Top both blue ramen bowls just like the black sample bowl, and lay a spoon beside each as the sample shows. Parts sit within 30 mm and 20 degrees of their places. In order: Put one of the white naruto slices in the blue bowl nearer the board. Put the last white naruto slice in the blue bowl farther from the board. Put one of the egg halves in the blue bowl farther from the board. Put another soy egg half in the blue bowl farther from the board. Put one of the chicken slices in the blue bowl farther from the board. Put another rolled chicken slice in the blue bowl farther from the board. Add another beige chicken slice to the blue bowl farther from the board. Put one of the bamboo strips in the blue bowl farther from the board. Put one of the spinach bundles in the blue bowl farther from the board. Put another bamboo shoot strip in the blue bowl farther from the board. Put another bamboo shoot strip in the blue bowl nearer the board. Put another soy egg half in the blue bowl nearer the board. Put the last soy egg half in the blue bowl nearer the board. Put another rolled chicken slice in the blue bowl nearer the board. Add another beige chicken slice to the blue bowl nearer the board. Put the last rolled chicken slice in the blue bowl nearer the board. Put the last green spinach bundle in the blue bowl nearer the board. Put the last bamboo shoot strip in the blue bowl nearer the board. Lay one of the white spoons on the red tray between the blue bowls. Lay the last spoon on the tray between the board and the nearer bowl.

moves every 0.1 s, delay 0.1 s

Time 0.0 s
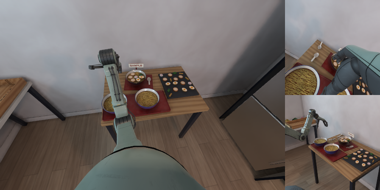C550 R452623393500600500492500600115t519487648i527625649m505626650r484626645e475633312

hold
Rm500498500
Ri497500500m500477498r500488501
Ri495500500m501448482r500451492
Ri493500499m502436455r502430465
Rm502455450r503442438
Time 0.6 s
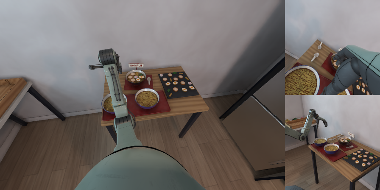C550 R452623393500600500492500600098t519487648i523624649m506584639r483590642e475633312

Rm502481465r503474446
Rm501496487r501495471
Rm500499493
Rm500500494
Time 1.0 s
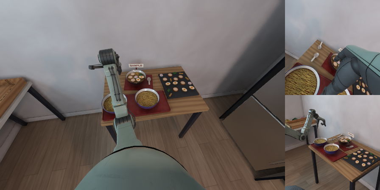C550 R452623393500600500492500600081t520487647i520621650m508553595r486548581e475633312

R500497500
R500490500e500491500
R500482500e500482500
R500478500e500479500
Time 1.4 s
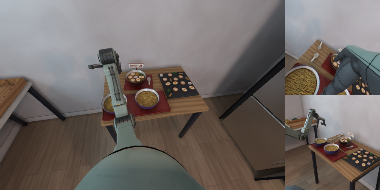C550 R452623393500600500492500600081t520487647i520621650m508553589r487548580e475631312

R500481499e500481499
R500486500e501485498
hold
hold
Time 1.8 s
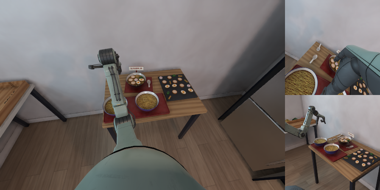C550 R452623393500600500492500600081t520487647i520621650m508553589r487548580e475633312

hold
hold
hold
R507507493500497500500t500502500i500499500
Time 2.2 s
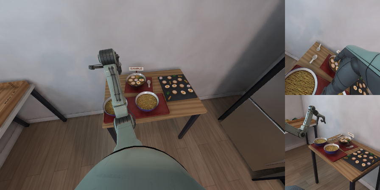C550 R452624393500600500492500600081t520487647i520621650m508553589r487548580e475633312

R515515486500494500500t500505501i500495500
R524524479500490500500t500508501i500493500
R530529474500488500500t500510501i500494499
R532532471499487500500t500511500
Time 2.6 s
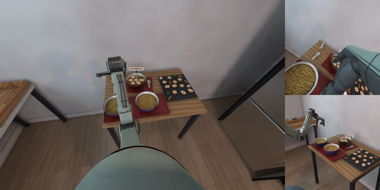C550 R461633384500600501478499598067t520496649i520611651m508553589r487548580e483643303

R532532471499486500500t500510500i500495499
R531533471499486500500t500510500i500493500
R531533471499487500500t500509498i500491495
R532532471499487500500t500510492i500490489
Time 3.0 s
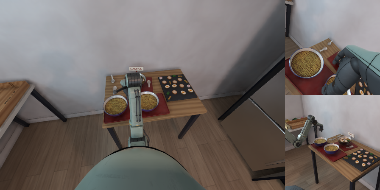C550 R475648371500600500458500591049t520509648i520602649m508553589r487548580e495654287

R530530472499487500500t501511485i501491485
R524525478500490500500t502510482i501496491
R518519484500493500500t501505490i501496492
R509510491499496500500t501503494i501497494
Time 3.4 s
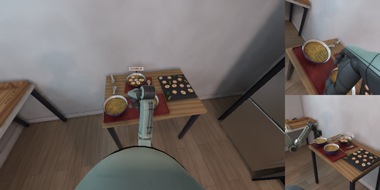C550 R486659361500600501444499583031t522522631i521592634m508553589r487548580e500660275

Rt500501498
R500500501t501501499i500499499
Rt501500500
Rt500499500
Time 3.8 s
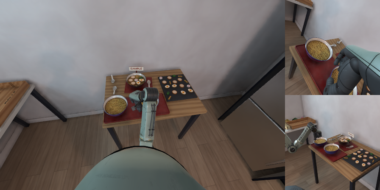C550 R487660360500600500443500582029t523523629i522589630m508553589r487548580e501660274

Rt499500500 B500500496
B500500490
B500500482
B500500474
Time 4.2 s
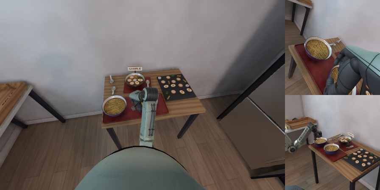C550 R487660360500600500443500582029t522523629i522589631m508553589r487548580e501660275

R501500500 B500500467
B500500461
B500500456
R501500500 B500500450
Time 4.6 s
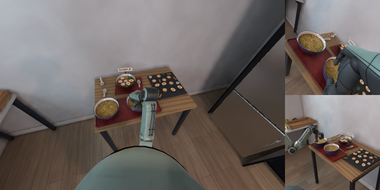C550 R487660360500600500443500582028t522523629i522589631m508553589r487548580e501660275

B500500446
B500500442
B500500439
B500500436
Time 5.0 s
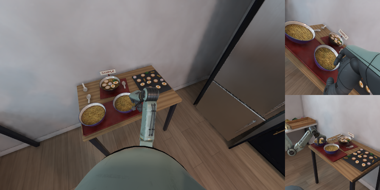C550 R487660360500600500443500582028t522523629i522589631m508553589r487548580e501660275

B500500434
B500500433
B500500434
B500500435
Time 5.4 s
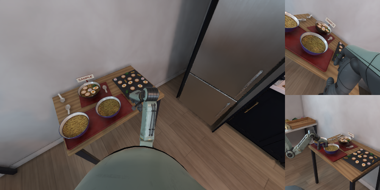C550 R487660360500600500443500582028t522523629i522589631m508553589r487548580e501660275

B500500436
B500500439
B500500442
B500500446
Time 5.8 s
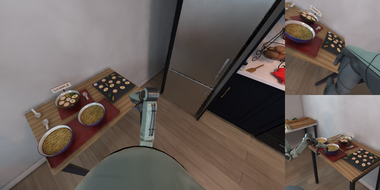C550 R487660360500600500443500582028t522523629i522589631m508553589r487548580e501660275

B500500451
B500500456
B500500462
B500500469
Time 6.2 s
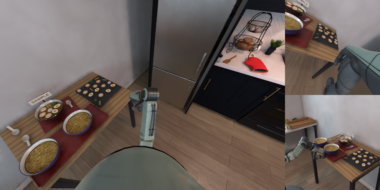C550 R487660360500600500443500582028t522523629i522589631m508553589r487548580e501660275

B500500476
R499500499 B500500483
R498500499 B500500490
hold
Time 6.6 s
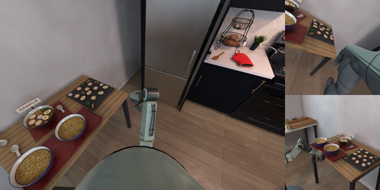C550 R487660360500600500443500582028t522523629i522589631m508553589r487548580e500660274

B505500499
B512500500
B519500500
B526500501
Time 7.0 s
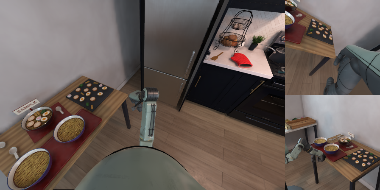C550 R487660360500600500443500582028t522523629i522589631m508553589r487548580e500660275

B532500500
B538500500
R500500501 B544500500
B549500500
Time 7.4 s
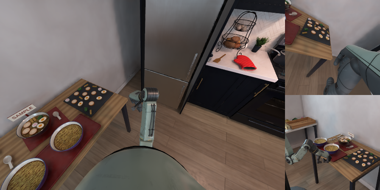C550 R487660360500600500443500582028t522523629i522589631m508553589r487548580e501660275

B553500500
B556500500
B559500500
B561500500
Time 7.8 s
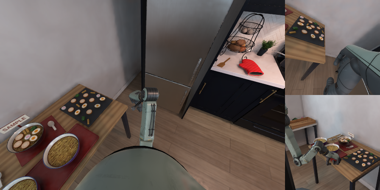C550 R487660360500600500443500582028t522523629i522589631m508553589r487548580e501660275

B562500500
B562500499
B562500499
B561500500
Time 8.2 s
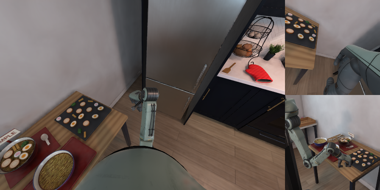C550 R487660360500600500443500582028t522523629i522589631m508553589r487548580e501660274

B559500500
B555500500
B551500500
B547500500
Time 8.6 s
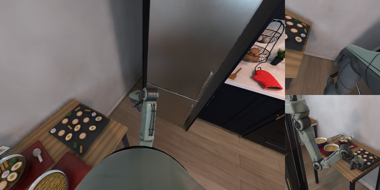C550 R487660360500600500443500582028t522523629i522589631m508553589r487548580e501660274

B543500500
B537500500
B530500500
B523500500
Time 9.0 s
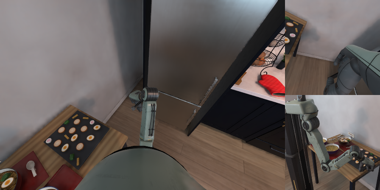C550 R487660360500600500443500582028t522523629i522589631m508553589r487548580e501660274

B517500500
B510500500
hold
B500500504
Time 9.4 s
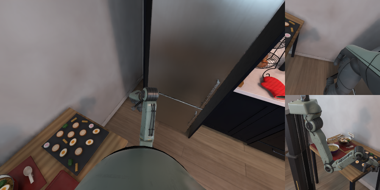C550 R487660360500600500443500582028t522523629i522589631m508553589r487548580e501660274

B500500510
B500500517
B500500523
B500500529
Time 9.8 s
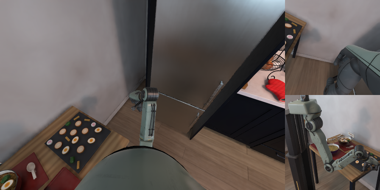C550 R487660360500600500443500582028t522523629i522589631m508553589r487548580e501660274

R499500499 B500500534
B500500539
B500500544
B500500549
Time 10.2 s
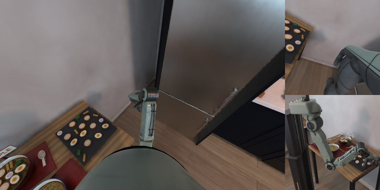C550 R486660360500600500443500582028t522523629i522589631m508553589r487548580e500660274

R499500501 B500500553
B500500556
B500500559
B500500563
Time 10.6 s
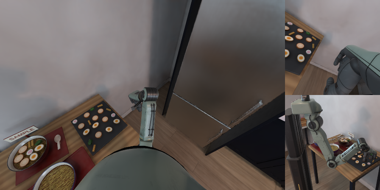C550 R486660360500600500443500582028t522523629i522589631m508553589r487548580e500660274

B500500565
B500500566
B500500567
B500500568
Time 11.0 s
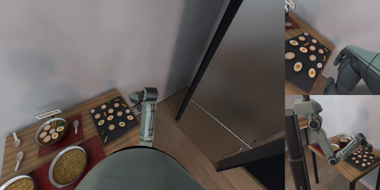C550 R486660360500600500443500582028t522523629i522589631m508553589r487548580e500660274

B500500568
B500500567
B500500566
B500500564
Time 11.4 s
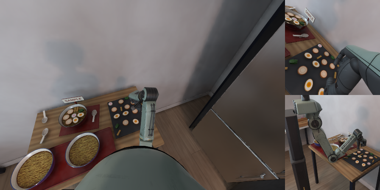C550 R486660360500600500443500582028t522523629i522589631m508553589r487548580e500660274

B500500561
B500500558
B500500555
B500500552
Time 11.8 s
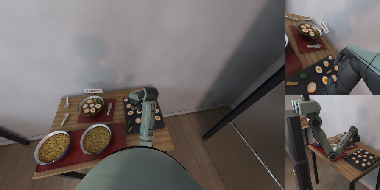C550 R486660360500600500443500582028t522523629i522589631m508553589r487548580e500660274

B500500547
B500500542
B500500537
B500500532
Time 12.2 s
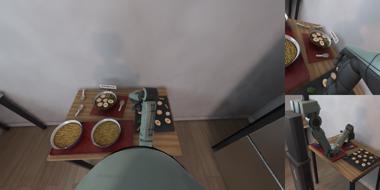C550 R486660360500600500443500582028t522523629i522589631m508553589r487548580e500660274

R501500500 B500500526
B500500520
B500500514
R501500500 B500500508
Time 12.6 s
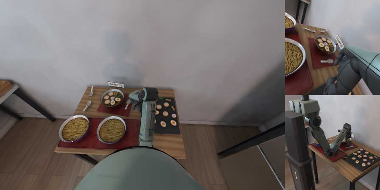C550 R487660360500600500443500582028t522523629i522589631m508553589r487548580e501660274

hold
hold
hold
R510500501500501500500
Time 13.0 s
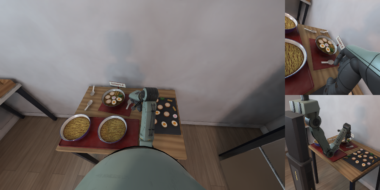C550 R487660360500600500443500582028t522523629i522589631m508553589r487548580e501660274

R522500502500503500500
R534500503500504500500
R544500504499505501500
R550500505499506501500
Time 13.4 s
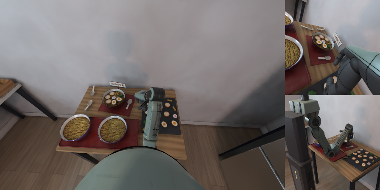C550 R501660361499600499448500586028t522523629i522589631m508553589r487548580e506659276

R552499506500506500500
R552500506500506500500
R551500506500507500500
R552500505500507500500
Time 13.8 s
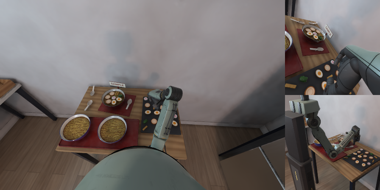C550 R524660364498600499457500590028t522523629i522589631m508553589r487548580e514657278

R552500505500506500500
R552503505499506499500
R551507505499506499500
R548515505500507500500
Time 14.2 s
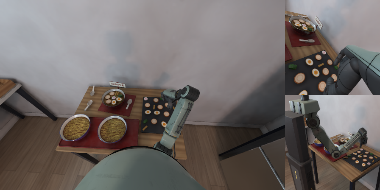C550 R547661365497600498465500594028t522523629i522589631m508553589r487548580e524653281

R544524505500507500500
R537533504500506500500
R530541503501506499500
R523547502501507499500
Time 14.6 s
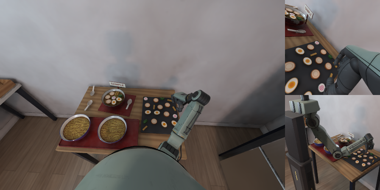C550 R564675367495600499475500597028t522523629i522589631m508553589r487548580e529652279

R517550501500507499500
R510551501500506500500
R505550501500506500500
R503543501501505499500
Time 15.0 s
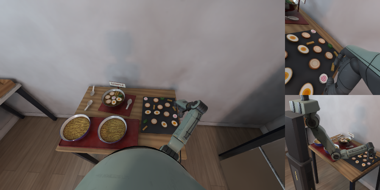C550 R570697368494600498484501599028t522523629i522589631m508553589r487548580e528654276

R500533500501504499500
R499518499
R498506500
hold
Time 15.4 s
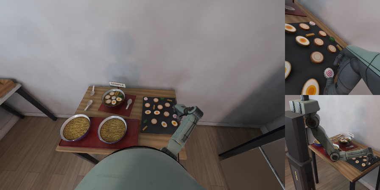C550 R571706368495600499488500599028t522523629i522589631m508553589r487548580e526655274

hold
hold
R499501501
R499503503
R499505503
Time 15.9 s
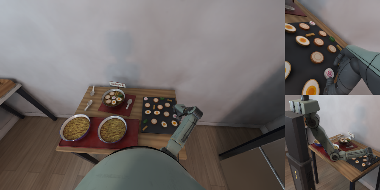C550 R570707368495600499488500599028t522523629i522589631m508553589r487548580e526655274

R500505501
R500505500
R500505500
R500505500
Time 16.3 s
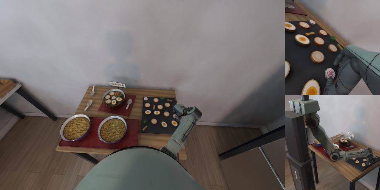C550 R570709369495600499488500599028t522523629i522589631m508553589r487548580e526655274

R500504500
R499504500
R499505500
R500505500
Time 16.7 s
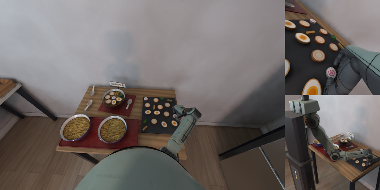C550 R570711369495600499488500599028t522523629i522589631m508553589r487548580e526655274

R500505500500501500500
R500505500
R500506499i500501500
R500500499
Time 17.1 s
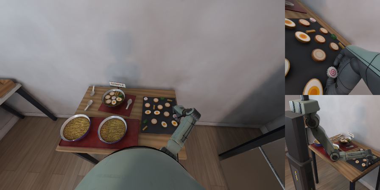C550 R570713369495600500488499599028t522523629i522589630m508553589r487548580e526655275

Ri500501501
hold
R500500500
hold
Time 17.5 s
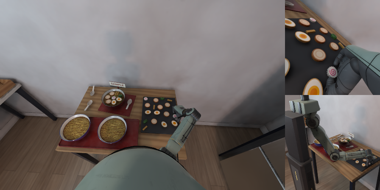C550 R570712369495600500488500599028t522523629i522589630m508553589r487548580e526655274

hold
R500501500t501504500i500497500
R500502499t501507500i501493500
Rt501510500i501490501
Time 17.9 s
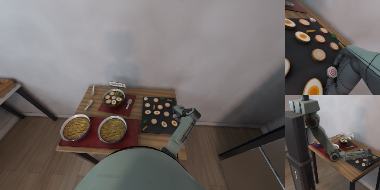C550 R570712369495600500488500599026t522525629i522588630m508553589r487548580e526655274

Rt500510500i501490501
Rt500499499i500500499m500500499r500500498
Rt500498499i500501499m500500497r500500497
Rm500500496r500500496
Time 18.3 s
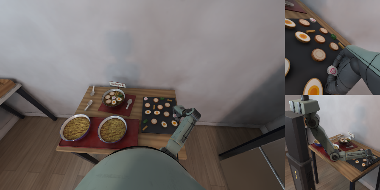C550 R570712368495600500488500599017t522531629i523582630m508553589r487548579e526656274

Rt500501500i500499500m500500496r500500497
R499500500m500500497r500501497
R499492500m500500497
R499482500500499500500t500501500i500498500r500501498
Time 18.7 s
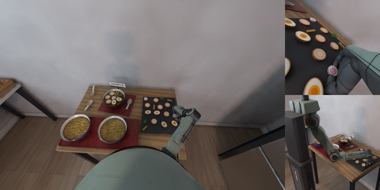C550 R570712368495600499488500599017t522531628i523582630m508553584r487549575e525656274

R495470499500494500500
R489461497500490500500t500502499
R477462494500487500500i500498500
R465468490499485500500
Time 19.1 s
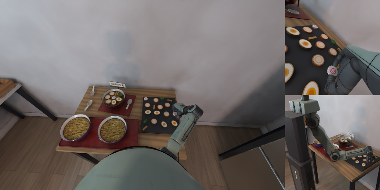C550 R566698367496600499478500598016t522531628i523581630m508553582r487549573e525656274

R457476488499484501500
R453482487500484501500
R451488486500485501500
R450492485499485501500
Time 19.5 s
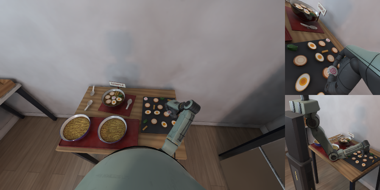C550 R547688362496600499456500590016t522532628i523581630m508553582r487549573e518658271

R450495485499484501500
R450497485499484501500
R450499485499484501500
R449500486499484501500
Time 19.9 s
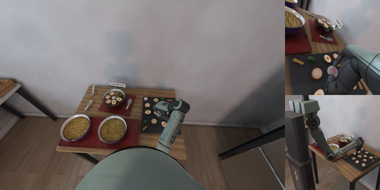C550 R526686356497600497436500577016t522532628i523580630m508553582r487549573e511661267

R449500486500485501500
R449500485500485501500
R449500485499484501500
R450501485499484501500
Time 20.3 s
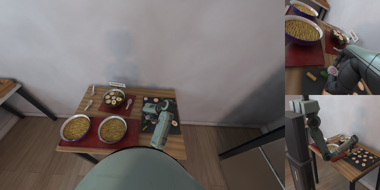C550 R503686349498600496420501560016t522532628i523580630m508553582r487549573e504663263

R450501485500485501500
R449501485500485502500t500501500i500498499
R449501485499485502500
R450501485499485501500
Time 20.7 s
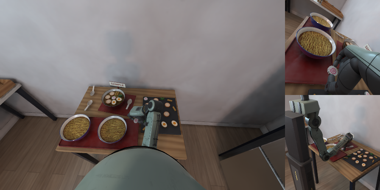C550 R481686343499600495408501540015t522532628i523580630m508553582r487549573e499664261

R450502485500484501500t500501500
R449504486500484501500
R449506486500485501500
R451508486500485501500
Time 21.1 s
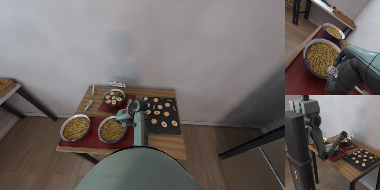C550 R459688337501600495402501517015t522532629i523580630m508553582r487549573e494664261

R458515487500486502500
R468521490500489502500
R483521495500493501500
R495518499
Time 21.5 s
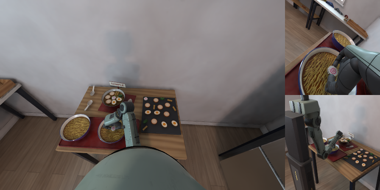C550 R443695332501600495400501499015t522532629i523580630m508553582r487549573e492664261

R499511500
hold
hold
hold
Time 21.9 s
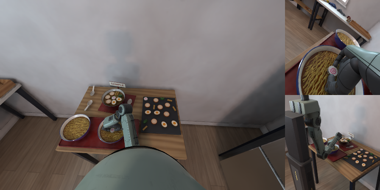C550 R442699332501600495400500498015t522532629i523580630m508553582r487549573e492664260

Ri500499500
R500501500t500499500i500499500
Ri500501500
Rt500499500
Rt500499500i500502500
R500500500t500498500i500502500
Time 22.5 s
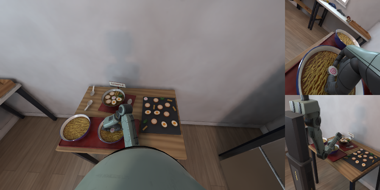C550 R442699332500600495400500498016t522531629i523581630m508553582r487549573e492664260

R500497500t500494501i499506500
R501493500t500492500i499510500m500500504r500499503
R502484502500502500500i499507500m500500505r500499505
R505476507500503500500i500503500m500500505
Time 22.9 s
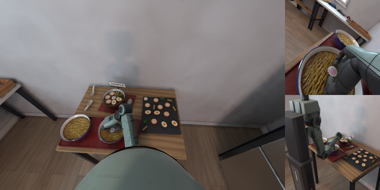C550 R443697332501600495400500498028t522524629i522589630m508553585r487549575e492664261

R515477520501506500500m500500503r500500503
R525483534501511500500m500500502
R531490541501513500500t500501500r500500501
R533494543502512500500m500500501
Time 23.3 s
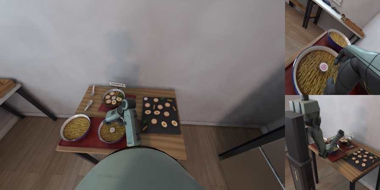C550 R451688343500600496401500511030t522522629i522590630m508553589r487548579e493662269

R533496543502512499500
R533497544502513499500
R533498544502513499500
R533499544502513499500
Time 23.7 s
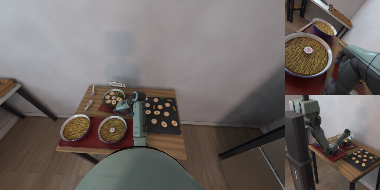C550 R466686362499600498404500530029t522523629i522590630m508553589r487548579e497658280

R533500543502513499500
R533500543503512498500
R533501544503512498500
R532503544502513499500
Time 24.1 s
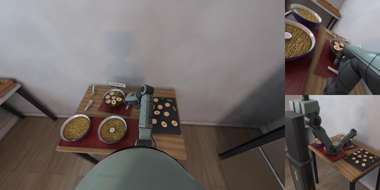C550 R480686381501600501412500547029t522523629i522590630m508553589r487548579e502652291

R533505543502513499500
R533507543503513498500
R531511543503513498500
R530515541502513498500
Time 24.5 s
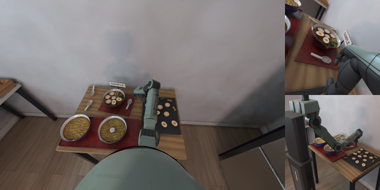C550 R495688401502600502423500564029t522523629i522590630m508553589r487548579e507644302

R527523537502512498500
R524530532503512498500
R515531521503510498500
R507529510502508498500
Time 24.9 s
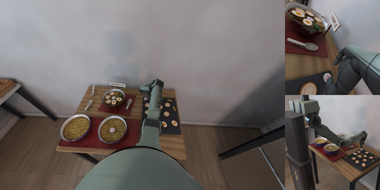C550 R507699416504600503436501577029t522523629i522590630m508553589r487548579e511636310

R502519503
hold
hold
R499501500
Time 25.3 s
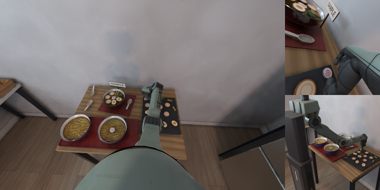C550 R508705417506600504440501580029t522523629i522590630m508553589r487548579e511636310

hold
R499501500t500502500i500499500
R499509500t500505500i500495500
R498518501500501500500t500508500i501492501
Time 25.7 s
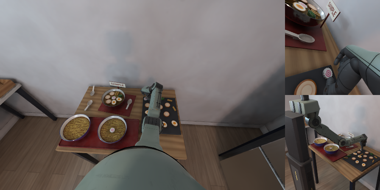C550 R508707417506600504440500580026t522525629i522588630m508553589r487548579e511636311

R498518501t500510500i501490501
R499512500501500500500t500504500i500499500
R500508499t500498500i500500499m500500498r500500498
Rt500496501i500500499m500500496r500500497
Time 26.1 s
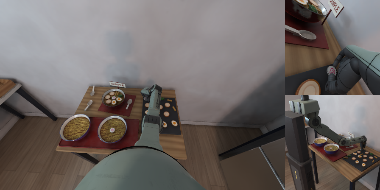C550 R508712418506600505440500580014t522534626i523583630m508553589r487548579e511635312

Rr500500496
Rm500500496
Rt500498503i500499500m500500497r500501497
Ri500499500
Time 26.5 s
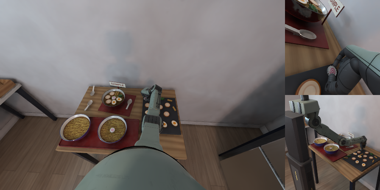C550 R508712418506600505440500580014t522534626i523581630m508553584r487549575e511635312

R500503499
R500496499t500498502i500498500m500500499
R500487499t500499502
R497472497500499500500i500498500
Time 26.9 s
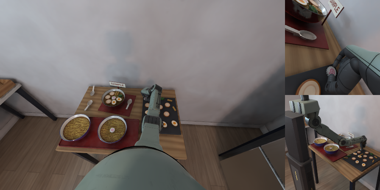C550 R508709418506600504440500580015t522532628i523580630m508553583r487549573e510636310

R491461494500497500500t500501500
R486465491i500499501m500500507r500499506
R490484493t500502501i500500501
R496498498499499500500t500502500i500498500m500500504r500500503
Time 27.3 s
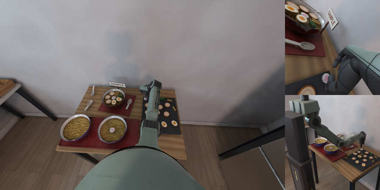C550 R504696415506600505438500579013t522534628i523579631m508552588r487548578e508640307

Rt500501500i500498500m500500502r500500502
Ri500499500r500500501
R500499500t500501499i500498499m500500499r500500499
R501500500t500498500i500503500m500500501r500500501
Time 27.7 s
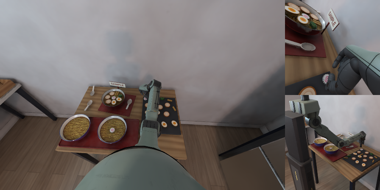C550 R503697415506600504438500578010t522535628i523577630m508552589r487549579e508640307

R507505505499501501500t500494501i499507500m500500501r500500501
R512511509498502503500t500490501i499510500m500500501r500500501
R510518507497502504500t500490501i499509500
R506522503497502504500i499506500
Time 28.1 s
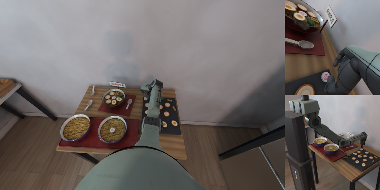C550 R507702417502600501439500579024t522526629i522587630m508552590r487549580e511635312

R502514501t500497500
R500504500
hold
hold
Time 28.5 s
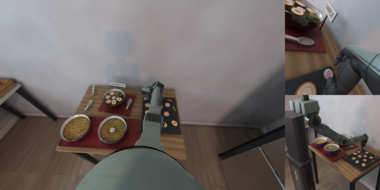C550 R507705418500600500440500580029t522523629i522589630m508552590r487549580e512633314

R500510501
R500520502
R499518501
R500511500
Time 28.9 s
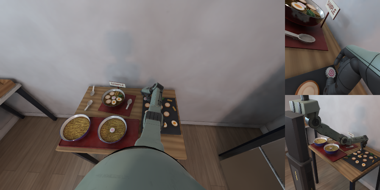C550 R507711418500600500440500580029t522523629i522589630m508552590r487549580e512630316

R500506499
hold
hold
Rt500503500i500497501
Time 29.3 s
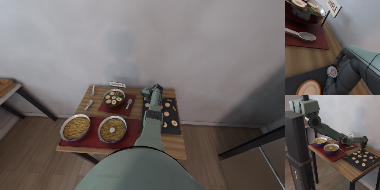C550 R507712418500600500440500580029t522523629i522589630m508552590r487549580e512630316

Rt500506500i501494501
Rt500509500i501491501
Rt500510500i501489501
Rt500500499i500499500m500500499r500500499
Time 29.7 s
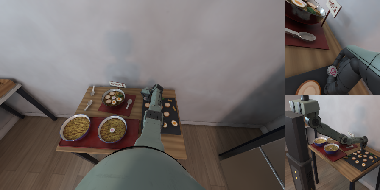C550 R507712418500600501440500580017t522531629i523581630m508552590r487549580e512630316

Rt500498499m500500497r500500497
Rt500500499i500499499m500500496r500500496
Rm500500496
Rm500500496r500501497
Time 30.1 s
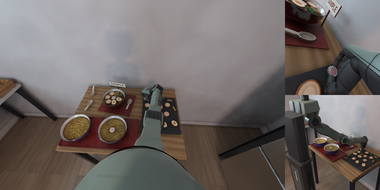C550 R507712418500600500440500580017t522530628i523581629m508552586r487549576e512630316

Rt500502499r500501497
hold
Rt500502500m500500499
Ri500498500
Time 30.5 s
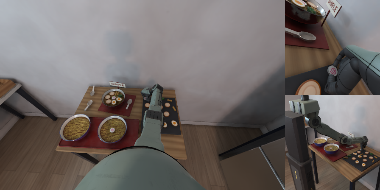C550 R507712418500600500440500580016t522531628i523581629m508552583r487550573e512630316

R500496500
R500488500
R498477499500499500500
R494468495500498500500
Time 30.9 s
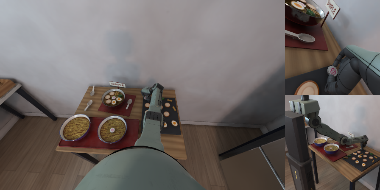C550 R507707418500600500440500580016t522531629i523580630m508552583r487550573e512632314

R489464492500497500500
R480467487499497500500
R472472483499497500500
R465478479499497501500
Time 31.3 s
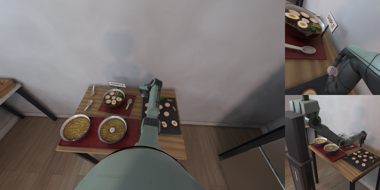C550 R498693413501600501436500577016t522531629i523580630m508552582r487550573e507640307

R460483475499496501500
R457488473499496500500i500498500
R456492473499496500500
R455495472499496500500t500502500
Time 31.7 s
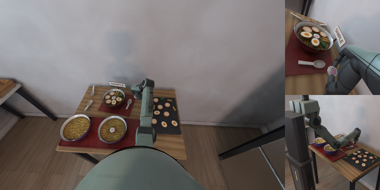C550 R480687401501600501432500573015t522532629i523580630m508552582r487550573e500647299

R455497472499496501500i500498499
R456499472499496501500
R457500473500496500500
R456500473500496500500
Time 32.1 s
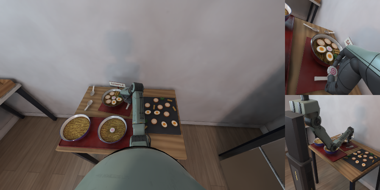C550 R460686389501600501428500569015t522532629i523579630m508552582r487550573e492653290

R456500472499496501500
R456501472499496501500
R456501473500496501500
R456500473500496500500
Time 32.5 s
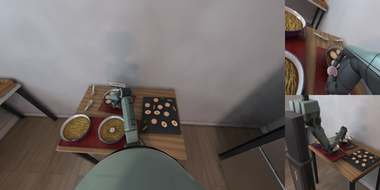C550 R440686377500600500424500565015t522532629i523579630m508552582r487550573e486656282

R457500472499496500500t501503499i500498500
R456500472499496501500
R456500473500496501500
R457500473500496500500
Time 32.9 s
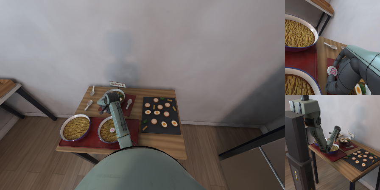C550 R421686365500600500420500560014t523532629i523579630m508552582r487550573e480658277

R457500473500496500500
R456500472500496501500
R456501472500496501500
R457502473500496501500
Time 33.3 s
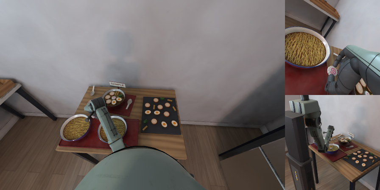C550 R401686353501600500417500555014t523532629i523579630m508552582r487550573e474658273

R457503473500496501500
R457505473499496500500
R457508473499496500500
R463514477500497501500
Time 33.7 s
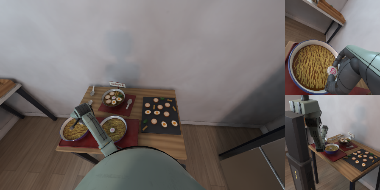C550 R381689341501600500413501550014t523532629i523579630m508552582r487550573e467656271

R472520482500497501500
R484521489500498501500
R495518497
R501511500
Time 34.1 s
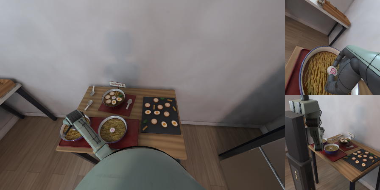C550 R373697336501600500412501548014t523533629i523579630m508552582r487550573e464656269

hold
hold
hold
R500502500t500501500
R500503501t500501500i500499500
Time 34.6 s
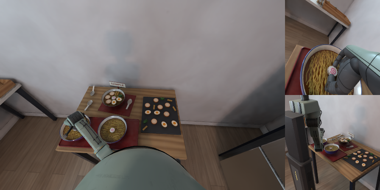C550 R373698336500600500412500548014t523533629i523579630m508552582r487550573e465656269

Rt500499500i500501500
hold
Rt500498500i500502500
Ri500502500
R500498499t500495500i499506500
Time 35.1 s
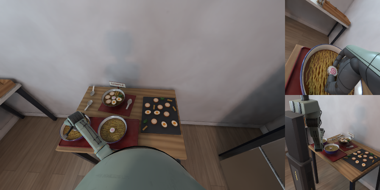C550 R373699336500600500412500548016t523531629i523580630m508552582r487550573e465656269

R500493499t500493500i499510500m500500503r500499503
R500485500i499507500m500500505r500499505
R500475501m500500505r500499505
R500466501i500500501m500500504
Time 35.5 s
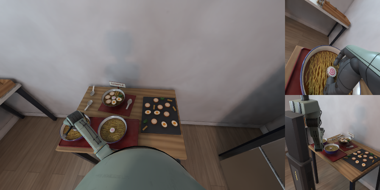C550 R373694336500600500412500548028t522524629i522589630m508552586r487549577e464656270

R500460500i500499500r500500502
R500464500
R500472500
R500485500
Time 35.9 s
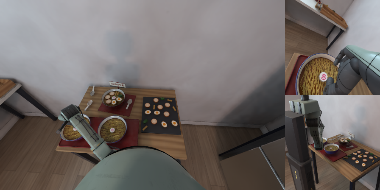C550 R373678336500600500412500548028t522524629i522588630m508552589r487548580e461654273

hold
R500500500
hold
Ri500500501
Rt500498504i499504506
Rt500489514i498515516
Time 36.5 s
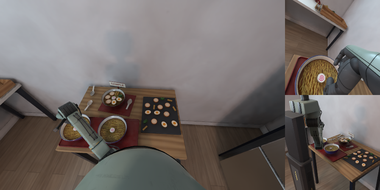C550 R373676336500600500412500548028t522523629i522589631m508552589r487548580e460653273

Rt499476519i498528517
Rt501469513i499529510
Rt498476504
Rt497488499i500507499
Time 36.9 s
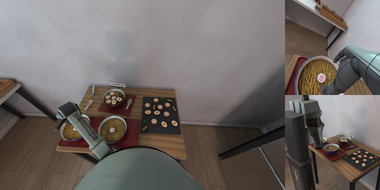C550 R373676336500600500412500548073t523495649i519622649m508552589r487548580e460653273

Rt497496499
hold
R502500500t500505501i500498501
R510500501500503500500t500509501i500494501
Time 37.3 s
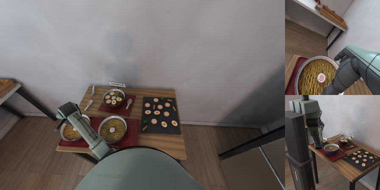C550 R374676336500600500412500548081t520489648i519624649m508552589r487548580e461654273

R521500503500506500500t500512501i500492502
R535500504500510500500t500511500i500491501
R546500504500513500500t500511500i500490500
R551500504500514500500t500510500i500490500
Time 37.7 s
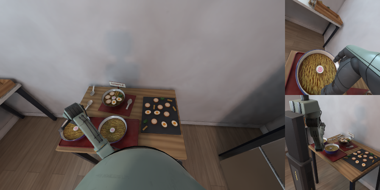C550 R388676337500600500420500560059t520504649i520612650m508552589r487548580e469658268

R553500504500515499500t500511500i500491500
R554500504500515499500t500511500i500490500
R553500505500515499500t500508500i500490500
R554501505499515499500t500502500i500491500
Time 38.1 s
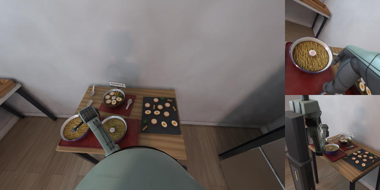C550 R412676339499600500436499577040t520516649i520599650m508552589r487548580e481662260

R554501505499515499500t500502500i500496500
R554500505500516499500t500499500
R554500504500516499500t500504499i500497499m500500498r500500498
R554500504500515499500t500501500i500499500m500500501r500500501
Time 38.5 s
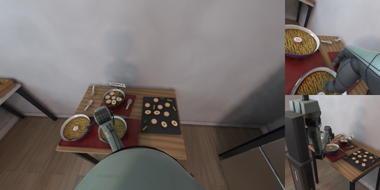C550 R436676341499600500456500590036t520518649i520594650m508552589r487548579e490665253

R554500505500515499500t500503500i500496500m500501500r500500499
R554501505500515499500t500499500i500501500m500500501r500500501
R554501505500515499500i500501500
R553500505500515499500t500499500
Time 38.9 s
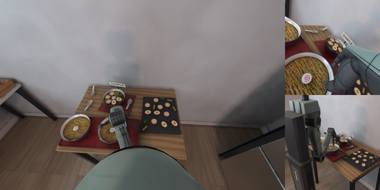C550 R459676342499600500477500597035t520519649i520593650m508552589r487548580e495666246

R554500505500516498500
R554500505500516498500
R554500505500515499500
R554501505500515499500
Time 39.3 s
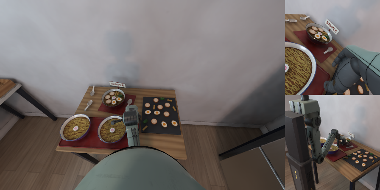C550 R483676344499600500500500600036t520518649i520594650m508552589r487548580e496666242

R554501505500516499500
R555500505499516499500
R554500505499515499500
R554501505500515499500
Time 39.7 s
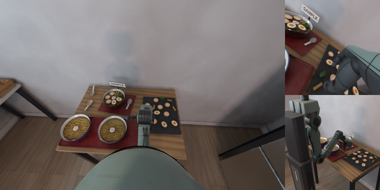C550 R507676346499600500524501597035t520518649i520594650m508552589r487548580e497666244

R554501505500515498500
R554502505500515498500
R554503505500516499500
R554506505500516499500
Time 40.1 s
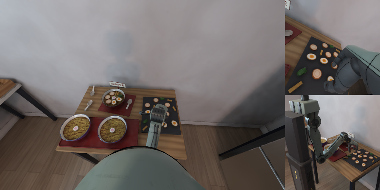C550 R531677347499600500546501589035t520518649i520594650m508552589r487548580e500665250

R554510505500515499500
R552515505500515499500
R550520505500516499500
R544528505500515498500
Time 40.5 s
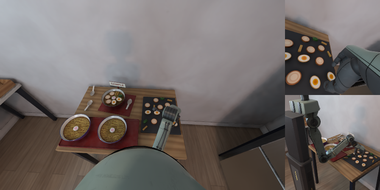C550 R554683349499600500565501576035t520519649i520594650m508552589r487548580e504664255

R535535504500514498500
R521535502501512499500
R510529501501510499500
R504517501
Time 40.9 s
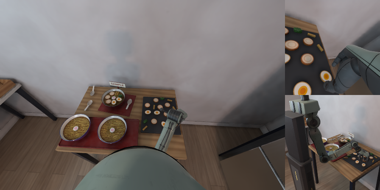C550 R564697350499600500578501563035t520519649i520594650m508552589r487548580e504664255

hold
R500501500
hold
R500502500t500502500i500498500
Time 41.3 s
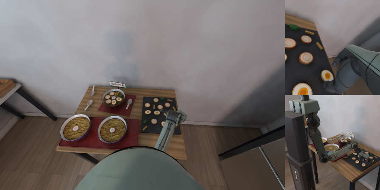C550 R565699350500600500578500562035t520519649i520594650m508552589r487548580e504664255

R500510499t500505500i500495500
R500518499500501500500t500509500i500492500
R500518499t500511500i501490500
R500512500t500511500i501489500
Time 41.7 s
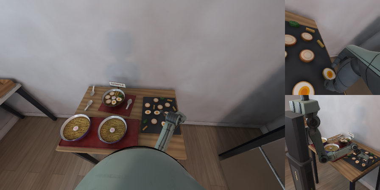C550 R565705350500600500579500561023t520527649i520586650m508552589r487548580e504665253

Rt500501499i500496499r500500499
Rt500501499i500497499m500500497r500500497
R500501500m500500496r500500496
Rt500505500i500496500
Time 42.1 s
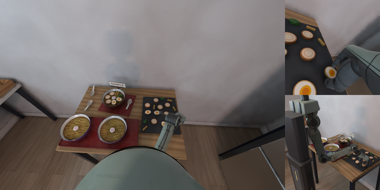C550 R565706350500600500579500561021t520527648i520583650m508552587r487549577e503665253

Rm500500497r500501497
hold
R500499500
R500491500m500500498r500500499
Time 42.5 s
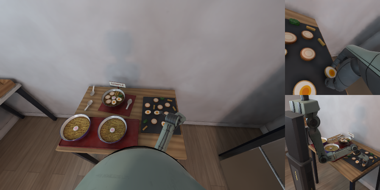C550 R565706350500600500579500561021t519528649i520583650m508552584r487549574e503665253

R499480500
R493467500500498500500
R485459499500496500500
R472461497499495500500
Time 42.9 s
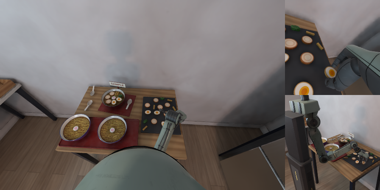C550 R561693349500600501577499564021t519528649i520583650m508552582r487549573e504665254

R460469496499495500500
R451478495500494500500
R448484495500494501500
R447489494499495501500
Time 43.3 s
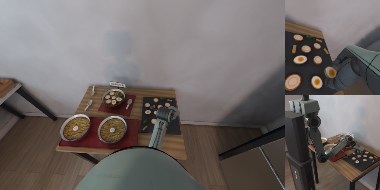C550 R542682348501600501572499570021t519528649i520583650m508552582r487549573e500665250

R446493495499495501500
R445497495499494501500
R445498495500494501500
R445499494500494501500
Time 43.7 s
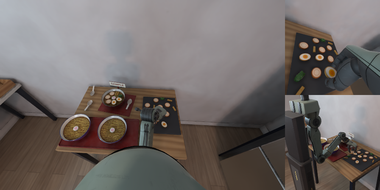C550 R518680346501600501566499575021t519528649i520583650m508552582r487549573e497666245

R445501494499495501500
R445501495499495501500
R445501495500494501500
R445501494500494501500
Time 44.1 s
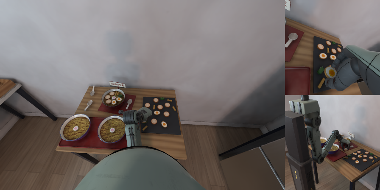C550 R494680343501600500560499580021t519528649i520583650m508552582r487549573e496666244

R445501494499494501500
R445500495499495501500
R445500495500495501500
R445501495500494501500
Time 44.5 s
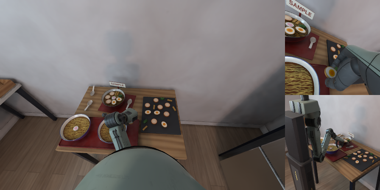C550 R470680341501600501553499585021t519528649i520583650m508552582r487549573e493665247

R445500495499494501500
R445500494499494501500
R445500494499494501500
R445501495500495501500
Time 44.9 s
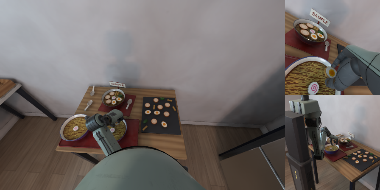C550 R446680339501600500545499589021t519528649i520583650m508552582r487549573e485664253

R445501495500495501500
R445500494499494501500
R446500494499494501500
R446501495500495501500
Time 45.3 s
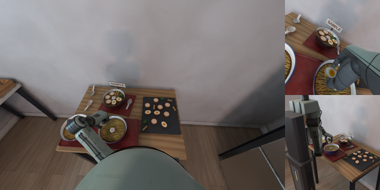C550 R421680337501600500538500592021t519528649i520583650m508552582r487549573e473661259

R446502495500495501500
R446503494500494501500
R447507494500494501500
R454515496500495501500
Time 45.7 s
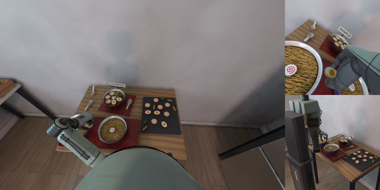C550 R397682335501600500531500595021t519528649i520583650m508552582r487549573e460656262

R465522497500496501500
R482523498500497501500
R495520499
R501512500
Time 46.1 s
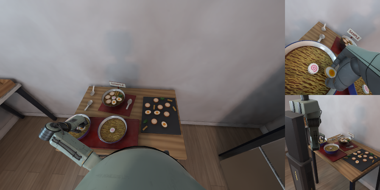C550 R388691334501600500527500596021t519528649i520583650m508552582r487549573e456655263

hold
hold
hold
R500501500t500502500i500498500
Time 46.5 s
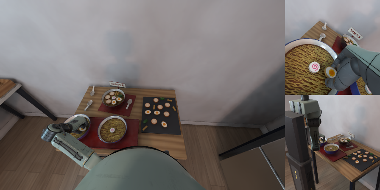C550 R388692334500600500527500596021t519528649i520583650m508552582r487549573e457655262

Rt499500500i500499500
R501501500t500499500i500501500
hold
Rt500499500i500501500
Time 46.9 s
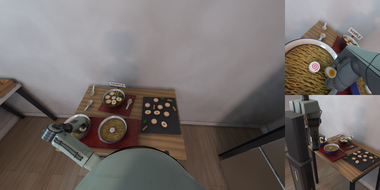C550 R388693334500600500527500596023t519527649i520585651m508552582r487549573e457655262

Rt500499500i500502500
R500497500t500495500i499505500
R500492500t500493500i499508500m500500503r500499503
R502484501t500493499i500507499m500500505r500499505
R507477503500499500500m500500506
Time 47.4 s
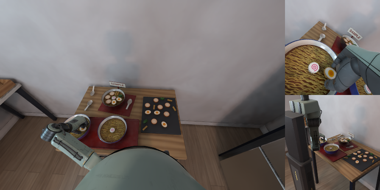C550 R388689334500600500526500596033t519520649i519592650m508552585r487548576e457655263

R523477509500497500500r500500503
R540483514500496500500
R549489517500496500500m500500501r500500501
R551493518500496500500
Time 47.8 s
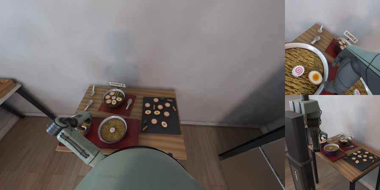C550 R403681339500600500521500598035t519519648i520594650m508552589r487548579e465658263

R551496518500495500500
R551498518500495499500
R551499518500496499500
R551499519500496500500
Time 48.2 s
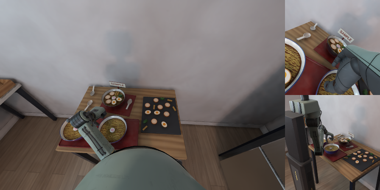C550 R426680347500600500514500599036t519518648i520594650m508552589r487548579e478662260

R551500519500496500500
R550500518501496499500
R550500518501496499500
R551500518500496499500
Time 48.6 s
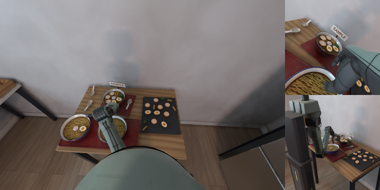C550 R449680355500600500507500600036t519518648i520594650m508552589r487548579e487664258

R551500518500496500500
R551501518501495500500
R551501518501495499500
R550502518500496499500
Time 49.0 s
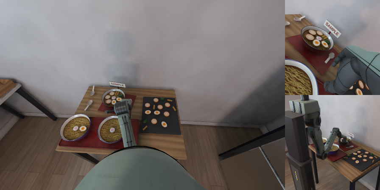C550 R472680363500600500499500600036t519518648i520594650m508552589r487548579e492664259

R550504518500496500500
R550507518501496500500
R549511518501496499500
R548515517500496499500
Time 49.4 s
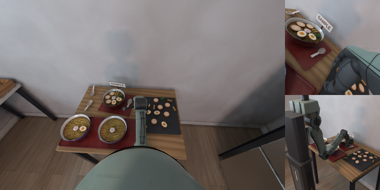C550 R494683371500600500492500600036t519518648i520594650m508552589r487548579e498663264

R543522516500496499500
R537529514501496499500
R524531508501497500500
R511527503501498500500
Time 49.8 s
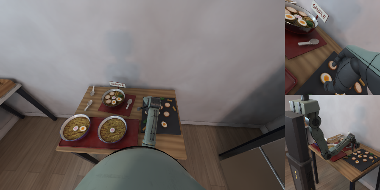C550 R510695376499600500486500599036t519518648i520594650m508552589r487548579e502662267

R503516501
R500505500500499499500
hold
hold
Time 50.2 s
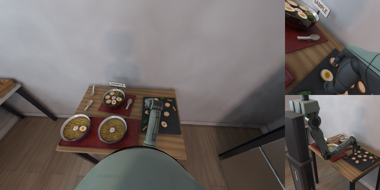C550 R511699377500600500484500599036t519518648i520594650m508552589r487548579e502662266

R500510501t500502500i500499500
R500519501t500505500i500495500
R499518500500501500500t500508500i500492500
R500512500t500510500i500490500
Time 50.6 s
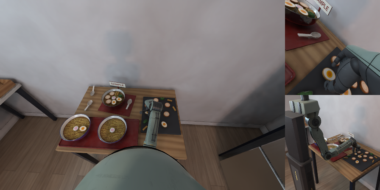C550 R511705377500600499485501599029t519523648i520589650m508552589r487548579e502662265

R500506499t500510500i501489500
Rt500501500i500501500
Rt500499500i500498500m500500498r500500499
Ri500498499m500500497r500500497
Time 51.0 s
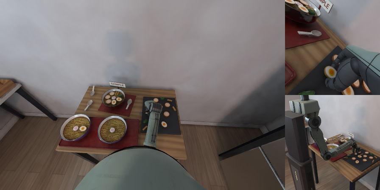C550 R511706377500600500485500599022t519527648i520585650m508552589r487548579e502663265

Rt501502500i501495500m500500496r500500496
Rt501503500m500500496
R500498500t501504500i500497500r500501497
R500490500t500505499i500496499m500500498
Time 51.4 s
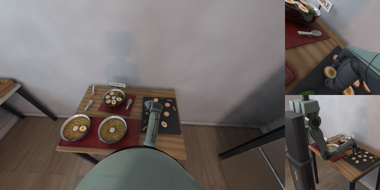C550 R511706377500600500485500599021t519527649i520583650m508552584r487549575e502663265

R499480500500499500500
R494467498500493500500
R486459495500487500500
R474461490500483500500
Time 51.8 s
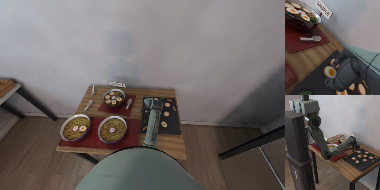C550 R508693376500600500476500597021t519528648i520583650m508552583r487549574e502662267

R462469485500482500500
R454477481499481500500
R451484480499481501500
R450489480499482501500
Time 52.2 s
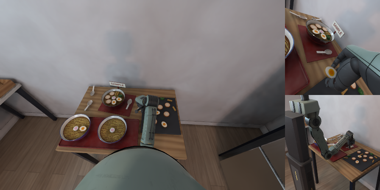C550 R489682368501600501450500586021t519528648i520583650m508552583r487549574e500662267

R449493479499481501500
R448496479499481501500
R449498479500482501500
R448499479500481501500
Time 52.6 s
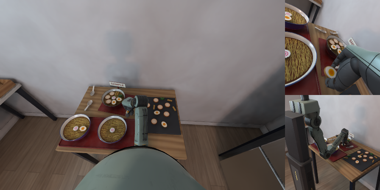C550 R467680359501600501428500569021t519528648i520583650m508552583r487549574e495663266

R448500479499481501500
R448500479499481501500
R449500479499481501500
R449500479500482501500
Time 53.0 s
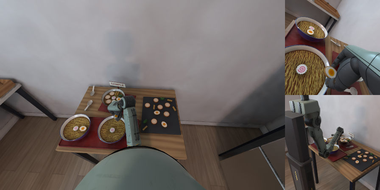C550 R444680350501600500411501546021t519528648i520583650m508552583r487549574e490662267

R448500479500482501500
R448500478500481501500
R449500479499481501500
R448500479499482501500
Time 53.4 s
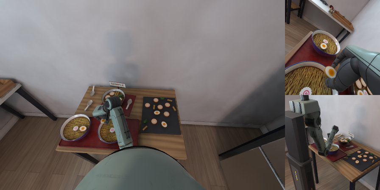C550 R422680341501600500402501519021t519528648i520583650m508552583r487549574e483660270

R448501479500482501500
R449502479500481501500
R449503479499481501500
R449505478499482501500
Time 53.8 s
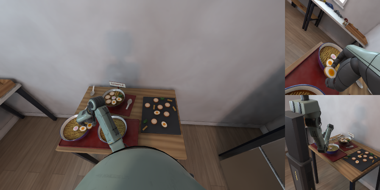C550 R399681332501600500400501491021t519528648i520583650m508552583r487549574e473657275

R450508479500482501500
R456514482500483501500
R464520485500485501500
R480522491500491501500
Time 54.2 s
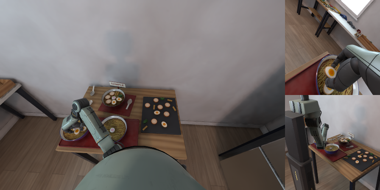C550 R380687324501600500406501466021t519528648i520583650m508552583r487549574e462652278

R494519497
R500511500
hold
R500500500
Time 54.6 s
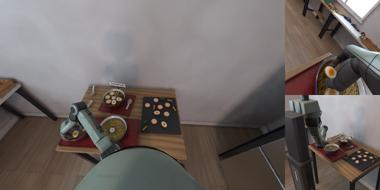C550 R378692324500600500407500464021t519528648i520583650m508552583r487549574e462652278

hold
Rt500503500
R500501500t500501500i500499500
R500502500t500499500i500501500
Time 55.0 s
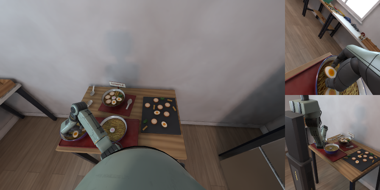C550 R378692324500600500407500464021t519527649i520583650m508552583r487549574e462652278

hold
Rt500499500i500501500
Rt500499500i500501500
Rt500497500i500503500
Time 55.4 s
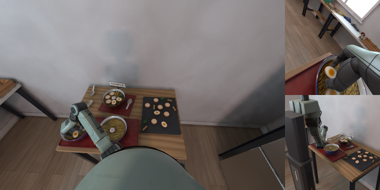C550 R378693324500600500407500464023t519526648i520585650m508552583r487549574e462652278

R501497500t500493500i499507500m500500502r500500502
R501492500t500490500i499510500m500500504r500499504
R502484501500501500500t501489500i500511500m500500505r500499504
R506477504500503500500r500499503
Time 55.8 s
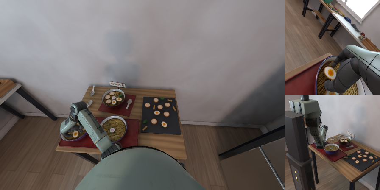C550 R379689324500600500407500464038t519517649i519595650m508552587r487548577e462652278

R520478512499507500500m500500502r500500502
R536483520499510500500t500499500
R545489525499511500500m500500501r500500501
R546493526499512499500
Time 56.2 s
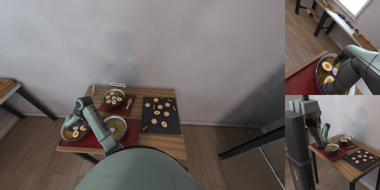C550 R392681331499600500403499477043t520513649i520599650m508552589r487548579e469654279

R546496527499512499500
R546498527499512499500
R547499527499512499500
R547500527499512499500
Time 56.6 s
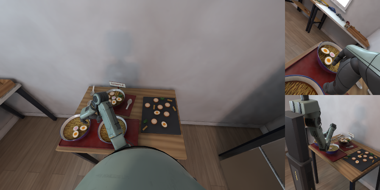C550 R413680343499600498400499496043t520513649i520599650m508552589r487548579e478656279

R547500526499513499500
R546500526499513499500
R546500527499512499500
R546500527500512499500
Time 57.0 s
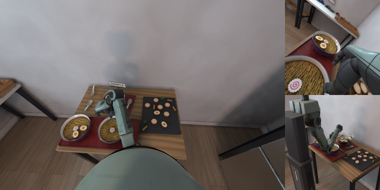C550 R434680355499600496401500515043t520513649i520599650m508552589r487548579e486657281

R546500527500512499500
R546500526500512500500
R546500526499512500500
R546500526499512499500
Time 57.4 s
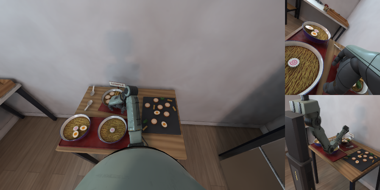C550 R455680366497600495406499534043t520513649i520599650m508552589r487548579e493656284

R547500527500512499500
R546501527500512500500
R546502526500512500500
R546502526500512499500
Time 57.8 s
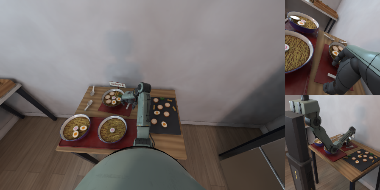C550 R476680378496600495414499551043t520513649i520599650m508552589r487548579e500653290

R546505526500512499500
R546507526500512500500
R545512526500512500500
R543516525500512500500
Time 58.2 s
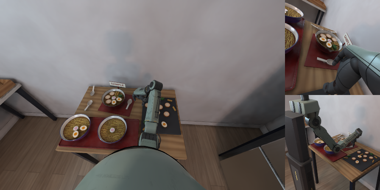C550 R496684389495600494425500566043t520513649i520599650m508552589r487548579e508649295

R538524522500512500500
R532531518500512500500
R520532512500510499500
R509528505501508499500
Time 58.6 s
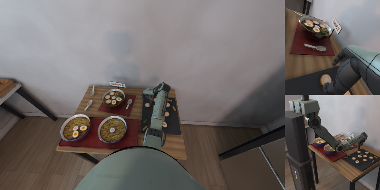C550 R510696397493600494437500578043t520513649i520599650m508552589r487548579e513646298

R502517501
hold
R499500500
hold
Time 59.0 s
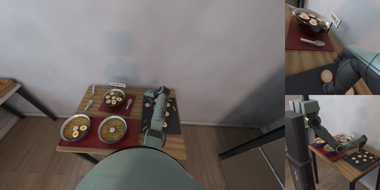C550 R511700397493600495440500580043t520513649i520599650m508552589r487548579e513647297

R500502500t500502500i500498500
R499510500t500506500i500495500
R499519500t500509500i500492500
R500518501t500511500i500490500
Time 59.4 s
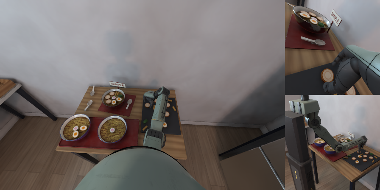C550 R511705397493600495440500580036t520518649i520594650m508552589r487548579e513647297

R500511501t500506500i500493500
R500505500m500500499r500500499
Rt500502500i500497500m500500497r500500497
Rt500503499i500496499m500500496r500500496
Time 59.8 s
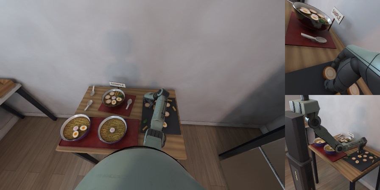C550 R511707398493600495440500580028t520523649i520588650m508552588r487548578e513647297

Rt500504499m500500496
Ri500496499m500500497r500501497
hold
R500500499
R500492499
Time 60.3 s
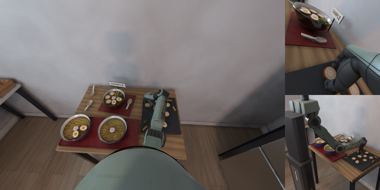C550 R511707398493600495440500580027t519524648i519588650m508552584r487549574e513647297

R499481499
R495468498
R488460494m500501499r500500499
R476461488
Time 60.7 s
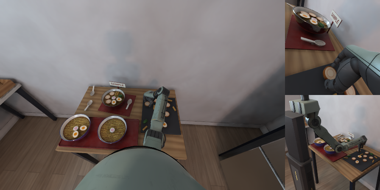C550 R509697397493600496440500580027t519524648i519587650m508552583r487549574e512648295

R465468482
R458477479
R454484477
R453489477
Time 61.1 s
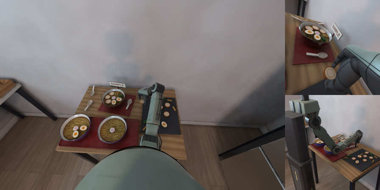C550 R494684389494600496440500580027t519524648i519587650m508553583r487549573e504653288

R452492476
R453496476
R452498476
R452499477
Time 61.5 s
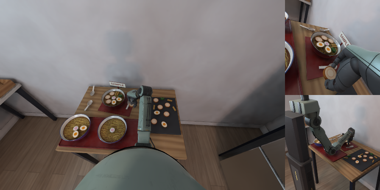C550 R472681379494600495440500580027t519524648i519587650m508553583r487549573e496658280

R453500477
R453500476
R453500476
R453500476
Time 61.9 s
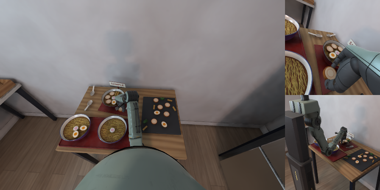C550 R451681368494600495440500580027t519524648i519587650m508553583r487549573e490660272

R453500476
R452500476
R452500477
R453500477
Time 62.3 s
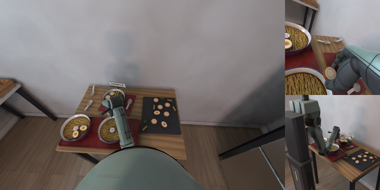C550 R430681358494600495440500580027t519524648i519587650m508553583r487549573e484661267

R453500476
R453500476
R453500476
R453500476
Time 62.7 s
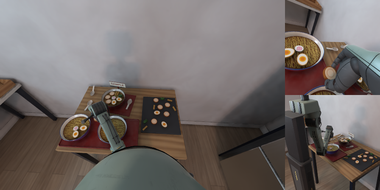C550 R408681347494600495440500580027t519524648i519587650m508553583r487549573e478661265

R453501476
R453502476
R452503477
R453505477
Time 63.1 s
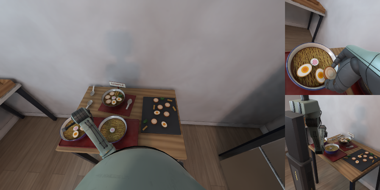C550 R387682337494600495440500580027t519524648i519587650m508553583r487549573e469659265

R454507477
R461514480
R469520484500500501500
R483521491
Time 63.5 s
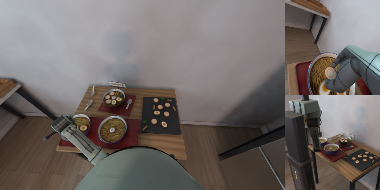C550 R368687328494600495440500580027t519524648i519587650m508553583r487549573e461656264

R496518498
R502511501
hold
hold
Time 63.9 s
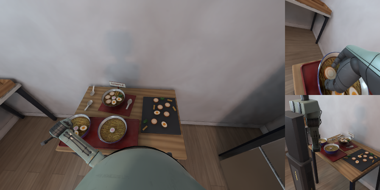C550 R365693326493600495440500580027t519524648i519587650m508553583r487549573e461657263

R500500500
Rt500503500
R500501500t500501500i500499500
Rt500499500i500501500
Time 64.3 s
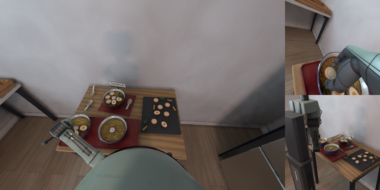C550 R365693326493600495440500580028t519524648i519587650m508553583r487549573e461657263

hold
Rt500499500i500501500
Rt500499500i500501500
Rt500497500i500503500
R501497500t500493500i500508500m500500502r500500502
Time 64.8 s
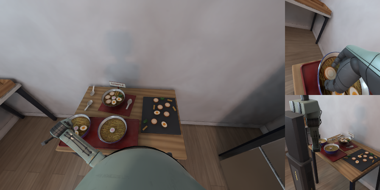C550 R365693326493600495440500580031t519522648i519590650m508553583r487549573e461657263

R501493500t500492500i500509500m500499504r500499504
R502484501500501500500m500499505r500499505
R507476503500502500500m500500504r500500504
R524477509500503500500
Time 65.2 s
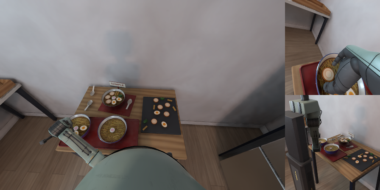C550 R367687327493600495441500581042t519514648i519599650m508552588r487548578e461657263

R541483515500505500500m500500502r500500502
R549490518499507500500
R551494520499507499500
R551497520500506499500
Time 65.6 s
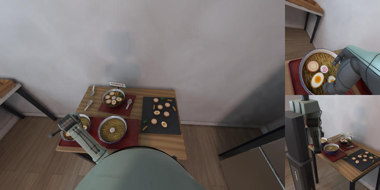C550 R386681334492600496449500586043t519513648i519599650m508552590r487548580e470660262

R551498519500507499500
R552499519500507499500
R552499520500507499500
R552500520500507499500
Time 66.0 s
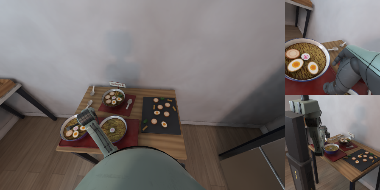C550 R410680343492600496458500591043t519513648i519599650m508552590r487548580e480662260

R551500520500507499500
R551501519500506499500
R551501519500506500500
R552500519500507500500
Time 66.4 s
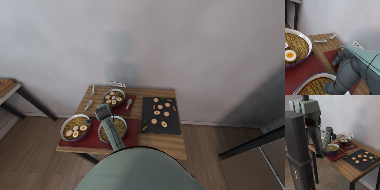C550 R433680351491600497467500594043t519513648i519599650m508552590r487548580e487664258

R552500520500507499500
R551500520500507499500
R550500520501507499500
R551500519501507499500
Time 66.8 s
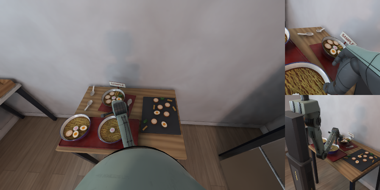C550 R456680360491600498477500597043t519513648i519599650m508552590r487548580e492664259

R551500519500507499500
R551500520500507499500
R551500520500507499500
R551500520500507499500
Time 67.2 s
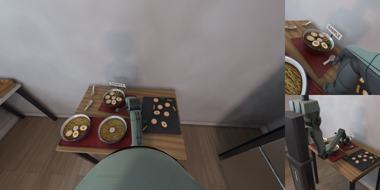C550 R479680368491600499488500599043t519513648i519599650m508552590r487548580e496663263

R550500519500507499500
R551500519501507499500
R551500519501507499500
R551499520500507499500
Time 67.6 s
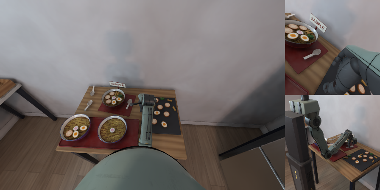C550 R501680377491600500498500600043t519513648i519599650m508552590r487548580e501661270

R551500520500506499500
R550501519500507500500
R550502519500507500500
R551504519501507499500
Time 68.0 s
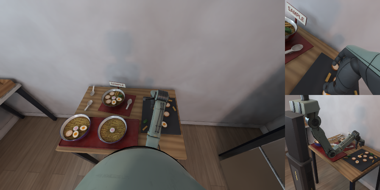C550 R524681385490600500508501600043t519513648i519599650m508552590r487548580e509657279

R551507519501507499500
R549511519501507499500
R547515519501507499500
R543523517500507499500
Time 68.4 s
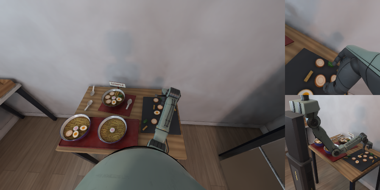C550 R547686393491600501518500598043t519513648i519599650m508552590r487548580e517652286

R537530514500506499500
R523532509501505499500
R510528505501504499500
R502517501501503499500
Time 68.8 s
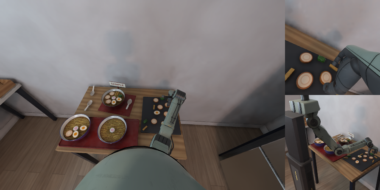C550 R558699397491600502526501597043t519513648i519599650m508552590r487548580e521649290

R499505500
hold
hold
R500511500t500503500i500498500
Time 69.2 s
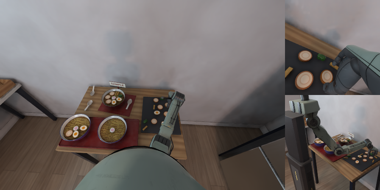C550 R558700398491600503527500596043t519513648i519599650m508552590r487548580e521650289

R500521500t500506500i500494500
R500519500t500509500i500491500
R500511500t500511500i500490500
R500505500t500501500i500498500
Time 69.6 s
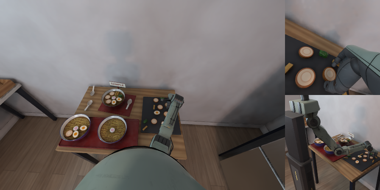C550 R558707398491600503527500596030t519522648i519590650m508552590r487548580e521650289

Rt501502500i501497500m500500498r500500498
Ri501497500m500500496r500500497
Rt500502500r500500496
Rt500503500i500497500m500500496r500500497
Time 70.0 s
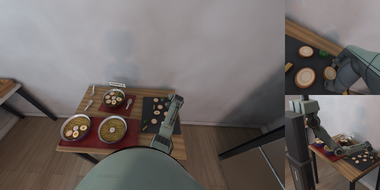C550 R559707398492600503527500596029t520522648i520588650m508552586r487548577e521650289

Ri500497500m500500497r500501497
R499501499
R499493499t500504500i500496500r500501498
R498482499
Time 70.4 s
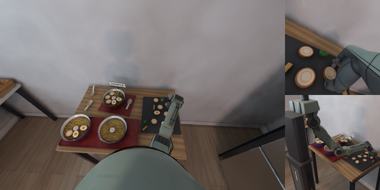C550 R558706397491600503527500596028t519523649i520588650m508552583r487549574e521650289

R494468499
R487460496t500505499i500495499m500500499
R475461492
R464467489
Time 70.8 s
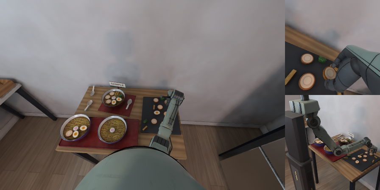C550 R552691396492600503527499596027t519524649i519587650m508552583r487550573e518652287

R456476487
R452483486
R450488485
R449492484
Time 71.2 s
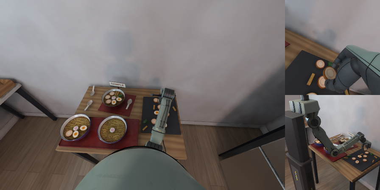C550 R532682390492600503527499596026t519524648i519587650m508552582r487550573e509656281

R448495484
R448498484
R449499484
R449500485
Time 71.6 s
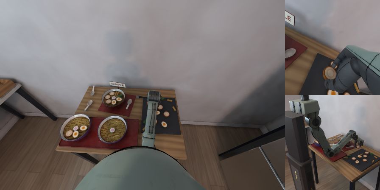C550 R509681383492600503527499596026t519524648i519587650m508552582r487550573e501660273

R449500485
R449500484
R450500485
R450501484
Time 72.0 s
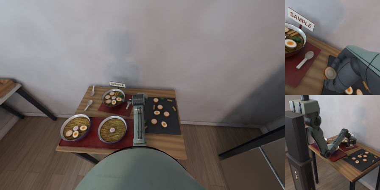C550 R487681376492600503527499596026t519524648i519587650m508552582r487550573e494662267

R450500484
R450500485
R449501485
R449501484
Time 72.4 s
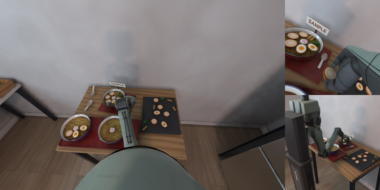C550 R464681369492600503527499596026t519524648i519587650m508552582r487550573e489663264

R450500485
R450500485
R450500484
R449500484
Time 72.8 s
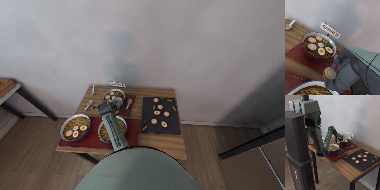C550 R441681362492600503527499596026t519524648i519587650m508552582r487550573e482662264

R449499485
R450500485
R450500485
R450500484
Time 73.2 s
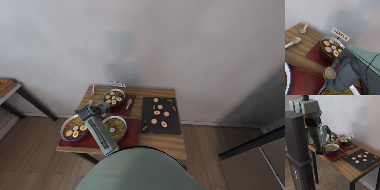C550 R419681356492600503527499596026t519524648i519587650m508552582r487550573e473659266

R450500484
R450500485
R449500485
R450501484
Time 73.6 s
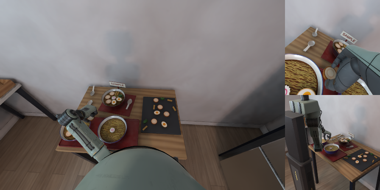C550 R396681349492600503527499596026t519524648i519587650m508552582r487550573e460655268

R450502484
R450503485
R450504485
R452507485
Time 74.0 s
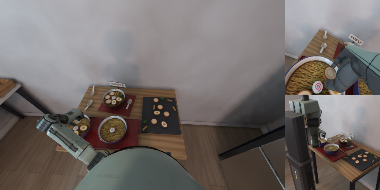C550 R373683342492600503527500596026t519524648i519587650m508552582r487550573e446648269

R458514487
R467520490
R483521494
R496518498
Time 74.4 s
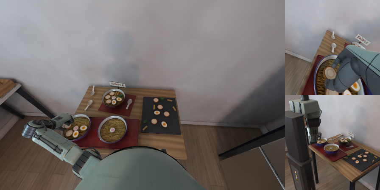C550 R359691338492600503527499596026t519524648i519587650m508552582r487550573e437641269

R501510501
R502503501
hold
hold
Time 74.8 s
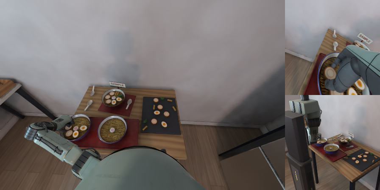C550 R359693338491600503527500596026t519524648i519587650m508552582r487550573e437642269

R500501500t500503500i500497500
Rt500501500i500499500
Rt500499500i500501500
hold
Rt500499500i500501500
Rt500499500i500502500
R500499500t500497500i500504500
R501494501t500492500i500509500m500500502r500499502
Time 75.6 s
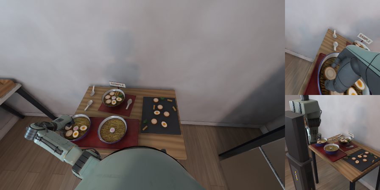C550 R359693338491600503527500596029t519522649i519589650m508552582r487550573e437642269

R502484501t500490500i500511500m500500505r500499504
R507477503500499500500t500494500i500507500m500500505r500499505
R522478510500498500500m499500504r500500504
R538483517500497499500
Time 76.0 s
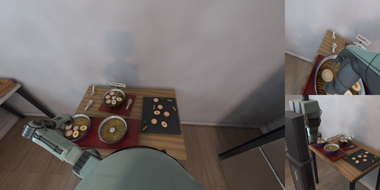C550 R362686339491600503526500597043t519513649i519599650m508552587r487548578e441644269

R547488521500497500500m500500502
R549493521500497500500r500500501
R549496521500497499500
R549497522500497499500
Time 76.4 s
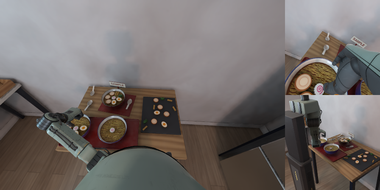C550 R382681348491600502521500598043t519513649i519599650m508552589r487549579e454652270

R549499522500498500500
R549500521500498500500
R549500521500497499500
R549499522500497499500
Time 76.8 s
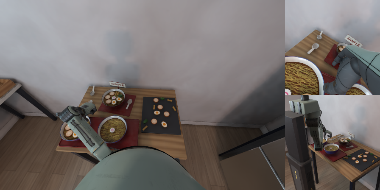C550 R404681357491600502517500599043t519513649i519599650m508552590r487549580e467657270

R549500522500497500500
R549500521500497500500
R548500521500497500500
R549500521500498500500
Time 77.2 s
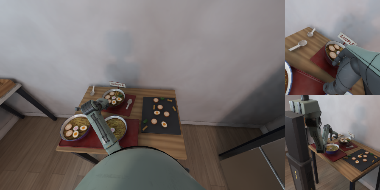C550 R426681366491600501512500599043t519513649i519599650m508552590r487549580e477659271

R549500522501498499500
R549500522501497499500
R549500521500497500500
R549500521500497500500
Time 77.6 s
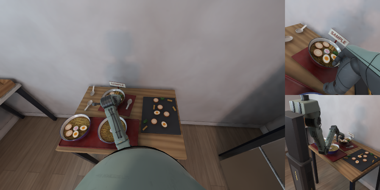C550 R448681376491600501507500600043t519513649i519599650m508552590r487549580e485660273

R549500522
R549499522501498499500
R548499521501497499500
R548500521500497500500
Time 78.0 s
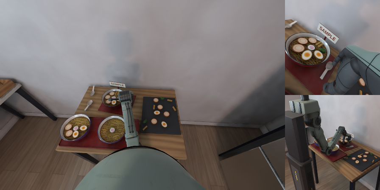C550 R470680385491600500503500600043t519513649i519599650m508552590r487549580e492658278

R549500521500497500500
R549500522500497500500
R549501521500497500500
R549502521501498499500
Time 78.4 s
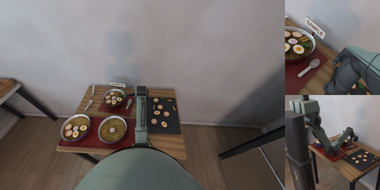C550 R492681395491600499498501600043t519513649i519599650m508552590r487549580e500655286

R548504522501498499500
R548507521501497500500
R548511521501497500500
R546516520500497499500
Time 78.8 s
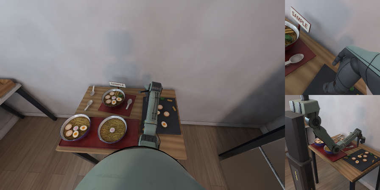C550 R514683404491600499493500600043t519513649i519599650m508552590r487549580e510649295

R541523518500498499500
R534530515501498500500
R522531509501498500500
R510527504
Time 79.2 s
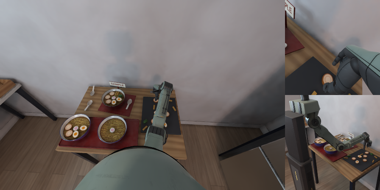C550 R531694411491600498489501599043t519513649i519599650m508552590r487549580e517643301

R502517501501499499500
R499506500
hold
hold
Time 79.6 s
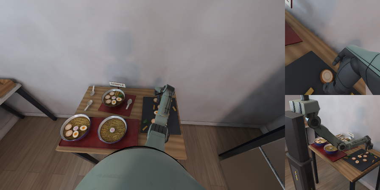C550 R532700412491600499488500599043t519513649i519599650m508552590r487549580e518642302

R500510500t500502500i500498500
R500519500t500506500i500495500
R500518500t500509500i500492500
R500511500t500511500i500490500
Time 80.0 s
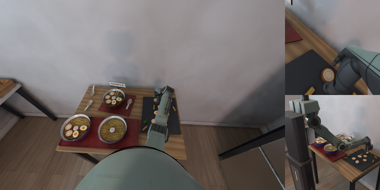C550 R532706412491600499488500599038t519517649i519596650m508552590r487549580e518642302

Rt500510500i500489500
R500502499t501502500i501497500m500500499r500500499
Rt501501499i501497499m500500497r500500497
Rt501504499i501495499m500500496r500500496
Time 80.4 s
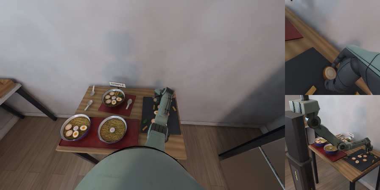C550 R532707412491600499488500599028t519523649i520589650m508552589r487549579e518642303

Rm500500496
Rm500500497r500501497
R499500500
R499492500m500501498r500501498
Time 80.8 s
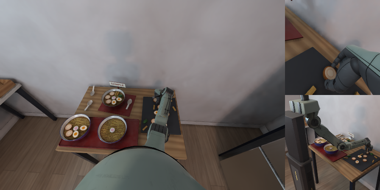C550 R532707412491600499488500599027t519524648i520588650m508552584r487549575e518642302

R499480500
R494467498500496500500
R486459494500491500500
R473461490499489500500
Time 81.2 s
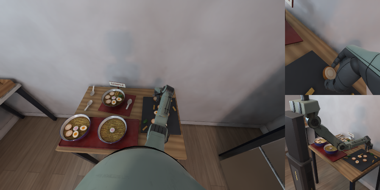C550 R530697411492600499484499599027t519524648i520587650m508553583r487550573e517643301

R462468486499488500500
R455477484499488500500
R451483482499488501500
R450488481499488501500
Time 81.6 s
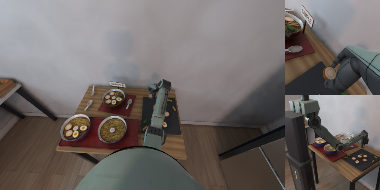C550 R513684405493600498467500594027t519524648i520587650m508553583r487550573e511647298

R449493480499488501500
R448496481499488501500
R448498481499488500500
R449499481500487500500
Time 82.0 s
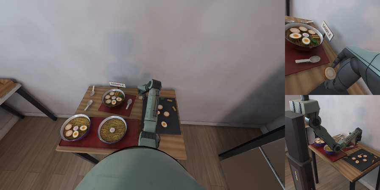C550 R491681397493600496450500587027t519524648i520587650m508553583r487550573e502650294

R449500480500487501500
R449500481499488501500
R449501481499489501500
R449500481500488501500
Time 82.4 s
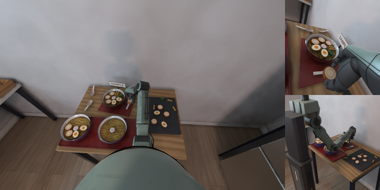C550 R468681388494600495435500576027t519524648i520587650m508553583r487550573e495653290

R449500481500488501500
R449500481499488500500
R450500481499488500500
R450500481500488501500
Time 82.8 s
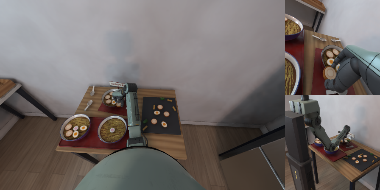C550 R445681380496600493422501562027t519524648i520587650m508553583r487550573e487653289

R449500481500488501500
R449499481500489501500
R449499481500489501500
R449500480500488501500
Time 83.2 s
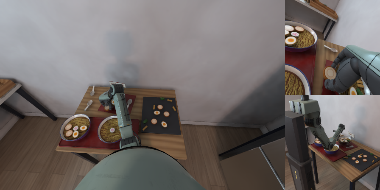C550 R422681372497600493412500547027t519524648i520587650m508553583r487550573e479651289

R450500481500488501500
R450501481500488500500
R449501481500489500500
R449502481500489501500
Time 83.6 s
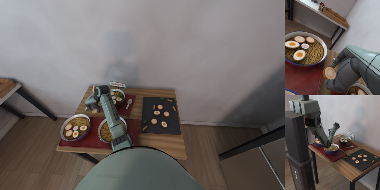C550 R399681363499600492405501530027t519524648i520587650m508553583r487550573e468648291

R450503481500488501500
R450504481500488501500
R451507482500489501500
R457514484500489501500
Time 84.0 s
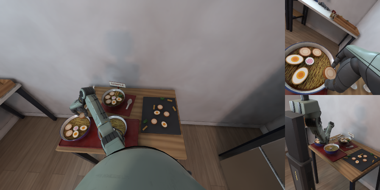C550 R377683355500600491401501512027t519524648i520587650m508553583r487550573e456641293

R466520487500491501500
R481521493500495501500
R495519499
R501511501
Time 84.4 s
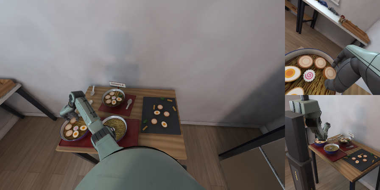C550 R365691350501600491400501501027t519524648i520587650m508553583r487550573e451637295

hold
hold
hold
Rt500503500i500498500
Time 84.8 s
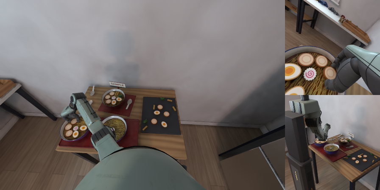C550 R365693350500600491400500501027t519524648i520587650m508553583r487550573e451637294

R501501500t500501500i500499500
Rt500499500i500501500
R500500500
Rt500499500i500501500
Rt500499500i500501500
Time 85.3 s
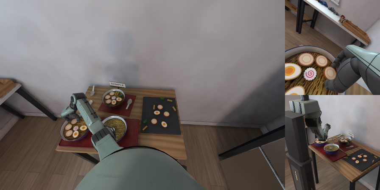C550 R365693350500600491400500501029t519522648i520589650m508553583r487550573e451637294

R500497500t500497500i500503500
R501493500t500496500i500506500
R502484501500501500500m500500502r500499502
R507477502500503500500m500499504r500499504
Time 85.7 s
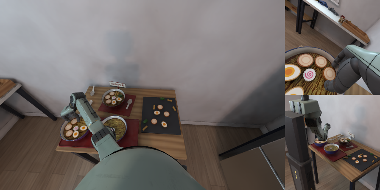C550 R365690350500600491400500502035t519519648i520594650m508553583r487550574e451637294

R523478507500507500500m500499505r500499505
R540484512500510500500m500500504
R549489515499512500500t500499500m500500503r500500502
R551493516499513499500
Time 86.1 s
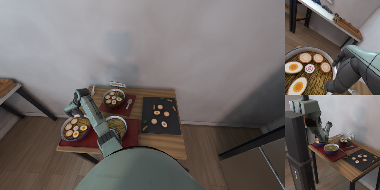C550 R380682355498600492401499516036t519518648i520595650m508552589r487549579e460644291

R551496517499513499500r500500501
R551498516500513499500
R552499516500513499500
R553500516499513499500
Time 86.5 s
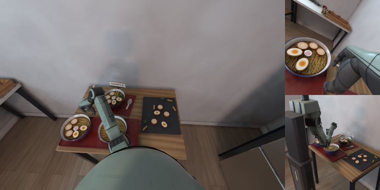C550 R402680362497600492407500536037t519518648i520595650m508552589r487549580e472651288

R552500517499513500500
R551501517500512500500
R551500516500512499500
R552500515500513499500
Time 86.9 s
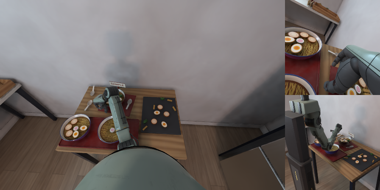C550 R425680369495600492415499553037t519518648i520595650m508552589r487549580e482654285

R551500516500513499500
R551501516500513499500
R551500516500513499500
R551500516500513499500
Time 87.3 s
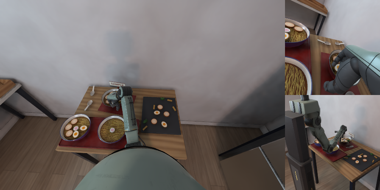C550 R448680375493600493428500569037t519518648i520595650m508552589r487549580e490656283

R551500516500513500500
R550500516500513500500
R550500515500512499500
R551500515500512499500
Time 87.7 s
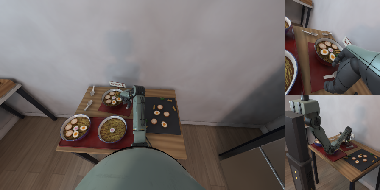C550 R471680382492600495443500582037t519518648i520595650m508552589r487549580e497656284

R551500516500513499500
R550500516500513499500
R550500516500513499500
R550500516500513500500
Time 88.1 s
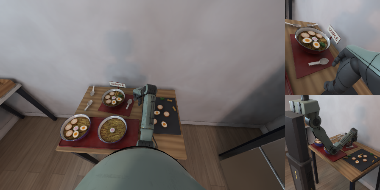C550 R493680389491600496460500592037t519518648i520595650m508552589r487549580e503654286

R550500515500513500500
R551499515500513499500
R551499515500513499500
R550500516501513499500
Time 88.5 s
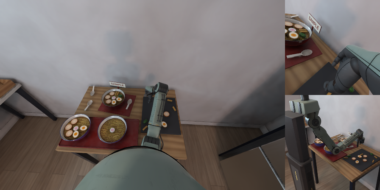C550 R516680396490599497479501598037t519518648i520595650m508552589r487549580e511651291

R550501516501513499500
R550502515501513499500
R549505515500513500500
R549507515500513500500
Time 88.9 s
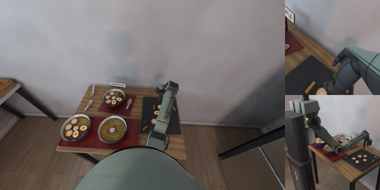C550 R539681403489599499499501600037t519518648i520595650m508552589r487549580e519646296

R549511516501513499500
R547516515501513499500
R542523513500512499500
R536529511501512499500
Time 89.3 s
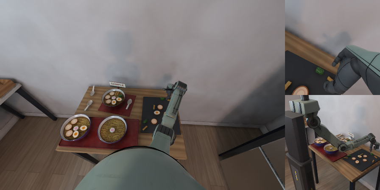C550 R560689409489599501518501598037t519518648i520595650m508552589r487549580e527640301

R523531507501510499500
R510528503501508499500
R502516501
R499505501
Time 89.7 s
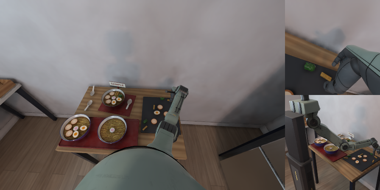C550 R567699411489599503530500596037t519518648i520595650m508552589r487549580e529638302

hold
R499501500
hold
hold
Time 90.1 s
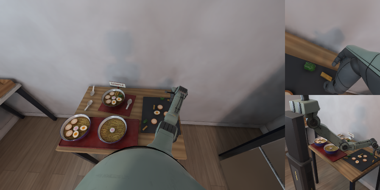C550 R566700411490599503530500596037t519518648i520595650m508552589r487549580e528638302

R499510500500501500500t500503500i500497500
R498520500t500505500i500495500
R499519500
R500511500t500504500i500495500
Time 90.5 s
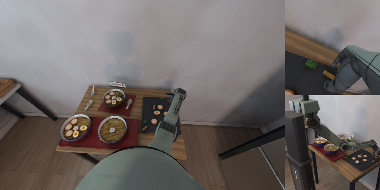C550 R566706411490599503530500595031t519522649i520590650m508552589r487549580e529637303

R500505500t500503500i500495500
Rt500503500i500495500
Rt500504500i500495500
Rt500504500i500495500
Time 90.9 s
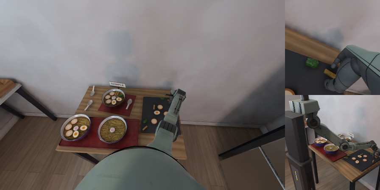C550 R566707411490599503530500595025t519524649i520585650m508552589r487549580e529637303

Rt500504500i500495500
Rt500505500i500495500
Rt500505500i500495500
Rt500505500i501495500
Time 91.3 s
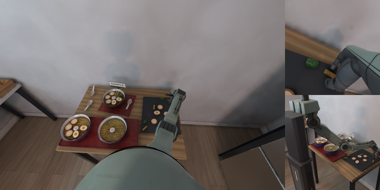C550 R566707411490599503530500595018t519528649i520579650m508552589r487549580e529637303

Rt500505500i501495500
Rt500505500i501495500
Rt500506500i500495500
Rt500506500i500495500
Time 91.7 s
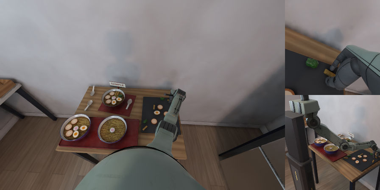C550 R566707411490599503530500595011t519533649i521573650m508552589r487549580e529637303

Rt500506500i500495500
Rt500506500i501494500
Rt500507500i501494500
Rt500507499i501494500
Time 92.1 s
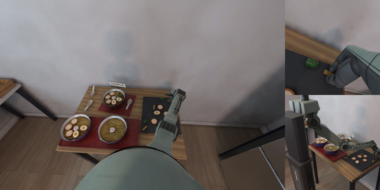C550 R566707411490599503530500595003t519538650i522567651m508552589r487549580e529637303

R500500500t500505499i500497499
R500493500t501505498i501495498m500500497r500500497
R499482500500499500500m500500496r500500496
R494468498500495500500
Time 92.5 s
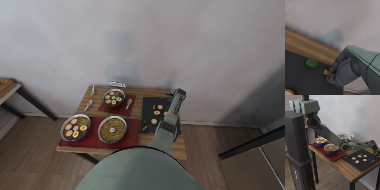C550 R566703411490599503530500595001t519539649i522567651m508552587r487549577e528638302

R487460496500491500500m500500497r500500497
R476461492500488500500
R464467489499486500500
R455476486499486500500i500496498m500500498r500501499
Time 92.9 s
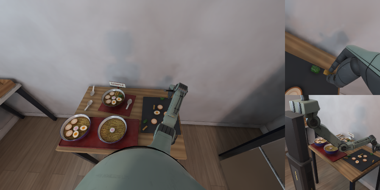C550 R556687408491600502514499599001t519539649i522567651m508552584r487549574e525642299

R451483485499486501500
R450489484499486501500
R449492484499486501500
R448496484499486501500
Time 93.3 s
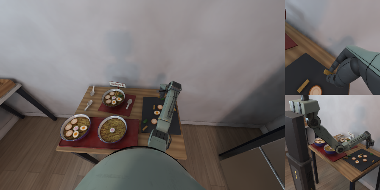C550 R534681401491600500493500600001t519539649i522567650m508552582r487550573e517648294

R448498484500486501500
R448499484500486501500
R448500483499486501500
R449500483499486501500
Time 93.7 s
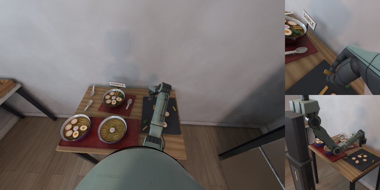C550 R512680394491600498473500596001t519539649i522567650m508552582r487550573e509653289

R449500484499486501500
R448501484499486501500
R448501484500486501500
R449500483500487500500
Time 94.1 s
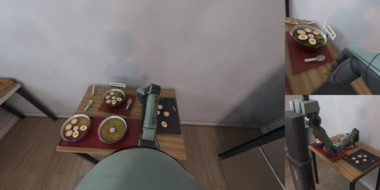C550 R489681387491600496453500588001t519539649i522567650m508552582r487550573e502655285

R450500483499487500500
R450500484499486501500
R449501484500486501500
R449500484500487501500
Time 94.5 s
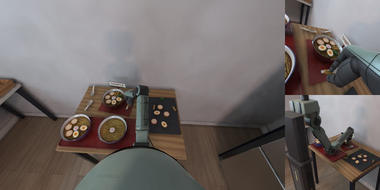C550 R466681379493600494436500577001t519539649i522567650m508552582r487550573e495656283

R450500483499487501500
R450500483499487501500
R450500484500487501500
R449500484500486501500
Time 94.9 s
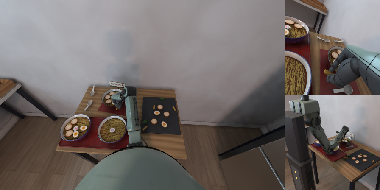C550 R444681372494600492422501562001t519539649i522567650m508552582r487550573e488656283

R449500484500486500500
R450500484500487500500
R450500484500487501500
R450501483500487501500
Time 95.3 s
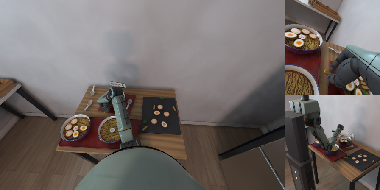C550 R421681365497600491410501544001t519539649i522567650m508552582r487550573e480654285

R450501484500487501500
R450502484500487501500
R450503484500487501500
R450505483500487501500
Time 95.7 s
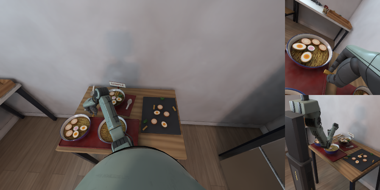C550 R398682358498600490403501525001t519539649i522567650m508552582r487550573e470650289

R452507484500487501500
R458514487500488501500
R467520490500490501500
R482521494500494501500
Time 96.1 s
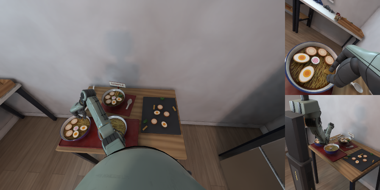C550 R380688352500599490400501506001t519539649i522567650m508552582r487550573e460644292

R495518499
R501511501
hold
hold
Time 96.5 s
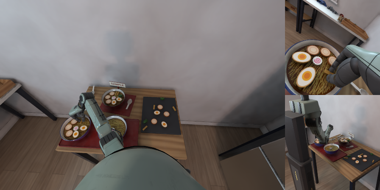C550 R378693351500599490400500504001t519539649i522567650m508552582r487550573e459644291

hold
Rt501503499i501497499
R501501500t500501500i500499500
Rt500499500i500501500
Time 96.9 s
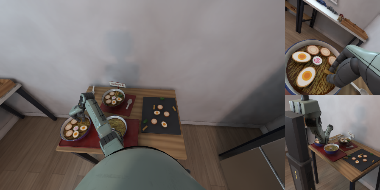C550 R378693351500599490400500505002t519539649i522567650m508552582r487550573e459644291

hold
Rt500499500i500501500
R500500501t500499500i500501500
R500498501t500496500i499503500
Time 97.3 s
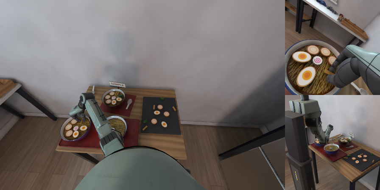C550 R378693351500599490400500505004t519538649i522569650m508552582r487550573e459644291

R500494500t500493500i498510500m500500502r500499502
R502484500500501500500t500491500i498512500m500499504r500499504
R507477500499502500500t500491500i498513500m500500505r500499505
R523478501499505500500t500492500i499510500m500500503
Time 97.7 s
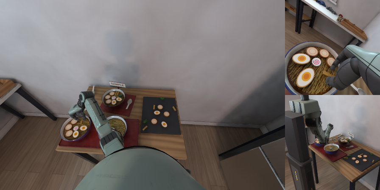C550 R380687351499599489400500506019t519528649i520581650m508552586r487549577e460644291

R540483502498508500500t500496500m500500503r500500502
R550489502498509500500t500499500m499500502
R553493503498509500500
R553496503497509500500
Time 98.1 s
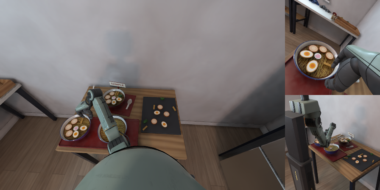C550 R400681352497599488402499519025t519525649i520587650m508552589r487548579e471651286

R553497503497509500500
R553499503497508500500
R554500502497509499500
R554500502498509499500
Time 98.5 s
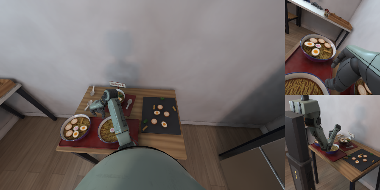C550 R423680353494599485406500533025t519525649i520587650m508552589r487549579e483656281

R553500503498509500500
R553501503498509500500
R554501503498509500500
R554501502497509500500
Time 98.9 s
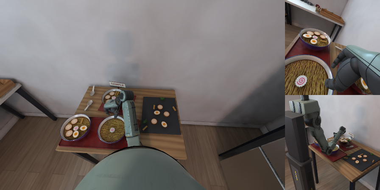C550 R447680354491598484411499546025t519525649i520587650m508552589r487549579e492659276

R553501503498509500500
R553502503498509500500
R553503503498509501500
R554505503498509501500
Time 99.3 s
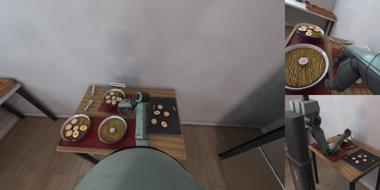C550 R470681355486597482419499558025t519525649i520587650m508552589r487549579e499660273

R553508502498508500500
R552511502498509500500
R550516502498509500500
R546523502498509500500
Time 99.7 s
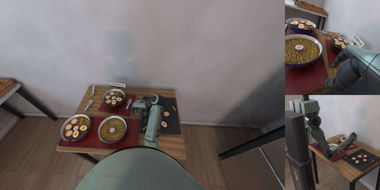C550 R493686355482597482428500569025t519525649i520587650m508552589r487549579e505661271

R539529502499508500500
R525531501499507500500
R512527501499506500500
R505516500
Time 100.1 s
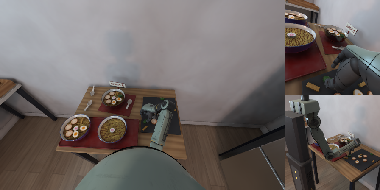C550 R504698356479596482436500576025t519525649i520587650m508552589r487549579e508661268

R501505500
hold
hold
R501510500t500503500i500497500
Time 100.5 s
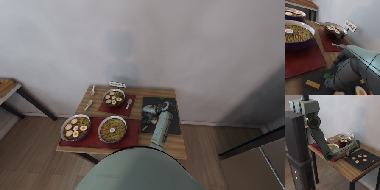C550 R505699356479596482436500577025t519525649i520587650m508552589r487549579e508661268

R501519500t500507500i500494500
R501517500t500510500i500491500
R500511500t500511500i501489500
Rt500507500i501493500
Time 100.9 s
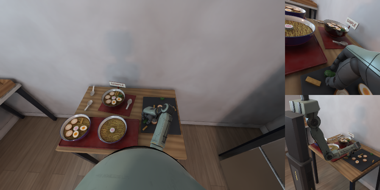C550 R505706356479596482436501577011t519535649i520578651m508552589r487549579e508662267

R500501500t500504500i501493500
Rt500502499i500496499
Rt501503498i501495498m500500497r500500497
R500501499
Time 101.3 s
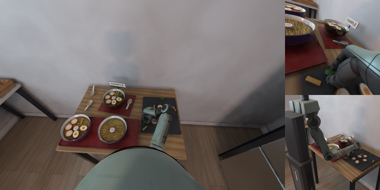C550 R505706356479596482436500577009t519536649i521575650m508552589r487549579e508662267

Rt501504499m501500496r500500496
R500498500i500497499m501500497r500501497
R500490500
R499479500m500500498
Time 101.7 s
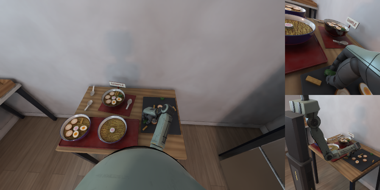C550 R505705356479596482436501577009t520536649i521575650m509552584r487549574e508662267

R493467500
R484460499500501500500
R471462498
R460469497500501501500
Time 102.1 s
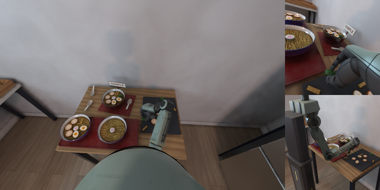C550 R498689355480596483437500578009t520536649i521575650m508552583r487550574e506662268

R452477496500502501500
R448484496
R447490496
R447494496500501501500
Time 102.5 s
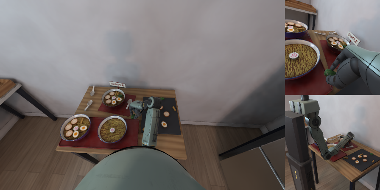C550 R476681354479596483438500579009t520536649i521575650m508552583r487550574e500663265

R446496495500502501500
R446498496500502501500
R446499496
R446500496500502501500
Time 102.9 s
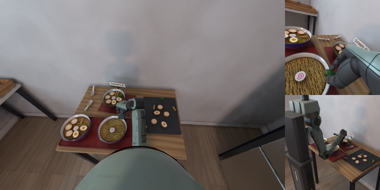C550 R451680352479596483440501580009t520536649i521575650m508552583r487550574e494663263

R446500496
R446500496
R446500497501502500500
R446501497
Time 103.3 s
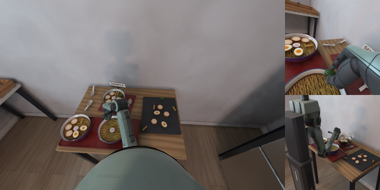C550 R427680350479596484442501582009t520536649i521575650m508552583r487550574e487662265

R446502496500501501500
R446502496500502501500
R446504496
R448507497501501501500
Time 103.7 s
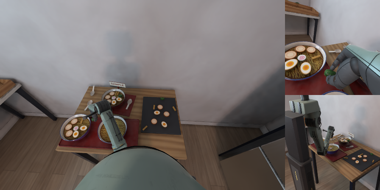C550 R403681349478596484444501583009t520536649i521575650m508552583r487550574e479660268

R455516498501501501500
R465523498500502501500
R481523499
R495520500
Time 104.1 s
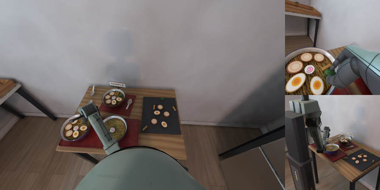C550 R388689348477596484445501584009t520536649i521575650m508552583r487550574e473659269

R501513501
hold
hold
hold
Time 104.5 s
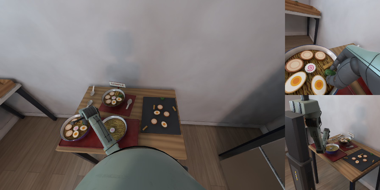C550 R387692348477596485445500584009t520536649i521575650m508552583r487550574e473659269

R500501500i500498500r500500499
Rt500501500i500499500r500500499
Rt500499500i500500499r500500501
Ri500500499r500500501
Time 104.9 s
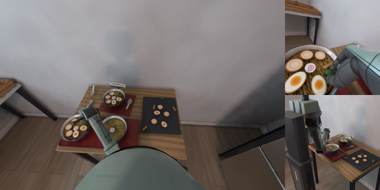C550 R387693348477596485446500584010t520535649i521576650m508552583r487550573e473659269

Rt500499500i500501500
Rt500499500
R500497500t500497500i499503500
R501493500t500494500i499507500m500500502r500500501
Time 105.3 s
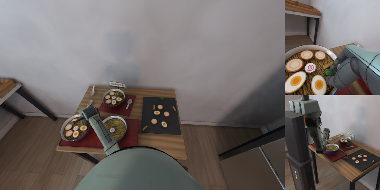C550 R387692348477596485446500584012t519533649i521577650m508552583r487550574e473659269

R502485501t500491500i499510500m500500503r500499503
R506478502501501499500t500489500i499512500m500499504r500499504
R521478507501504499500t500489500i499511500m499500503r500499504
R537482511500506499500t500491500i500510500m499500503
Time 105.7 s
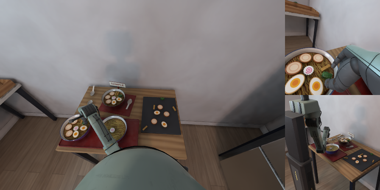C550 R392684349477596487448499585031t519521649i519591650m508552587r487548578e474659269

R546488514500507498500t500494500i500506500m500501502
R548493516501507498500
R549496516501507498500
R549497516500507498500m500500501
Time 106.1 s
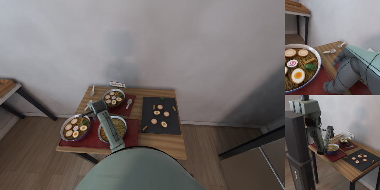C550 R413680356478597490458499591040t519516649i519596650m508552589r487548579e481661268

R549499515500507498500
R549499515501507498500
R550499516501507497500
R549500516500507497500
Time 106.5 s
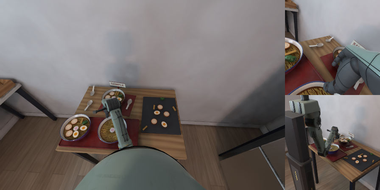C550 R435679363479598493468500595040t519515649i519597650m508552590r487548579e487662267

R548500516500507497500
R549500516501507498500
R549500516501507498500
R549500516500508497500
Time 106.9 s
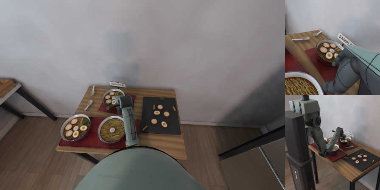C550 R457679370481598496478500598040t519515649i519597650m508552590r487548579e492662267

R548500516500508497500
R548500516501507498500
R548500516501507498500
R548501516500507497500
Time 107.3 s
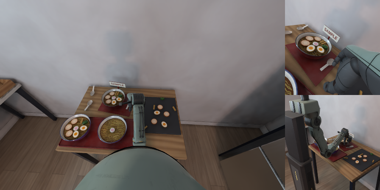C550 R479679377483599498489500599040t519515649i519597650m508552590r487548579e496661271

R549502516500507497500
R549503515500507497500
R548505516501508497500
R547508516501508498500
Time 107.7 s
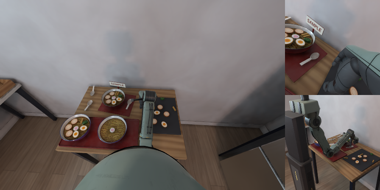C550 R501681384487599500500500600040t519515649i519597650m508552590r487548579e502659275

R546512515500507498500
R545517515500507497500
R540525513500507497500
R532530511501507498500
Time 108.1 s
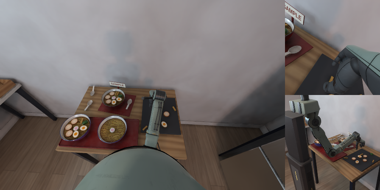C550 R520689390489599500511501599040t519515649i519597650m508552590r487548579e507657280

R520531506501506498500
R509527503500505498500
R502516501
R499505500
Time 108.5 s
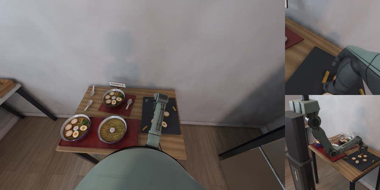C550 R527700392491600501518501598040t519515649i519597650m508552590r487548579e508657279

R499501500501500499500
hold
hold
R500510499t500502500i500498500
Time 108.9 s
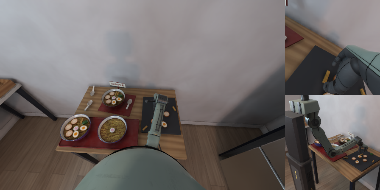C550 R526700392492600502518500598040t519515649i519597650m508552590r487548579e507658279

R500519499t500505500i500495500
R500518500t500509500i500492500
R500511500t500511500i500490500
R499506500t500511500i500489500
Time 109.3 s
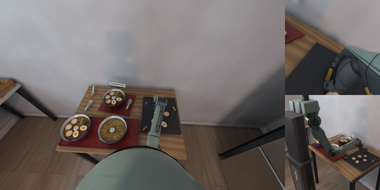C550 R526707392492600501518500598028t519524649i519589650m508552590r487548579e507658278

Rt500501500i500497500m500500499
R500501500t501501499i501497499m500500497r500501497
Rt501501499m500499496r500500496
Rt501505499i501494499m500500496
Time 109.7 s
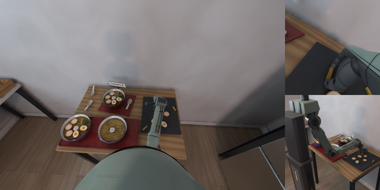C550 R526707392492600502518500598026t519524648i520586650m508552587r487549577e507658278

Ri500495500m500500496r500501497
R500499500
R500492500
R499482500
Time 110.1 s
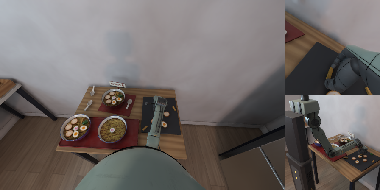C550 R526706392492600502518500598025t519525648i520585650m508552583r487550574e507658278

R495469499
R488460497500499500500
R476461493
R464468490
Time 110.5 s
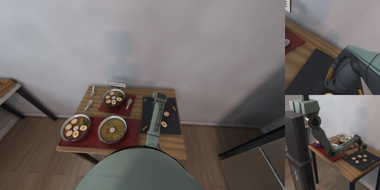C550 R521690390492600502517499599025t520525648i520585650m508552583r487550574e505658278

R456476488499499500500
R453483487499498500500
R451489486
R450492486500499501500
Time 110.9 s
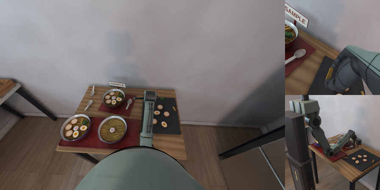C550 R501682385493600502516499599025t520525648i520585650m508552583r487550574e499660274

R450495486499498501500
R450497487
R449499486
R450500486500499501500
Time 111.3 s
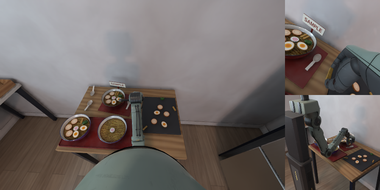C550 R478681379492600501514500599025t520525648i520585650m508552583r487550574e493661270

R450500486500498501500
R450500486
R450500486500499500500
R450500486500499500500
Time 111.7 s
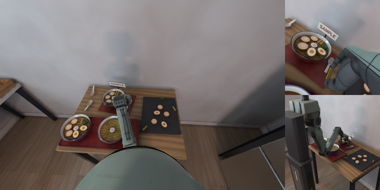C550 R456681372492600502512499599025t520525648i520585650m508552583r487550574e487661268

R450500486
R451500486499498501500
R451500486
R450500486500499500500
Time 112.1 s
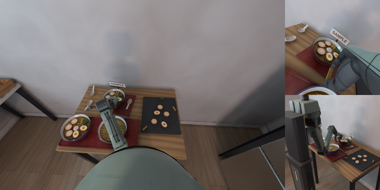C550 R433681366492600501511500599025t520525648i520585650m508552583r487550574e479660268

R450500487500499500500
R450501486500498501500
R450501486
R451501486
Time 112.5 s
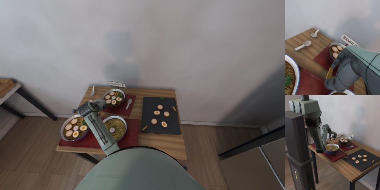C550 R411681360492600501509500600025t520525648i520585650m508552583r487550574e470658270

R451502486500499500500
R451504486500498500500
R450505486
R452507487500499501500
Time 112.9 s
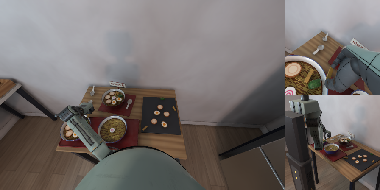C550 R389683354492600501507500600025t520525648i520585650m508552583r487550574e458653271

R459514489
R469520491500499501500
R483521495
R496518499
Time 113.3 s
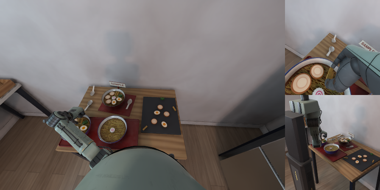C550 R375690351492600501506500600025t520525648i520585650m508552583r487550574e451650271

R502511500
hold
hold
hold
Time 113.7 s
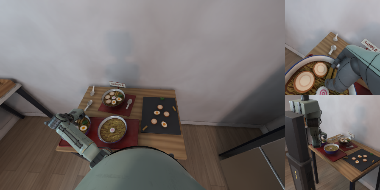C550 R375693350491600501506500600025t520525648i520585650m508552583r487550574e452650271

Rt500504500m500500499r500500499
R500501500t500501500i500499500m500500499r500500499
Rt500499500i500501500m500500501r500500501
Rm500500501r500500501
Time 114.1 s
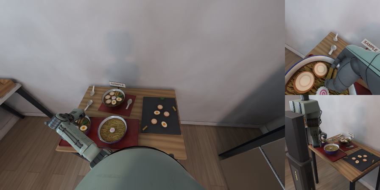C550 R375693351491600501506500600026t519524649i520586650m508552583r487550574e452650271

Rt500499500i500501500
R500500501t500499500i500502500
R500497501t500497500i500504500
R500493500t501493500i500510500m500500502r500499502
R502484500t500492500i500509500m500500504r500499503
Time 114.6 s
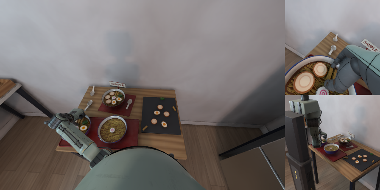C550 R375692351491600501506500600032t519520649i520591650m508552584r487549575e452650271

R508477501500499500500t500495500m500500504r500499504
R524478505500498500500m500500504
R541483508500497500500r500500502
R550488510499497500500
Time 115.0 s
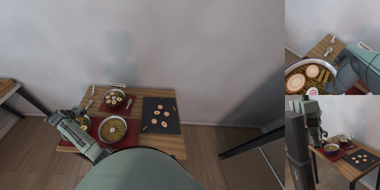C550 R385683352491600501504499600040t519515649i520597650m508552589r487549579e458653271

R552493510499497499500r500500501
R553496511500498499500
R552498511500498500500
R552499510500497500500
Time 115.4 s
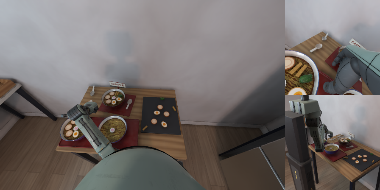C550 R408681357491600500499500600040t519515649i520597650m508552589r487549579e471658268

R553499510500497499500
R553499511500497499500
R553500511500497500500
R552500510500498500500
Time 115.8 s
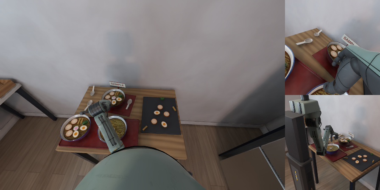C550 R432680361491600500494500600040t519515649i520597650m508552589r487549579e482662265

R552500510500498499500
R552500510500497499500
R553500510500497499500
R553500511500498500500
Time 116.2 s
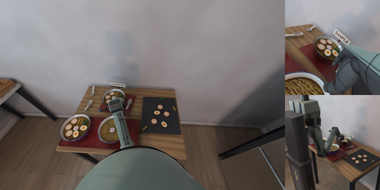C550 R455680365491600499490500599040t519515649i520597650m508552589r487549579e490663263

R552500511500498500500
R552500510500497499500
R553500510500497499500
R552499510500497499500
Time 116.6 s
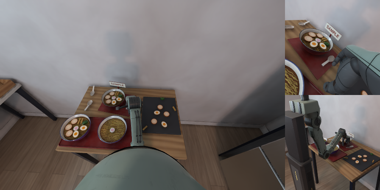C550 R479680370491600499485500599040t519515649i520597650m508552589r487549579e496663265

R552499511500498499500
R553500511500498500500
R553500510500497500500
R552500510500497499500
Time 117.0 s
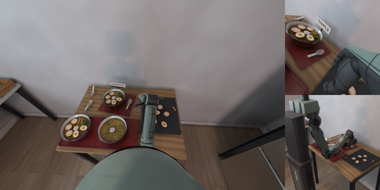C550 R502680374491600498481500598040t519515649i520597650m508552589r487549579e503661271

R552500510500498499500
R552500510500498499500
R553500510500497499500
R553501510500497500500
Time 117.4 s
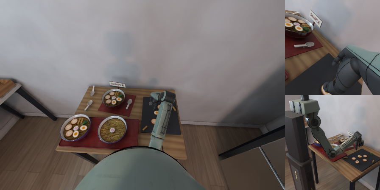C550 R526680378492600498477500597040t519515649i520597650m508552589r487549579e512657278

R552502510500498500500
R552504511500498499500
R552507511501497499500
R551511510501497499500
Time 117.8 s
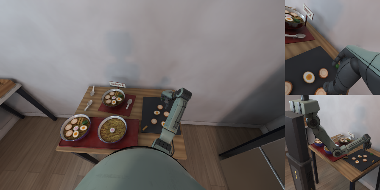C550 R550682383491600498472500596040t519515649i520597650m508552589r487549579e525650286

R549515509500497499500
R543521508500498499500
R536527507501498499500
R523530505501498499500
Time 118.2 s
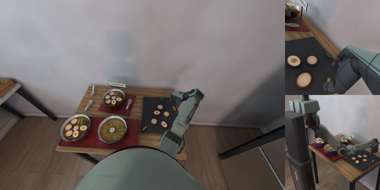C550 R569692386491600497468500595040t519515649i520597650m508552589r487549579e536642293

R512528503
R504519501500499499500
R500507500
hold
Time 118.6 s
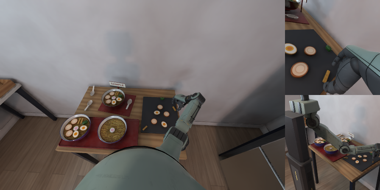C550 R572700387492600497466500594040t519515649i520597650m508552589r487549579e539639294

hold
R499511500t500503500i500497500
R499521501t500506500i500494500
R500519501t500509500i500491500
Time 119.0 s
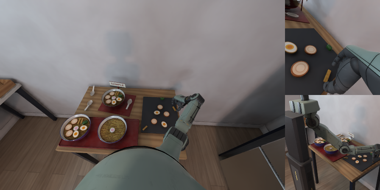C550 R572705387492600497466500594036t519518649i520594650m508552589r487549579e539639295

R500511501t500511500i500490500
R500505499t500510500i500494500
Rt500503500i500494500
R500502499500501500500t500499499i500495499m500500499r500500499
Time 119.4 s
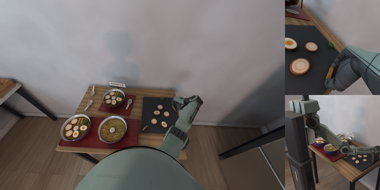C550 R572707388492600498466500594024t519527649i519588651m508552589r487549579e540638295

Rt501499499i501494499m500500497r500500497
Rt501504499i501493499m500500496r500500496
Rm500500496
R499500498t500506500m500500497r500501497
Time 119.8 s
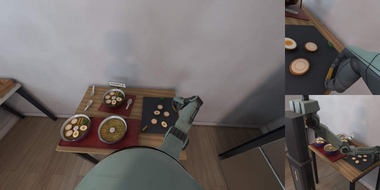C550 R572707388492600498467499594025t520525648i520585650m508552585r487549576e539639295

R499492499
R499481499
R495468498500501500500
R488462496500503500500t500504499m500501499r500500499
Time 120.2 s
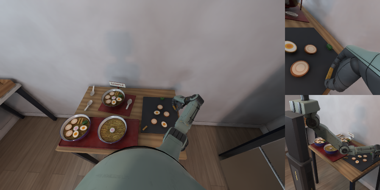C550 R571699387492600498468499595024t519525649i520585650m508552584r487550574e537641293

R479465493500503500500
R470471490499503500500
R463477488499503501500
R456482485499504501500
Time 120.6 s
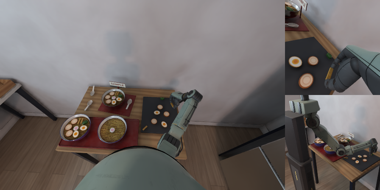C550 R559686383492600498473500596025t519525649i520585650m508553583r487550573e529648287

R450487483499504501500
R448491482500504500500
R447494482500504500500
R447497482499504501500
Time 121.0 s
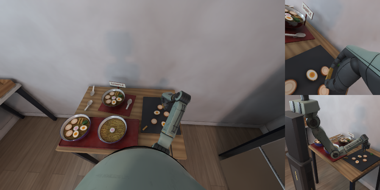C550 R537681375493600499480499598025t519525649i520585650m508553583r487550573e516657277

R448499482499504501500
R448500482499504501500
R448501482500504501500
R448501482500504501500
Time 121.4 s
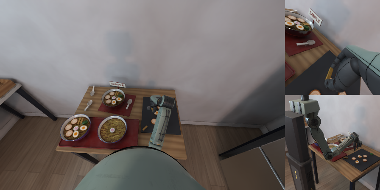C550 R513681368492600499486500599025t519525649i520585650m508553583r487550573e504662265

R449501482500504501500
R449500483500503501500
R449500483499503500500
R449501483499504500500
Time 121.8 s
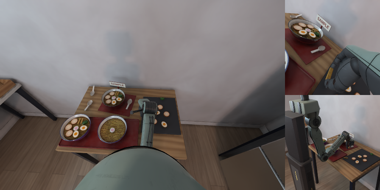C550 R490681360492600500492500600025t519525649i520585650m508553583r487550573e497665255

R448502482500504501500
R448503482500504501500
R449504482500504501500
R449506482500504501500
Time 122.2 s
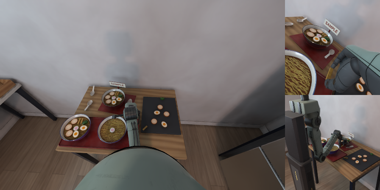C550 R467682352492600500499500600025t519525649i520585650m508553583r487550573e495665248

R452510484500504501500
R458517486499503501500
R469521489499502501500
R485521494
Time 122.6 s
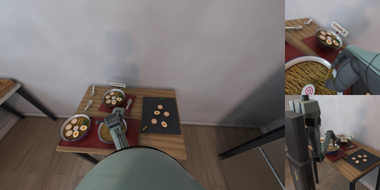C550 R449689346492600500504500600025t519525649i520585650m508553583r487550573e494666245

R497517499
R501509500
hold
hold
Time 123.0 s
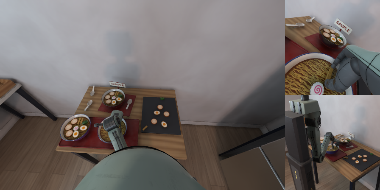C550 R448693346491600500504500600025t519525649i520585650m508553583r487550573e494666244

Rt500503500i500497500
R500501500t500501500i500499500
Rt500499500i500501500
hold
Rt500499500i500502500
R500500501t500499500
R500498501t500496500i500505500
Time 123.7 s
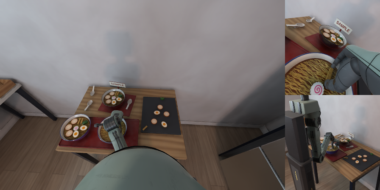C550 R448693346491600500504500600028t519523649i520586650m508553583r487550573e495666244

R500494500500501500500t500493500i499510500m500500503r500499503
R502484500500502500500t501495500i500507500m500500505r500499505
R508476500500503499500t500499500i500503500m500500505r500499505
R525477501500508499500m499500504r500500503
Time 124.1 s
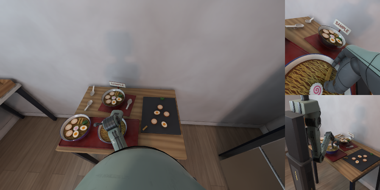C550 R449688346491600501506500600038t520517649i519595650m508553586r487548577e494666246

R542483501500512499500r500500502
R551489501500514499500t500501500
R553493501499515498500
R554496502499515498500
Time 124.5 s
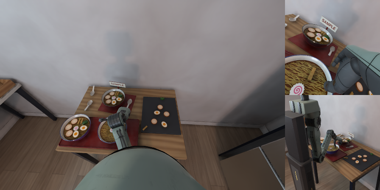C550 R467682346492600502525500597036t519518649i520594650m508553589r487548579e495666244

R554498502500515498500
R555499501500515497500
R555499501499515497500
R555500502499515498500
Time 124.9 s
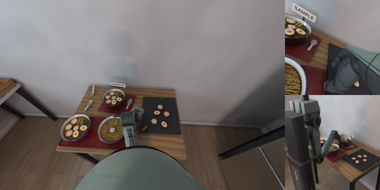C550 R491680346495600503546500589036t519518649i520594650m508553589r487548579e496666242

R555502502499515498500
R554504502499515498500
R554506502499515498500
R554511502499515497500
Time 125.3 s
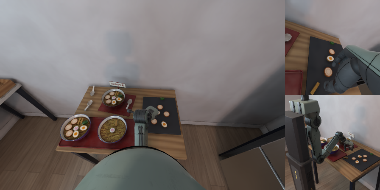C550 R515681347497600502565501576036t519518649i520594650m508553589r487548579e497666245

R552515502499515497500
R547523502499515498500
R541529502500514498500
R527531501500512498500
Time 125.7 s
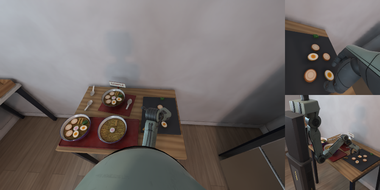C550 R537690347499600500580501560036t519518649i520594650m508553589r487548579e498665248

R514528500500509498500
R505517500500505499500
hold
hold
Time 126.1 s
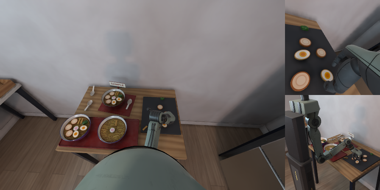C550 R543699347500600500586500550036t519518649i520594650m508553589r487548579e499665248

hold
R500511500t500502500i500498500
R501520500t500505500i500494500
R501518500t500508500i500491500
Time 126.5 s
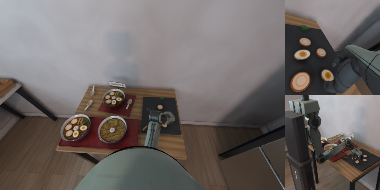C550 R543702347500600500586500551035t519519649i520593650m508553589r487548579e498666247

R500511500t500510500i500489500
R500506500t500511500i500494500
Rt500503500i500493500
Rt500500499i500495499
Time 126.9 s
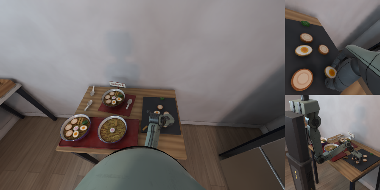C550 R543706348500600500586500551021t519529649i520585651m508553589r487548579e498666247

Rt501501499i501493498m500500497r500500498
Rt501505499i501493499m500500496r500500496
hold
R500498500m500500496r500500497
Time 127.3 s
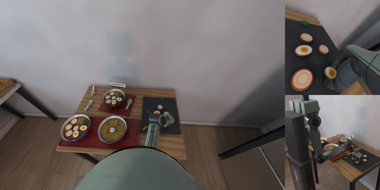C550 R543706348500600500586500551021t520527649i520581650m508553586r487548577e498666246

R500491500
R499481500500499500500r500501498
R496468499500496500500
R490459498500492500500
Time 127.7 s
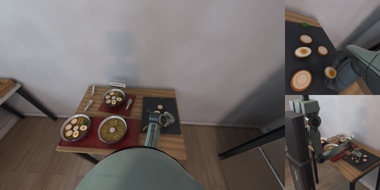C550 R543701347500600500586500552021t520527649i520582651m508553583r487549574e498665247

R478459496500490500500
R466465493499489500500
R457474491499488500500
R452483490499488500500
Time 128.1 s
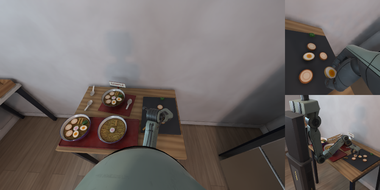C550 R532684345501600501577499564021t520527649i520582651m508553583r487549573e497666246

R449491489499488501500
R448496489500488501500
R448499489500488501500
R448500489499488501500
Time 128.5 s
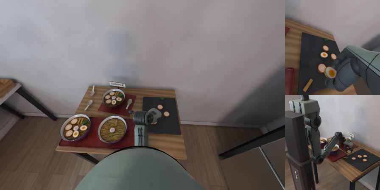C550 R509680341501600501564499577021t520527649i520582651m508553583r487549573e497666239

R447501489499488501500
R447501489500489501500
R448502489500489501500
R448503489499488501500
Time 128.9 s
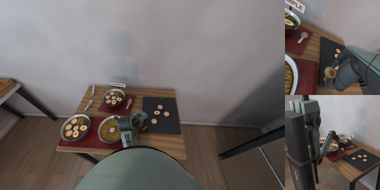C550 R486680336502600501550499587021t520527649i520582651m508553583r487549573e498666236

R448505489499488501500
R449509489499488502500
R456517491500489502500
R467523493500491501500
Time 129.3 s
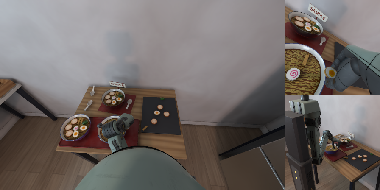C550 R464683331501600500533499594021t520527649i520582651m508553583r487549573e499666236

R482523496500494501500
R494519499
R499512500
hold
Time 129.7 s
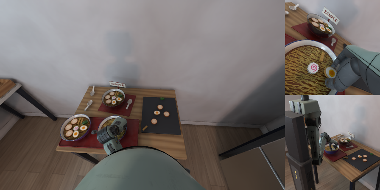C550 R457692330501600500527499596021t520527649i520582651m508553583r487549573e501666234

hold
hold
Rt500503500i500498500
R500501500t499500500i500499500
Rt500499500i500501500
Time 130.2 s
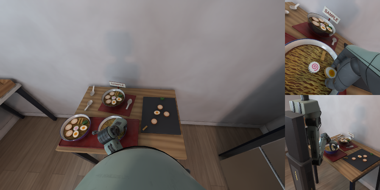C550 R457693330500600500527499596022t519527649i520582651m508553583r487549573e501665234

hold
Rt501499500i500501500
Rt500499500i499501500
R500497500t500495500i499505500
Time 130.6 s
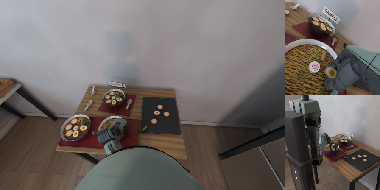C550 R457693330500600500527499596024t520525649i520583651m508553583r487549573e501665234

R501493500t500492500i499509499m500500503r500499503
R501484501t500492500i500510499r500499505
R504477503499499499500t500496500
R517477511499497498500t500499500i500502500m500500503r500500503
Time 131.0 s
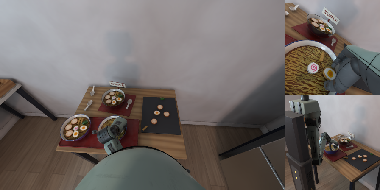C550 R458688330500600500526499596036t519518649i519593650m508553585r487548577e499666237

R531481520499496496500t500501500m500500504
R539487525499496496500
R541493527499495496500r500500501
R542497528500495495500
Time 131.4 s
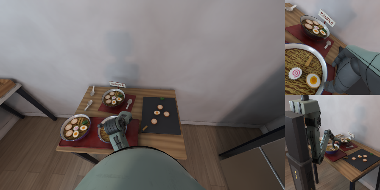C550 R472680339505600499520500598036t519518649i519594650m508553589r487548579e496666241

R542498528500495495500
R543499527500495495500
R543500528500495495500
R543500528500495495500
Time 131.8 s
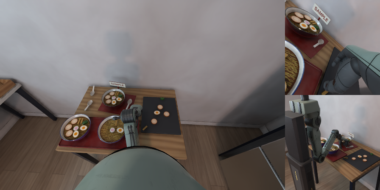C550 R492680351512599498512501599036t519518649i519594650m508553589r487548580e496665249

R542500528501495495500
R542502527501495495500
R542505526500495496500
R541511526500496496500
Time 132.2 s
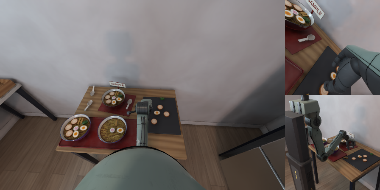C550 R511680363518598499504500600036t519518649i519594650m508553589r487548580e499664260

R539517526501496495500
R533526522501495495500
R525533517501495495500
R515533510501496496500
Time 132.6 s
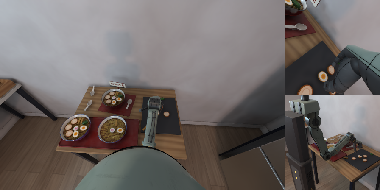C550 R527689373524597500497501600036t519518649i519594650m508553589r487548580e502663265

R505528504501497497500
R500517500
hold
R499501500
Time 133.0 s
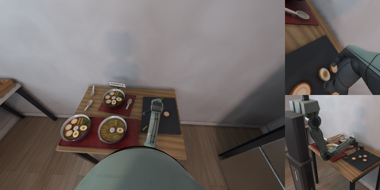C550 R531699375528596501493500600036t519518649i519594650m508553589r487548580e502663263

hold
R499502500t500502500i500498500
R499510500t500505500i500494500
R499519500t500508500i500491500
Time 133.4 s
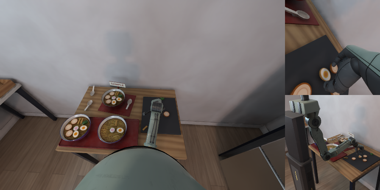C550 R530700375528596502493500600035t519519649i520593650m508553589r487548580e502663263

R499518500t500510500i501489500
R500512500t500511500i500494500
Rt500504500i500494500
R500502499t500501499i500496499r500500499
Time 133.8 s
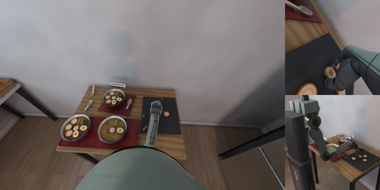C550 R530706376528596502493500600021t519529649i520584651m508553589r487548580e502663262

Ri501494499m500500497r500500497
Rt501502499m500500496r500500496
Rt501504499i500496499r500500496
Ri500497499m500500496
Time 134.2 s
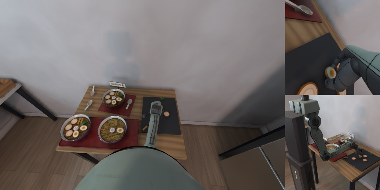C550 R530706375528596502493500600022t519527649i520582650m508553586r487548576e502663262

R500499500r500501498
R500491500
R500480500500499500500
R497471498500492500500
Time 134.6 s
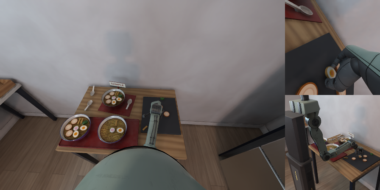C550 R530704375528596502493500600022t520527648i520583650m508553583r487549574e502663262

R492466494500485500500
R486467489500482500500
R480472485500482500500
R475478482499481500500
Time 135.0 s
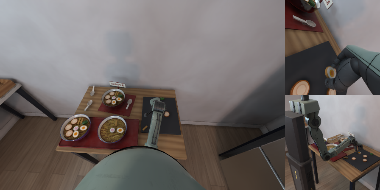C550 R525690372527596509472500596022t520527648i520583650m508553583r487549574e502663261

R472483480499481501500
R470487478499481501500
R469490477499481500500
R469493477499481500500
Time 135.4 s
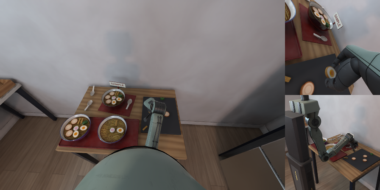C550 R513683363524596515445500584022t520527648i520583650m508553583r487549574e500664256

R468495478500481501500
R468497478500481501500
R468497477499481501500
R469498477499481501500
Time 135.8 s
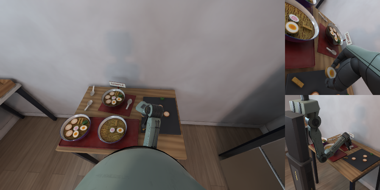C550 R498680354519596522424500565022t520527648i520583650m508553583r487549574e499665251

R469499478499480501500
R468501477499480500500
R468501477499481500500
R468501478499481501500
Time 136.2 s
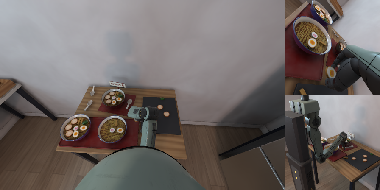C550 R484680344512596526408501540022t520527648i520583650m508553583r487549574e497666247

R469501478499481501500
R469502477499481501500
R468503477500481501500
R468503478500481501500
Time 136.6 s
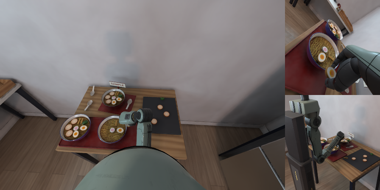C550 R470681334504596528401501512022t520527648i520583650m508553583r487549574e496666244

R469504478499481500500
R469506478499480500500
R469508479499480501500
R473513481499482501500
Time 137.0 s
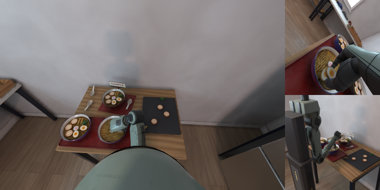C550 R456683325496596528402501483022t520527648i520583650m508553583r487549574e496666244

R478519484499484501500
R487521490500490501500
R496519497500496501500
R500511500
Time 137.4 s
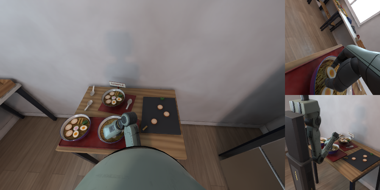C550 R448691319491596526407501464022t520527648i520583650m508553583r487549574e496666241

hold
hold
hold
R500500500t499502500i500498500
R500501500t501500500i500499500
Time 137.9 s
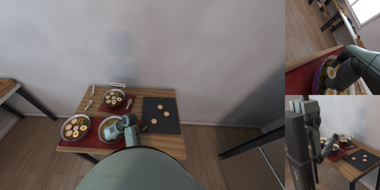C550 R448692319490596526407500464022t520527648i520583650m508553583r487549574e496666241

Rt500499500i500501500
hold
Rt500499500i500501500
Rt500499500i500502500
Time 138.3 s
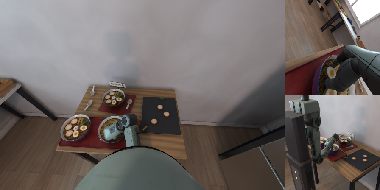C550 R448693319490596526407500464024t520526649i520584650m508553583r487549574e496666241

R500497500t500495500i500505500
R501493500t500492500i500509500m500500503r500499503
R502485501500502500500t500489500i500511500r500499504
R506478504499504499500t500491500i500510500m500500505r500499504
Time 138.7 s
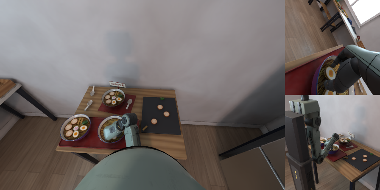C550 R448689319490596526406500465036t520518649i520593650m508553585r487549577e496666242

R519480511497509499500m500500504r500500503
R533487518495514499500t500498500
R541493521494517499500
R543496522494518499500
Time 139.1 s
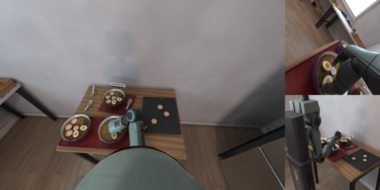C550 R461683326496598521401499483044t520513649i520599650m508553589r487549579e496665248

R542498522495517498500
R542499523495517498500
R543500523495518499500
R543500523495518500500
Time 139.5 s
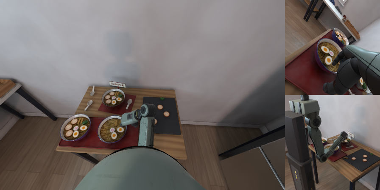C550 R481682335501599513401499510044t520513649i520599650m508553589r487549579e499665255

R543500523495517500500
R544501522495517500500
R544502522495517501500
R543504523495517501500
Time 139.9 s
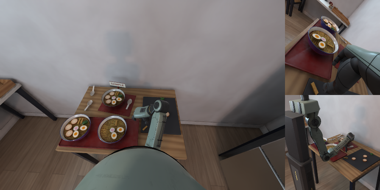C550 R500682344501600505407499536044t520513649i520599650m508553589r487549579e505663263

R542509523495517501500
R541516521495518501500
R537524518496518502500
R530530515497517502500
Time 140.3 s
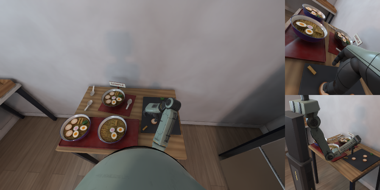C550 R518689353497600497419500559044t519513649i520599650m508553589r487549579e511661269

R519532510497514502500
R509528505498510501500
R502517501500506500500
R500506500
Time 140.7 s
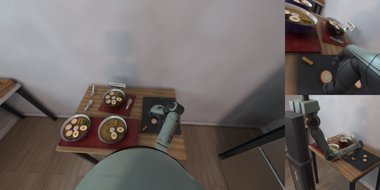C550 R523700356493600494430500571044t519513649i520599650m508553589r487549579e511661267

hold
hold
R500510500t500503500i500498500
R500519500t500506500i500495500
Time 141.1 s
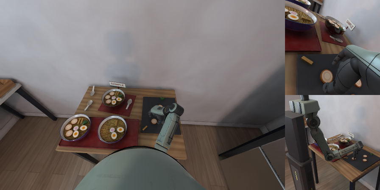C550 R523702356494600494430500571043t519513649i520599650m508553589r487549579e511661267

R500518500t500509500i500492500
R500512500t500511500i500490500
R500505500500500500500t500510500i500490500
R500502499t500502500i500497500m500500499r500500499
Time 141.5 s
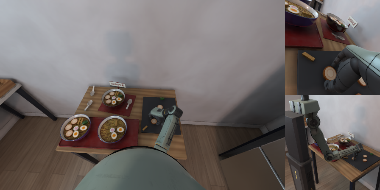C550 R523707356494600494430500571029t519523649i520589650m508553589r487549579e511661267

Rt500501499i500497499m500500497r500500497
Rt500503499i500495499m500500496r500500496
Rm500500496
Rm500500497r500501497
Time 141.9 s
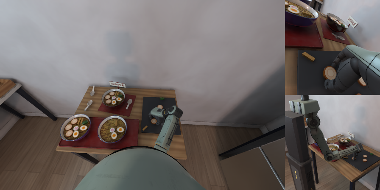C550 R523707356494600494430500571028t519523648i520588650m508553585r487549576e511661266

R500500500
R500492500
R499480499
R494466497
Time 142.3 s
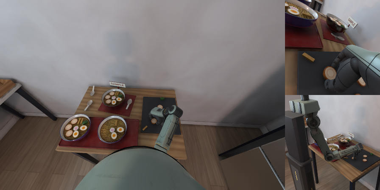C550 R523703356494600494430500571028t519523648i519587650m508553583r487550574e511661266

R486458495
R474461490
R462468485
R454477482
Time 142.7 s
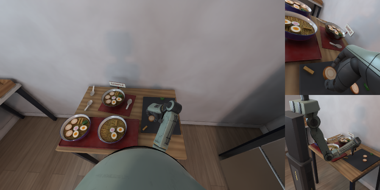C550 R512686352494600495430500572028t519523648i519587650m508553583r487550574e507662264

R451484480
R449490480
R449494480
R449497480
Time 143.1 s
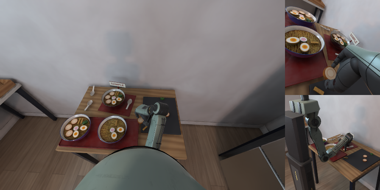C550 R490681343495600494430500572028t519523648i519587650m508553583r487550574e500665255

R449498479
R449500479
R449501479
R449502480
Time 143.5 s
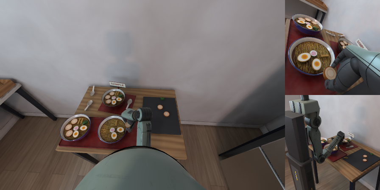C550 R467681334495600494430501571027t519523648i519587650m508553583r487550574e496666244

R449504480
R449506480
R450508480
R456515483
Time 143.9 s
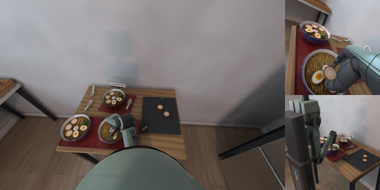C550 R445683325495600494430501571027t519523648i519587650m508553583r487550574e497666239

R465521487
R480522492
R494520497
R500512500
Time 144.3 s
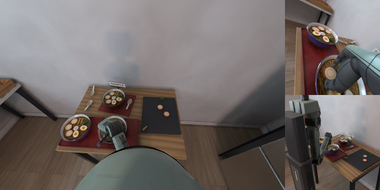C550 R435692322495600494430501571027t519523648i519587650m508553583r487550574e499666235

hold
hold
hold
R500502500t500502500i500499500
Rt499500500i500499500
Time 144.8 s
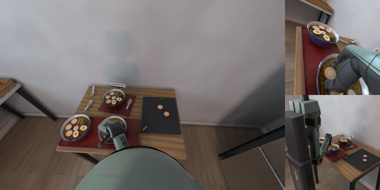C550 R435693322494600494430500571028t519523648i519587650m508553583r487550574e499666235

R500501500t500499500i500501500
hold
Rt500499500i500502500
Rt500499500i500502500
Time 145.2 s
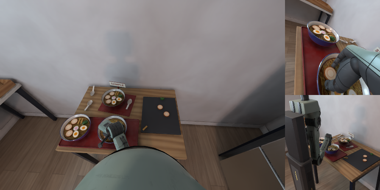C550 R435693322494600494430500571030t519522648i519589650m508553583r487550574e499666235

R500498500t500495500i500506500
R501493500t501491500i500511500m500500503r500499503
R502484501500501500500t501493500m500500505r500499504
R506477503500503500500i500505500r500499504
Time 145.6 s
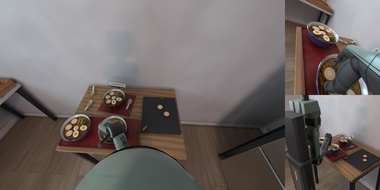C550 R435690322494600494430500572042t519515648i519599650m508553586r487549576e499666235

R521478510500506500500i500501500m500500503r500500503
R537483517499509500500t500499500
R546489521499511500500
R549493522500512499500
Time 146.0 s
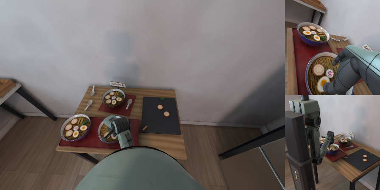C550 R449682328492600494440500580044t520513648i519600650m508553589r487549579e497666237

R549495522500512499500
R549497522500512499500
R549499522500512499500
R549500522500511499500
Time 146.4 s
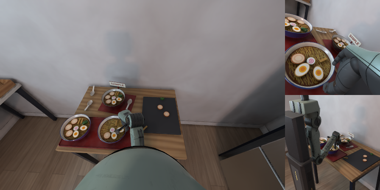C550 R471680338491600496456500590044t520513648i519600650m508553589r487549579e497666240

R549500522500511499500
R549500522500512499500
R549500522500512498500
R549501523500512498500
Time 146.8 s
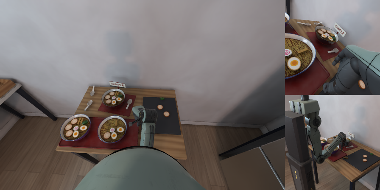C550 R493680347491600497472500596044t520513648i519600650m508553589r487549579e498666247

R549501523501512499500
R549500522501512499500
R549501522500512499500
R549503522500512499500
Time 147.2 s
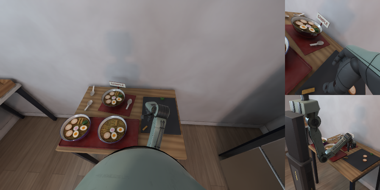C550 R514681357490600499490500599044t520513648i519600650m508553589r487549579e502664256

R549505522500512499500
R549508522500512499500
R548511522501512499500
R546516521501511499500
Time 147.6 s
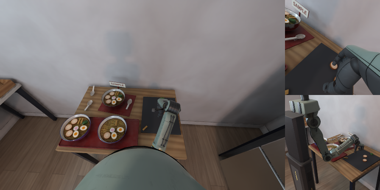C550 R536684366490600500508500600044t520513648i519600650m508553589r487549579e509662265

R542524519500511499500
R535530516500511499500
R523531510501510498500
R511528505501508498500
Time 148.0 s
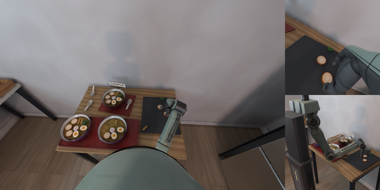C550 R551696372491600501523501597044t520513648i519600650m508553589r487549579e513660269

R503517501
R500506500
hold
hold
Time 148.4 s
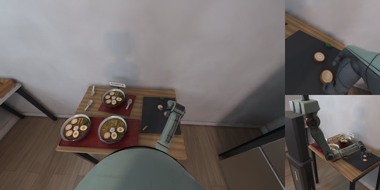C550 R552700373492600502527500596044t520513648i519600650m508553589r487549579e512661268

R500510500t500503500i500498500
R500520500t500506500i500495500
R500519500t500509500i500491500
R500511500t500511500i500490500
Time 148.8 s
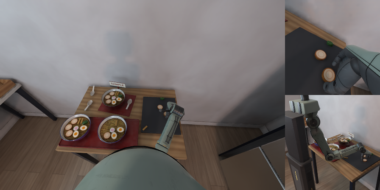C550 R552706373492600502526500596036t520518648i519594650m508553589r487549579e512661267

R500505500t500510500i500489500
Rt500501500i500497500
Rt500501500i500497500m500500497r500500497
Rt500503499i501495499m500500496
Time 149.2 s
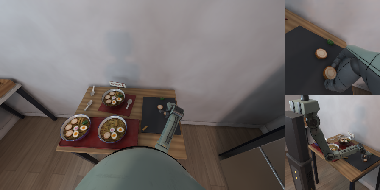C550 R553707373492600503526500596028t520523649i519589650m508553588r487549579e512661267

Rr500500496
Rm500500497
R499500499m500500497r500501497
R499492499
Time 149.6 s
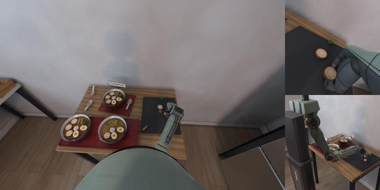C550 R552707373492600502526500596027t520524648i520588650m508553584r487549574e512661267

R499480499
R494467499
R486459496
R473461491
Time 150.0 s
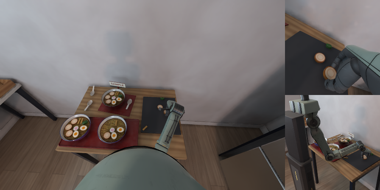C550 R549694372492600503527500596027t520524648i520588650m508553583r487550573e511661267

R462468487
R455476485
R451483484
R449489484
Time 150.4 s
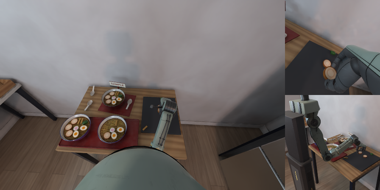C550 R531683366493600503527499596027t519524648i520588650m508553583r487550573e504663261

R448493484
R447496483
R447498483
R448500483
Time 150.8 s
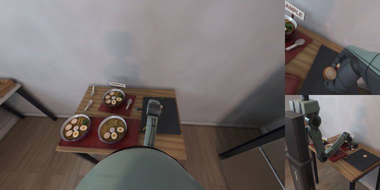C550 R507680359493600503527499596027t520524648i520588650m508553583r487550573e498665252

R449501483
R449500483500500501500
R448500483
R448501483
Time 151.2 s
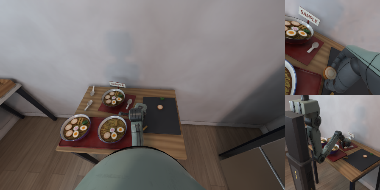C550 R484681351493600503527499596027t520524648i520588650m508553583r487550573e496666245

R448500483
R449501483
R449502483
R448502484
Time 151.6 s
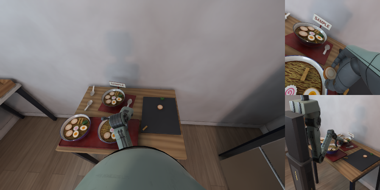C550 R461681344493600503527499596027t520524648i520588650m508553583r487550573e495666244

R448503484
R449505484
R451508484
R456514486
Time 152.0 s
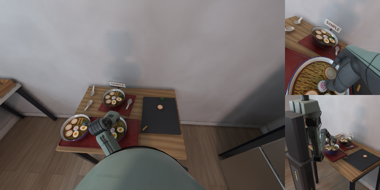C550 R438683337493600503527499596027t519524648i520588650m508553583r487550573e490665247

R465521488
R481522494t501503500i500497500
R494518499
R500511500
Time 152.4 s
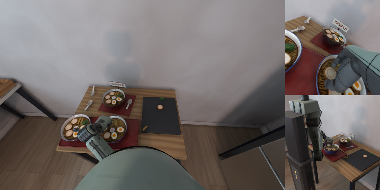C550 R428692334492600503527499596027t520524648i520588650m508553583r487550573e489665247

hold
hold
hold
Rt500502500i500498500
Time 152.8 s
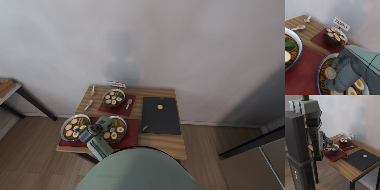C550 R429693334492600503527500596027t520524648i519588650m508553583r487550573e489665247

R501501500t499500500i500499500
Rt500499500i500501500
hold
Rt500499500i500502500
Rt500498500
R500497500t500495500i500505500
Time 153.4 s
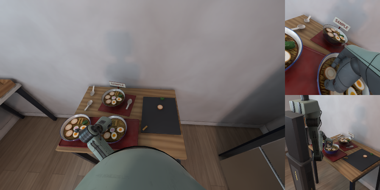C550 R429693334492600503527500596030t520522648i519590650m508553583r487550573e489665247

R500493500t500492500i500508500m500500503r500499503
R502484501t500493500i500508500m500500505r500499505
R506477503500499500500t500495500m500500505r500499505
R520478511500498500500m500500504
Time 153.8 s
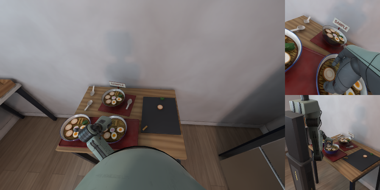C550 R429688334492600503527500596041t520515649i519598650m508552586r487549577e488665248

R535483519500496500500r500500502
R544489523500496500500
R546493525500496500500
R546495525500496500500
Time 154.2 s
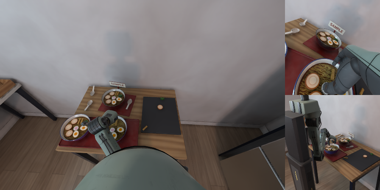C550 R445682342491600502521500598044t520513649i519599650m508552589r487548579e491665248

R546497524500496499500
R546499524500496499500
R546499525501496500500
R547499525501496500500
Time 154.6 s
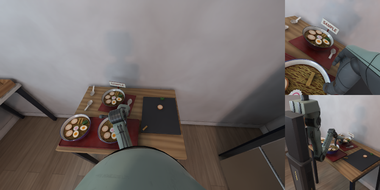C550 R466680353491600500514501599044t520513649i519599650m508552589r487548580e494665251

R546499524501496499500
R546500524501496499500
R546500525501496499500
R546500525500496499500
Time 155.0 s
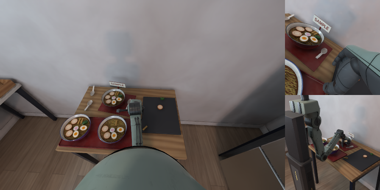C550 R487680364491600501507500600044t520513649i519599650m508552589r487548580e497664259

R546500524500496500500
R546501524500497500500
R546503525501497499500
R546505525501496499500
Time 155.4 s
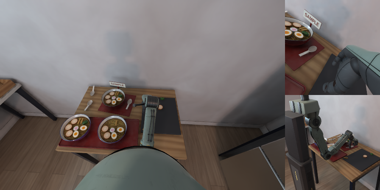C550 R507681375491600499501501600044t520513649i519599650m508552589r487548580e503661270

R545507524500496499500
R544511523500496499500
R543516523501496500500
R539523521501496500500
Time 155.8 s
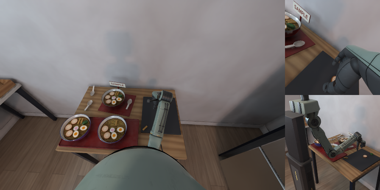C550 R527685385491600499494501600044t520513649i519599650m508552589r487548580e512656281

R532529517501496499500
R520531511501497499500
R509527505501498499500
R502516501
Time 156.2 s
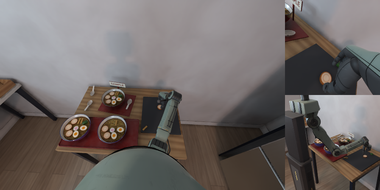C550 R540697391491600498488501599044t520513649i519599650m508552589r487549580e517653285

R499505500
hold
hold
R499511499t500502500i500498500
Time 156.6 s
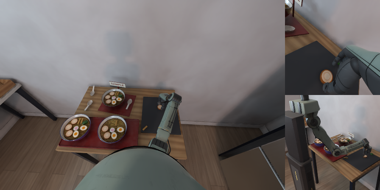C550 R540700392492600499488500599044t520513649i519599650m508552589r487548580e517653285

R499521499t500506500i500495500
R499519500t500509500i500492500
R500511500t500511500i500490500
R500505500t500510500i501489500
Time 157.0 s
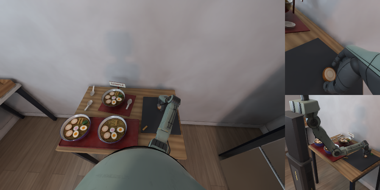C550 R540707392492600499488500599034t520520649i519593650m508552589r487549580e517653285

Rt500502500i501496500m500500499r500500499
Rt500501499i500496499m500500497r500500497
Rt500503499i500495499m500500496r500500496
Rm500500496
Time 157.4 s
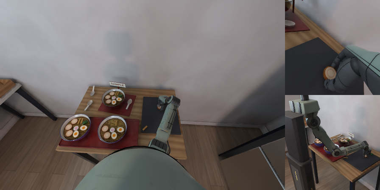C550 R540707392492600499488500599028t520523648i520588650m508552587r487549578e517653285

Rt500504500m500500497r500501497
R500500499
R500493499
R499482499500499501500
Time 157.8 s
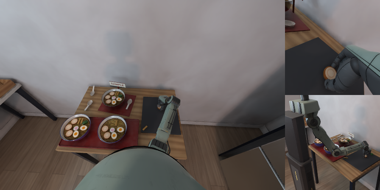C550 R540707392492600499488500599027t520524648i519587650m508552584r487549574e517653285

R494467498500494500500
R488459495499488500500
R476461489499484500500
R464468485500482500500
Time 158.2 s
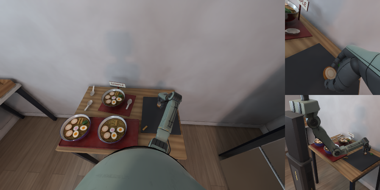C550 R536692390492600498476500597027t520524649i519587650m508552584r487550574e517653286

R457476482500482500500
R453483480499482501500
R451488479499482501500
R451492478499482501500
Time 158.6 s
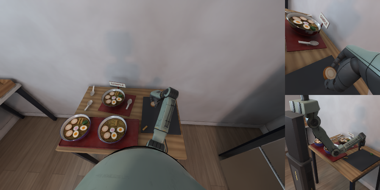C550 R517683382493600497451499587027t520524649i519587650m508552584r487550574e512655283

R450496478499482501500
R450497478499482501500
R450499478499482501500
R450500478499482500500
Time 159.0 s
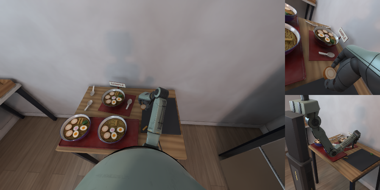C550 R495681372494600495429500571027t520524649i519587650m508552584r487550574e505657280

R450501478499482500500
R450500478499482501500
R450500478499482501500
R450502478500482501500
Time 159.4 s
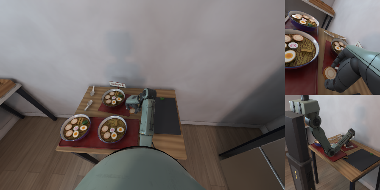C550 R473681363497600493413501549027t520524649i519587650m508552584r487550574e498659278

R450503478500483501500
R451503478500483501500
R451505479499482501500
R452508479499483501500
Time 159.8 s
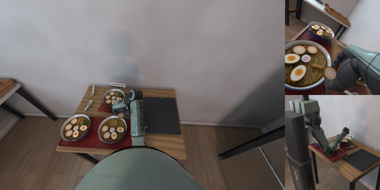C550 R451682353499600492403501524027t520524649i519587650m508552584r487550574e491659277

R458514482500484501500
R467520485500486501500
R482521491500492501500
R494519497
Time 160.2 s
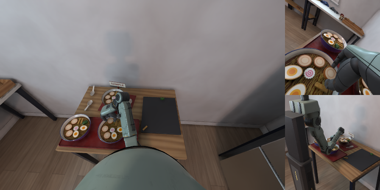C550 R435689346500600492400501502027t520524649i519587650m508552584r487550574e487659276

R500511500
R501503501
hold
hold
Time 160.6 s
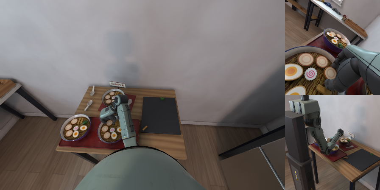C550 R434693346500600492400500501027t520524649i519587650m508552584r487550574e487659275

R500500500i500498500m500500499r500500499
R500501500t500501500i500499500r500500499
Rt500499500i500501500m500500501r500500501
Rm500500501r500500501
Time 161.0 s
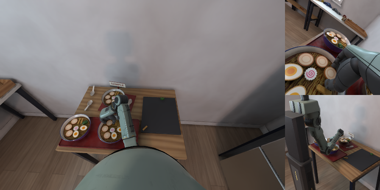C550 R434693346500600492400500501027t520524649i519588650m508552583r487550573e487659275

Rt500499500i500501500
Rt500499500i500501500
R500497500t500496500i500503500
R500493500t500495500i500506500m500500502r500500502
R502485501499501500500m500500504r500499503
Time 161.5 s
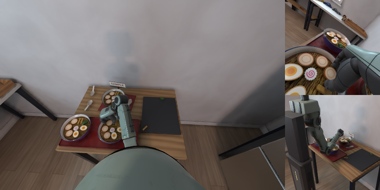C550 R434692346500600492400500501032t519521649i519591650m508552584r487550574e487659276

R506478503499503500500m500500504r500499504
R519478512499509500500m500500503r500499503
R533483521498514500500r500500502
R540489526498516500500m500500501
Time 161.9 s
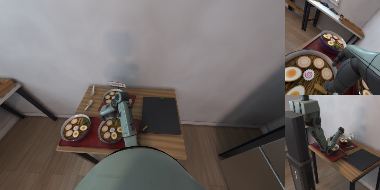C550 R440684349499600490401500511037t519518649i519595650m508552588r487548579e490658279

R543493527498516500500r500500501
R544495528498516500500
R543497528498516500500m500500501
R543499527498517500500
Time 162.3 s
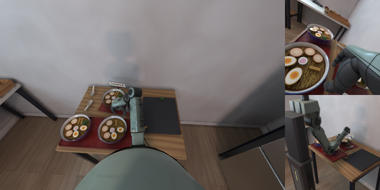C550 R459681361495599488406500535037t519517649i519595650m508552589r487548580e496656283

R544499527499517500500
R544499527499516500500
R543499528499516501500
R543500527499517501500
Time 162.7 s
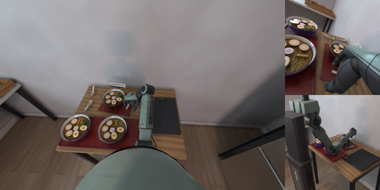C550 R479680373490599487419500558037t519517649i519595650m508552590r487548580e503654288

R544500527499517500500
R544501527499517500500
R543500527499517501500
R543500527500516501500
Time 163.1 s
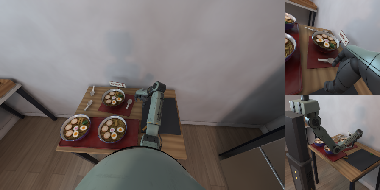C550 R498680385485598487437500577037t519517649i519595650m508552590r487548580e511650293

R544501527500516500500
R544502527500517501500
R543503527500517501500
R543505527500517501500
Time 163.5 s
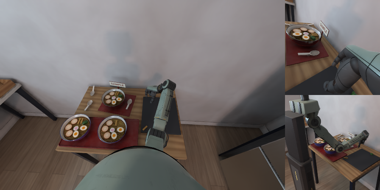C550 R518681397479597490458500591037t519517649i519595650m508552590r487548580e519644299

R543507527500517501500
R542511526500517501500
R540515525500517501500
R536522522501517501500
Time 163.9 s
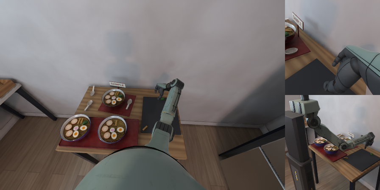C550 R537685409474597495483501598037t519517649i519595650m508552590r487548580e527636305

R530528519501516500500
R520530512501513500500
R509526506501510500500
R502516502
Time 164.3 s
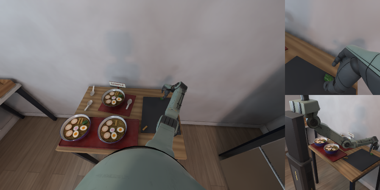C550 R548697415472596500504501600037t519517649i519595650m508552590r487548580e530632308

hold
hold
hold
hold
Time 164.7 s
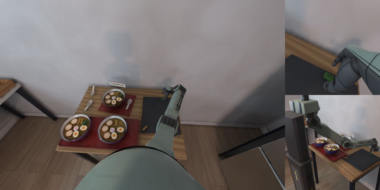C550 R549699416472596502507500600037t519517649i519595650m508552590r487548580e530632308

hold
R500511501500501500500t500503500i500496500
R500520501t500507500i500493500
R500518501t500510500i500490500
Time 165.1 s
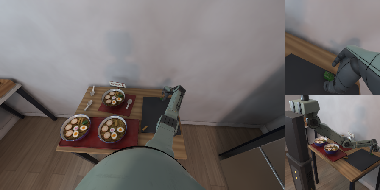C550 R549704416472596502507500600033t519520649i519591650m508552590r487548580e530631309

R500511500t500511500i501489500
R500505500t500510500i501489500
R500501500t500510500i501489500
Rt500510500i501495500
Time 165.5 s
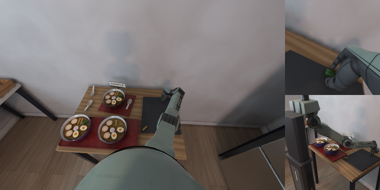C550 R549707416472596502507500600013t520533649i520578650m508552590r487548580e531630310

Rt500503500i501495500
Rt500500499i500497499
Rt500500499i500494499m500500497r500500497
Rt501504499i501494499m500499496r500500496
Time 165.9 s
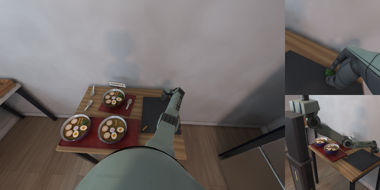C550 R549707416472596502508500600010t519534649i521575650m508552589r487548579e531630310

hold
Ri501497499m500500496r500501497
hold
Rr500501498
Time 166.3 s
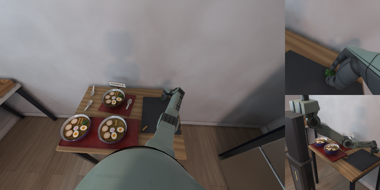C550 R549707416472596502508500600009t520535649i522574650m508552584r487549574e531630310

hold
R500498500
R500490500
R499481499500499500500
R495470496500497500500
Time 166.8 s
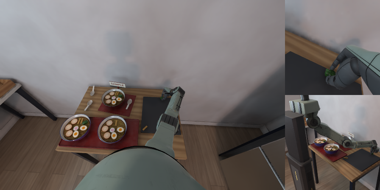C550 R549702416473596502507500600009t520535649i522574650m508552583r487550573e530632309

R490463492500495500500
R483465487500494500500
R477473482499493500500
R471479478499493501500
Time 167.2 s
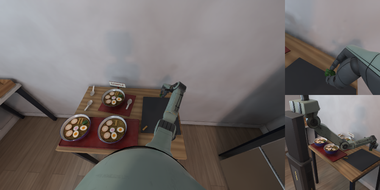C550 R542688411473596500499500600009t520535649i522574650m508552583r487550573e526639303

R465482473500493501500
R460486468499492501500
R458491466499491501500
R458494466499491501500
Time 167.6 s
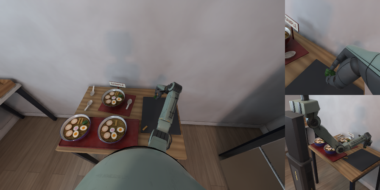C550 R525681398473596498488499599009t520535649i522574650m508552583r487550573e518649292

R457497466499492501500
R457499467499492501500
R457500466499491501500
R457500466499491501500
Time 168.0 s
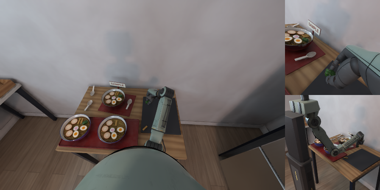C550 R506680383474596494476499597009t520535649i522574650m508552583r487550573e509656281

R457501466499491501500
R457501466499492501500
R457501466499492501500
R457502466499491500500
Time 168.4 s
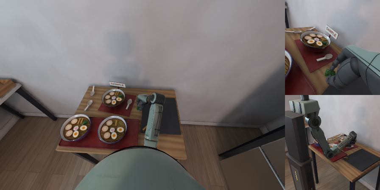C550 R487680368475596491464500593009t520535649i522574650m508552583r487550573e502661269

R458503466499491500500
R458504466500492501500t502504499i500496499m500501499
R458506467500492501500
R460510468499492501500
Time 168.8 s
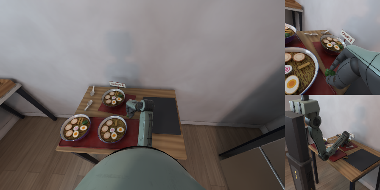C550 R469682353477596488453500588010t521535649i521574650m508553583r487550573e497664257

R465516473499492501500
R473521479499494501500
R486522489500497501500
R497518497
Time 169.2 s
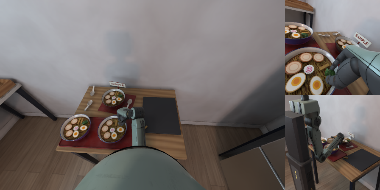C550 R457690343478596485445500584010t521535649i521574650m508553582r487550573e496665249

R501510500
hold
R500500501
hold
hold
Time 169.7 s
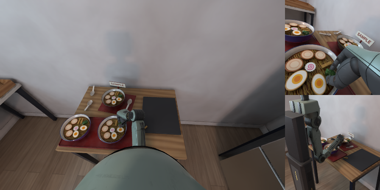C550 R457693343477596485445500584010t521535649i521574650m508553582r487550573e496665248

R500500500t500504499
R500501500t500502500i500498500
Rt500499500i500501500
hold
Rt500499500
R500499500t500499500i500501500
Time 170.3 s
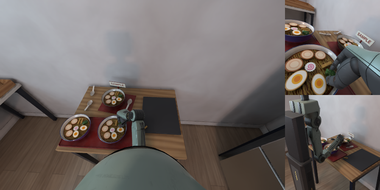C550 R457693343477596485445500584012t521534649i521576650m508553582r487550573e496666248

R500497500t500498500i499502500
R500493500t500495500i499507500m500500501r500500501
R501485500500502500500t500492500i499510500m500500503r500499503
R503479500500505499500t499490500i499512500r500499505
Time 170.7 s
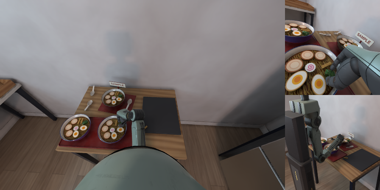C550 R457690343477596485446500584017t520530649i520580650m508553583r487550574e496665248

R509479499500510499500t499489500i499511500m500500503
R517482498501515498500t499489500i499510500m499500503r500500503
R523487498501517498500t500493500m499499504
R526492498501517498500t500497500i500504500
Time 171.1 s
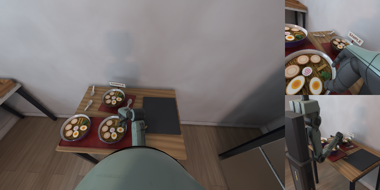C550 R463682343477597491462500592037t519517649i519594650m508553587r487549579e496666244

R527495498501517497500
R527498498500518497500
R527499499500518497500
R527499499500518497500
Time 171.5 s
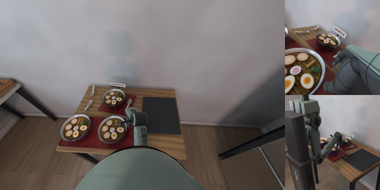C550 R475680343478598498488500599040t519515649i519597650m507552589r487549579e496666238

R527500499500517497500
R527502498500517497500
R526504498500518497500
R525506499499518497500
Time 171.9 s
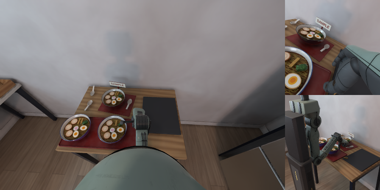C550 R487680342482598503515500599040t519515649i519597650m507552589r487549579e496666233

R524510499499517497500
R523513499499517497500
R520516499499518497500
R517520500499518497500
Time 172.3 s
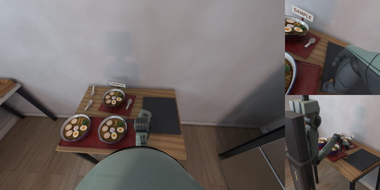C550 R498685342486599506542500591040t519515649i519597650m507552590r487549579e496665231

R513523500499517497500
R509525499498517497500
R505525500498517497500
R502523500499515498500
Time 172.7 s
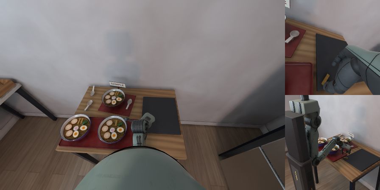C550 R503695341492599507565500576040t519515649i519597650m507552590r487549579e497665230

R501514500500509499500
hold
hold
R500510499499500500500t500503500i500498500
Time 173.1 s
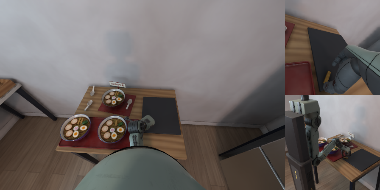C550 R504700341494600507573499569040t519515649i519597650m507552590r487549579e498665231

R501520498t500506500i500495500
R501518499t500509500i500491500
R500511499t500511500i500490500
R500505500t500510500i500494500
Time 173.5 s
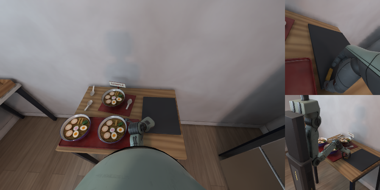C550 R504707341494600506573500568029t519523649i519590650m507552589r487549579e498665229

Rt500503500i500493500
Rt500500499i500495499
Rt501501499i501494499m500500497r500500497
Rt501504499i501492499m501500496
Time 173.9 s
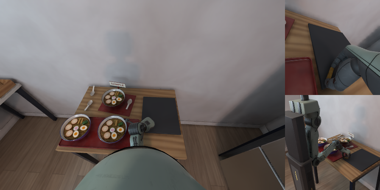C550 R504707341494600507573500568025t519526649i519588650m507552589r487549579e498665229

R499502499i501494499r500500496
R499501499m500500497r500500497
R499493499
R499482500499499500500m500501497r500501498
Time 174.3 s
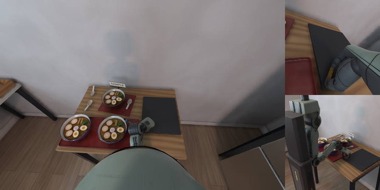C550 R504707341494600506573500568024t520526649i520586650m508552585r487549575e498665229

R497469501500494500500
R492460501500490500500
R481459502500487500500
R470463503499486500500
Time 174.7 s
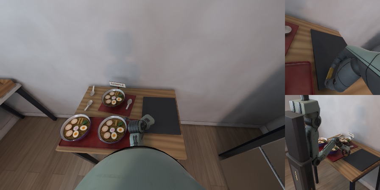C550 R502692341494600506565499576025t520525649i520586650m508553582r487550573e497665232

R460472504499485500500
R453481504500485501500
R449490504500485501500
R448495504499485501500
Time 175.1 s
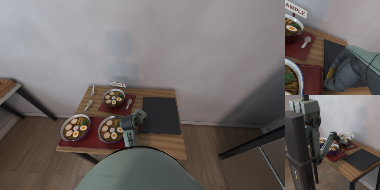C550 R483681343493600505547499588025t520525649i520586650m508553582r487550573e497666239

R448499504499485501500
R448502504500485501500
R448505505500485501500
R450509504500485501500
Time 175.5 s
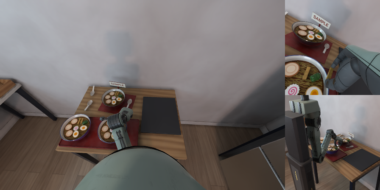C550 R460681345492600502526500597025t520525649i520586650m508553582r487550573e494666246

R458517503500486501500
R469524503500488501500
R483523502500493501500
R495519500
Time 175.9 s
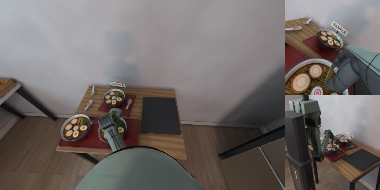C550 R444689346492600500507500600025t520525649i520586650m508553582r487550573e492665247

R500512499
hold
hold
hold
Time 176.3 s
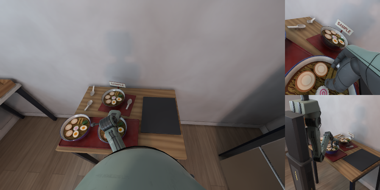C550 R444693346492600500506500600025t520525649i520586650m508553582r487550573e493666246

R500501500t500502500i500498500
R500502500t499500500i500499500
Rt500499500i500501500
hold
Rt500499500i500501500
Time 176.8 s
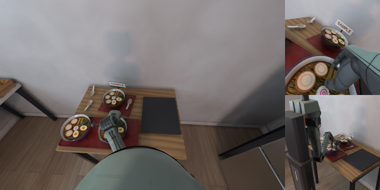C550 R444693346492600500506500600027t519524649i520587650m508553582r487550573e493666246

Rt500499500i500501500
R500497500t500495500i500505500
R500493500t500496500i500505500
R498484501500498499500t500498500m500500502r500499502
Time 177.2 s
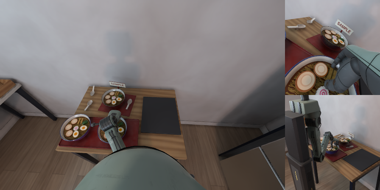C550 R444692346492600501506500600033t519520649i520591650m508553582r487550573e493666246

R494476503500495498500i500501500m500500505r500499504
R483477510500490495500m500500506r500499505
R472483515500485493500
R465489518500483492500m500500502r500500502
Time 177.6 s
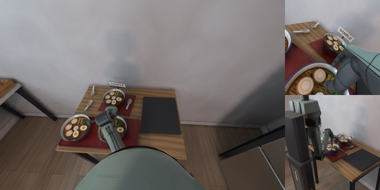C550 R437683350498600500491500600033t519520649i520592650m508553588r487548578e486664256

R464493519501482492500m500500501r500500502
R464495518502482492500
R465497518503483493500
R465499518504483494500
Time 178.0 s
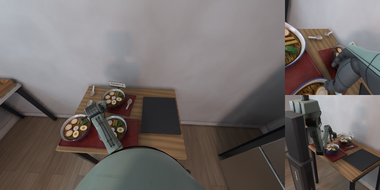C550 R421680359511599503465501594033t519520649i520592650m508553589r487548580e476660268

R464500518504483494500m500500501
R464500517504483494500
R465500517505483494500
R465501517506482494500
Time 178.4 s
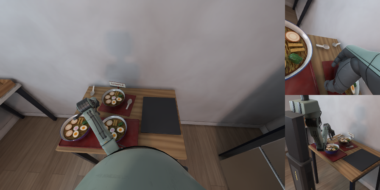C550 R406680367520597513442501581033t519520649i520592650m508553590r487548580e467655276

R466501517506482495500
R466501517506483496500
R466503517507483496500
R466505517507483496500
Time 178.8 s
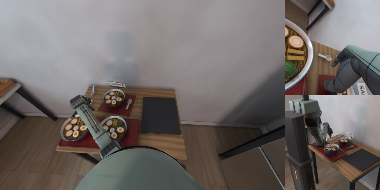C550 R391681375523593527422501563033t519520649i520592650m508553590r487548580e459649282

R467508516507483496500
R468512516508482497500
R471518515508482498500
R476524513508483499500
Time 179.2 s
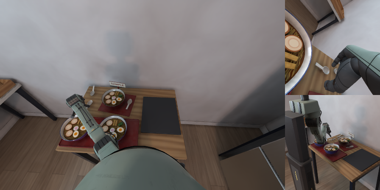C550 R376686383520588543408501540033t519520649i520592650m508553590r487548580e453642288

R480529510508483499500
R488532506507484499500
R495529502506486500500
R500518500504492501500
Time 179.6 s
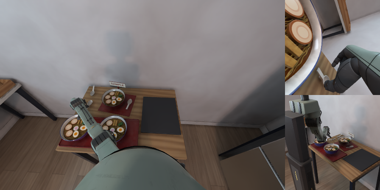C550 R369698387510583555401501517033t519520649i520592650m508553590r487548580e452640290

R502507500
hold
hold
R500513500t500502500i500498500
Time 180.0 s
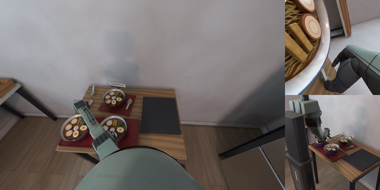C550 R370700387509582557401500515033t519520649i520592650m508553590r487548580e452641290

R500524500t500505500i500495500
R500521499500501500500
R500512499t500505500i500495500
R500505499500500500500t500504500i500495500
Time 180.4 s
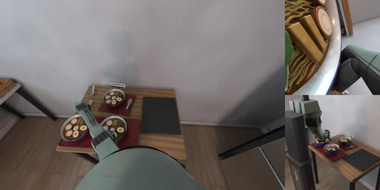C550 R370708387509582557401500516026t519525649i520587650m508553590r487548580e451640291

Rt500504500i500495500
Rt500504500i500495500
Rt500504500i500495500
Rt500504500i501494500
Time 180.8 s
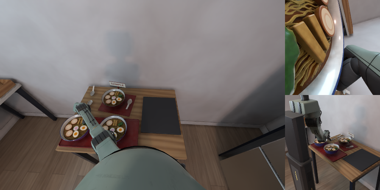C550 R370708386509582557401500516018t520530649i520581650m508553590r487548580e451640291

Rt500505500i501494500
Rt500505500i501494500
Rt500505500i500495500
Rt500505500i501495500
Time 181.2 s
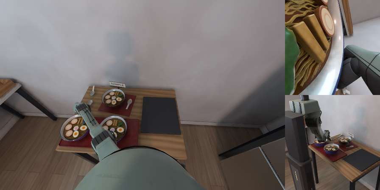C550 R370708387509582557401500516008t520536649i521574650m508553590r487548580e451640291

Rt500505500i501495500
Rt500505500i501495500
Rt500505500i500495500
Rt500504498i500495498m500500499r500500499
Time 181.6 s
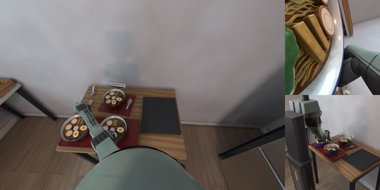C550 R370708387509582557401500516002t520540649i522570651m508553590r487548580e451640291

Rt501511496i502489495m500500496r500500497
R500499501t502517494i503483493r500500496
R500491501t502518494m500500496r500500496
R500480499m500500496r500500496
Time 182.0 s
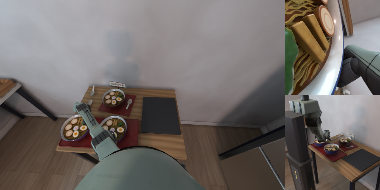C550 R370707387509582557401500516001t520541648i522568650m508553586r487549576e451640291

R499468496m500500496r500500497
R496458492500499500500m500500496r500500497
R491455483t502516495m500500496r500501497
R487458474500499500500
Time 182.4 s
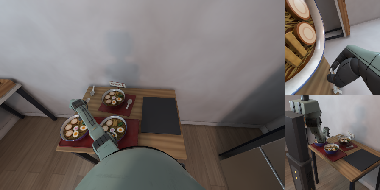C550 R367690383508582557401500515000t519541648i522568650m508553580r487549572e452643287

R485466465500499499500m500500497r500501497
R484472459500499499500m500500497
R485479454m500501497r499501498
R487484451500499500500
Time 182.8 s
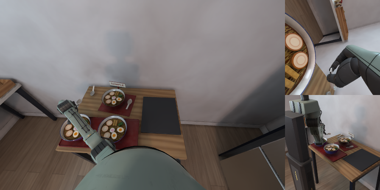C550 R361677365507582557401500513001t519541648i522568650m508553577r487550569e451647279

R491490448r500502499
R496494447
R503497447499499499500
R510499448
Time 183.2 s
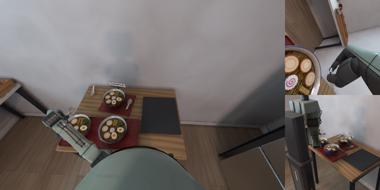C550 R359674342507582557401500512001t519541648i522568650m508554576r487552568e454653267

R519500451500499500500
R528501455500499500500
R536501461
R541502467499499499500
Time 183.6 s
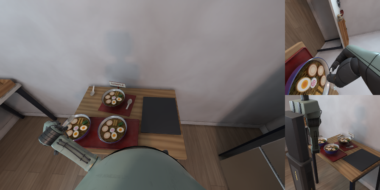C550 R370674323505582557401499510001t519541648i522568650m508554576r487552568e467660255

R545505472
R547507477500499499500
R549509481500499499500
R550513485500499499500
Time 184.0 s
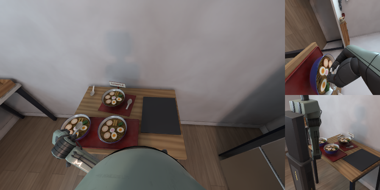C550 R391676312504582557400499508001t519541648i522568650m508554576r487552568e487665245

R548520488
R542527493500499499500
R528535504
R514541515
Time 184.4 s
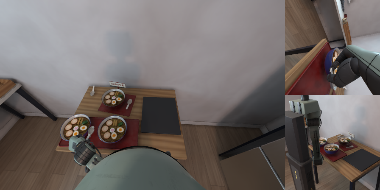C550 R408688309504582557400500507001t519541648i522568650m508554576r487552568e505665235

R506542524
R502537528500500500500
R501528524
R501519517
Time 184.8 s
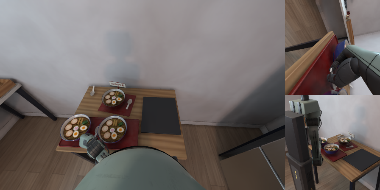C550 R410704320504582557400500507001t519541648i522568650m508554576r487552568e504665234

R501509509
hold
R500500500
hold
Rt502512497i502488496
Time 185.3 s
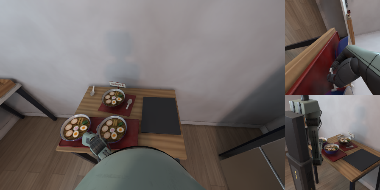C550 R410706322504582557400500507001t519541648i522568650m508554576r487552568e503665235

R500501500t501504499i501496499
R499502500t500499500i500501500
hold
hold
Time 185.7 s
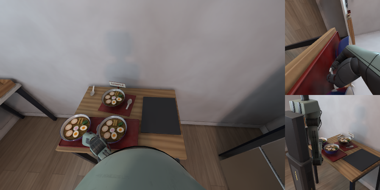C550 R410707322504582557400500507004t519539649i522570650m508554576r487552568e502665235

Rt500499500i500501500
Rt500497500i499503500
R500497498t500494500i499507500m500499503r500498503
R500494495t500496500m500498505r500499506
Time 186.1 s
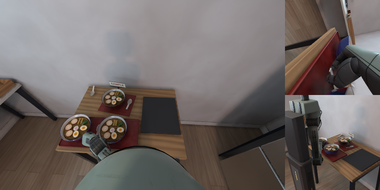C550 R410706322504582557400500507008t519536649i521573650m508554577r487551568e503665235

R500488490m500499509r500499506
R499481484m499501506r500499507
R499472476m500500504r500498505
R499466472m500500503r500498504
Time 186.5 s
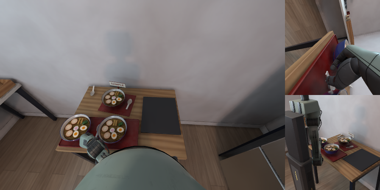C550 R410698315504582557400500507012t519534648i521578650m508553585r487549577e506665233

R501460480m500500503r500499502
R506457491
R517462508m500500502r500500501
R527470523499500500500m500500502
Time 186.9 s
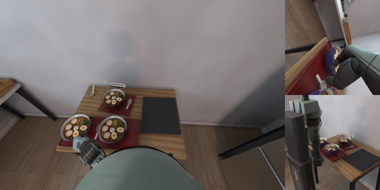C550 R413680311504582557400500506012t519534648i521578650m508553588r487548579e506665234

R533479531
R536487533499501499500
R536493532499501499500
R535497532
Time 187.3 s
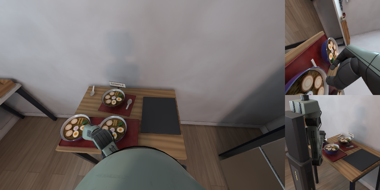C550 R428674324503583556400500506012t519534648i521578650m508553589r487548580e501665234

R536499532
R537500533
R538500533499501499500
R538500534
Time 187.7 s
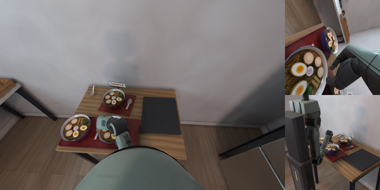C550 R445674338503583555400500506012t519534648i521578650m508553589r487548580e497666238

R538500534
R538500533
R533500529
R525500523499501499500
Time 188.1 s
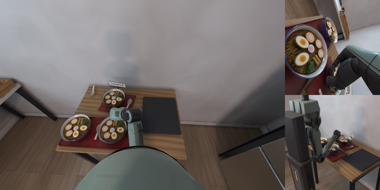C550 R461674352503584555400500507012t519534648i521578650m508553589r487548580e496665249

R516500514
R506500505
hold
hold
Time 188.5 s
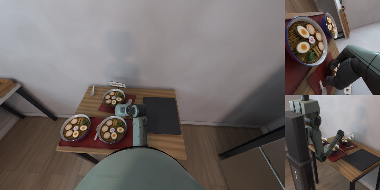C550 R465674356504584554400500507012t519534648i521578650m508553589r487548580e496665252

hold
B500500502
B500500506
B500500512
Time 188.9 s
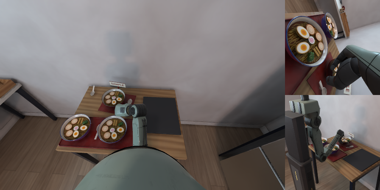C550 R465674356505584554400501508012t519534648i521578650m508553589r487548580e496665252

B500500518
B500500524
B500500530
B500500535
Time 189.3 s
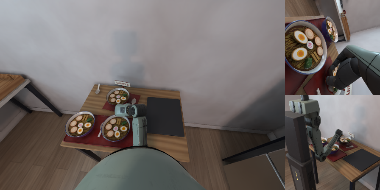C550 R465674356505584554400501508012t519534648i521578650m508553589r487548580e496665252

B500500540
R499499500 B500500545
B500500549
B500500553
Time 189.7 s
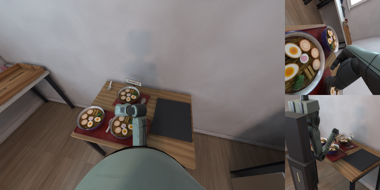C550 R465673356505584554400501508012t519534648i521578650m508553589r487548580e496665252

R500500500500499501500 B500500556
B500500560
R500500500500500500500 B500500563
B500500565
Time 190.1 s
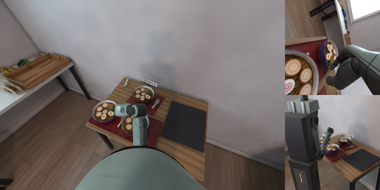C550 R465673356504584554400500507012t519534648i521578650m508553589r487548580e496665253

B500500566
B500500567
R500500499 B500500568
B500500568
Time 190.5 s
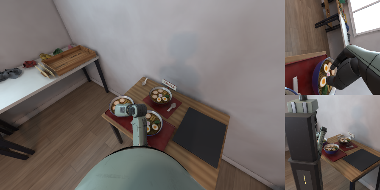C550 R465673356504584554400500507012t519534648i521578650m508553589r487548580e496665252

B500500568
B500500567
B500500565
B500500562
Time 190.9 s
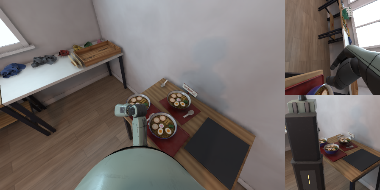C550 R465673356504584554400500507012t519534648i521578650m508553589r487548580e496665252

B500500560
B500500558
B500500554
B500500550
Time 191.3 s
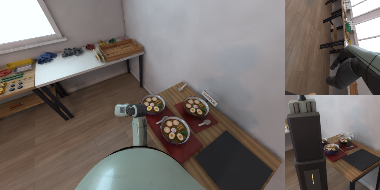C550 R465673356504584554400500507012t519534648i521578650m508553589r487548580e496665252

B500500546
B500500542
B500500537
R501500501 B500500531
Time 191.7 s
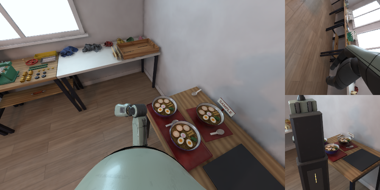C550 R465673356504584554400500507012t519534648i521578650m508553589r487548580e496665252

B500500525
B500500520
B500500514
R501500500 B500500508
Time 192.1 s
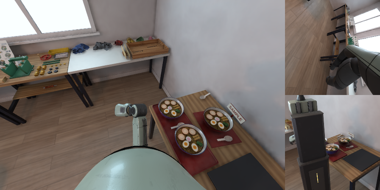C550 R465673356504584554400500507012t519534648i521578650m508553589r487548580e496665253

B501500503
B506500501
B515500500
B525500499
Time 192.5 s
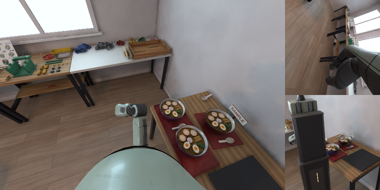C550 R465673356504584554400500507012t519534648i521578650m508553589r487548580e496665254

B533500499
B541500500
B547500500
B552500500
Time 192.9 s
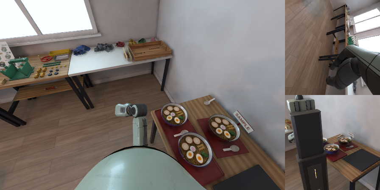C550 R466673356504584554400500507012t519534648i521578650m508553589r487548580e496665253

B556500500
B559500500
B559500500
B559500500
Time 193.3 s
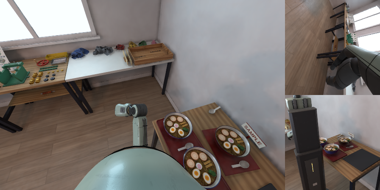C550 R466674356504584554400500507012t519534648i521578650m508553589r487548580e496665252

B556500500
B552500500
B547500500
B541500500
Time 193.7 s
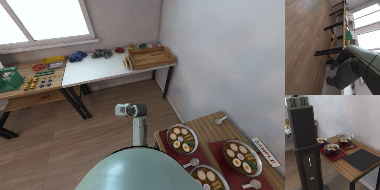C550 R466674356504584554400500507012t519534648i521578650m508553589r487548580e496665252

B534500500
B525500500
B516500500
hold
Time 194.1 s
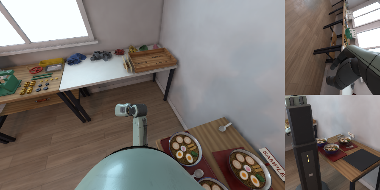C550 R466674356504584554400500507012t519534648i521578650m508553589r487548580e496665252

B501500497
B499500489
B500500479
B500500470
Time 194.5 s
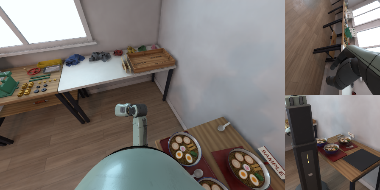C550 R466673356504584554400500507012t519534648i521578650m508553589r487548580e496665253

B500500463
R501500500 B500500456
B500500450
B500500445
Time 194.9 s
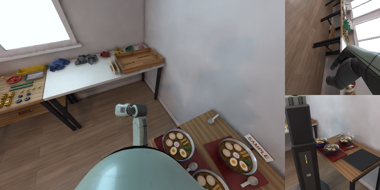C550 R466673356504584554400500507012t519534648i521578650m508553589r487548580e496665253

R501500500500501500500 B500500442
B500500439
B500500436
B500500435
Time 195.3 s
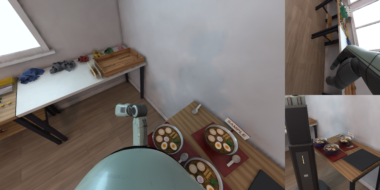C550 R466674356504584554400500508012t519534648i521578650m508553589r487548580e496665252

B500500436
B500500438
B500500441
B500500445
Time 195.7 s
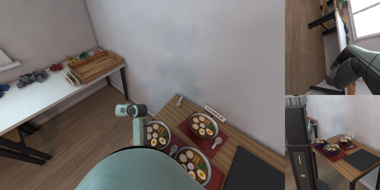C550 R466674356504584554400500508012t519534648i521578650m508553589r487548580e496665252

B500500451
B500500457
R499500500 B500500463
B500500471
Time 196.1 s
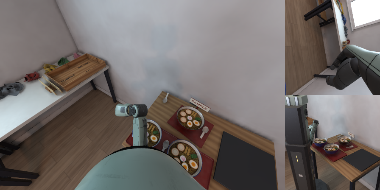C550 R466674356504584554400500508012t519534648i521578650m508553589r487548580e496665252

B500500479
R499500500 B500500488
hold
hold
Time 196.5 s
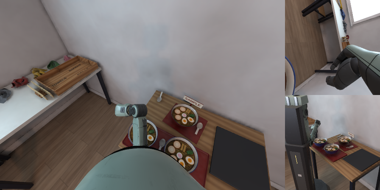C550 R465674356504584554400500508012t519534648i521578650m508553589r487548580e496665252

R508500506500501500500i499501500 B500500500
R518500514500502500500t500496500i499505500
R528500522499503500500t500493500i499508500
R536500529499504500500t500490500i499510500
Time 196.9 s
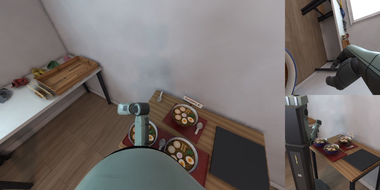C550 R473674362506584553401500510018t519531649i520582650m508553589r487548580e497664257

R541500532499505500500t500489500i499511500
R542500532499505500500t501491500i500508500
R542499533500505500500
R542499533500505500500t500498500
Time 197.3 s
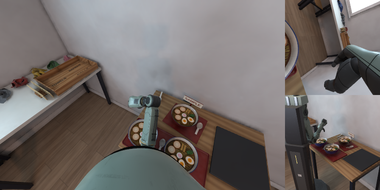C550 R492674376509585552402499517035t520519649i520593650m508553589r487548580e503661270

R542500533499505499500
R542501533499505499500
R542503533500505499500
R542506532500505500500
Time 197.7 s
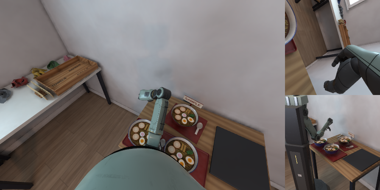C550 R511674390512586550403500524035t519519649i520593650m508553589r487548580e510655283

R541510532500505500500
R540514532500505499500
R538520530500505499500
R534527527500505500500
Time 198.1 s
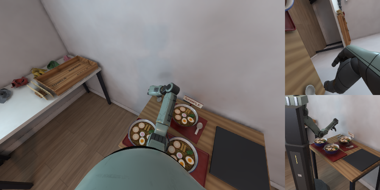C550 R529681404516586548405500531035t519519649i520593650m508553589r487548580e519648294

R528536522500505500500
R521541517500505499500
R512539510500504499500
R504531504
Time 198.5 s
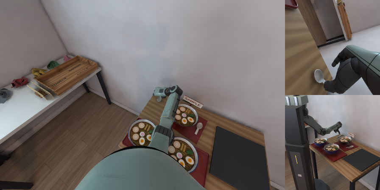C550 R540697412518587546407500538035t519519649i520593650m508553589r487548580e524642300

R499518500501501499500
hold
R499500500500501500500
hold
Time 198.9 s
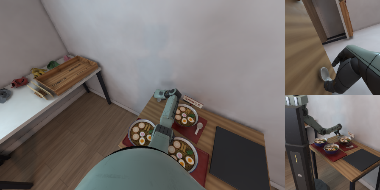C550 R540702412519587546408500539035t519519649i520593650m508553589r487548580e524642300

hold
R498514501t500502500i500498500
R497525502500501500500t500506500i500494500
R497522501t500509500i500491500
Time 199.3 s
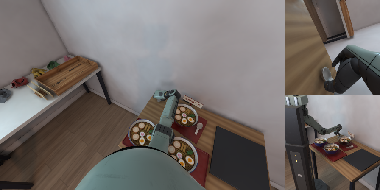C550 R539708413520587545408500540032t519521649i520591650m508553589r487548580e524641301

R499512501t500511500i500490500
R500505500t500510500i500494500
Rt500503500i501494500
Rt500499500
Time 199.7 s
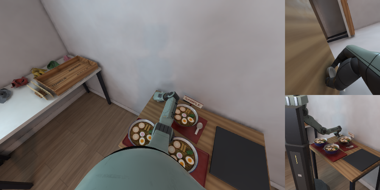C550 R539711413520587546408500540019t519531649i520584651m508553589r487548580e524641302

Rt500503499i501491498m500500499r500500498
Rt501510498i501488497m500500496r500500496
Rt502513497i502487497
R500499499t502512497i502490497m500500496r500500496
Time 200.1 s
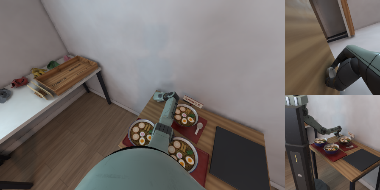C550 R539711413520587546408500540018t519530649i520580650m508553586r487548576e524641302

R500491499i502489497m500500496r500500497
R500482500500501500500t501507498i501493498m500500496r500500497
R501474500500508500500t500503499i500496499m500500496r500501497
R501470498500514500500m500500496r500501497
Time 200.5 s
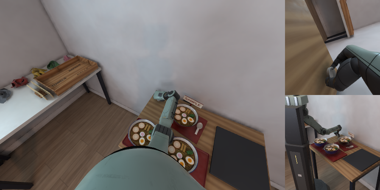C550 R539704412522587544411500545018t520530648i521581650m508553581r487549572e522643299

R502471494500517500500t500505499i500495499
R503474491500517500500t500507499i500494499m500501498r500501498
R502485494500511500500t501508499i501493499m500501498
R501495498t501508499i501493499r500501498
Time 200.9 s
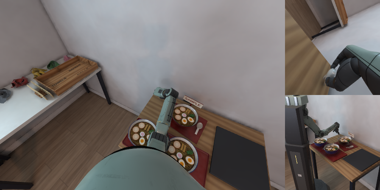C550 R541693409531587538423500563016t520531648i520580650m508554578r487550569e518649292

Rt500509498i501491498m500500498r499501498
R501501501500500499500t500510498i501490497r499501498
R500500500r500501499
Rt501512497i502488497
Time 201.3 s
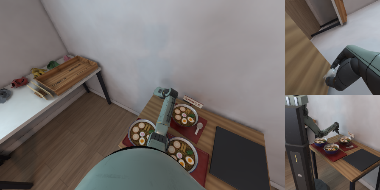C550 R541693409532587538423500564016t520532648i520579649m508554576r486551567e517649292

R500498499500501500500
R504492493500508500500
R508485485500515500500
R510483480500518500500
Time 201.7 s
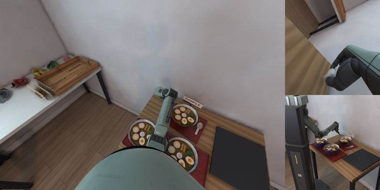C550 R543690406536587534431500572015t520532648i521579650m508554576r487552567e515652288

R511484478500519500500
R512487478500519500500
R513490478500519499500
R514493477500519499500
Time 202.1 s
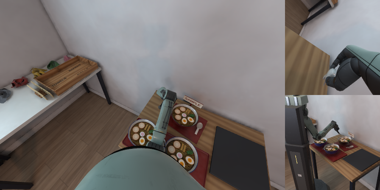C550 R548684395544587523455500589015t520532648i521579650m508554576r487552567e512656280

R514494476500519500500
R514494476499518500500
R514496476499518499500
R514498477499519499500
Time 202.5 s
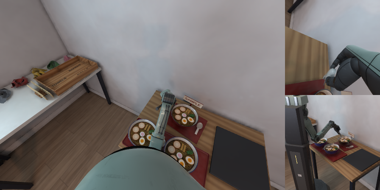C550 R555681384549587509482500598015t520532648i521579650m508554576r487552567e509659274

R514498476499519499500
R515498476500519499500
R516499476500519499500t501507499i501493499
R516500475499519500500t500505499i500495499
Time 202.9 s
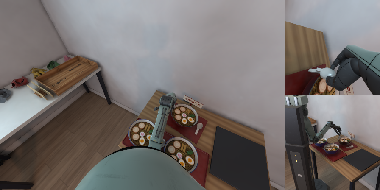C550 R562680373550587495511499599013t520534648i521578649m508554576r487552567e507661270

R515500475499519500500t500506499i500494499
R515500476499518499500t501507499i501492498
R515500476499518499500t500507499i501492498
R516500476499519500500t499496502i499506502m499499514r500497513
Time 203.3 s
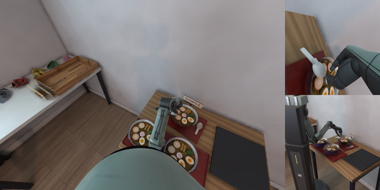C550 R568680361546587481538500592003t521540647i522571648m508554576r487552567e507661268

R516500477499518500500i499508502
R510500486499511500500
hold
Rt500499500m500500501
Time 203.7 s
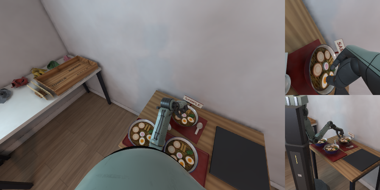C550 R572680354541587473554500584012t519535649i521579650m508553589r487549580e507661268

R500500500500500500500
hold
R500500500t500499500
R492500502500502499500t500497500i499502500
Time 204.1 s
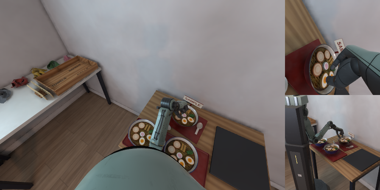C550 R572680354541587473554500584012t519534649i521579650m508552590r487549580e507661268

R482500504499505498500
R470500508498508497500
R458501511497511496500
R452505512496513496500
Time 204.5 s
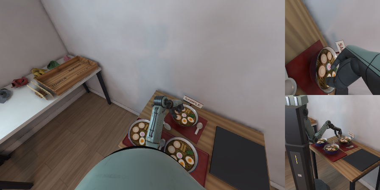C550 R560680357542584466564500577016t519531649i520580650m508553590r487549580e503660272

R451510513496514496500
R459521511496514496500
R470533508495513497500
R482537506496511498500
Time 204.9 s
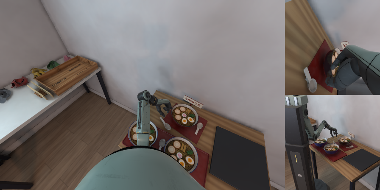C550 R542689361538579452578499562016t519531649i520580650m508553590r487549580e497657282

R492533504497509499500
R498523501498506499500
R499510500
hold
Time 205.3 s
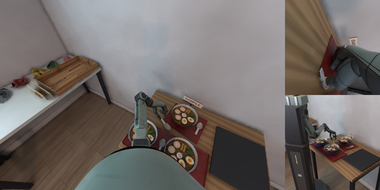C550 R539700361535576446584500554016t519531649i520580650m508553590r487549580e496654287

hold
hold
R501513500t500505500i500497500
R501525500t500506500i500495500
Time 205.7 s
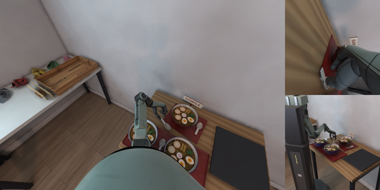C550 R539702362535577446584500555015t519532649i520580650m508553590r487549580e496654287

R500522499t500506500i501495500
R500512500t500505500i501495500
R500505500t500505500i501495500
Rt500505500i500495500
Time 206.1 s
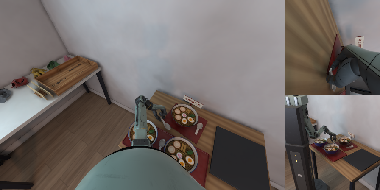C550 R540708361535576446584500554004t519539649i521573650m508552590r487549580e496654287

Rt500505500i500495500
Rt500501499i500498499
Rt501507497i501493497m500500498r500500498
Rt501514495i502487495m500500496r500500496
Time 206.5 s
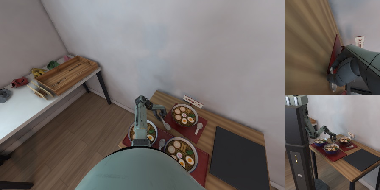C550 R540708361535577446584500554001t519541649i521571650m508553589r487549580e496654287

R500498500t502518494i503483494
R500491500m500500496r500500496
R500481500m500500496r500500497
R499468498500497500500i502485495m500500496r500500497
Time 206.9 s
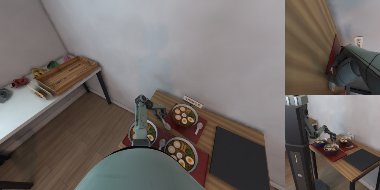C550 R540704361535577446584500555000t519542648i522569650m508553584r487549574e496655287

R499458494500494500500m500500496r500501497
R500458487499490500500
R500463482499488500500m500500496r500501497
R501468479499487500500
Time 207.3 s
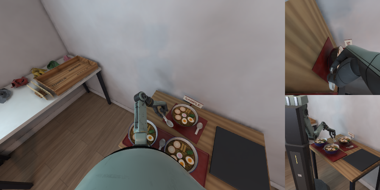C550 R540687357542577452575500566000t519542648i521570650m508553580r487550571e496659278

R502472475499485500500m500500497r500501497
R504477471500483499500m500501497
R506482470500482499500
R508487471499482499500r500501499
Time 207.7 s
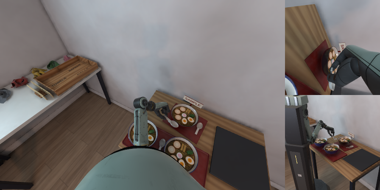C550 R541676345553577465556499583000t519542648i521570650m508554576r486551568e497664260

R510491473499482500500
R512494476499482500500
R513497478500482499500
R514498479500482499500
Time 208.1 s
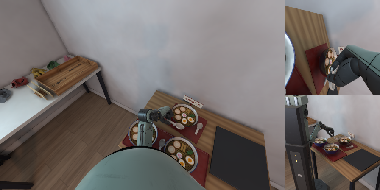C550 R547673335561577481530500595000t519542648i521570650m508554575r486552568e496666241

R516499481500482500500
R517500484500483500500
R517501487500483500500
R516501489500483500500
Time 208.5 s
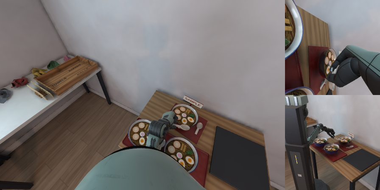C550 R554673329564577498503500600000t519542648i521570650m508554575r486552568e492665229

R516501490500483500500
R517501492500482499500
R518501493500482499500
R518501494500482500500
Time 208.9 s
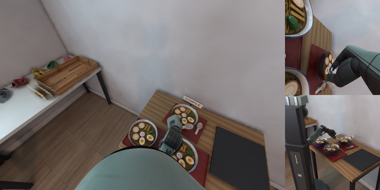C550 R562673325562577515476500597000t519542648i521570650m508554575r486552568e487665229

R517501495500482500500
R517502496500482500500
R517502497500482500500
R517502498499482500500
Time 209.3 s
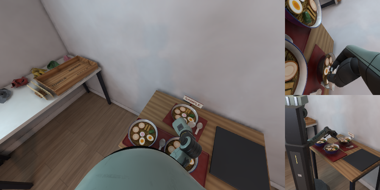C550 R569674324556576533450499587000t519542648i521570650m508554575r486552568e492666237

R517502498499482500500
R517502498500482500500
R516503499500482500500
R515504500499482500500
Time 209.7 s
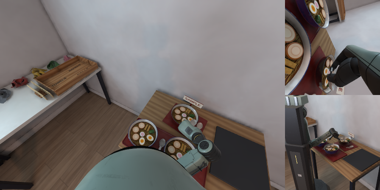C550 R576675324545576547428500569000t519542648i521570650m508554575r486552568e505665244

R514507500499482500500
R512508500500484501500
R506504500500491501500
R501501499499497500500
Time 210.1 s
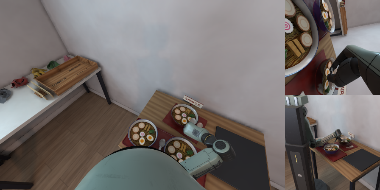C550 R580678324533576556414499551000t519542648i521570650m508554575r486552568e516663249

R499500499t504517494
hold
B499500500
B493500500
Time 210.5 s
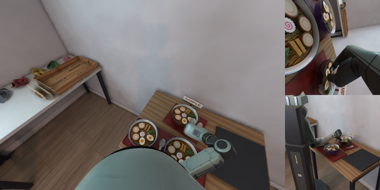C550 R580678324533577555414500551000t520543648i521570650m508554575r486552568e517663249

B481500500
B469500500
B459500500
R500498497501500500500 B452500500
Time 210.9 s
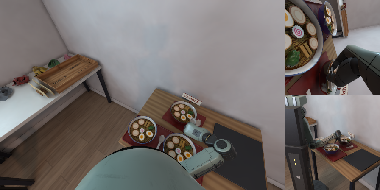C550 R580678324533577555414500551000t520543648i521570650m508554575r486552568e517663248

B447500500
B446500500
B448500500
B452500500
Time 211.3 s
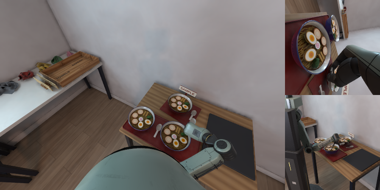C550 R580678324533577555414500551000t520543648i521570650m508554575r486552568e517663249

B459500500
Rt503516495i503484494 B470500500
B482500500
hold
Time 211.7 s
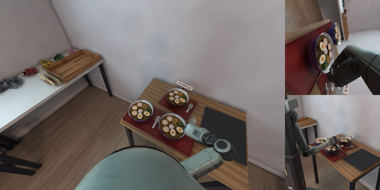C550 R580678324533576556414499551000t520542648i522570650m508554575r486552568e517663250

hold
hold
hold
hold
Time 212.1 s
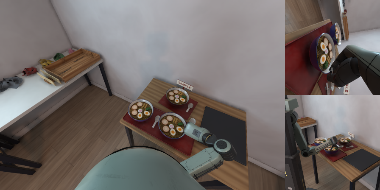C550 R580678324533577555414500551000t520542648i522570650m508554575r486552568e517663248

R501499489
R502501479
R502508470
R502517466
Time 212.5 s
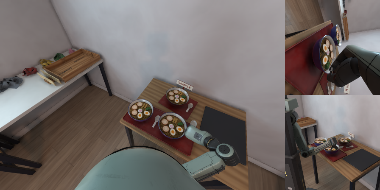C550 R581679315533576556414500551000t520542648i522570650m508554575r486552568e515664246

R502531476
R501542489
R500546497
R500542500
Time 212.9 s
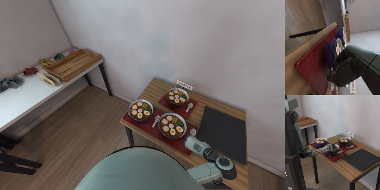C550 R581696309532576556414499551000t520542648i522570650m508554575r486552568e509665244

R500532500
R499521499
R499511499
hold
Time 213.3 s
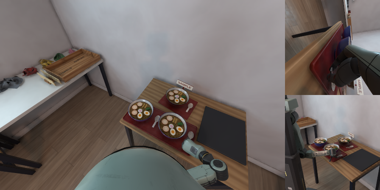C550 R581707309532576556414500551000t520542648i522570650m508554575r486552568e508665243

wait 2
Rt501508498i501492498
R500500500t501500500i500499500
Rt500499500i500501500
hold
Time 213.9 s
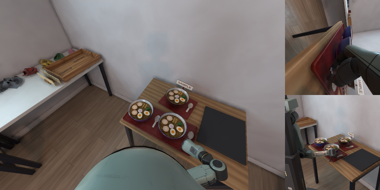C550 R581707309533577555414500551002t520541649i522571650m508554575r486552568e508665243

Rt500500499i500501500
Rt500499500
R500497500t500495500i499505500m500500501r500500501
R500493500t500494500i499506499m500500502r500498505
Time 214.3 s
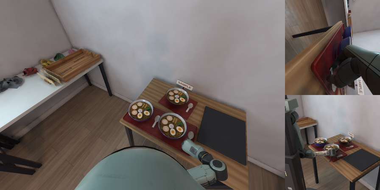C550 R581707309533577555414500551005t520539648i522572650m508554575r486552568e508665243

R500485500t500496500i499505500m500498508r500499506
R500476500m500499505r500499506
R500466500m500499508r500499506
R500459500m500500506r500498505
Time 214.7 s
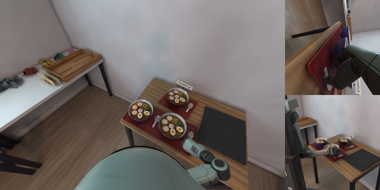C550 R581698309533577555414500551012t520535648i521578650m508552582r487550575e509665243

R500463501m500500506r500499504
R500472501
R500484500m500500502
hold
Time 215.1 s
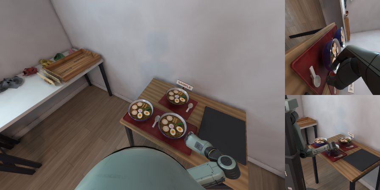C550 R581683309533577555414500551012t520534648i521578650m508552588r487549579e512664244

hold
hold
R499491502498506501500t499498500i499502500
R498482503496513502500t500494501i499505500
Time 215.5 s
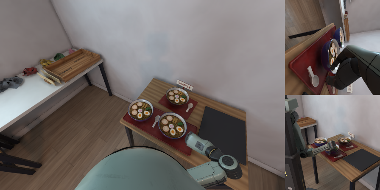C550 R581682309534578553416500554012t520534648i521578650m508552589r487549579e512665244

R495479500496516503500t500491501i499508500
R492479497496516504500t500489500i499510500
R489481494496517505500t500489500i499511500
R486485491496517505500t500489500i500511500
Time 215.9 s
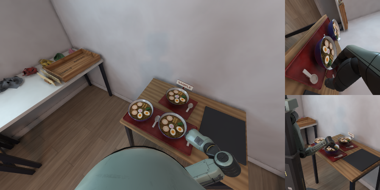C550 R578673307541583538433500574030t519522649i520590650m508552589r487549579e507665244

R484490489496517505500t500489500i500511500
R482494488496517505500t500490500i500510500
R481497488497516505500
R482499487498516505500
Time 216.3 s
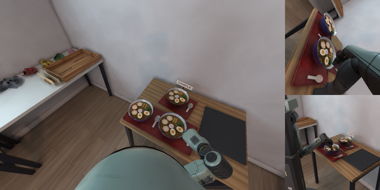C550 R570670301542588522454500589048t519510649i519602650m508552589r487549579e498666241

R483500487498516505500
R484500488498515505500
R491500493499509503500
R497500498499503501500
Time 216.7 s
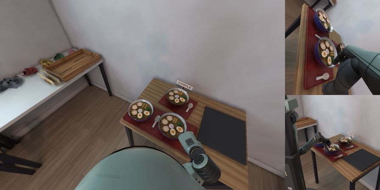C550 R564670296540591511473500596050t519509649i519603650m508552589r487549579e489665237

hold
hold
hold
hold
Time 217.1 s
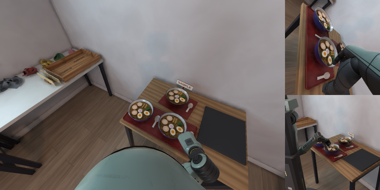C550 R564670296539591511474500597050t519509649i519603650m508552589r487549579e488665237

hold
hold
hold
hold
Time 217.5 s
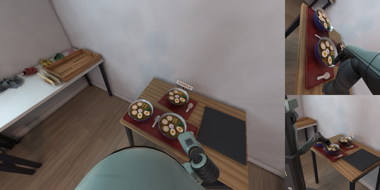C550 R564670296539591511474500596050t519509649i519603650m508552589r487549579e488665237

hold
hold
hold
hold
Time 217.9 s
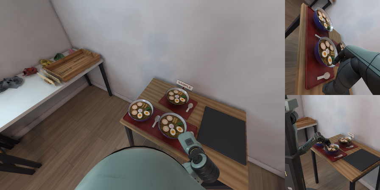C550 R564670296539591511474500596050t519509649i519603650m508552589r487549579e489665237

done
